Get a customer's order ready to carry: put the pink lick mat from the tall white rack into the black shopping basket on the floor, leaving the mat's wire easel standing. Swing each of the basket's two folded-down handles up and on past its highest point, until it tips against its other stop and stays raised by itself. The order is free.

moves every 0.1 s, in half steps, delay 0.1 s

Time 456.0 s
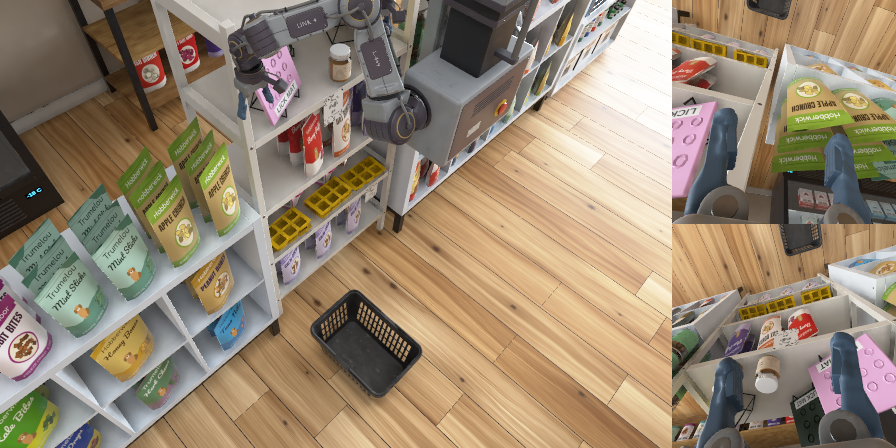C555 R532692528500600500428500430072e588641543 L457714486500600500428500430072e517643485

hold
B496497500
B484491500
B471483500
B461477501
B458475501
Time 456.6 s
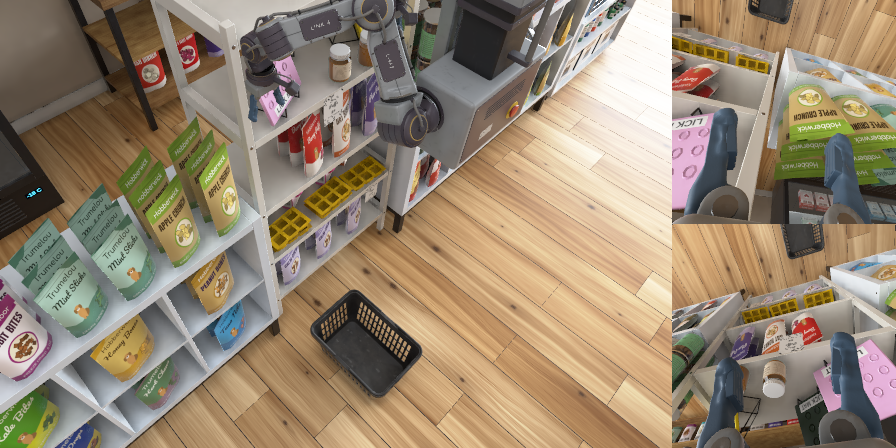C555 R541692525500600500428500430072e595641541 L466714483500600500428500430072e524643483

B463478500
B474484500
B488493500
hold
hold
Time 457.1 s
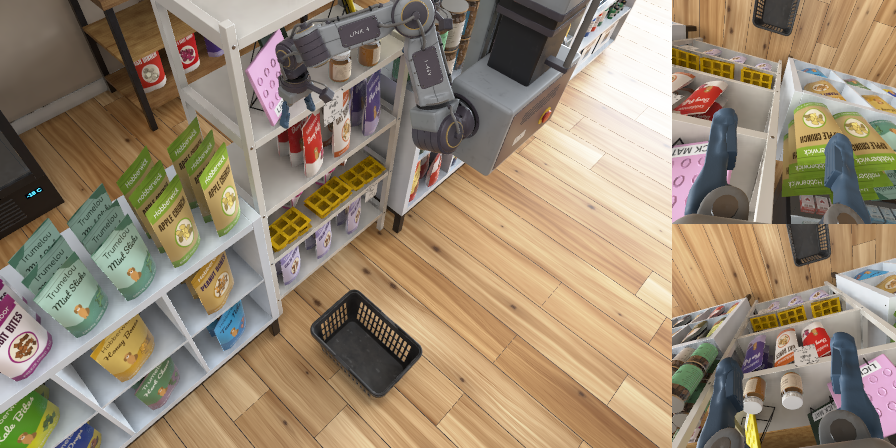C555 R558692521500600500428500430072e614641536 L483714479500600500428500430072e543643478

hold
hold
hold
L497502506505500504496
L493506516511500507500
L489512532521500513500
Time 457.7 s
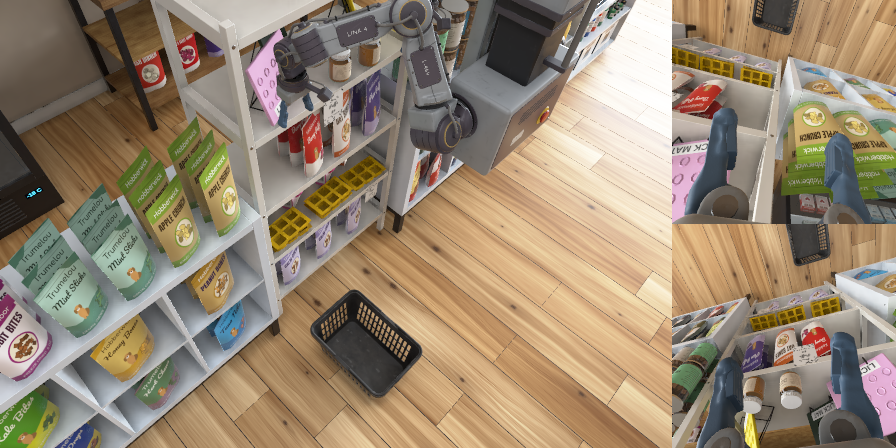C555 R557692521500600500428500430072e613641536 L482714479500600501428500430072e542643478

L482518545530500520500
L479522556537500525500
L475524561542500529500
L474524563545502529500
L474524563545500529500
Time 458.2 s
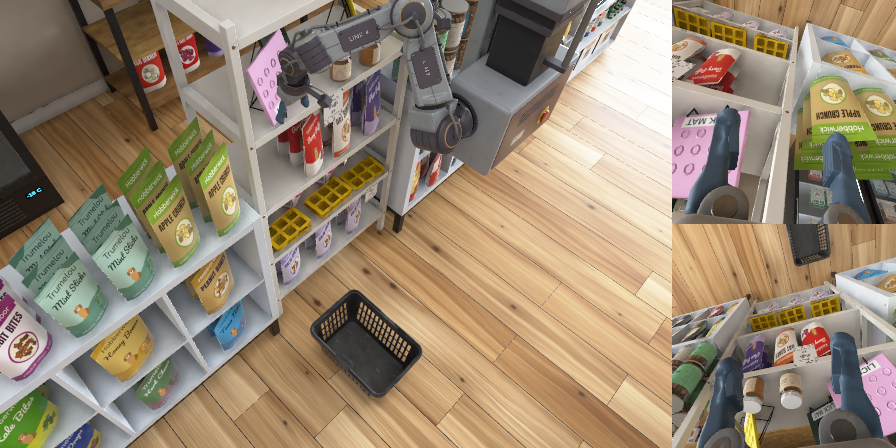C555 R557692521500600500428500430072e613641536 L478718489485596523428506431068e542642477

L474524563545500529500
L474524563546500531500
L474524563546500531500
L476522562546500531500
L476522562545500529500
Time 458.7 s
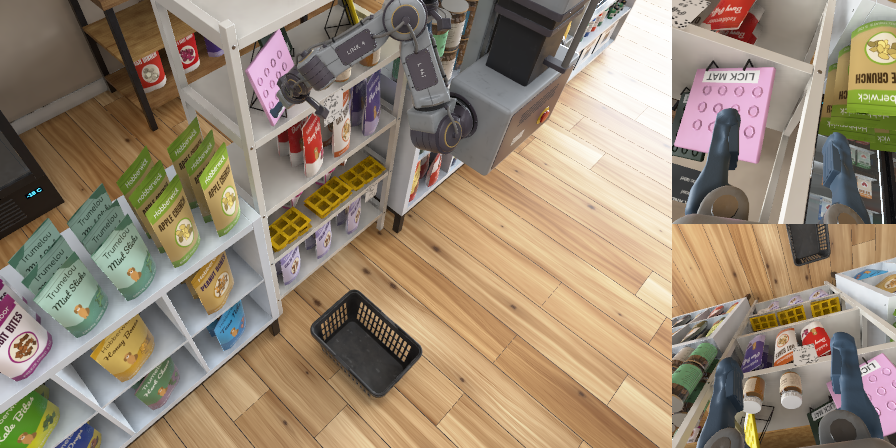C555 R557692521500600500428500430072e613641536 L474723500470582548426511434068e538643476

L476522562545500529500
L476520562546500531500
L475520561546500531500
L477520560545500529500
L478520554542500529500
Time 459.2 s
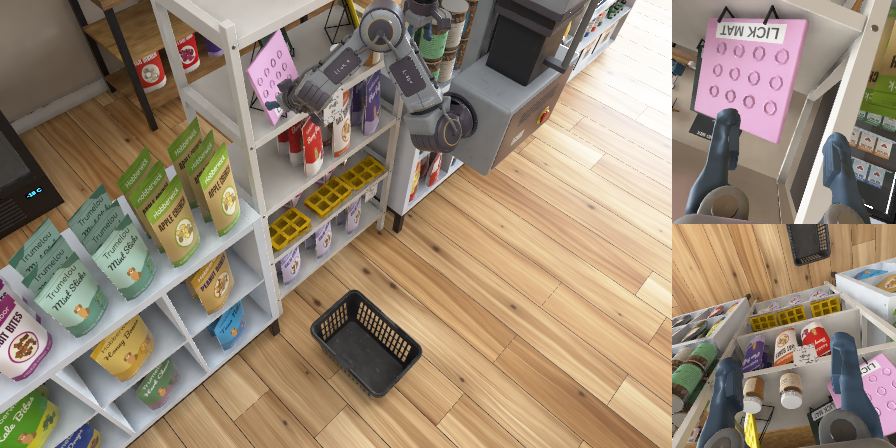C555 R557692521500600500428500430072e613641536 L469727513456556570423516439068e527649474

L482516545536500523500
L486512531526500517500
L491506517518500511500
L495504507
hold
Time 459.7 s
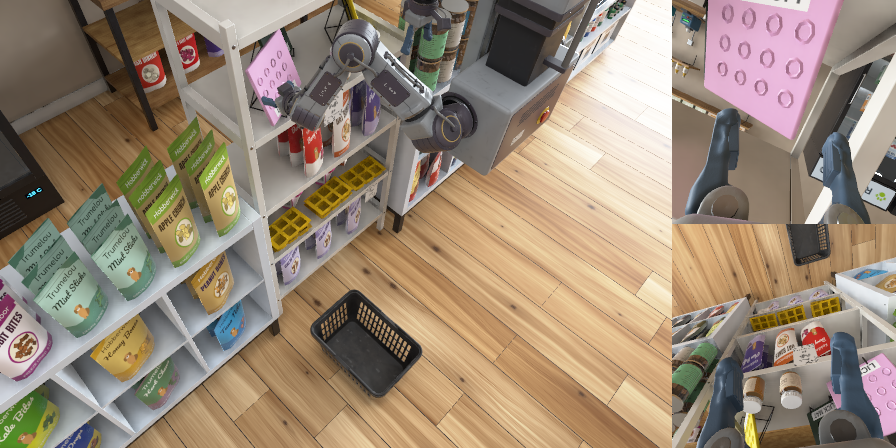C555 R557692521500600500428500430072e613641536 L466730522450532580420518443068e514659471

hold
hold
L486498513506500503500
L473498525514500508500
L453496543524500514500
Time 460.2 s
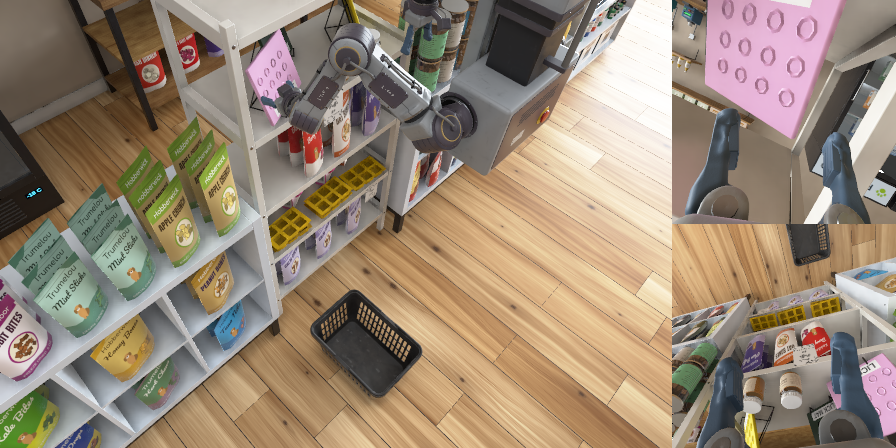C555 R557692521500600500428500430072e613641536 L465730522450530581420519443068e514660471

L439494554533502518500
L433494560533502518500
L434494562530502515500
L441498562520500511500
L449500560511500507495
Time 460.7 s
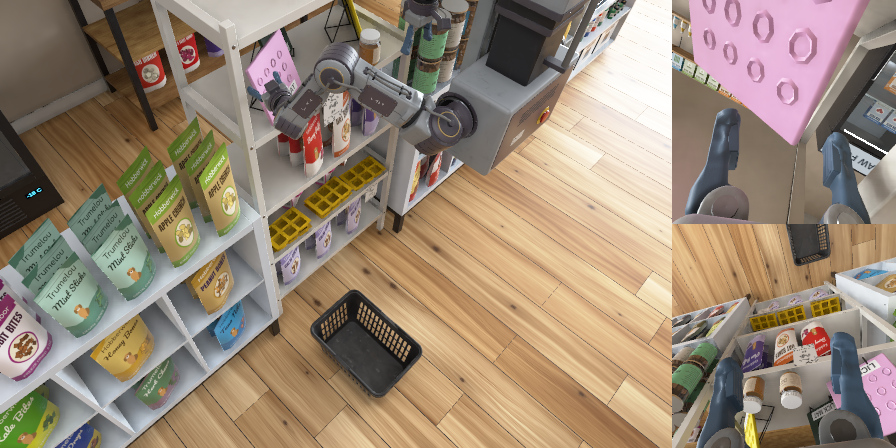C555 R557692521500600500428500430072e613641536 L454729533449509585417521448068e506673472

L467500547505504504500
L486498531499510503483
L508496514498520504500
L524494502496530505490
L533492493497536506500
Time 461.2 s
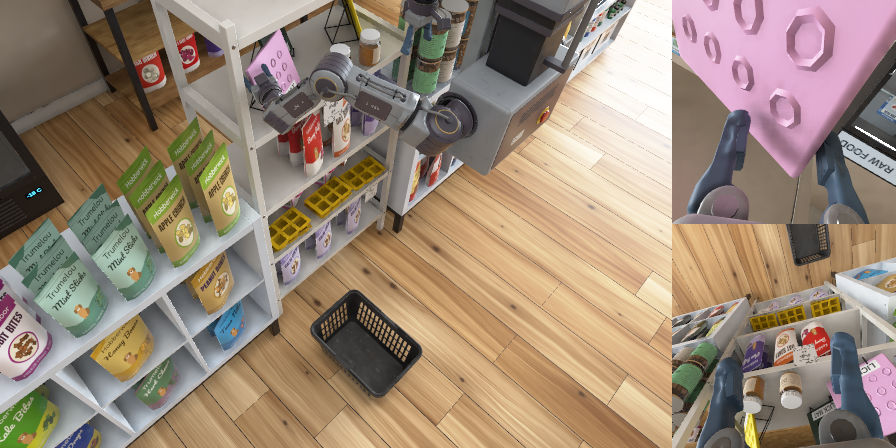C555 R557692521500600500428500430072e613641536 L449729542454504589413520455050e504681475

L535494489496540509496
L535494489498542513500e485530474
L535496489496542514493e481534467
L533496490497542515500e482538464
L532498491499540514495e484540465
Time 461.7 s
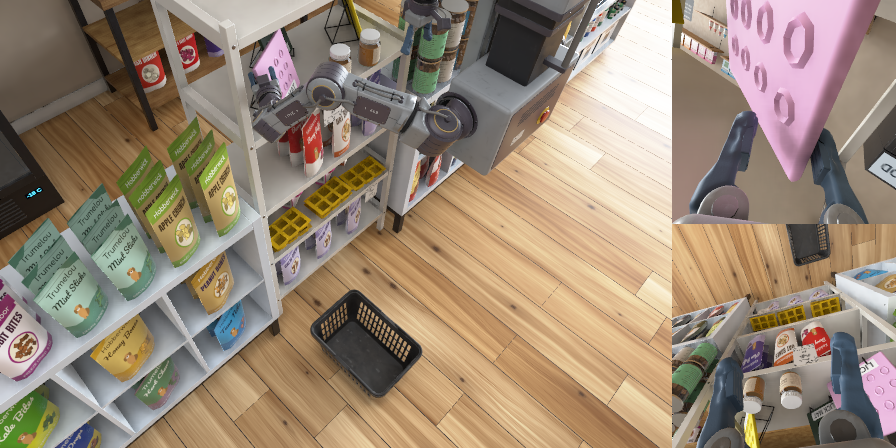C555 R557692521500600500428500430072e613641537 L456728540479504598403513479038e501686470

L530500492499540514500e486546469
L529500490500540516496e488552468
L529500490500538516500e487556470
L531500489500538516500e491558473
L526500489501534513500e495560475
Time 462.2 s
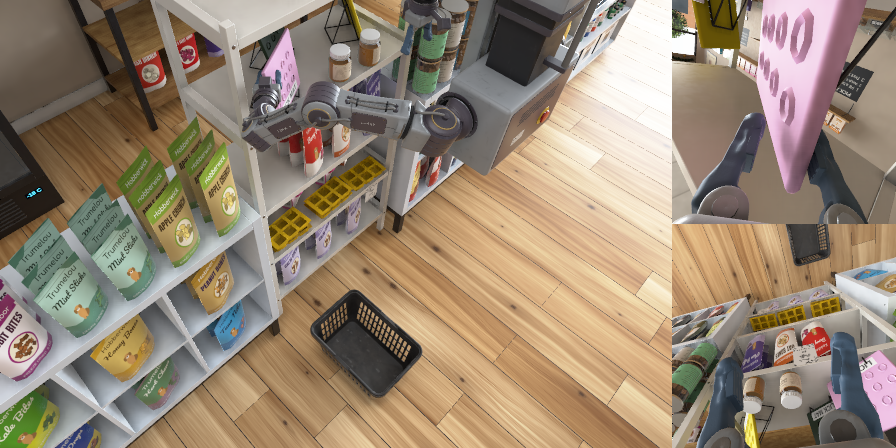C555 R557692521500600500428500430072e613641536 L461727538504504600400503504031e499694465

L517500490501526509500e497560479
L507500492e498544485
L499500494500508500500e501526490
hold
hold
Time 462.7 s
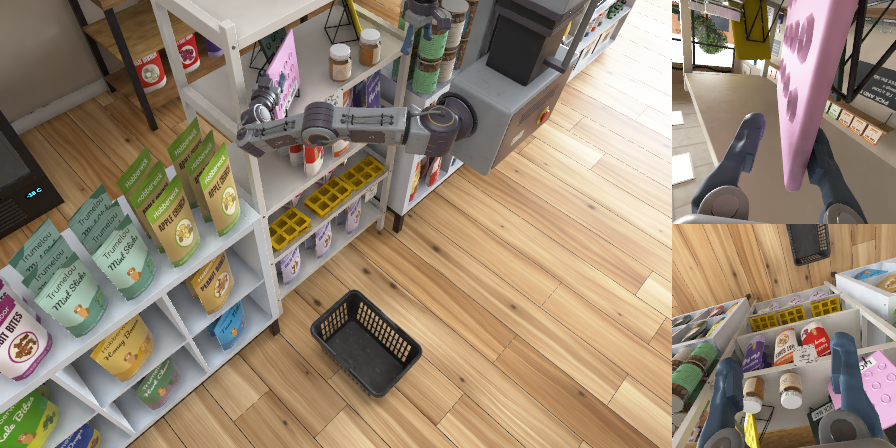C555 R557692521500600500428500430072e613641537 L464727537520504598402497520031e498703461

L500500500
L500500500500500500469
hold
hold
hold
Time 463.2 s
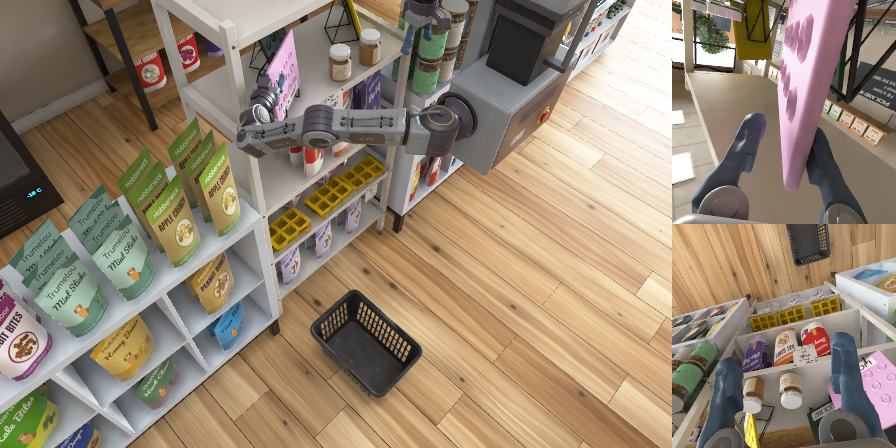C555 R557692521500600500428500430072e613641537 L464727536521504598402498521028e498704461

hold
hold
hold
hold
hold
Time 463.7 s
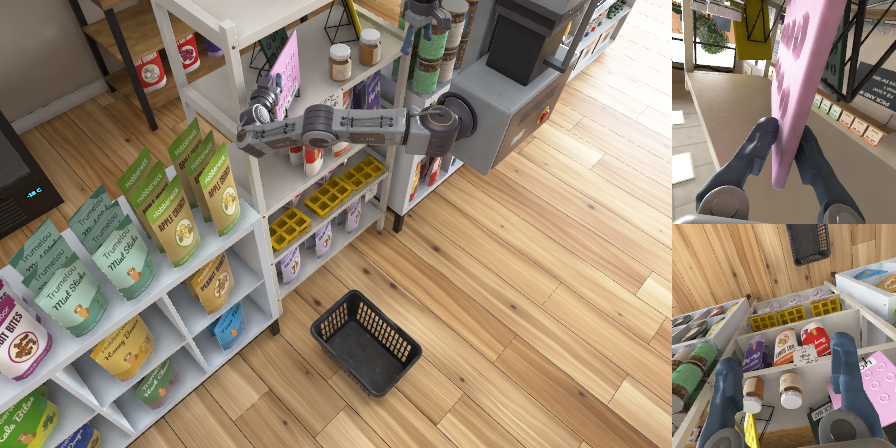C555 R557692521500600500428500430072e613641537 L464727536520504598402498521009e498704461

hold
L500490500
L500476500
L501454497e496450481
L506438494e498430469
L521438481e503414450
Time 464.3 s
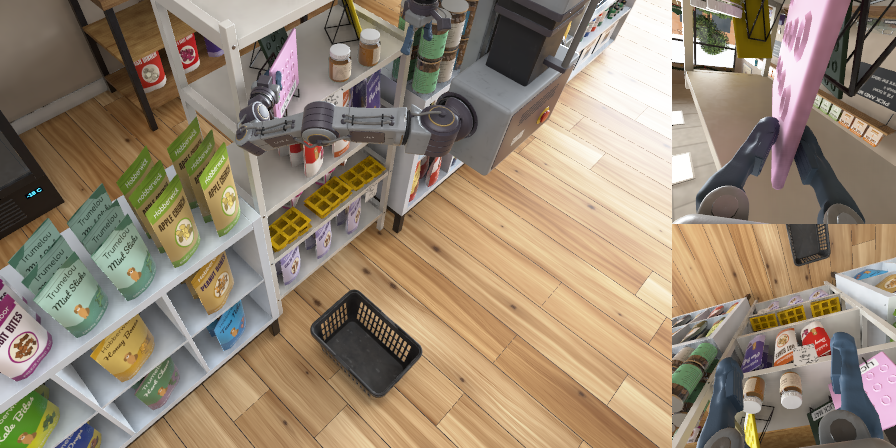C555 R557692521500600500428500430072e613641537 L464725536520504598402498520009e498701460

L542448464e510408429
L563466445e518410416
L578480431e527420403
L589490423499500498500e535426405
L593496418495500496500
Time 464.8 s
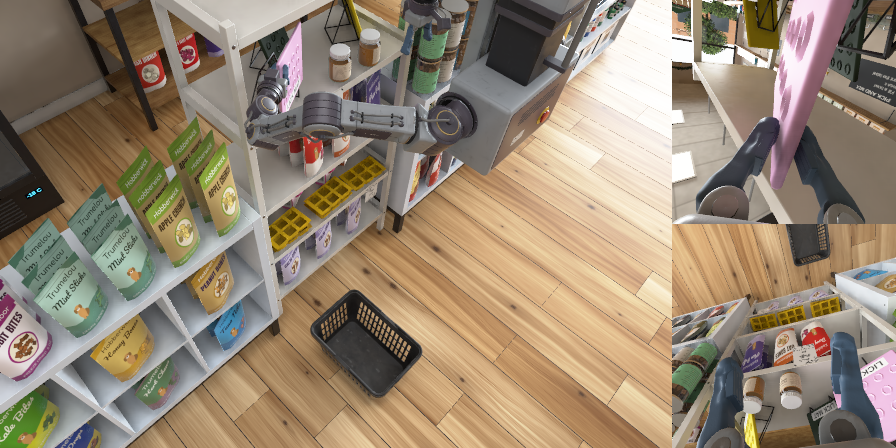C555 R557692521500600500428500430072e613641537 L471715529519505598402498519009e500683447

L594502415487498494500
L590508413479494491500e558408464
L576520416472490488500e558408485
L559532419467484487500
L543544426461482485500
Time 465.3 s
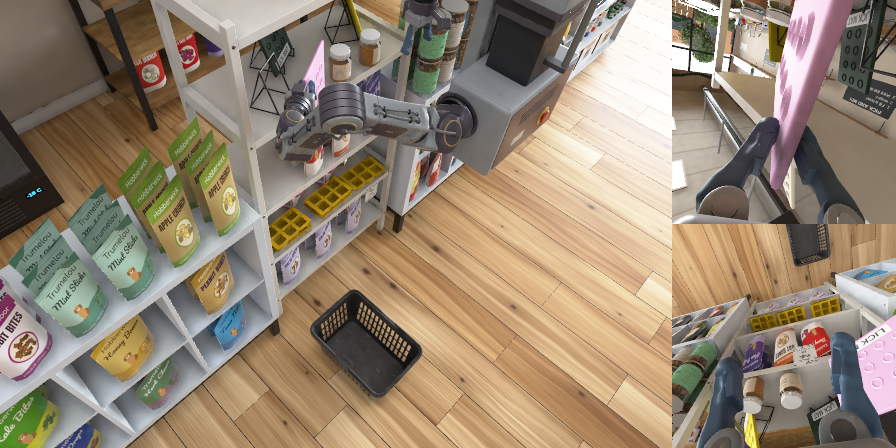C555 R557692521500600500428500430072e613641537 L489717512517514598401504516009e509666435

L531554431459482485500e535444533
L525562435456482484500e526454552
L523566436456482484500
L521566437455482482500
L523566436455480482500e514476559
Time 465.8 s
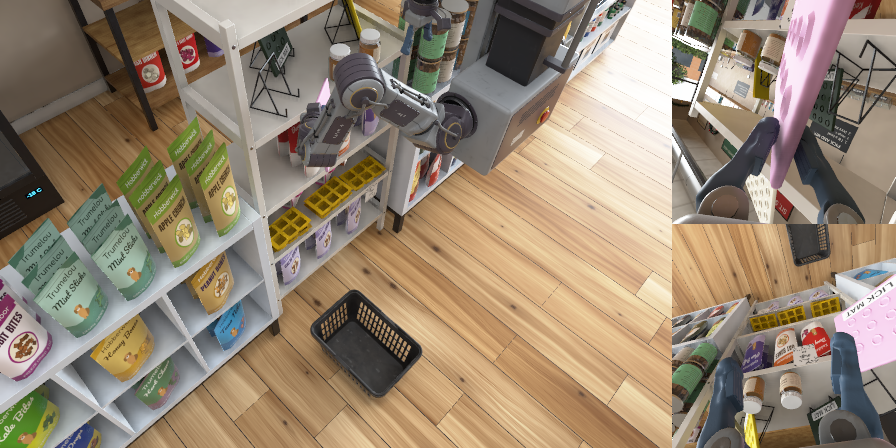C555 R557692521500600500428500430072e613641536 L496727498508539592401516501009e517655441

L523566436453480483500e507482572
L523568436453482483500e502490571
L522572434453482483500e497498562
L524580433453482483500
L525592432453480483500
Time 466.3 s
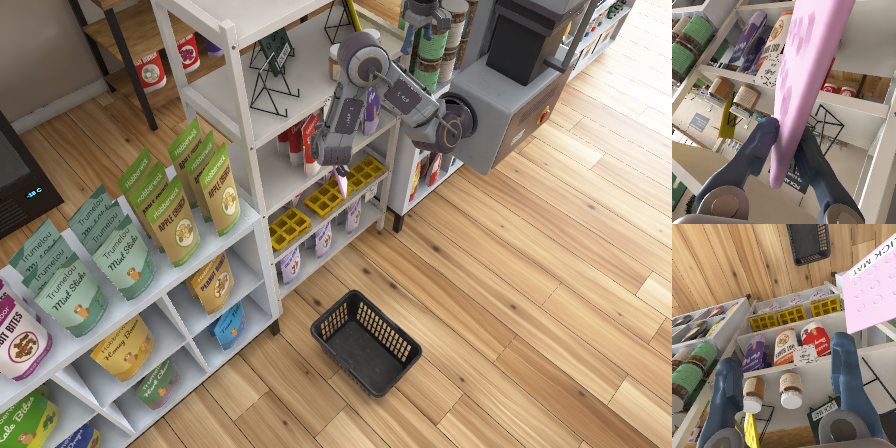C555 R557692521500600500428500430072e613641537 L501740486502565576405525482009e518651452

L525602435456482484500e468534533
L526610434456482484500e460546526
L526616434455482482500e455558526
L528616433453482483500
L527618431453480483500
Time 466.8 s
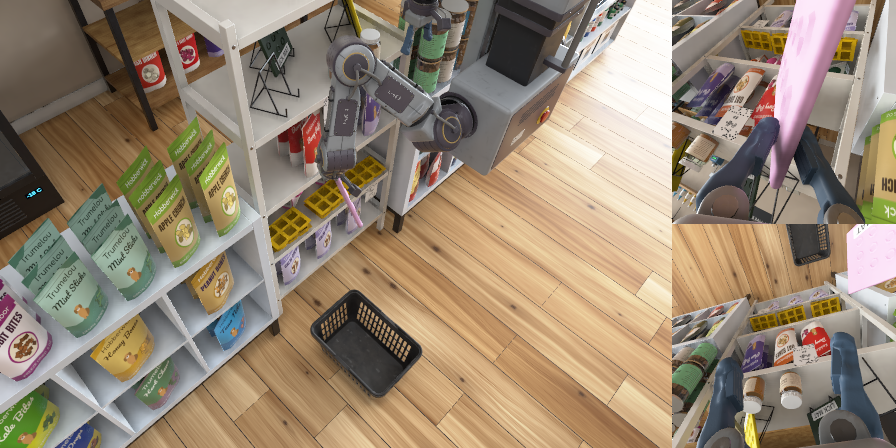C555 R557692521500600500428500430072e613641536 L506763472503586551412526460009e510661460

L527616431454480485500
L528616433456480484500
L527612436456482484500
L525606439459484485500
L521586448465486488500
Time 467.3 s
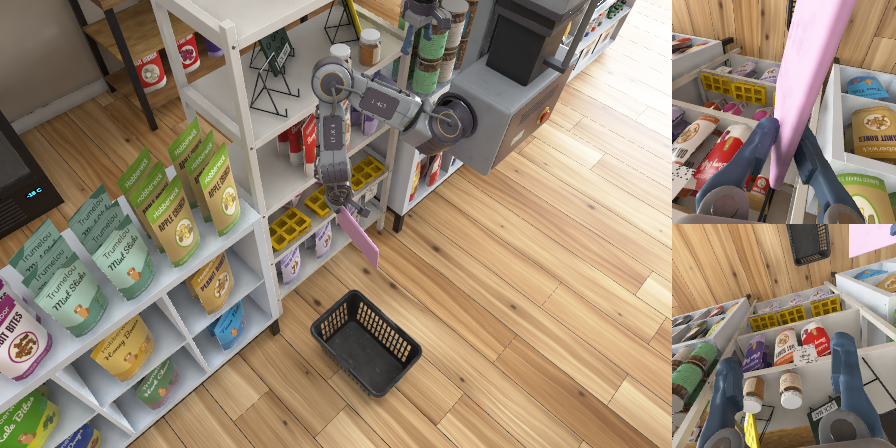C555 R557692521500600500428500430072e613641536 L511784460507596526420521444009e503676465

L516562463474490492500
L510536478484494496500
hold
L502506496496498498500
hold
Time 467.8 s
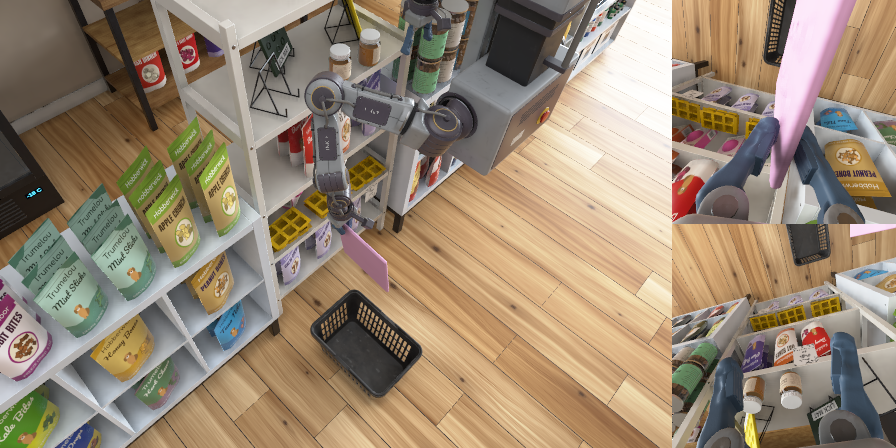C555 R557692521500600500428500430072e613641536 L514797453511599510425515435009e500687469

hold
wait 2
R500504500 L500502500
R500510500e500508500 L500508500e500510504
R500518500e500518500 L500516500e500518504
R500526500e501526497 L500526500e502526503
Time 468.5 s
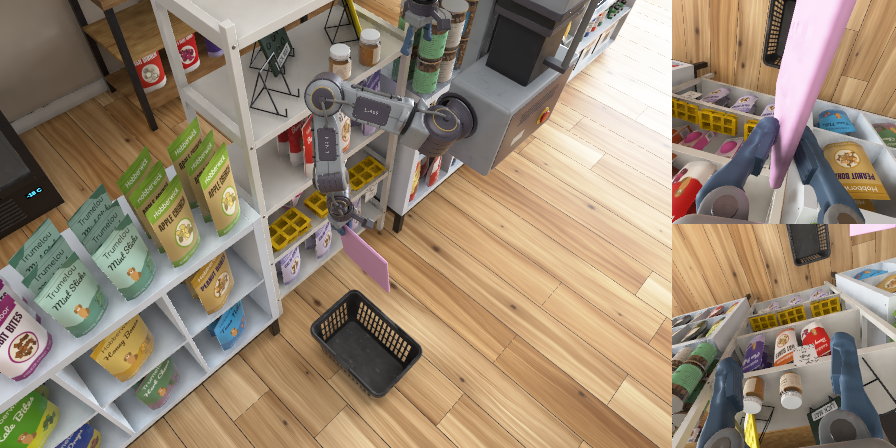C555 R557693521500600500428500430072e613642537 L514797452512599509426515435009e500688469

R500534500e502536499 L500534500e501534502
R500542500e502544499 L500542500e500542500
R500550500e500550500 L499550498e500550500
R500558500e499556505 L499558498e500558500
R500566500e495560512 L500566500e497564499
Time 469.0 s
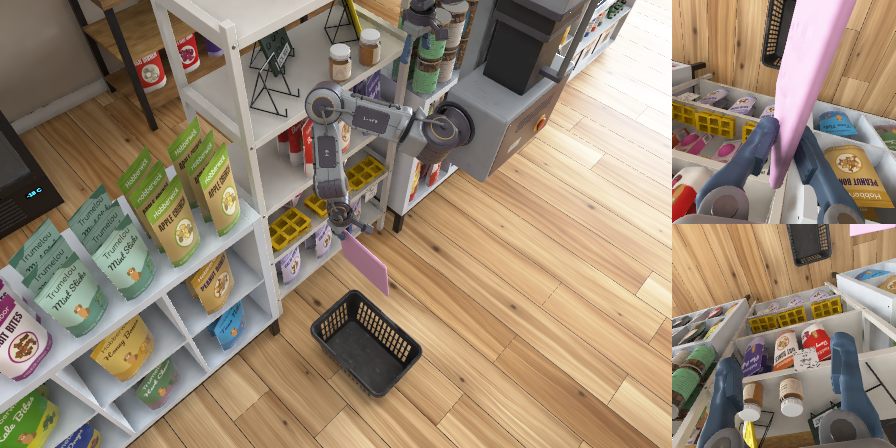C555 R557701521500600500428500430072e613651537 L514806452512599509426515435009e500698470

R500566500e497560511 L500564500e498564501
R500564500e498558508 L500562500e500562500
R500558500e499556503 L500558500e500556500
R500556500e501556502 L500556500e500554500
R500556500e500556500 L500554500e501554502
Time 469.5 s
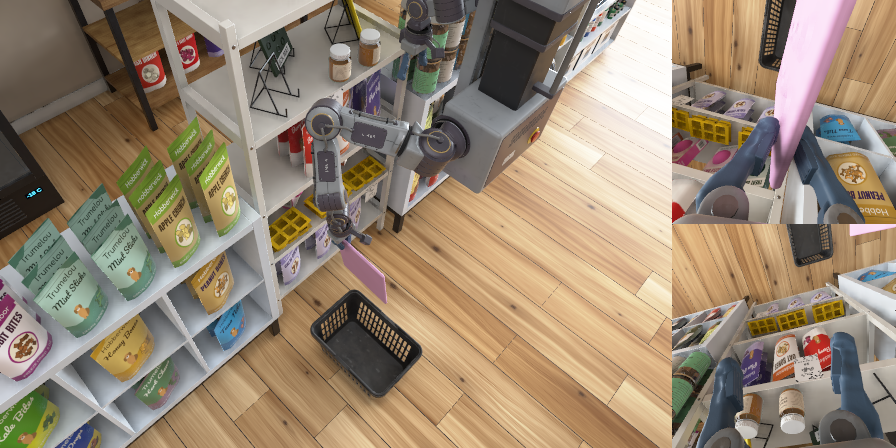C555 R557713521500600500428500430072e613660538 L514817452512599509426515435009e500708469

R500556500e500556500 L500556500e501556502
R500554500e502556499 L500554500e501554502
R500556500e500556500 L500556500e500556500
R500556500e500556500 L500554500e501554502
R500554500e502556499 L500552500e501552502
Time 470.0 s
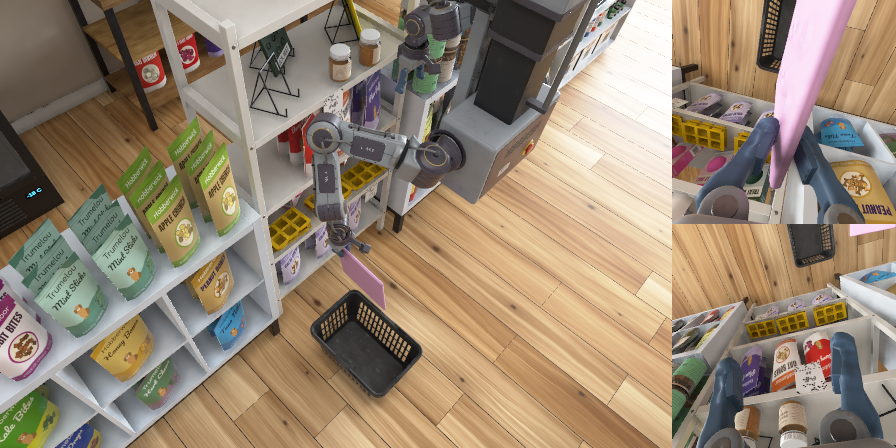C555 R557724521500600500428500430072e613671538 L514828452512599509426515435009e500719469

R500556500e500556500 L500556500e501556502
R500556500e500556500 L500556500e500556500
R500556500e500556500 L502556499e500556500
R500554500e500556500 L501554497e500554500
R500554500e500556500 L499552498e501552502
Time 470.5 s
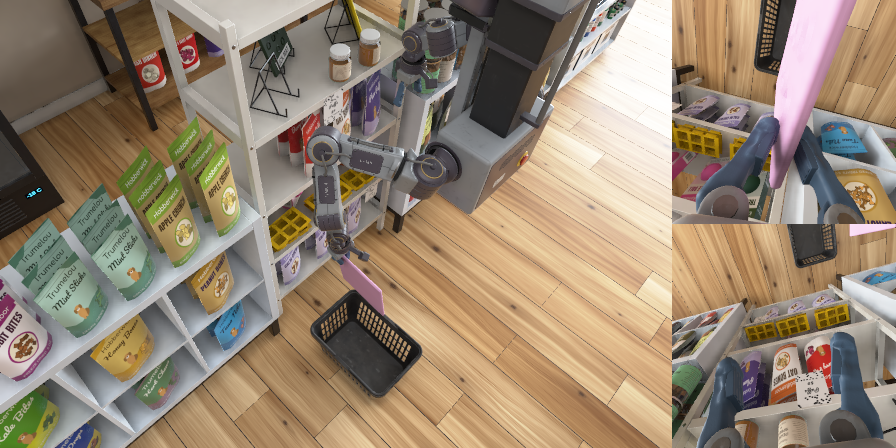C555 R557735521500600500428500430072e613683538 L514840453512599509426515435009e500730469

R500554500e502556499 L500552500e501552502
R500558500e500556500 L500556500e501556502
R500558500e500556500 L500558500e500556500
R500556500e500556500 L500556500e500556500
R500554500e500556500 L500554500e501554502
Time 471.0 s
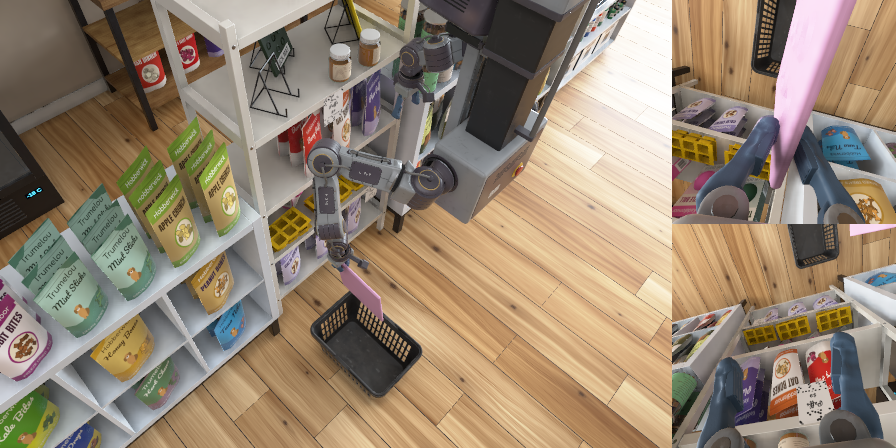C555 R557746521500600500428500430072e613694538 L514851452512599509426515435009e500741469

R500554500e502556499 L500552500e501552502
R500556500e500556500 L500556500e501556502
R500556500e500556500 L500554500e500554500
R500558500e498556501 L500556500e500556500
R500556500e500556500 L500554500e500554500
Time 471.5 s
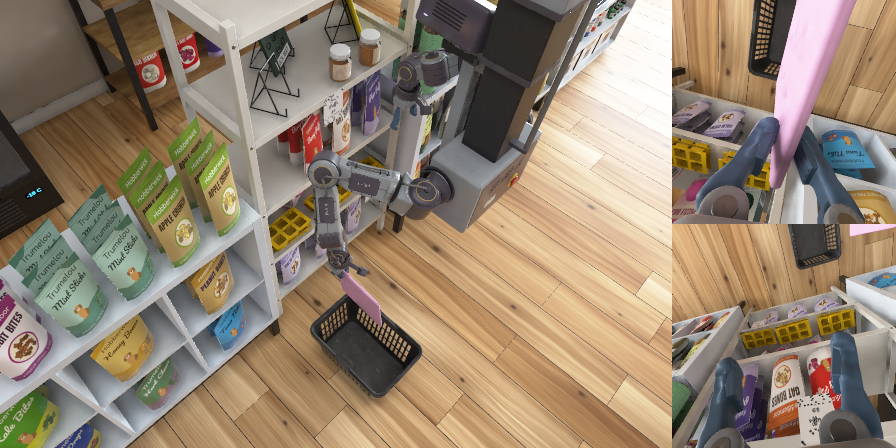C555 R557757521500600500428500430072e613705538 L514862452512599509426515435009e500752469

R500556500e500556500 L500556500e501556502
R500554500e502556499 L500556500e501556502
R500554500e502556499 L500556500e501554502
R500558500e500556500 L500556500e500556500
R500556500e500556500 L500554500e500554500
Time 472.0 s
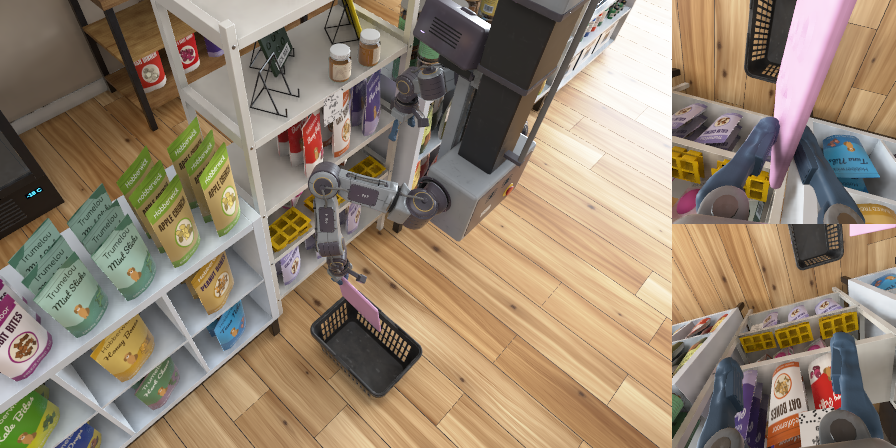C555 R557768521500600500428500430072e613716538 L514873452512599509426515435009e500763470

R500556500e500556500 L500554500e500554500
R500554500e501556497 L500554500e501554502
R500556500e500558500 L499556498e501556502
R500558500e500558500 L499556498e501556502
R500558500e500558500 L500556500e500556500
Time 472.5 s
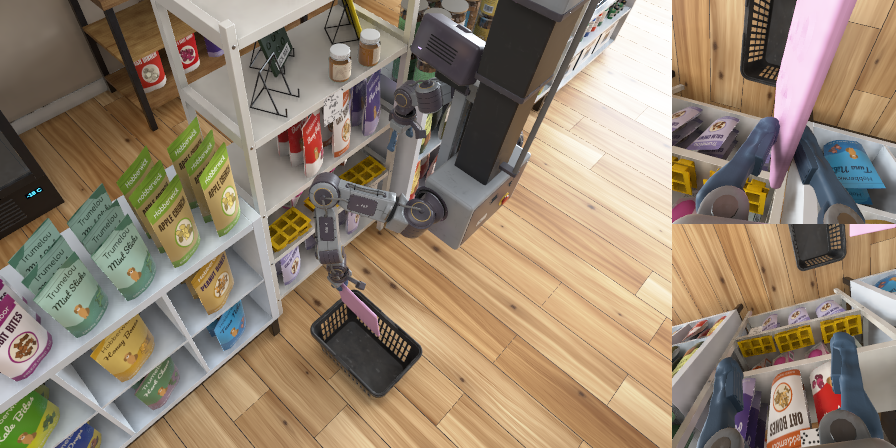C555 R557779521500600500428500430072e613727538 L514884452512599509426515435009e500774469

R500554500e502556496 L500554500e501552502
R500548500e504554491 L500548500e503548501
R500540500e505548488 L500540500e504540502
R500532500e502538492 L500530500e502530503
R499522498e501526495 L500522500
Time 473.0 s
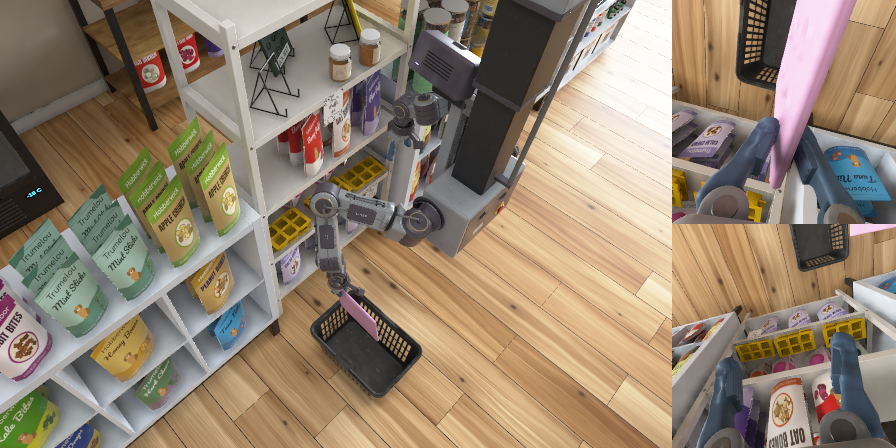C555 R557789521500600500428500430072e613738537 L514894452512599509426515435009e500785470

hold
hold
R500504500
hold
hold
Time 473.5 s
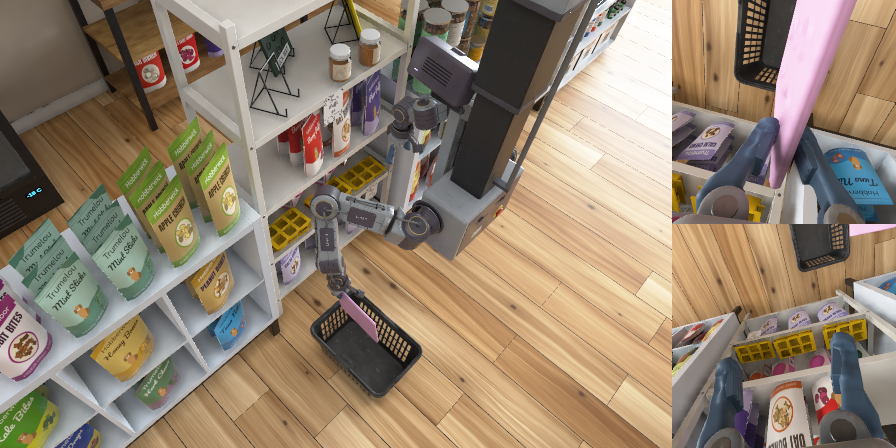C555 R557792521500600500428500430072e613741536 L514897452512599509426515435009e500787470

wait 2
R500504500 L500504500
R500512500e500514500 L500512500e500512500
R500524500e499526498 L500524500e500524500
R500538500e501542497 L500538500e501538502
R500552500e500550500 L500550500e501550502
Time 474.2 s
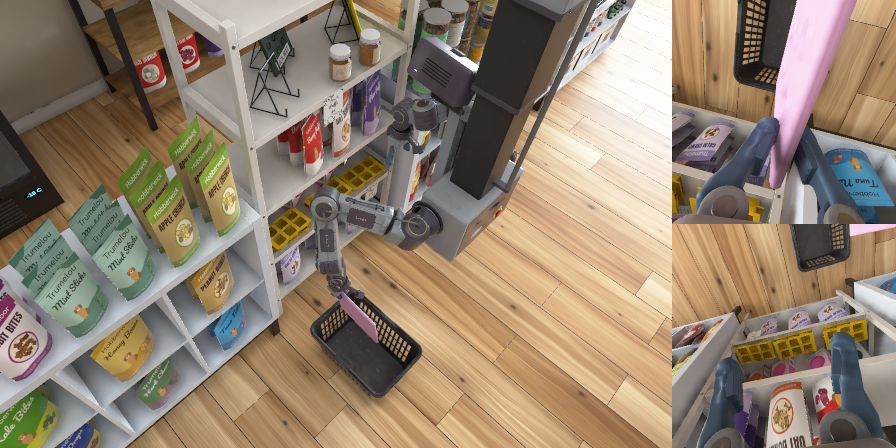C555 R557794521500600500428500430072e613743537 L514899452512599509426515435009e500789470

R500564500e498558508 L500562500e498562501
R500568500e495560512 L500568500e497566499
R500564500e496558509 L500564500e499564498
R500560500e499556505 L500560500e500558500
R500558500e499556503 L500556500e500556500
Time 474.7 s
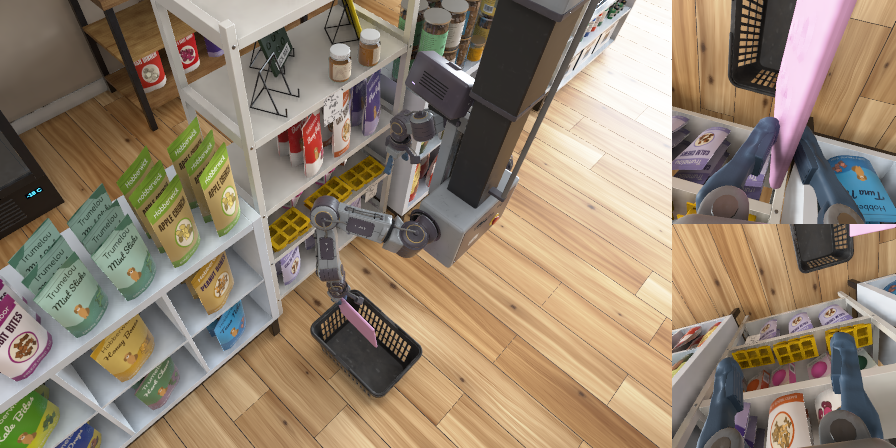C555 R557807521500600500428500430072e613756538 L514911452512599509426515435009e500803469

R500554500e500556500 L500554500e501554502
R500556500e500556500 L500554500e501554502
R500558500e500556500 L500556500e501556502
R500556500e502556499 L500556500e500556500
R500556500e500556500 L500556500e500556500
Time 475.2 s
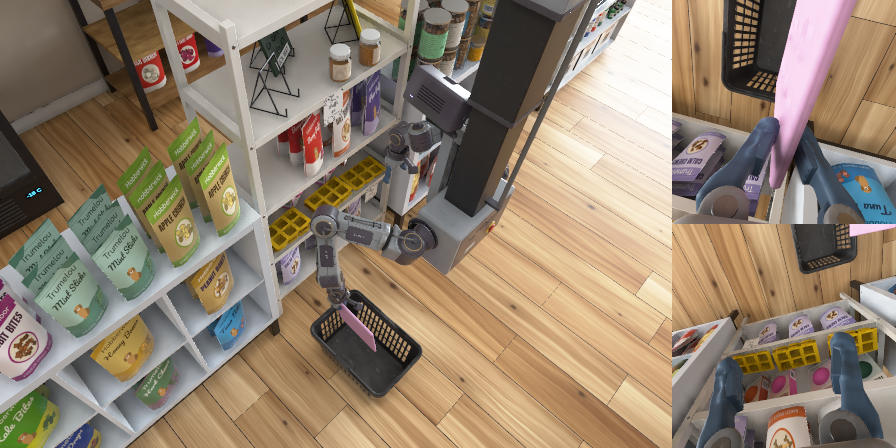C555 R557817521500600500428500430072e613765538 L514921452512599509426515435009e500812469

R500554500e502556499 L500554500e500554500
R500556500e500556500 L499554498e501554502
R500556500e500556500 L501554497e501554502
R500554500e500556500 L502554499e501554502
R500556500e500556500 L500556500e500556500
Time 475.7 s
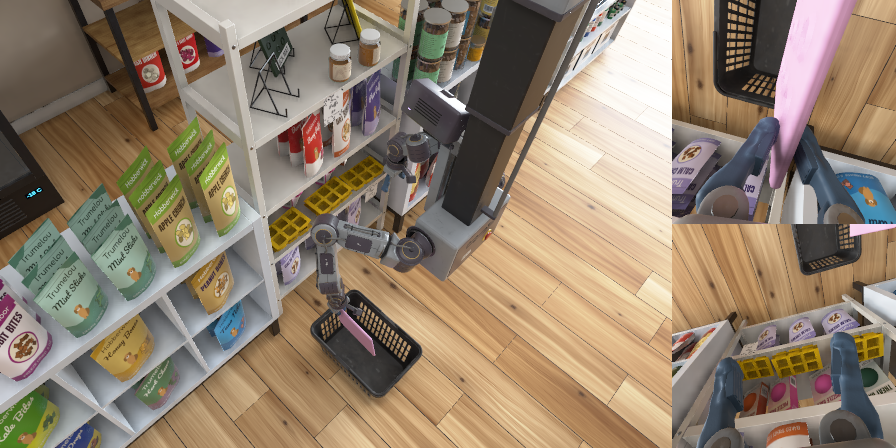C555 R557829521500600500428500430072e613778538 L514934452512599509426515435009e500825469

R500556500e500556500 L500556500e500556500
R500556500e500556500 L500556500e500556500
R500554500e501556497 L500554500e501554502
R500552500e501556495 L500552500e501552502
R500548500e503554489 L500546500e504546502
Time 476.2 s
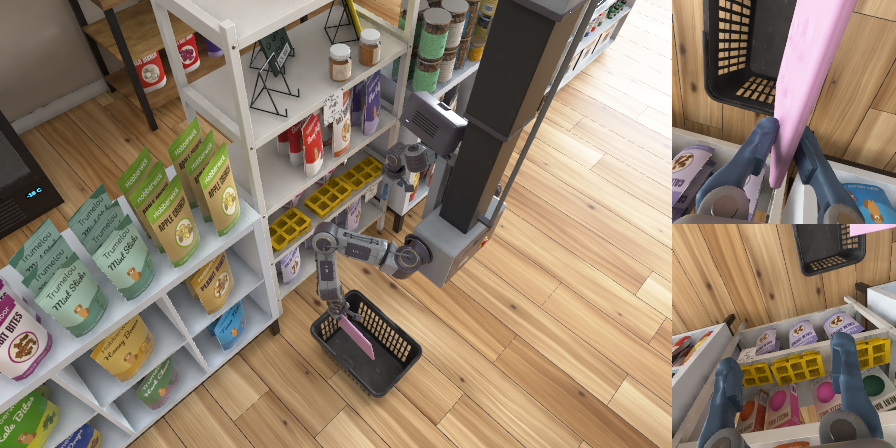C555 R557839521500600500428500430072e613787538 L514944452512599509426515435009e500834469

R500538500e505546488 L500536500e504536502
R500524500e502530492 L500524500
Re500516496
hold
hold
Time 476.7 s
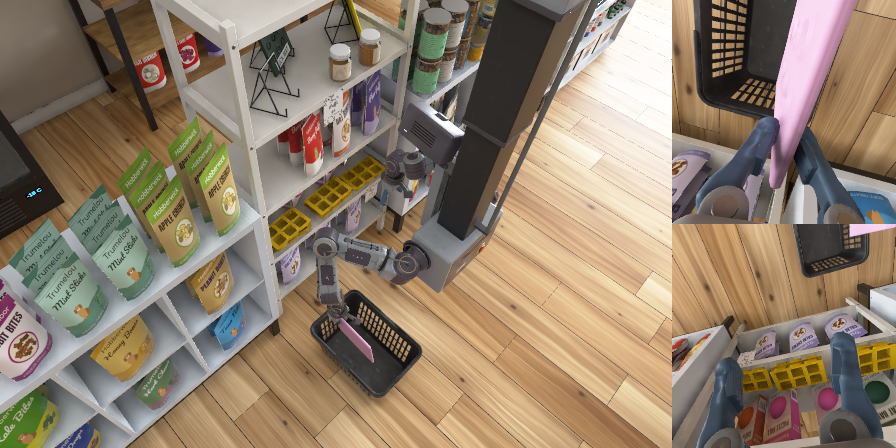C555 R557846521500600500428500430072e613795536 L514950452512599509426515435009e500841470

hold
L498516501500498500500
L497536502501498502500
L496566505502494503500
L495592507505492504500
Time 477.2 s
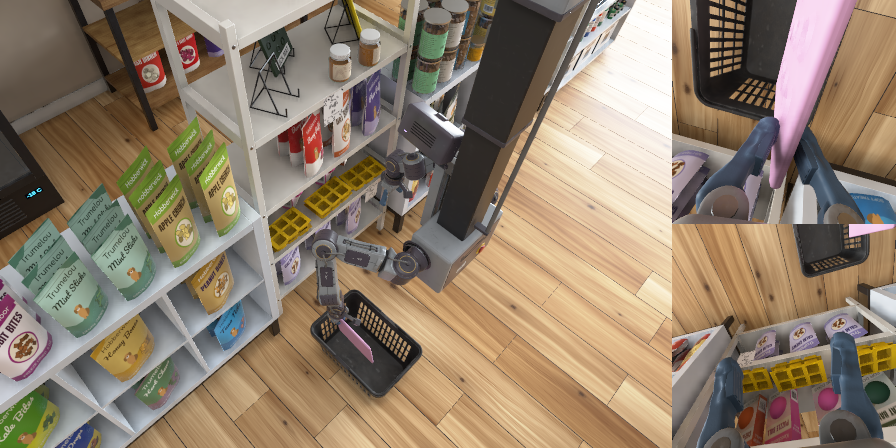C555 R557846521500600500428500430072e613795536 L514955453511599510426515434009e500846469

L495612507
L496620505504494502500
L497624502
L500626500
L500628500
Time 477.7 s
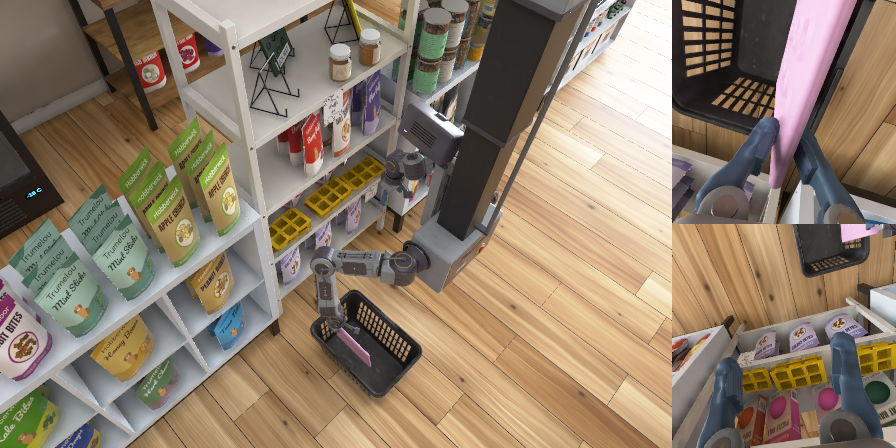C555 R557846521500600500428500430072e613795536 L513977454509599513428516432009e499864466

L502628499
L502626499498500501500
L502624499
L502618499
L502608499
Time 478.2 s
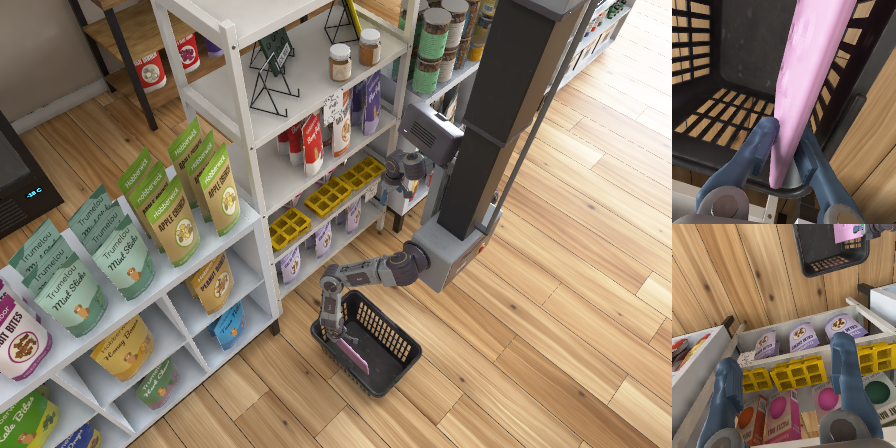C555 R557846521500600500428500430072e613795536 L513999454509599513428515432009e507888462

L501584497
L500562500
L499540498
L498526501
hold
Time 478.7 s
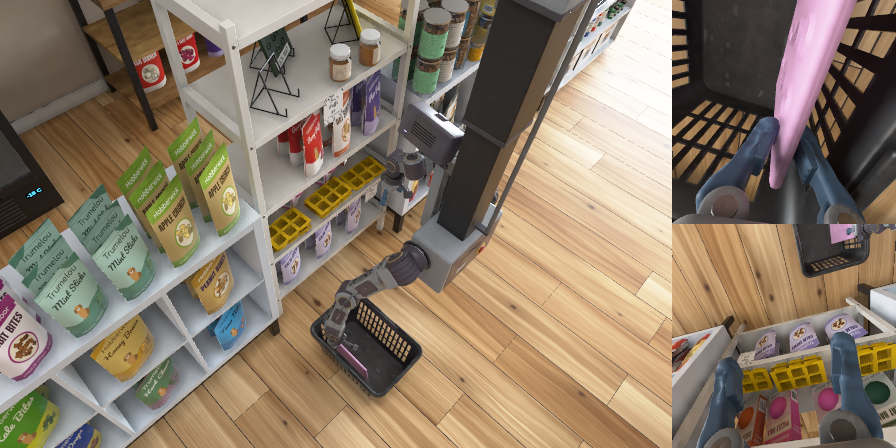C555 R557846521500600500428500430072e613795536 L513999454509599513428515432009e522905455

hold
hold
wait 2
L502504499
L502508499501500502523
hold
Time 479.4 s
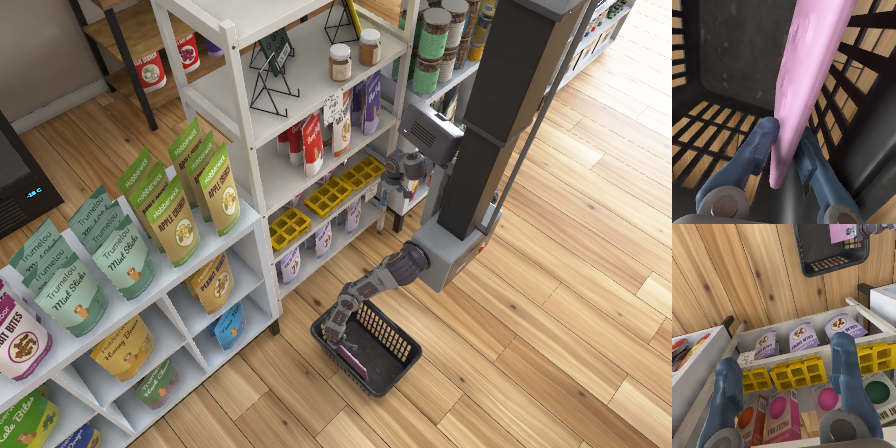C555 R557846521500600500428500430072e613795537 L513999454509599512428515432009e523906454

hold
hold
hold
L497500502
L498498501
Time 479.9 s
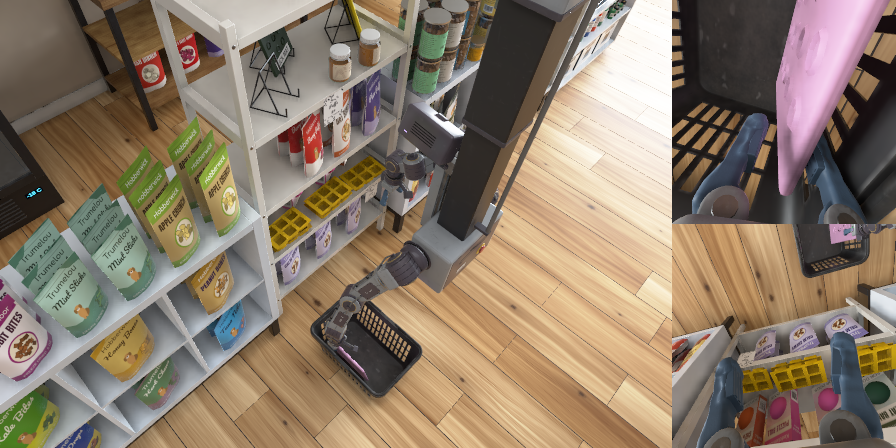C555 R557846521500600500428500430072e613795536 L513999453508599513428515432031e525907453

L500488500
L500470500
L497442499
L495418499500502500488
L488408500498506501500
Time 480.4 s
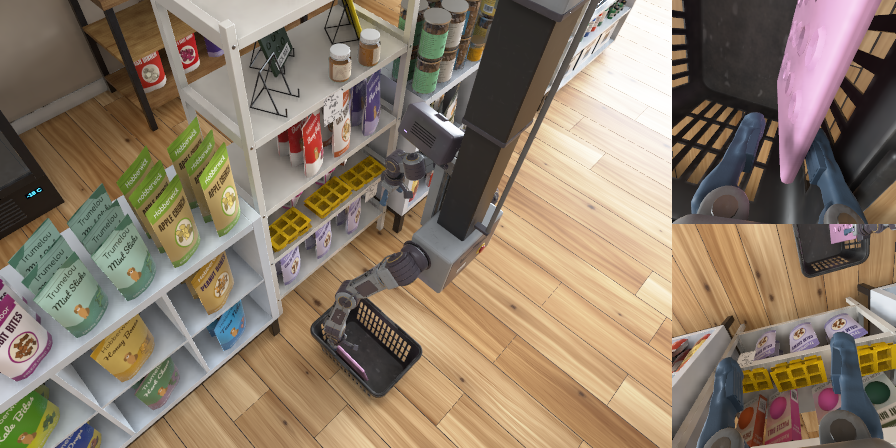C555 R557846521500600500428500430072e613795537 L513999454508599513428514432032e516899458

L480412505498512501500
L461432513495520503500
L440452521494530506500
L426468527493538508500
L418478529492542509500
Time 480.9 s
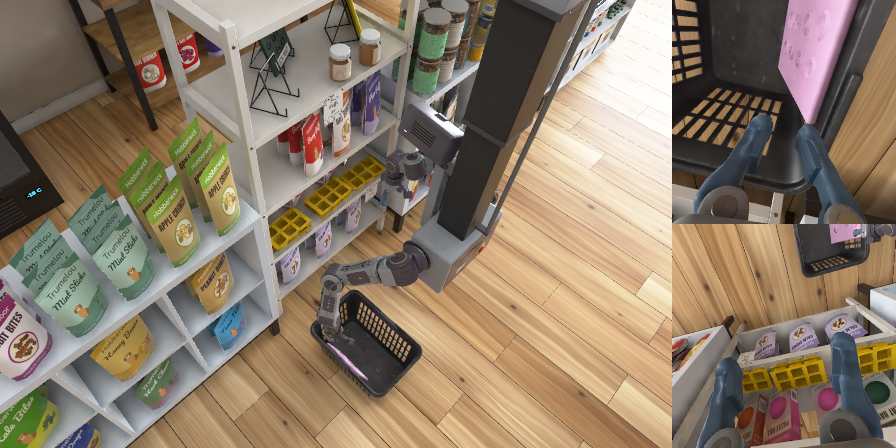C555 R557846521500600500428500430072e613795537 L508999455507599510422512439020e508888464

L418486529492544509500
L418494529490542511500
L424508528492540509500
L433524525493534508500
L448530519494526506500
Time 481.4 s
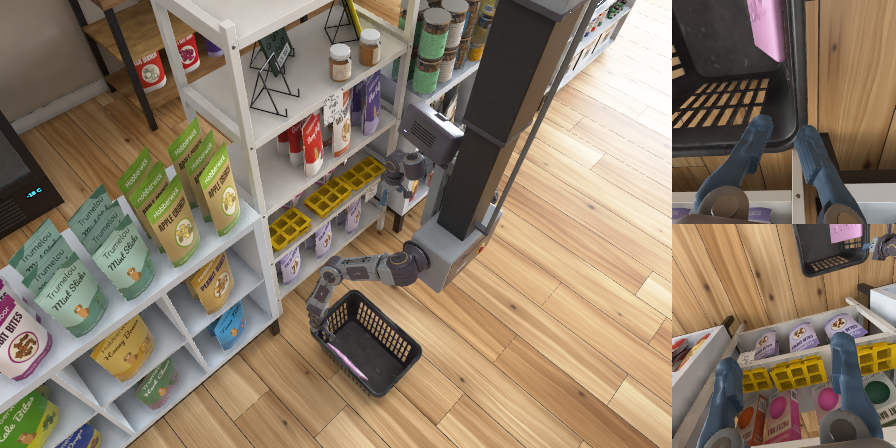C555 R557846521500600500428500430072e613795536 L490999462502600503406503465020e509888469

L466528513496518505500
L481520507498512504500
L490510503499506503500
hold
hold
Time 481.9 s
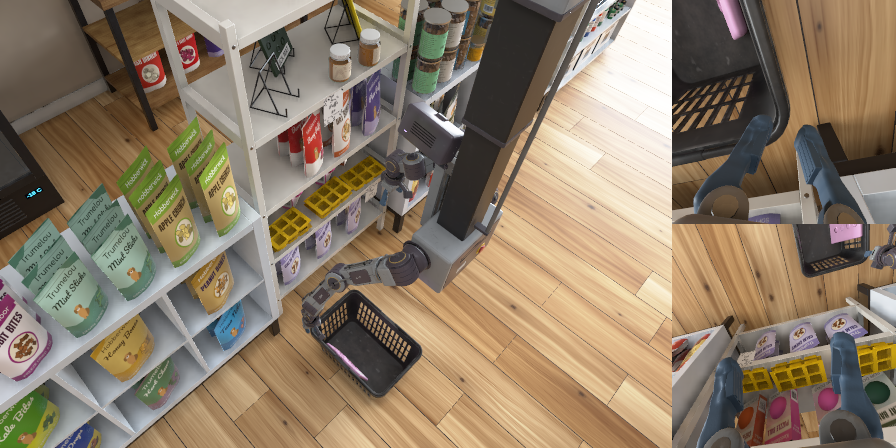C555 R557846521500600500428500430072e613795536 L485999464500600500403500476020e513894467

hold
hold
L501508506
L500516512500498500500
L500520512
L502524515500500500500
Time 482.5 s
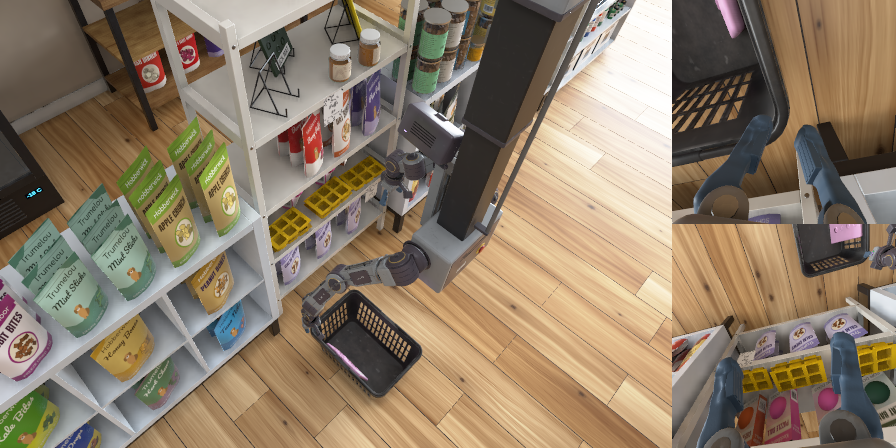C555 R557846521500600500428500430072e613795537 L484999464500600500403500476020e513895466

L503532521502504499500e548554463
L501530509500502500500e563564457
L498520492500498500500e555552468
L496508481498496501500e537530483
L497504483498496501488e520516495
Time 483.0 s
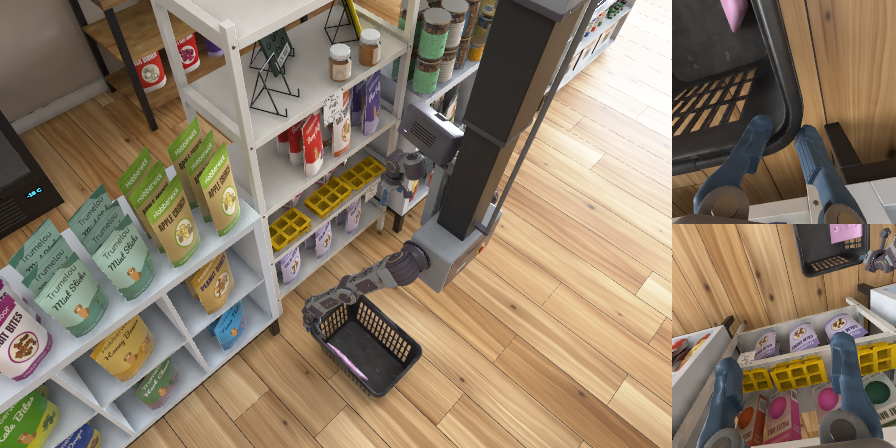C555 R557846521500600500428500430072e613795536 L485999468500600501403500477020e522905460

hold
hold
hold
hold
hold
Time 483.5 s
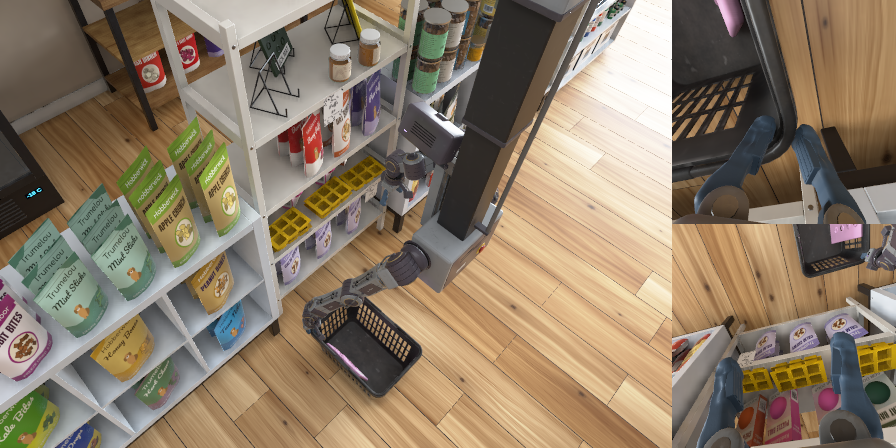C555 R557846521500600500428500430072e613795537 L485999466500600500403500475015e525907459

hold
hold
L498500501500500500500
hold
hold
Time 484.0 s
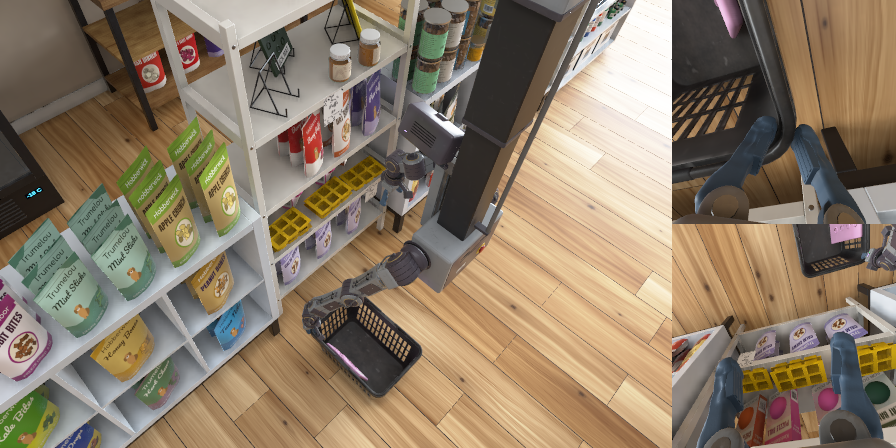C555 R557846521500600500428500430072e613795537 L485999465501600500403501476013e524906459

hold
L504506502501500502497
hold
L504506502501500502510
hold
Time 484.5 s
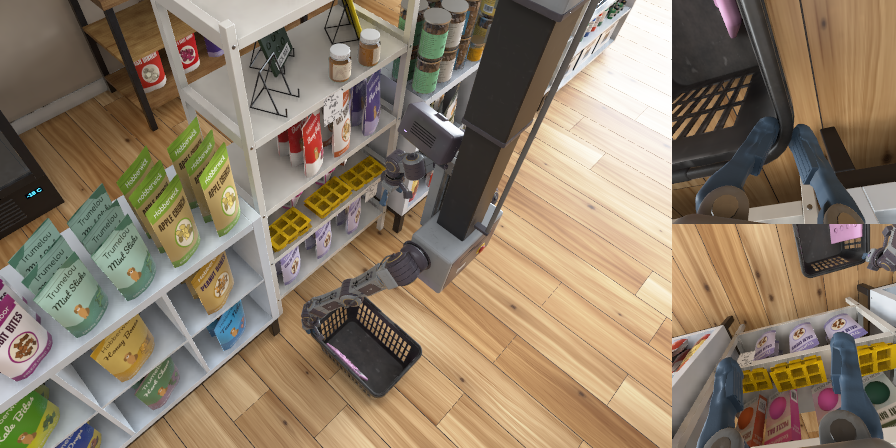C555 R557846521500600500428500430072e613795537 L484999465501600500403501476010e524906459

hold
hold
L507506505
hold
L509506504
L506504506499498503500e493494504
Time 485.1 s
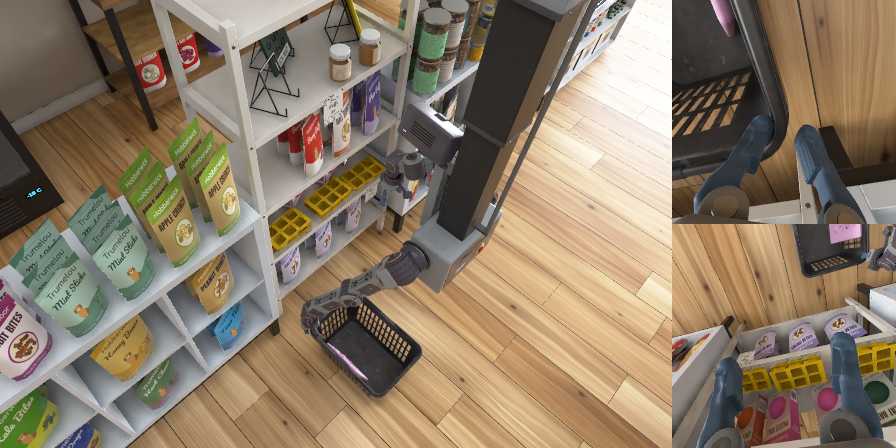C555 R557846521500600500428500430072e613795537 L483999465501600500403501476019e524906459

Le490490506
hold
L506504506501500502489
hold
hold
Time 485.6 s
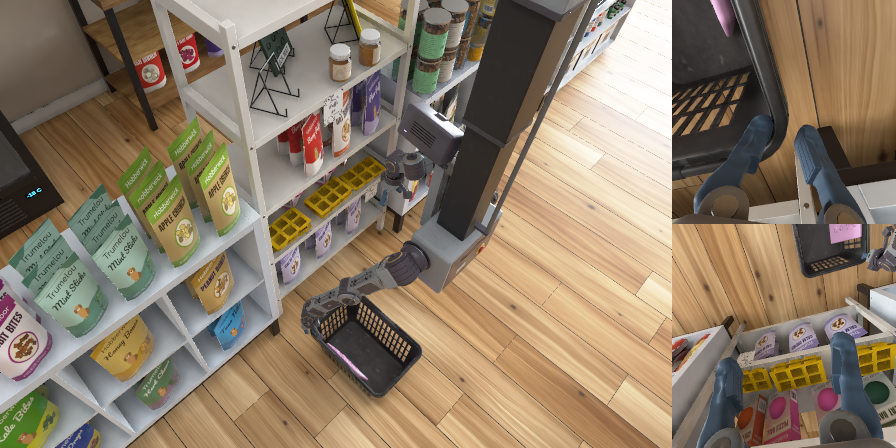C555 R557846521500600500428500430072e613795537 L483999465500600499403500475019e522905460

hold
hold
L498502504501500502496
R498500501
hold
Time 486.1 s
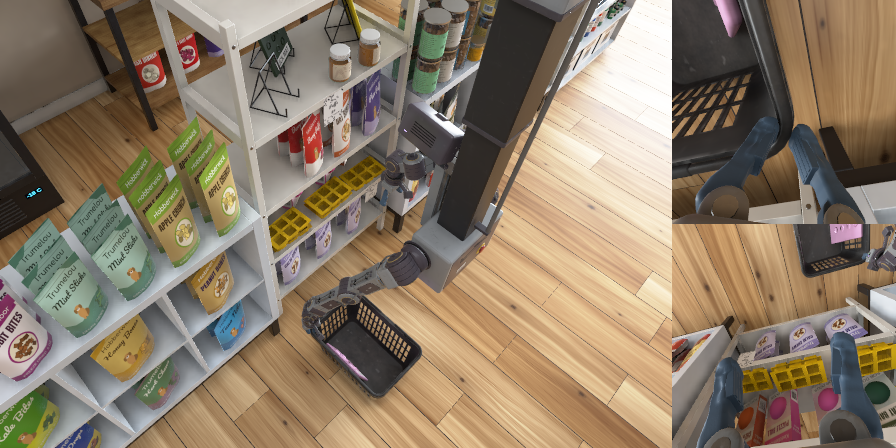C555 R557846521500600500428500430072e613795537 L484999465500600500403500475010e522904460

L498502504501500502504
hold
hold
hold
hold
hold
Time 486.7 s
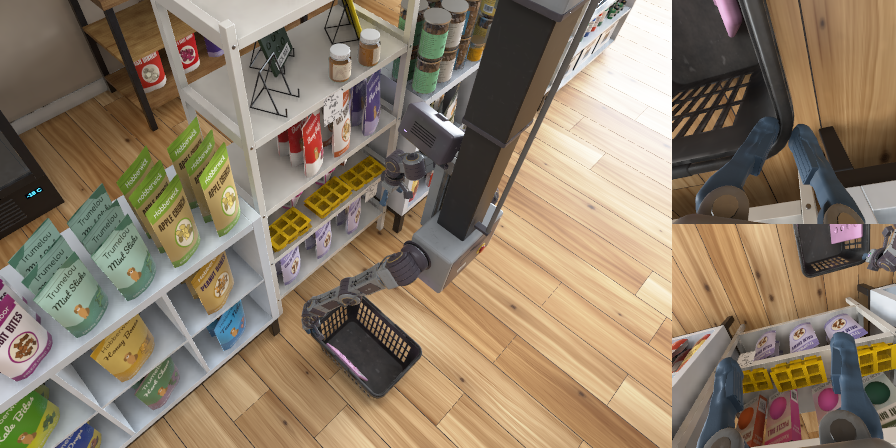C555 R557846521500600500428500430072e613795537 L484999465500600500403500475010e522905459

hold
L497494506504500502500
L500482507506500503500
L500460504512502505500
L504440500514502504500
L511428491516504504500e420392466
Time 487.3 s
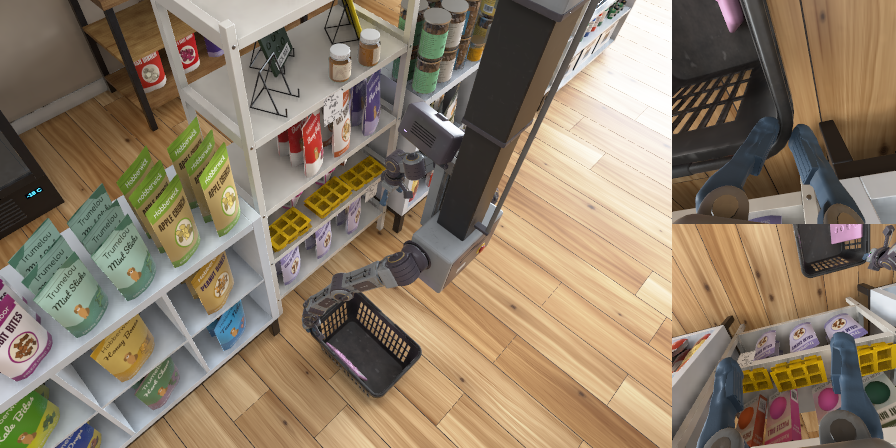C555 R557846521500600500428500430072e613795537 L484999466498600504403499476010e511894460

L517424485518506503500
L524426481519510501500
L528428477519512501500
L533432474517516502500
L538436471517518502500
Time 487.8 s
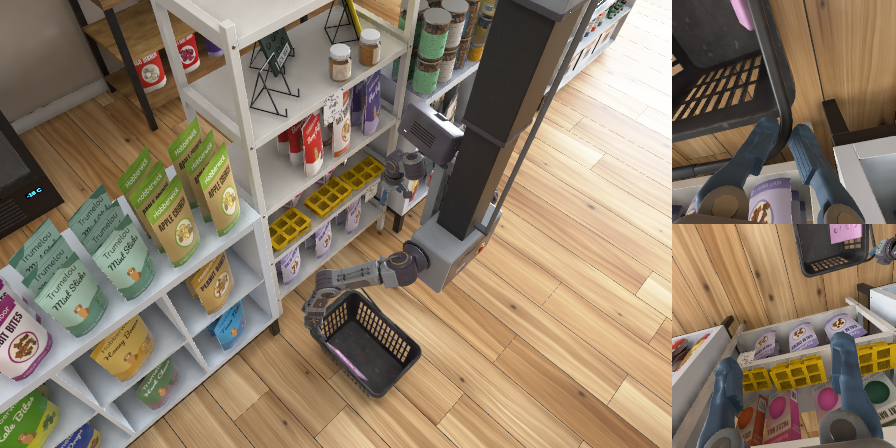C555 R557846521500600500428500430072e613795537 L487991463496599515402499482009e502879452

L543442466516522500510
L541448467516524500504
L527464475512520500500
hold
hold
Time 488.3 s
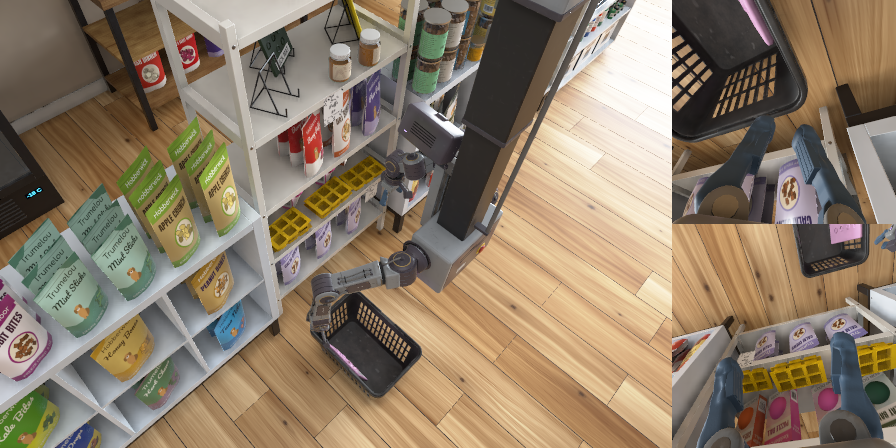C555 R557846521500600500428500430072e613795537 L494981456498597525400499497012e500867442

hold
hold
hold
L500500500500500500514
hold
hold
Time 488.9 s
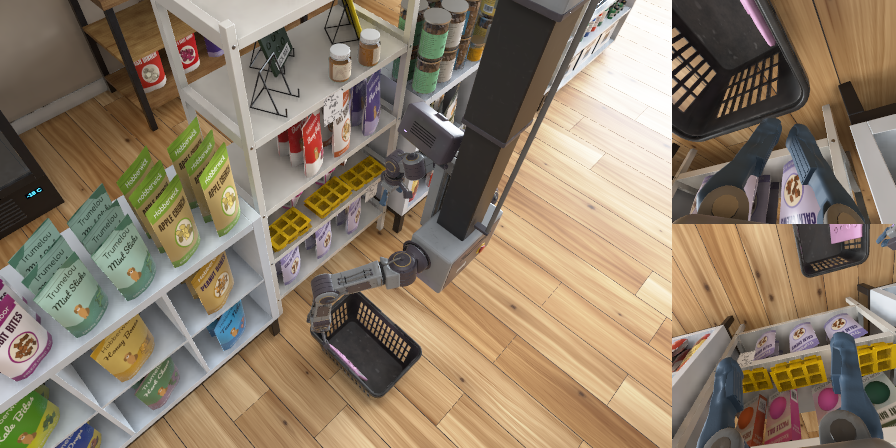C555 R557846521500600500428500430072e613795537 L494981456498597526400499498007e500867441

hold
hold
hold
L498504501498498501500
L494516506495496499500
L486530513490492499500
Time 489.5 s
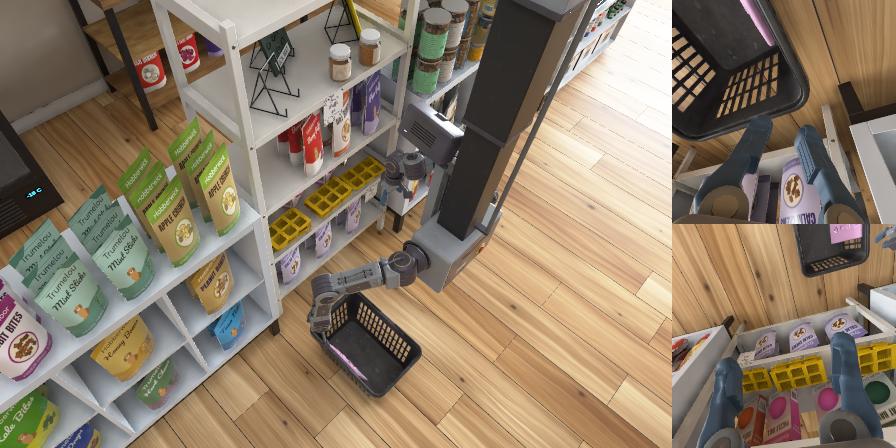C555 R557846521500600500428500430072e613795537 L494981457498597526400499497020e500867441

L479546519485488497500
L475558524482484497500
L471566526479480496500
L472570528476480495500
L470570529476480495500
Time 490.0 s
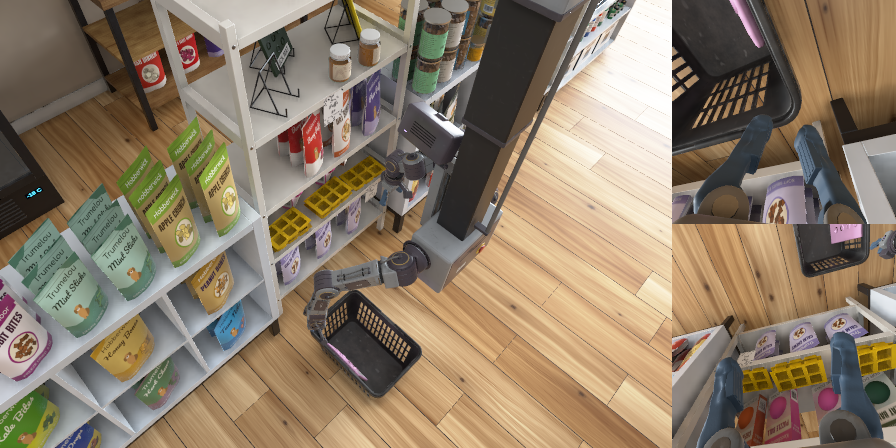C555 R557846521500600500428500430072e613795537 L489991460499599515401500488020e501875450

L472566528477480497500
L477558525480482498500
L483544519486486499500
hold
L496512505496496500500
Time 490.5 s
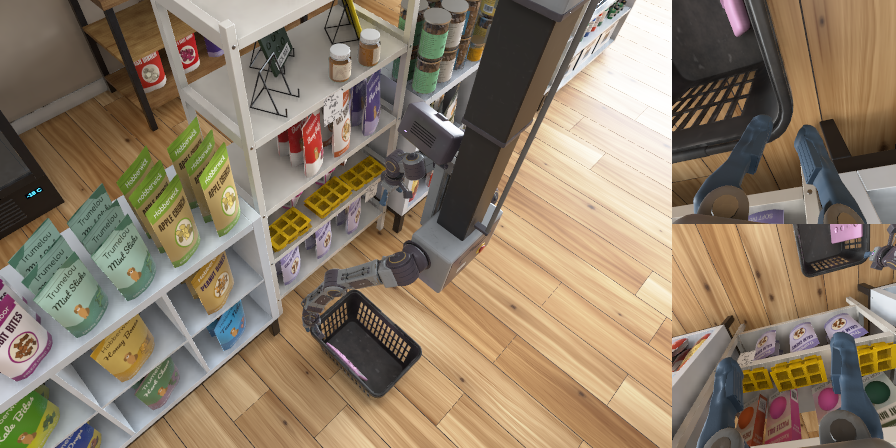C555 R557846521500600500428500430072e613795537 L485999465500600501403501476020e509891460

hold
hold
hold
hold
L498508501500502500500
L498518501
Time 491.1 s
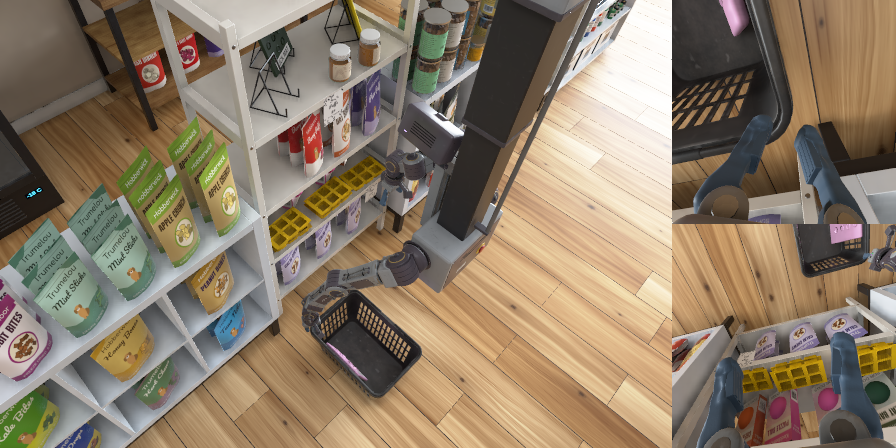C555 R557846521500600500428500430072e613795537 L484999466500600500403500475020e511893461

L497528502
L501530502500502500500
L503524501
hold
L500508500
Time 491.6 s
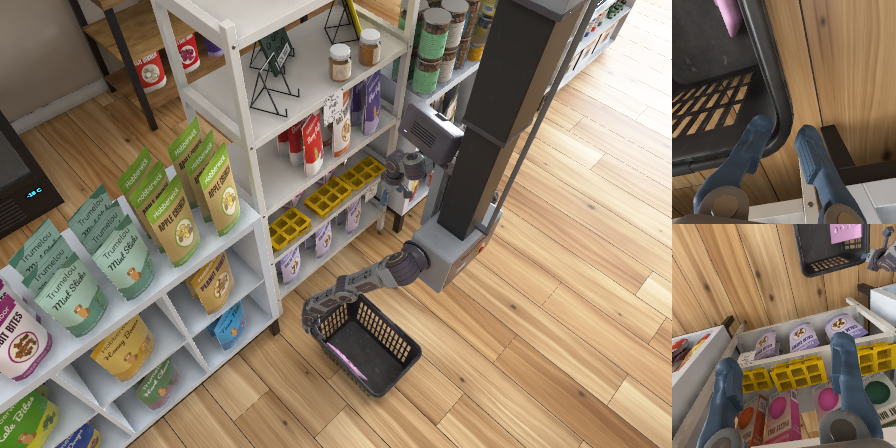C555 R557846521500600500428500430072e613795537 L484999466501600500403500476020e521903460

hold
L500502500
L500500500500500500487
L500500500
Le492494502
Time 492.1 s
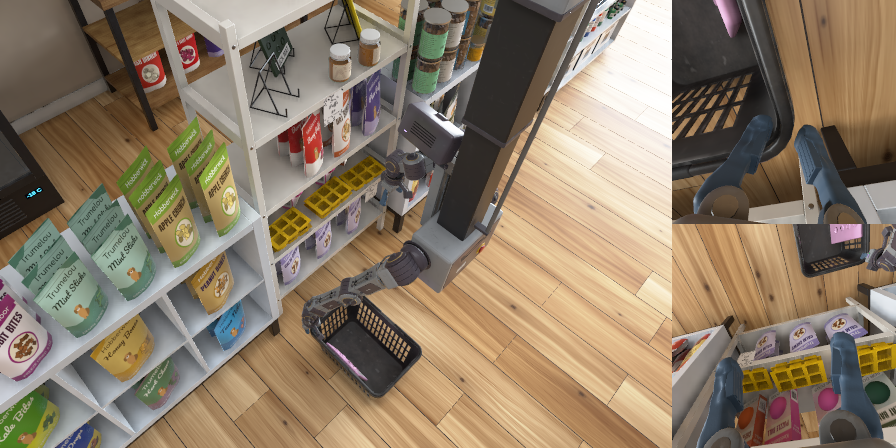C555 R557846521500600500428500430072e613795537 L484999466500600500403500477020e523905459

hold
hold
hold
hold
hold
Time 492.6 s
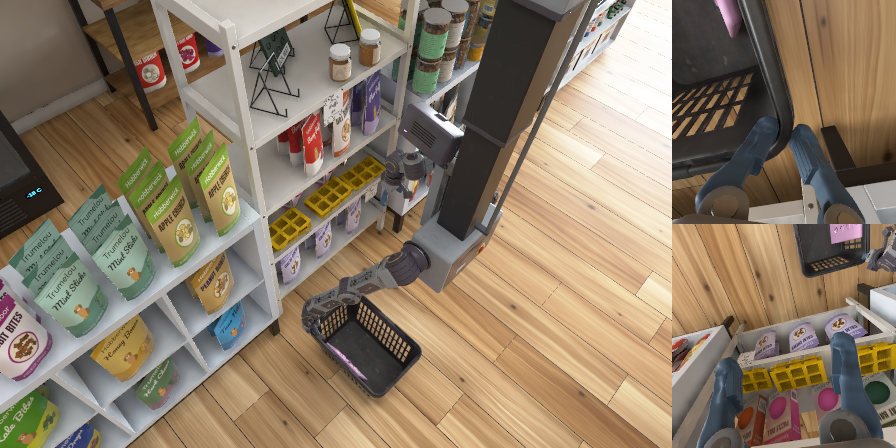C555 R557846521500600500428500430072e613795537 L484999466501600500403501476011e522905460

L498496501503500505500
L500482500506500506500
L503462498510502506500
L506440494514502504500
L513428490515504503500
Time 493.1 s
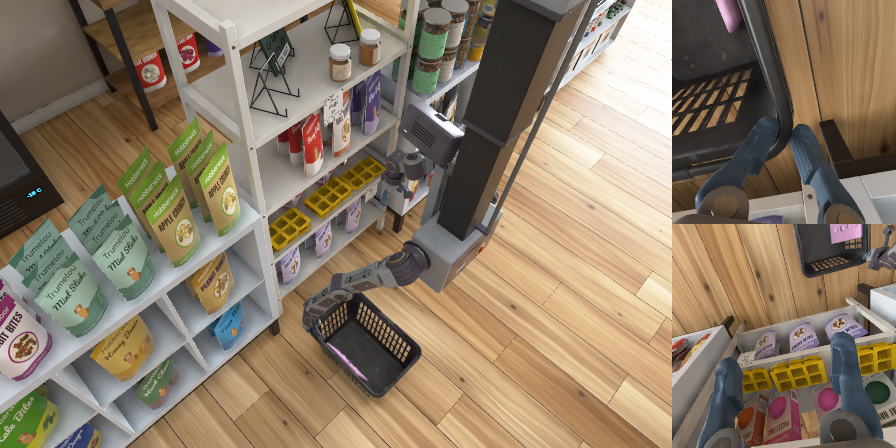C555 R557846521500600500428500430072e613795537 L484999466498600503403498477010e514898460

L517424485517506502500
L523426480517510502500
L528428477517514502500
L534432471517516502500
L537436469517520502500
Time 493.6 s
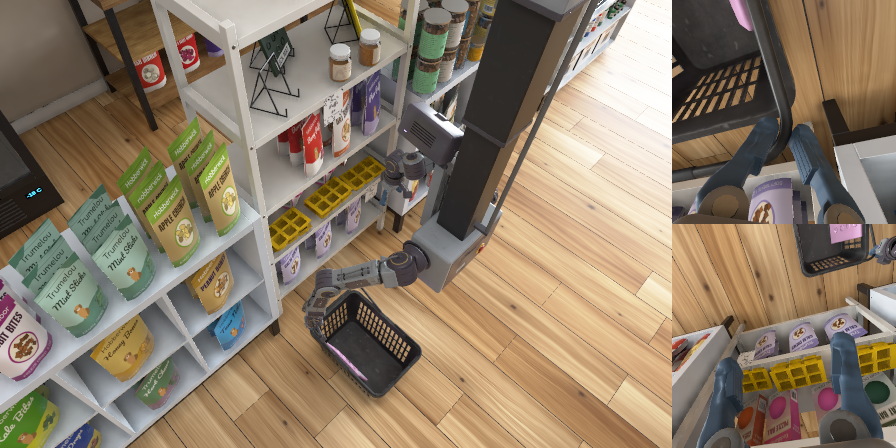C555 R557846521500600500428500430072e613795537 L488990462495599516401498484010e501875451

L540442465516524500500
L542448464515526498500
L542456464513530499500
L542464464512530497500
L540470465510532497500
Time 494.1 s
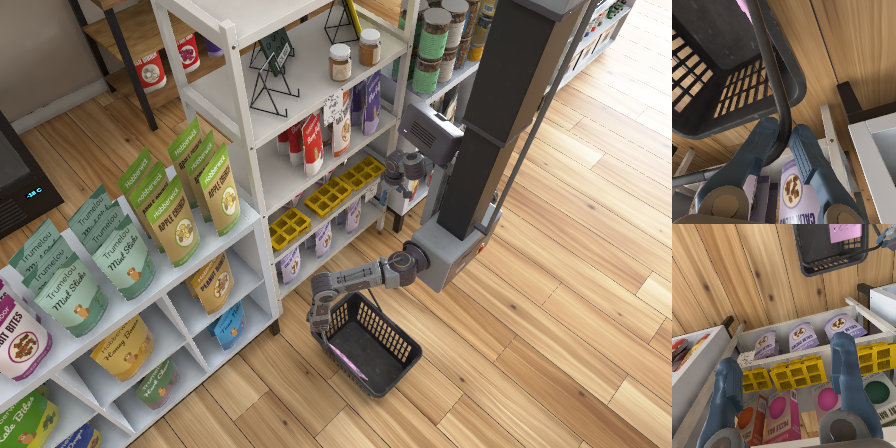C555 R557846521500600500428500430072e613795537 L494980456498596526400498500010e499867443

L538476466508534498500e504482467
L533482469508532498496
L529488474505528497519
L521494481
L515500489499512498500
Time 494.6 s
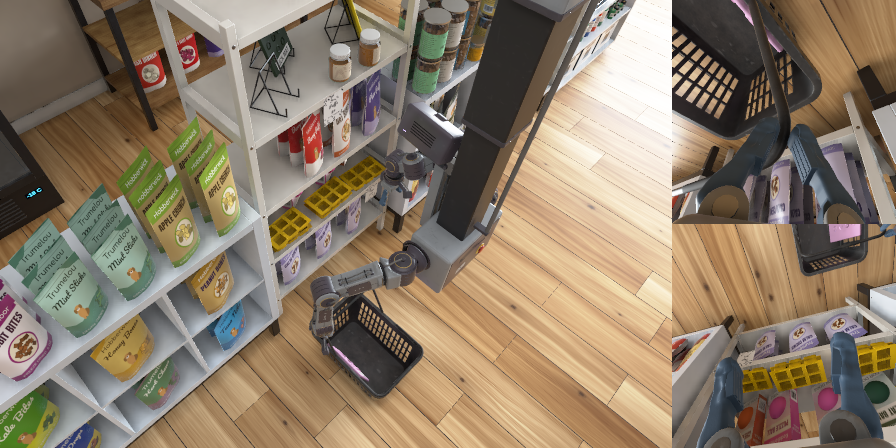C555 R557846521500600500428500430072e613795536 L499975451505595532402498520009e500863436

L509504495491514501500
L504504500484518505500
L501504502478524506500
L504504502475526508500
L507502500472528507500
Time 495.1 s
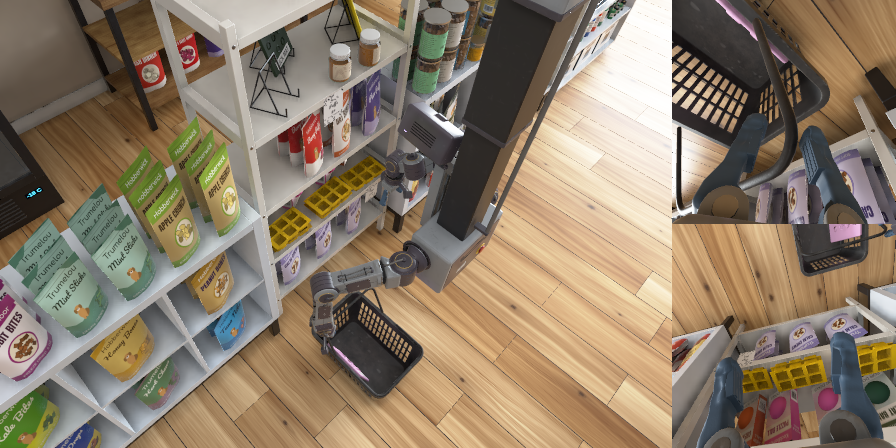C555 R557846521500600500428500430072e613795536 L501976450506597523405499531028e499862440

L508500498470530508500
L507496496470530508500
L507496492473532509500
L520492479478536506500
L533490465486540504500
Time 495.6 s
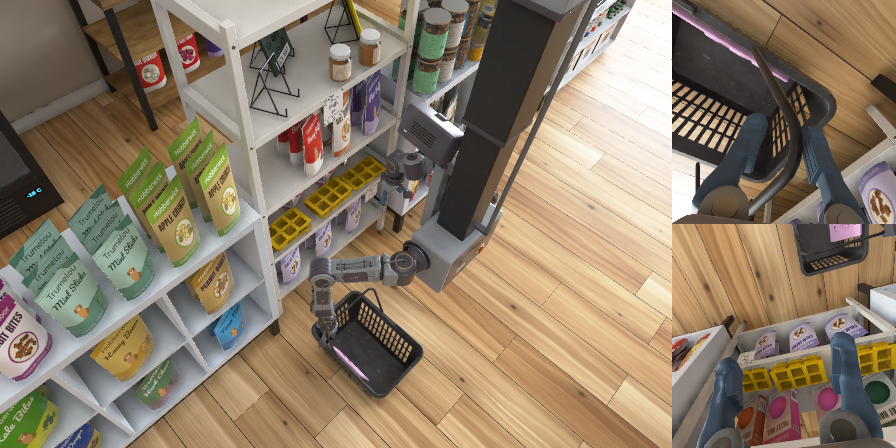C555 R557846521500600500428500430072e613795536 L503976449503600503414501550028e497860453

L545488451492540502500
L553488444497536502500
L555490443498524501500e501506474
L554494445
L548500451
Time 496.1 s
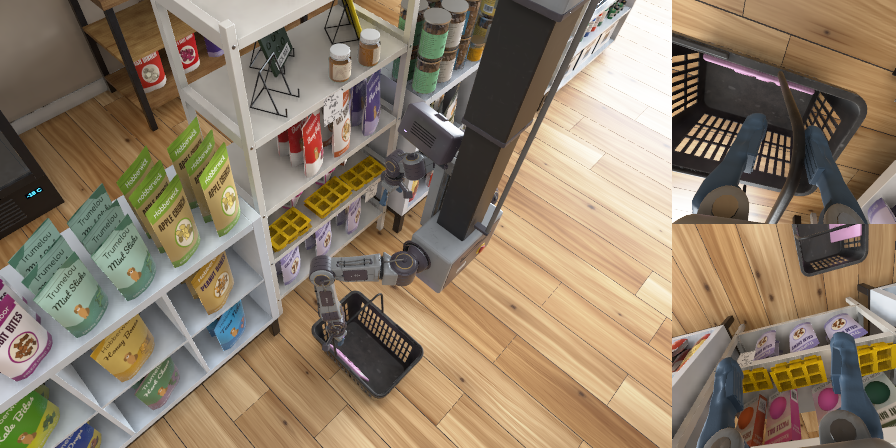C555 R557846521500600500428500430072e613795537 L512973438501600498428502569028e498860453

L540504458
L532504467
L523504475
L514504485
L507502492
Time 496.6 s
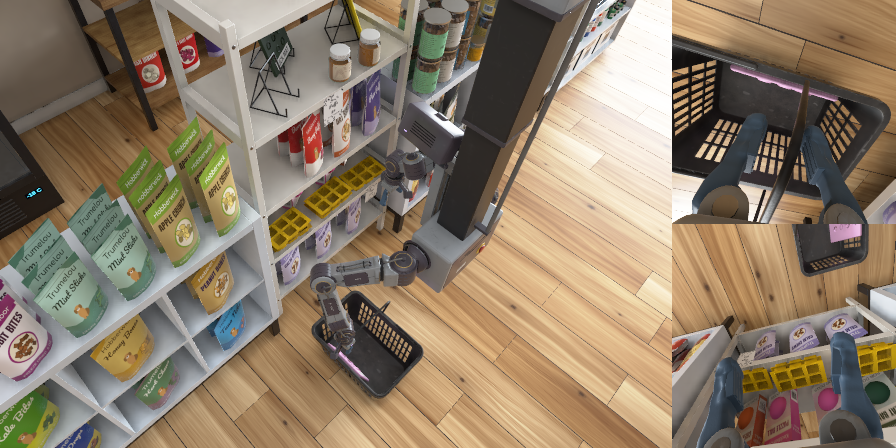C555 R557846521500600500428500430072e613795537 L519974432501600498428502570028e498863448

hold
hold
hold
L497486495
L496470489499502498500
L496450472499506498500
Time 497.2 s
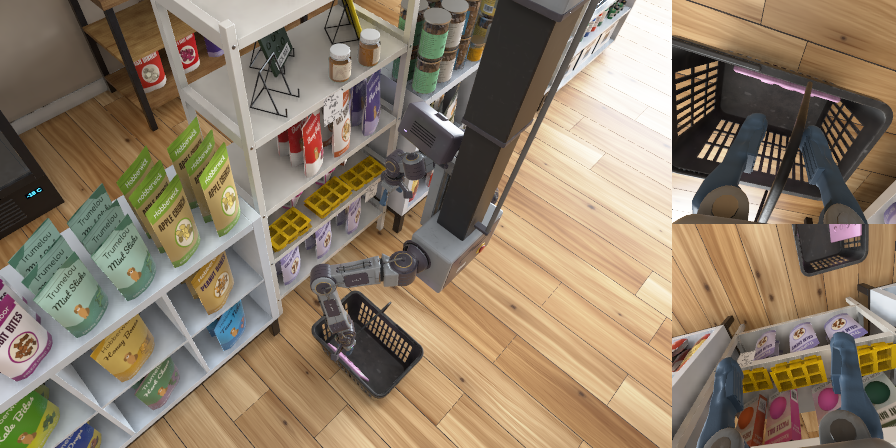C555 R557846521500600500428500430072e613795537 L519973431501600498428503570028e498863448

L501442458499512498500
L519456433500522500500
L537478416502532499492
L556508409502540499500
L564530412500544500500e520590467
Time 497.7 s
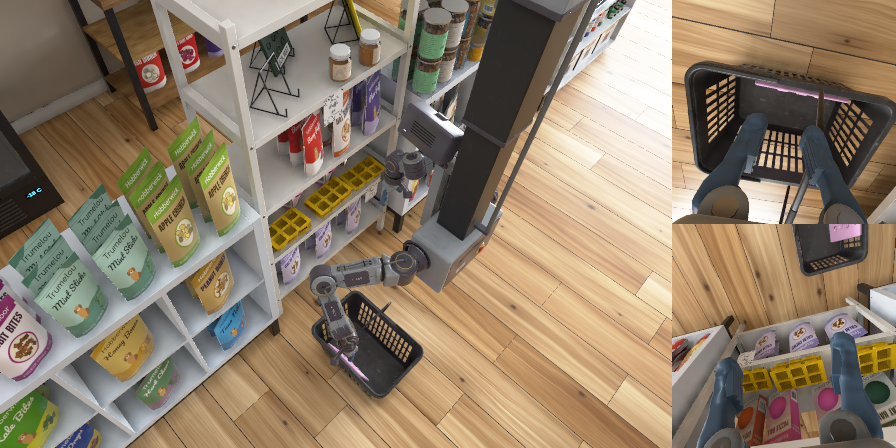C555 R557846521500600500428500430072e613795537 L521965420502600498438503578028e498858444

L570550418501548502500e532642507
L577564425501550502500e556680532
L585572432502550499500e582686526
L593576434503548498500e602668508
L587578442503548498500e606638499
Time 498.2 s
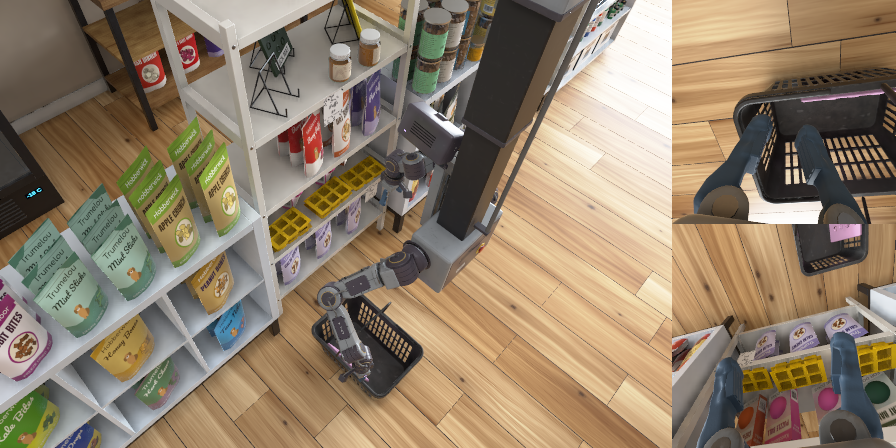C555 R557846521500600500428500430072e613795537 L534976404500600497468503595020e505884444

L574578457502548499500e604610500
L558578473502548499500e596588509
L548576486500550500500e591572517
L541576490500550500500e587560519
L537576492501550502500e582550514
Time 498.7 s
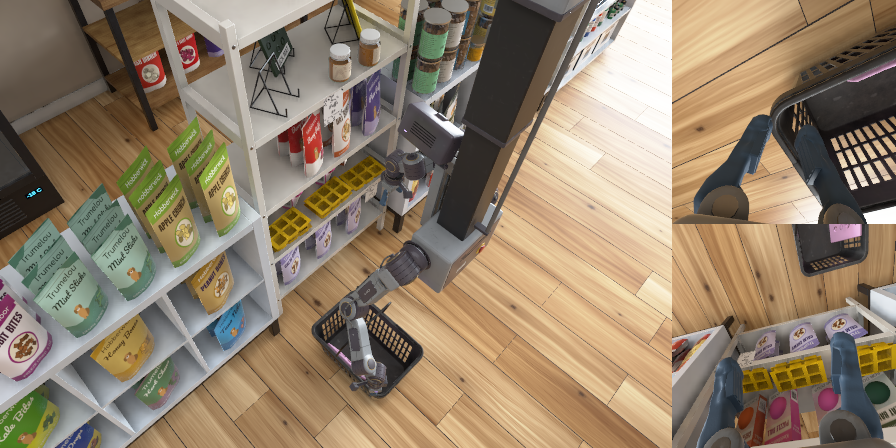C555 R557846521500600500428500430072e613795537 L547992397501600499500501600020e525907444

L529566495501542502500e571538507
L521552497501534502500e555526503
L511532498499522503500
hold
L499506498498506501500
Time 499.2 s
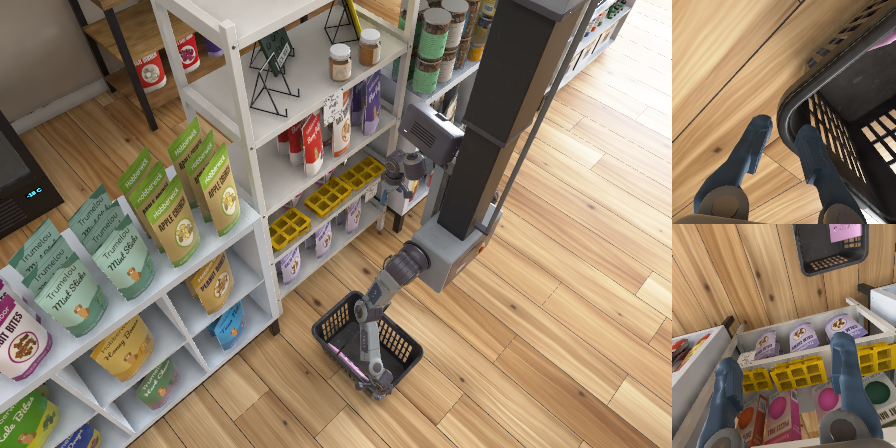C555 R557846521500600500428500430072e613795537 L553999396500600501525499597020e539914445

hold
hold
hold
L497510499
L495518499498498501500e510502497
L495528499e518504494
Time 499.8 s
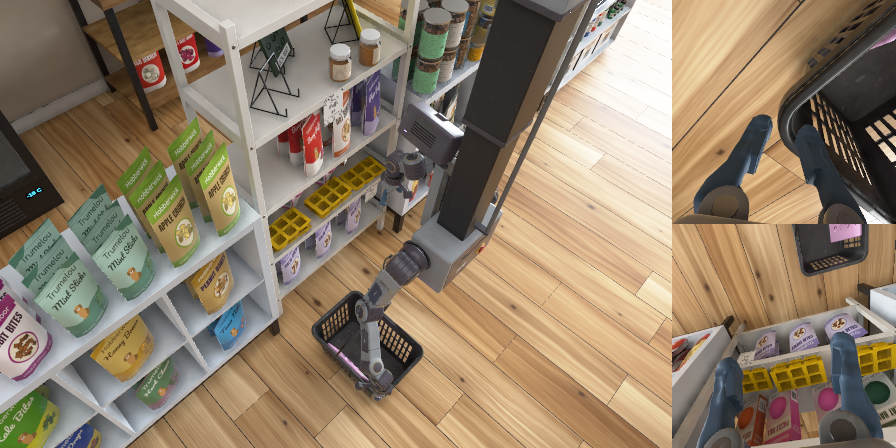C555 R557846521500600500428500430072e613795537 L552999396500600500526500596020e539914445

L497532499
L498526501
L500516500
L500508500
hold
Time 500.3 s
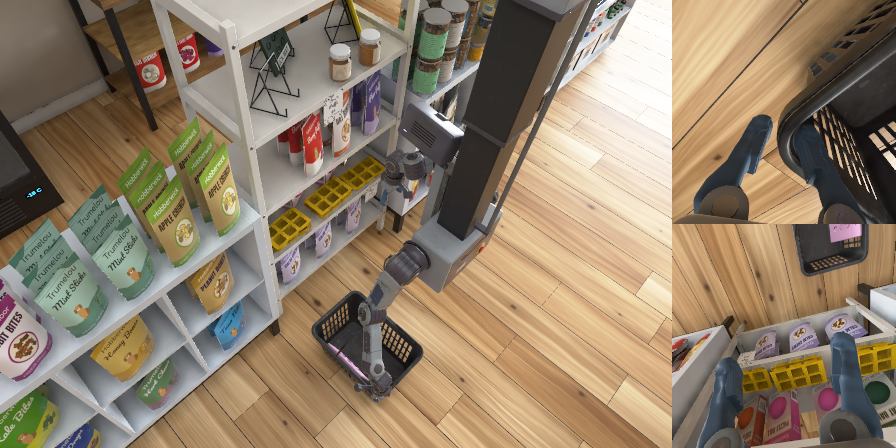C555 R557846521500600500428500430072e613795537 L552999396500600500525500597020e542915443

hold
L500504500499500498487
hold
hold
hold
hold
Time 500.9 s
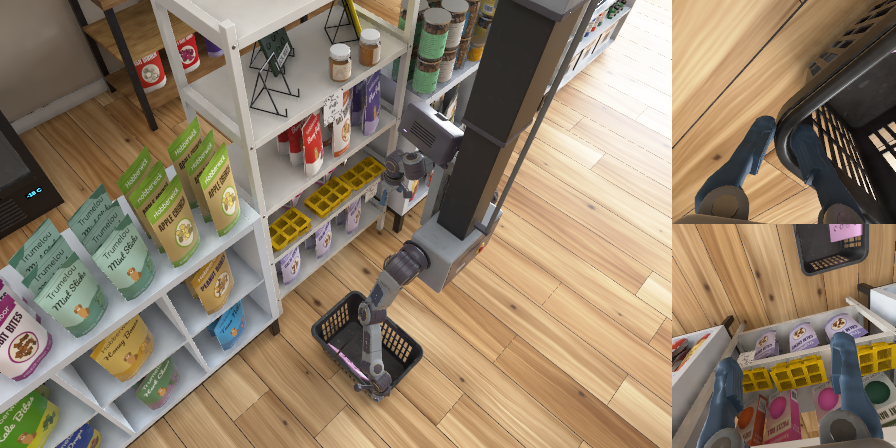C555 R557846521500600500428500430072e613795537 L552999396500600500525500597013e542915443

hold
hold
hold
L503496501499502498490
L503484501499500494500
L499462503497500490500
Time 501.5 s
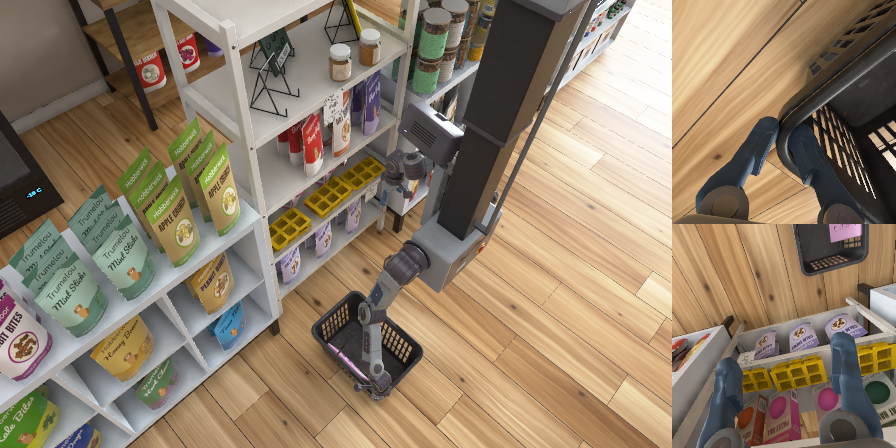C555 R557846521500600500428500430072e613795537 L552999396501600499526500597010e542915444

L494444506496498486500e487500549
L488432512495494484500
L484428516495492484500e496502553
L477428520498488485500e500502548
L471430526498486485500
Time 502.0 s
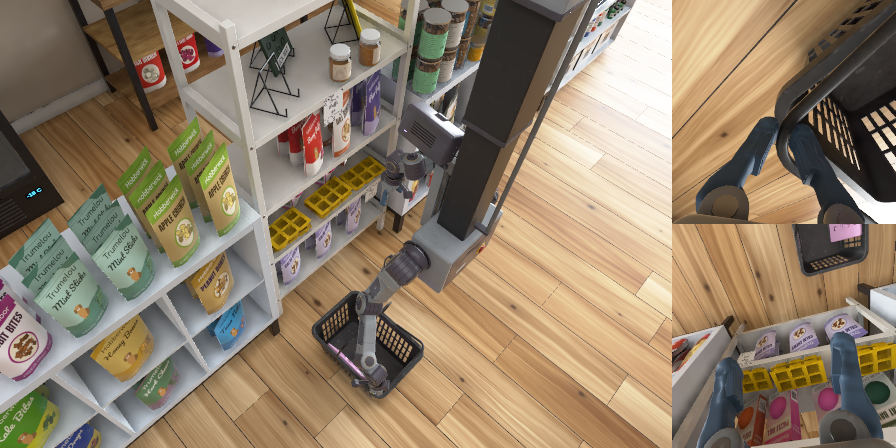C555 R557846521500600500428500430072e613795537 L551996398512599497523501597010e540915454

L467432531498482485500
L465436535498480485500
L461442537500476484500e463482512
L460448539501472486500e447474505
L463454540502470487500e438468504
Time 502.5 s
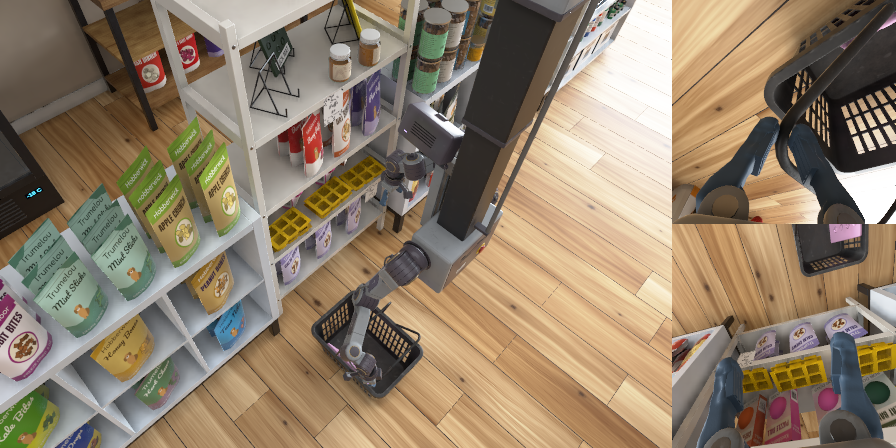C555 R557846521500600500428500430072e613795536 L545984403522597496511501599009e538914458

L463460540503468489500e435464503
L465468539503468489500e434460502
L467474538504466491500e437458500
L473482537502468492507e445462497
L479484528503472494528e454466497
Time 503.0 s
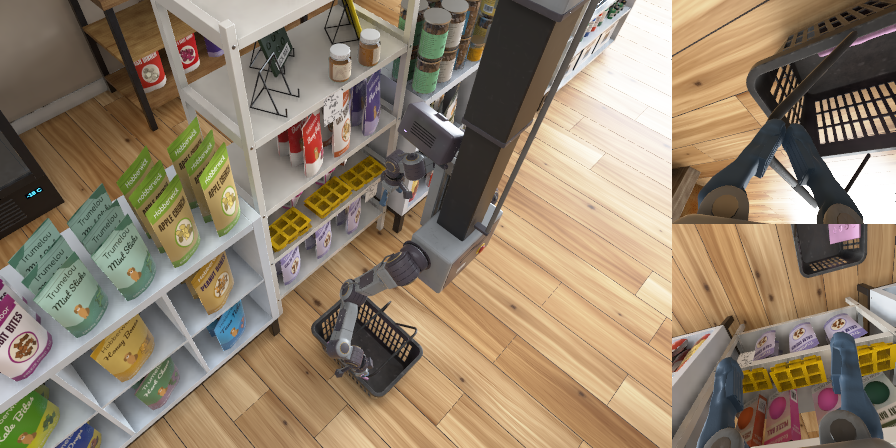C555 R557846521500600500428500430072e613795537 L538977411530595503487501599000e523906459

L485490514e466474494
L491494505502488499500e475480494
L498500504503486505500e478480485
L500502504505478513500e476478475
L500504504507470519500e473476462
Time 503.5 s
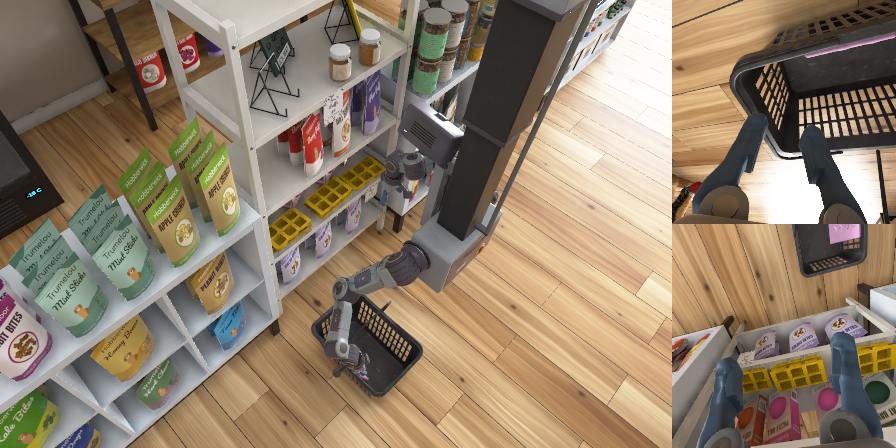C555 R557846521500600500428500430072e613795537 L536976413529595508477499597028e519902458

L500502504510464524500e475474452
L499502505511460526500e477474444
L496500509511460526516e479472440
L493500511511460526500e483472438
L489496513509460527524e487472438
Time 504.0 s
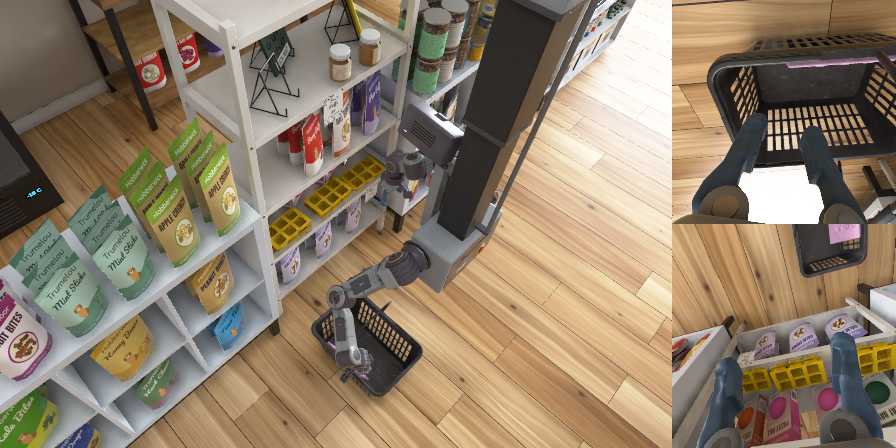C555 R557846521500600500428500430072e613795537 L536976414510598519454487588029e514897449

L486492515510458529500e491470436
L484490516512458528529e493470437
L481488516512458528500e499472436
L479486515511460526516e504474435
L477484511511462526500e508478442
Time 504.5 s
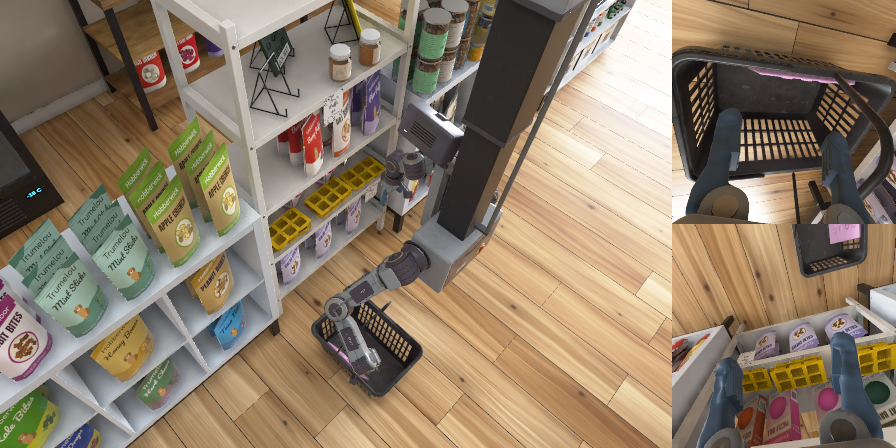C555 R557846521500600500428500430072e613795537 L533974417485596525435471571070e512891437

L476486510508468521500e506482455
L470486515506476515500
L464484526504484511500
L454484541502490508500e472458504
L450486550e466450513
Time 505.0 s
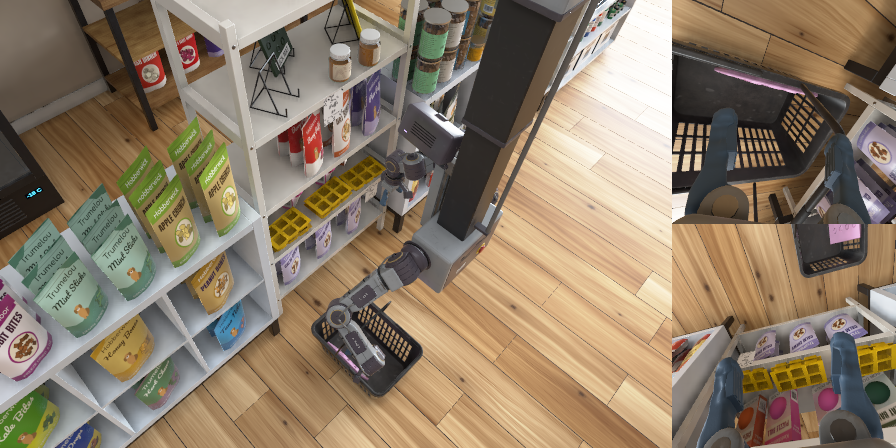C555 R557846521500600500428500430072e613795536 L527971421468591525428459556072e510886430

L448492554e465450523
L450496553
L455500547
L463502540e479482543
L470504532
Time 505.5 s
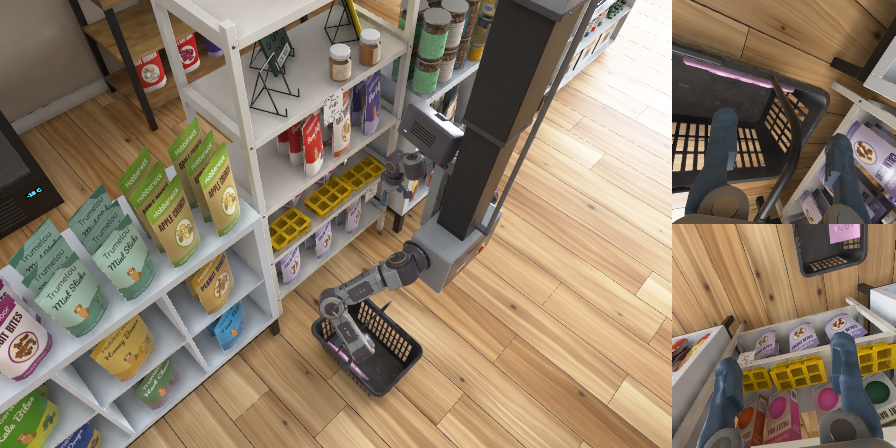C555 R557846521500600500428500430072e613795537 L518970431467591525428458555072e505878434

L476504526
hold
hold
hold
L498500501
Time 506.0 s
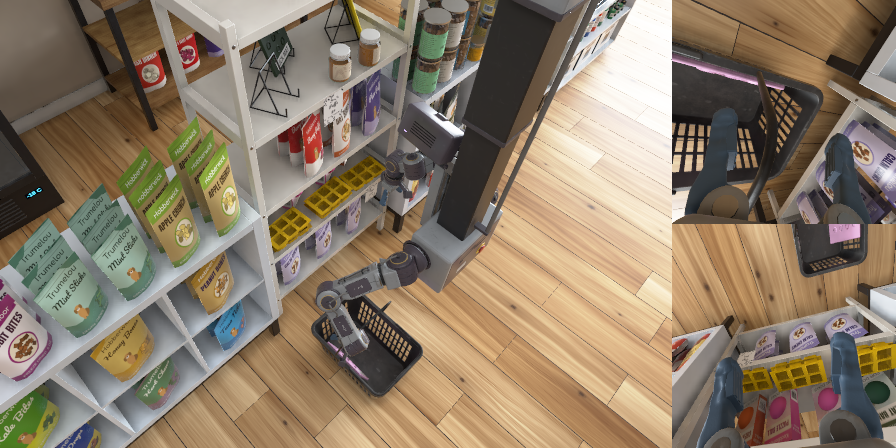C555 R557846521500600500428500430072e613795537 L514971435467591525428459555072e503877439

hold
hold
L503500489499504498500
L507498473497508499500
L516496449494518497500
L524496426491526496500
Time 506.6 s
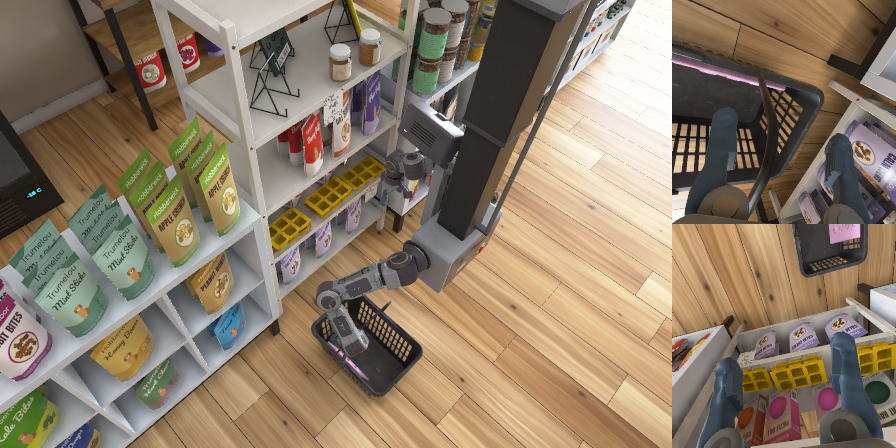C555 R557846521500600500428500430072e613795537 L514971433468591525428459556072e503877439

L535500410488534495500
L545506402485538495460e530544471
L555516408485542495460e541574495
L561526423483544494460e553594515
L567538440484544493500e562600524
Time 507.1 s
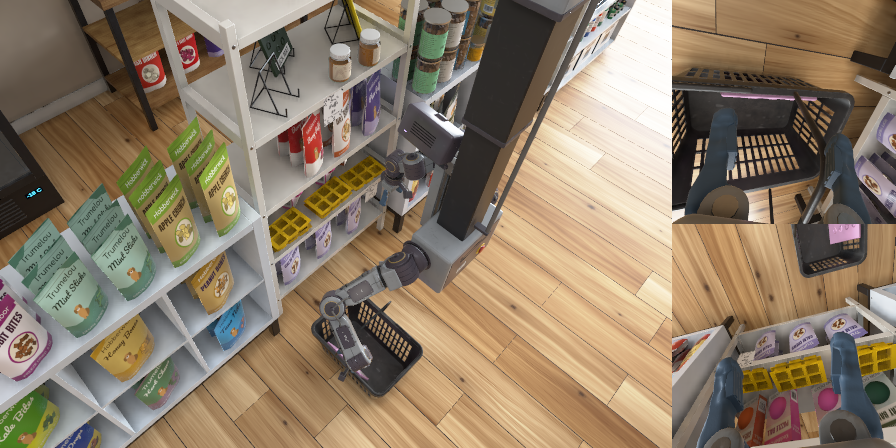C555 R557846521500600500428500430072e613795537 L521971416476594524442466574072e507883434

L571546454484544493460e567594524
L575550461485542495462e569584520
L576552463484544496500e566570515
L576552463484544496500e560556511
L571552463483544494500e559548514
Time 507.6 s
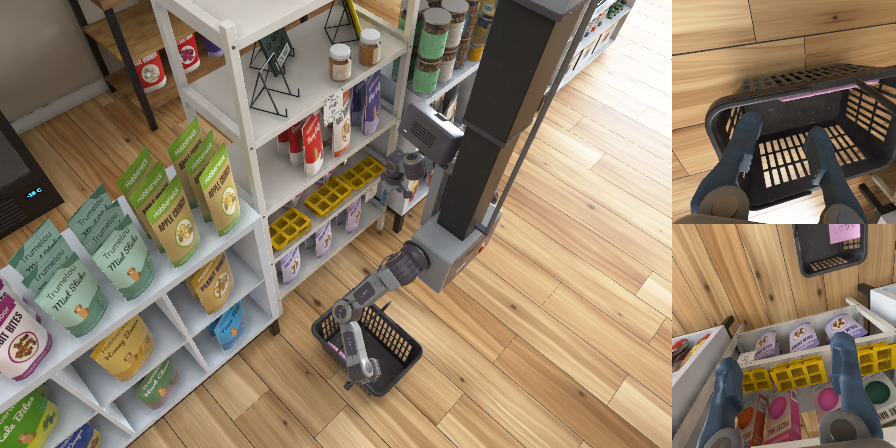C555 R557846521500600500428500430072e613795537 L535980406486597519466477591032e520901438

L566554466483544494500e557546522
L558556473483544494500e556544532
L549560481483544494500e551538540
L540562489484544496500e543530542
L532564495484544496500e538524541
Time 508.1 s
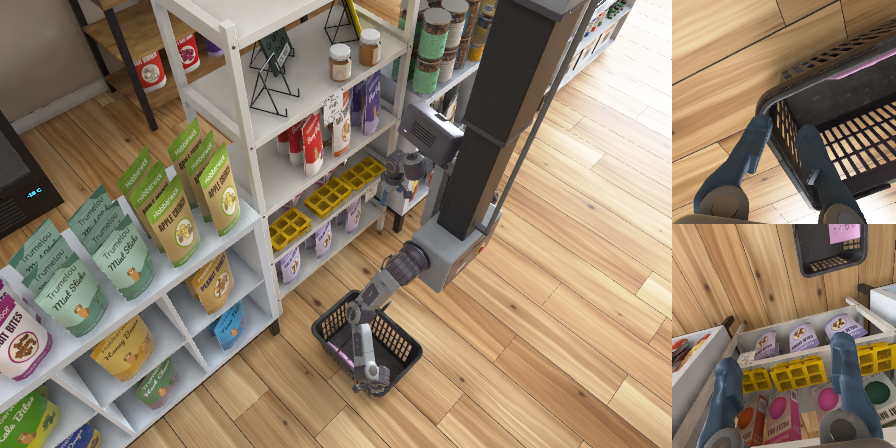C555 R557846521500600500428500430072e613795537 L548992399496599511497489599021e534911443

L528562496482542497500e536522537
L521554497485536497500e532518530
L515542498487528498500e525512523
Le516506516
L502512499
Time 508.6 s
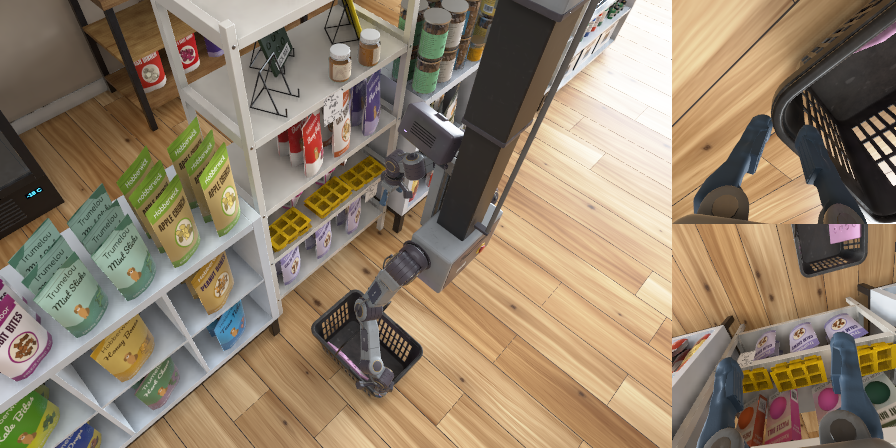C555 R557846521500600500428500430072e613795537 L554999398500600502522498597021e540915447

hold
L498502501498502501500
hold
hold
L492502498500502500500
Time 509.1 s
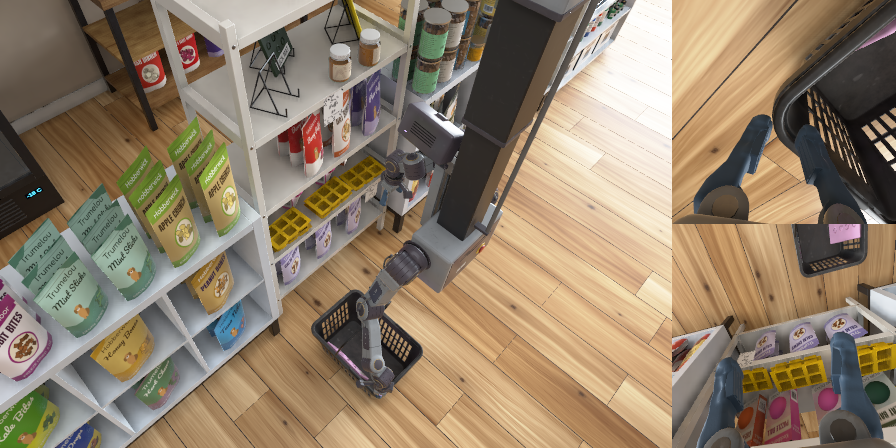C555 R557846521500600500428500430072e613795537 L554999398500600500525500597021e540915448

L485506495
L484510493497504499500e505502497
L487516494e510504497
L494524497
L497528499500500500500
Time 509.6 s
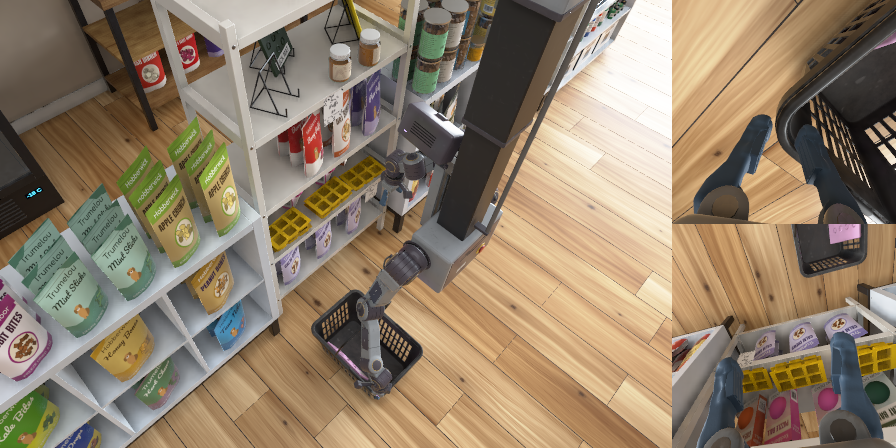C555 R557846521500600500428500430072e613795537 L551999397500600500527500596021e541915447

L498522501
hold
L498506501
hold
hold
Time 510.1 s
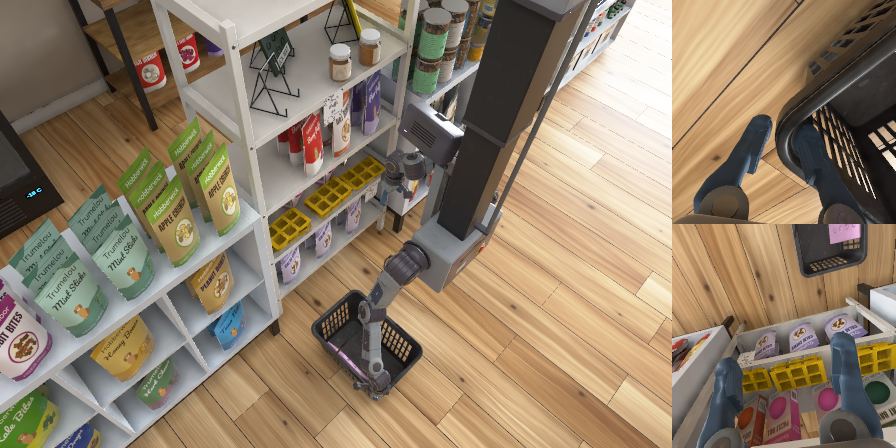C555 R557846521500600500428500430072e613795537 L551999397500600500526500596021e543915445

L502500499500500500486
hold
hold
hold
hold
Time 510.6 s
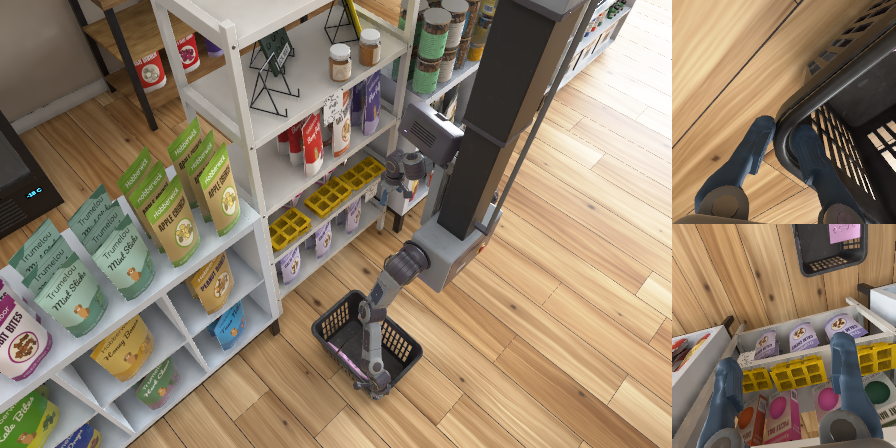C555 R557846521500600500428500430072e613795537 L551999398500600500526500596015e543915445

hold
hold
hold
hold
L501494502498500497500
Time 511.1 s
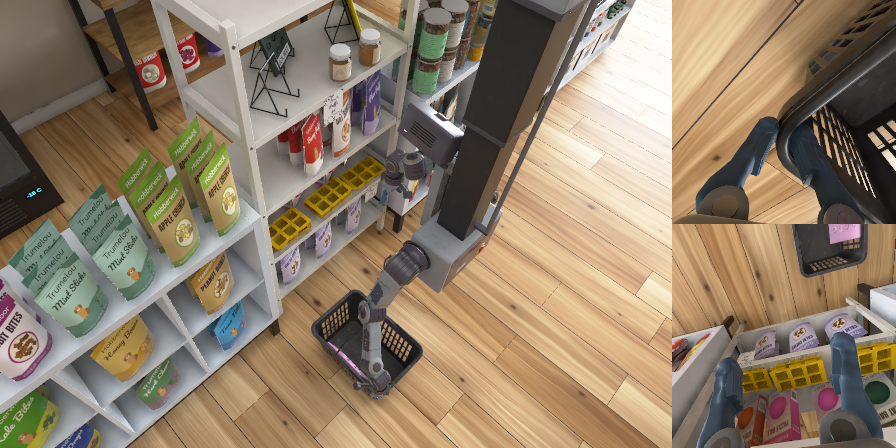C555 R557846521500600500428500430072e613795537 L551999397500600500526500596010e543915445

L499480503497500495500
L497458506496498489500
L494440510496496486500
L487430514495492484500e490498554
L481426518495490484500
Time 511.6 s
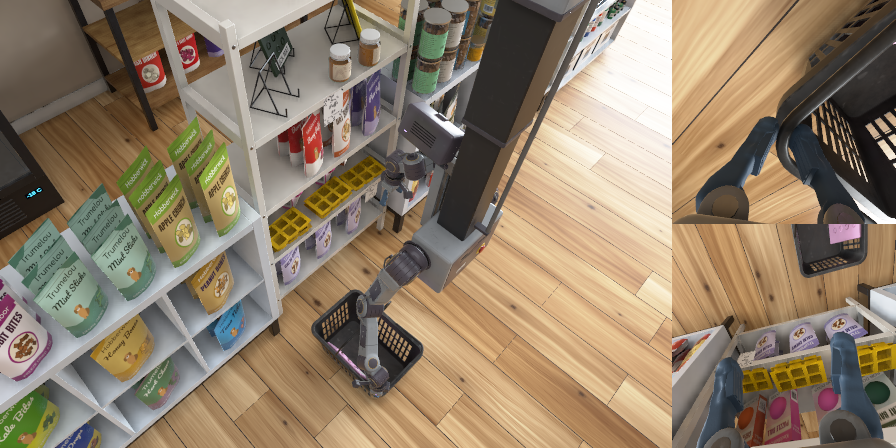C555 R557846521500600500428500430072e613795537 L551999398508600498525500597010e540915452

L475428524495488484500
L470430529497484483500
L466434534500480484500
L463436536500476484500e465484516
L460442539500472484500e453478511
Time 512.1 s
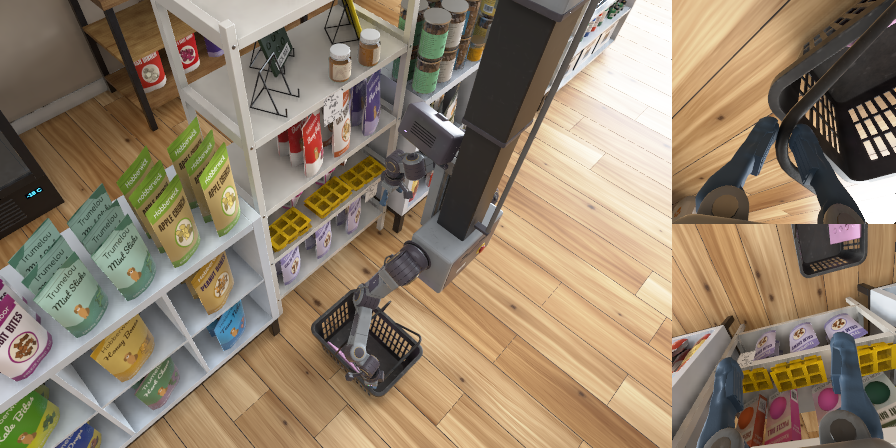C555 R557846521500600500428500430072e613795537 L547988402518598496516501599010e538914459

L458446543501468486500e442470508
L458454543502466487500e436464505
L461462544502464487500e434460502
L461470541503462489500e434456499
L465476539504460491500e437454495
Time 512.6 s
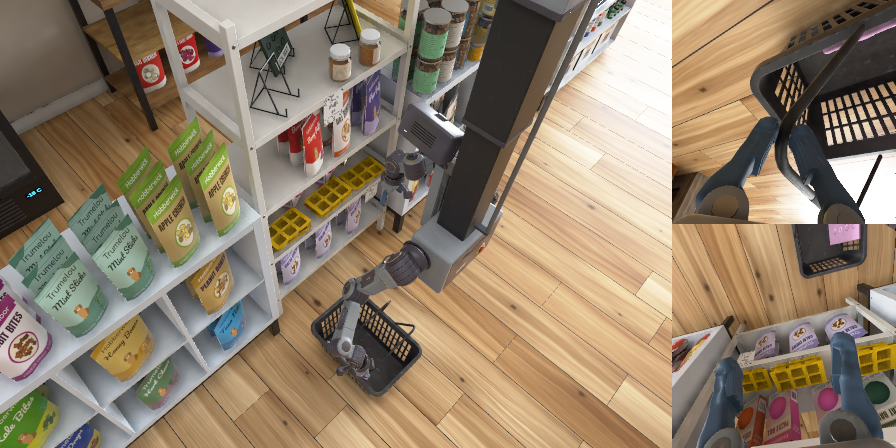C555 R557846521500600500428500430072e613795537 L539978410528596500495501600010e528909461

L467480538503460494500e442454492
L468486537503460494500e447454489
L471490533502464496500e454456488
L475494528503468498500e461462488
Le473474490
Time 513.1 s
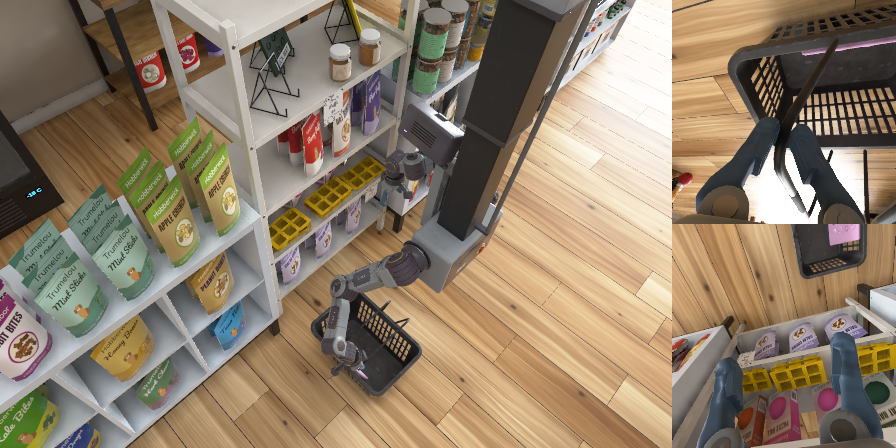C555 R557846521500600500428500430072e613795537 L534974416532594509469501595009e517900460

L489502513502488499500
hold
hold
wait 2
L499500503500500500500
hold
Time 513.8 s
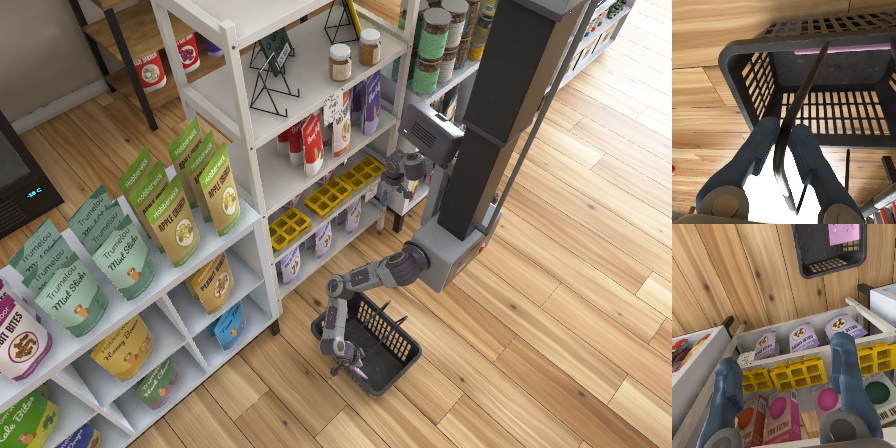C555 R557846521500600500428500430072e613795537 L532973417532594512463501593009e513896458

hold
hold
hold
L500502500500500500507
hold
hold
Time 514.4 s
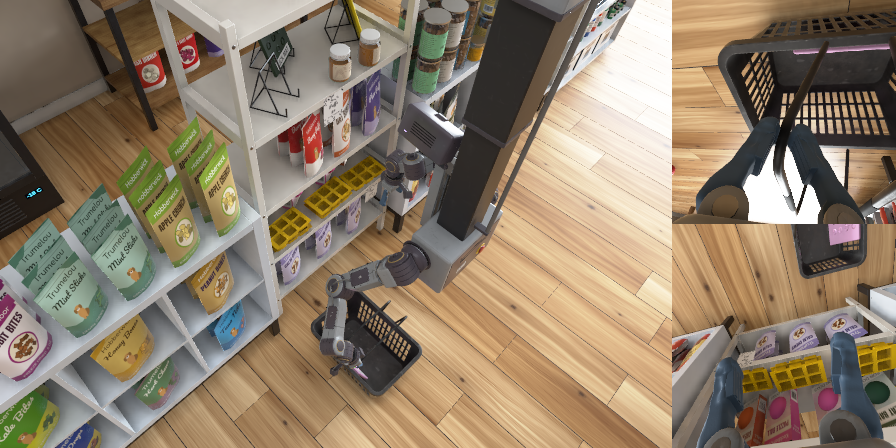C555 R557846521500600500428500430072e613795536 L532973418532594512463501593010e513896458

L500500500
L500500500501498502500
L499504503501494506500
L499508505504488514511e493492488
L499508510505480520500e485484479
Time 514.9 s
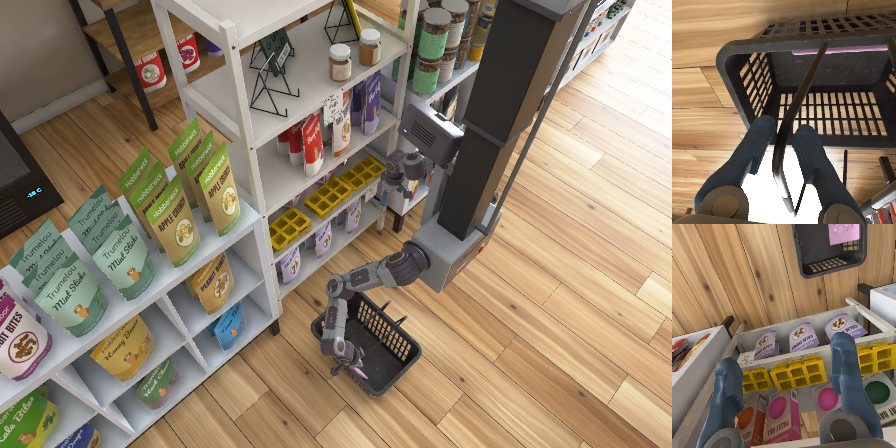C555 R557846521500600500428500430072e613795537 L532974418530594513461500592017e513896458

L497506511506472526513e479476468
L495502512507468528500e478472458
L493500511508466530509e480470449
L488498512509466532500e483470443
L484496512509466532519e487470438
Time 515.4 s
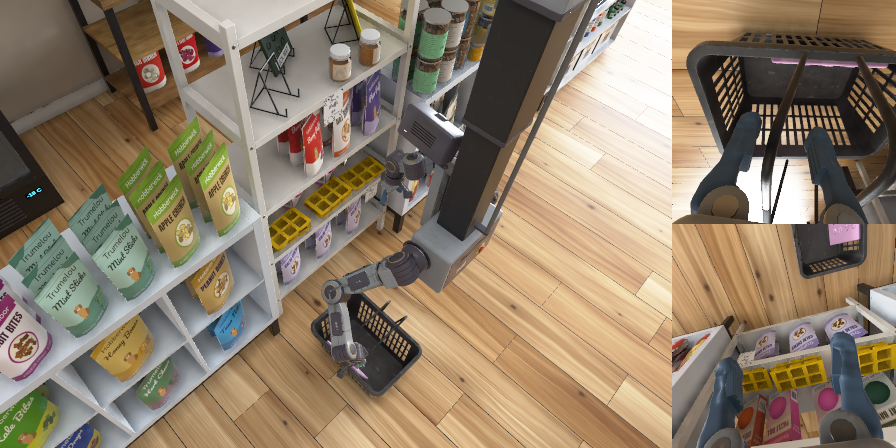C555 R557846521500600500428500430072e613795537 L531974420507597522443485581041e509891450

L482492513509466532500e490470434
L481490511509466532519e495472431
L480488509509466532500e502474427
L479486508508466530511e509476428
L477484509508466530500e513482435
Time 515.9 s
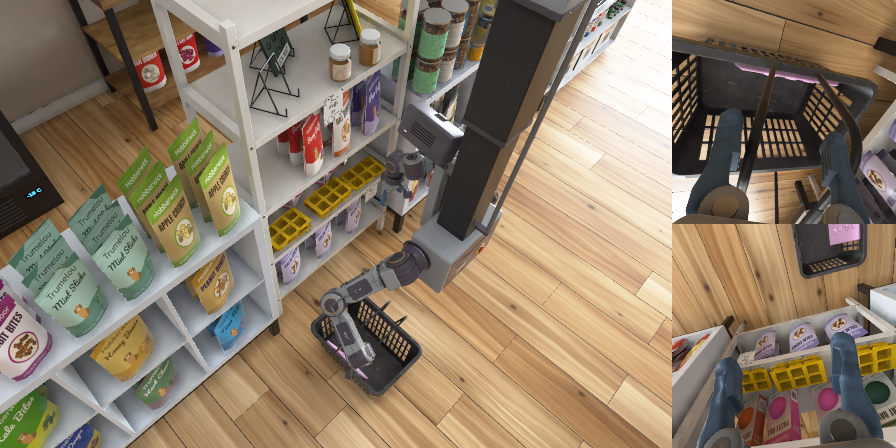C555 R557846521500600500428500430072e613795536 L528973422483595527432469567065e508886439

L472482512507470528500e513494458
L465482523505478520500e500488484
L456484535503486512500e484482516
L449490548
L447494552
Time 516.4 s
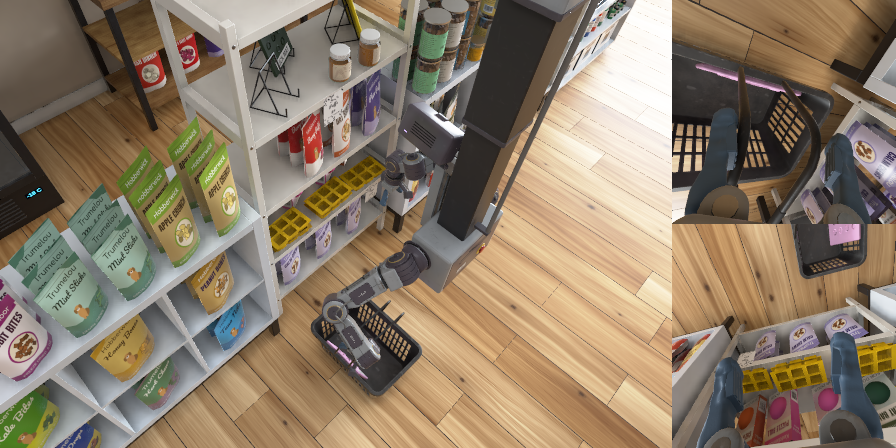C555 R557846521500600500428500430072e613795537 L521970426465590526428456553072e508883432

L452498549
L459500540
L467502531
L475502524
L483502515
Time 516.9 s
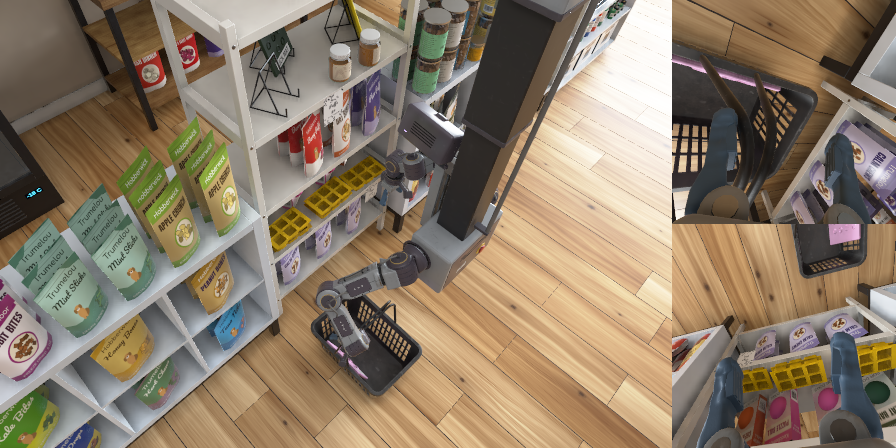C555 R557846521500600500428500430072e613795536 L513970435464590526427456553072e503878440

hold
hold
hold
hold
hold
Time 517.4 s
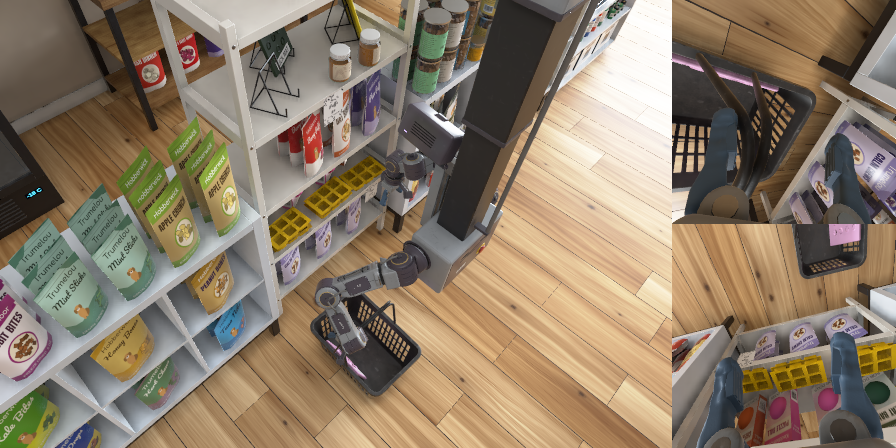C555 R557846521500600500428500430072e613795537 L512970436464590525427456553072e502876442

L496498493
L492496482
L481488463498502497500
L468478445493504492500
L453468430488508484500
L439462422481512476500
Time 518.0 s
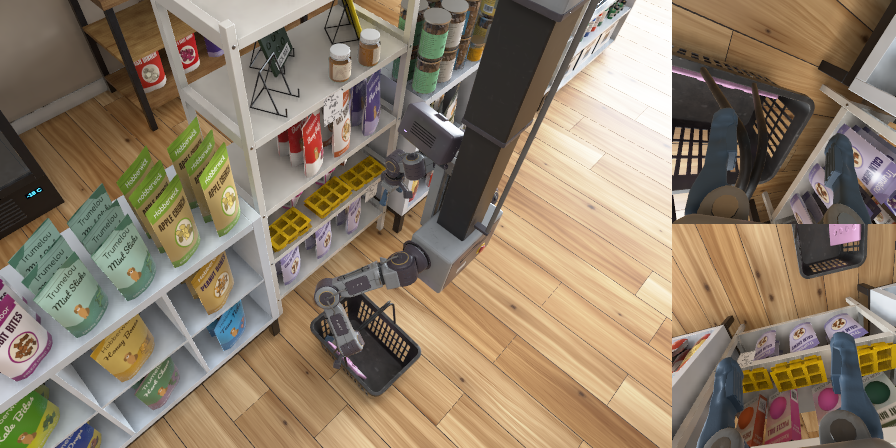C555 R557846521500600500428500430072e613795537 L508968430467591524427459555072e502874441

L429456418477514472500
L428454419476514470500
L439460431478512474500
L453468447482508481500
L471480466488506488500
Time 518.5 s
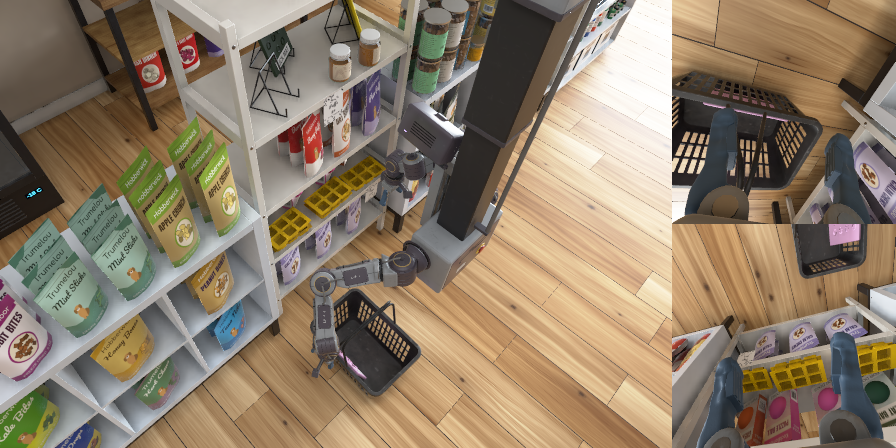C555 R557846521500600500428500430072e613795537 L495960416486598514427480566072e498865447

hold
hold
hold
hold
hold
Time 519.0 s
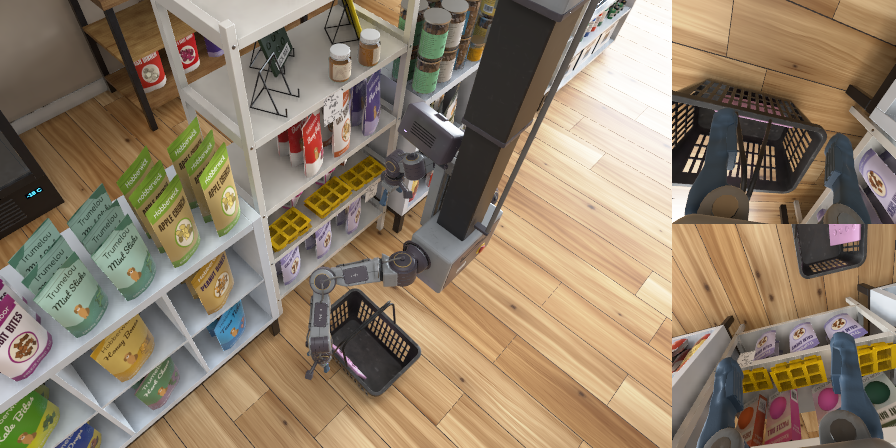C555 R557846521500600500428500430072e613795537 L493958413490599510428486568072e498864448

hold
hold
hold
hold
hold
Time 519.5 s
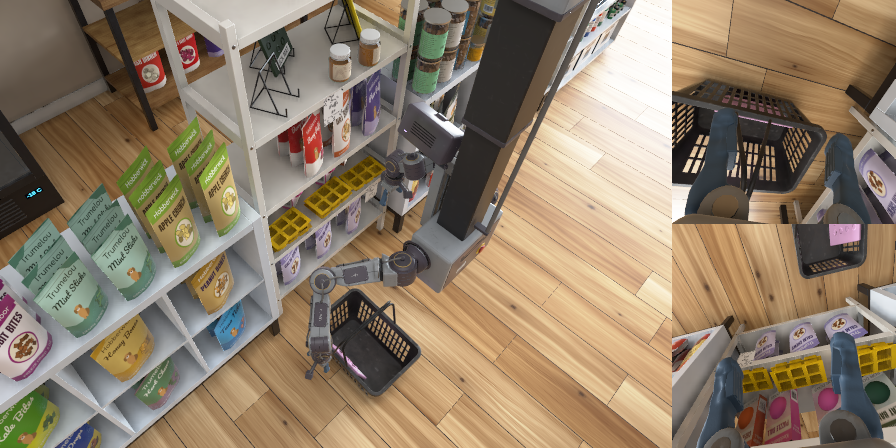C555 R557846521500600500428500430072e613795537 L493958413490599510428485568072e498864448

done
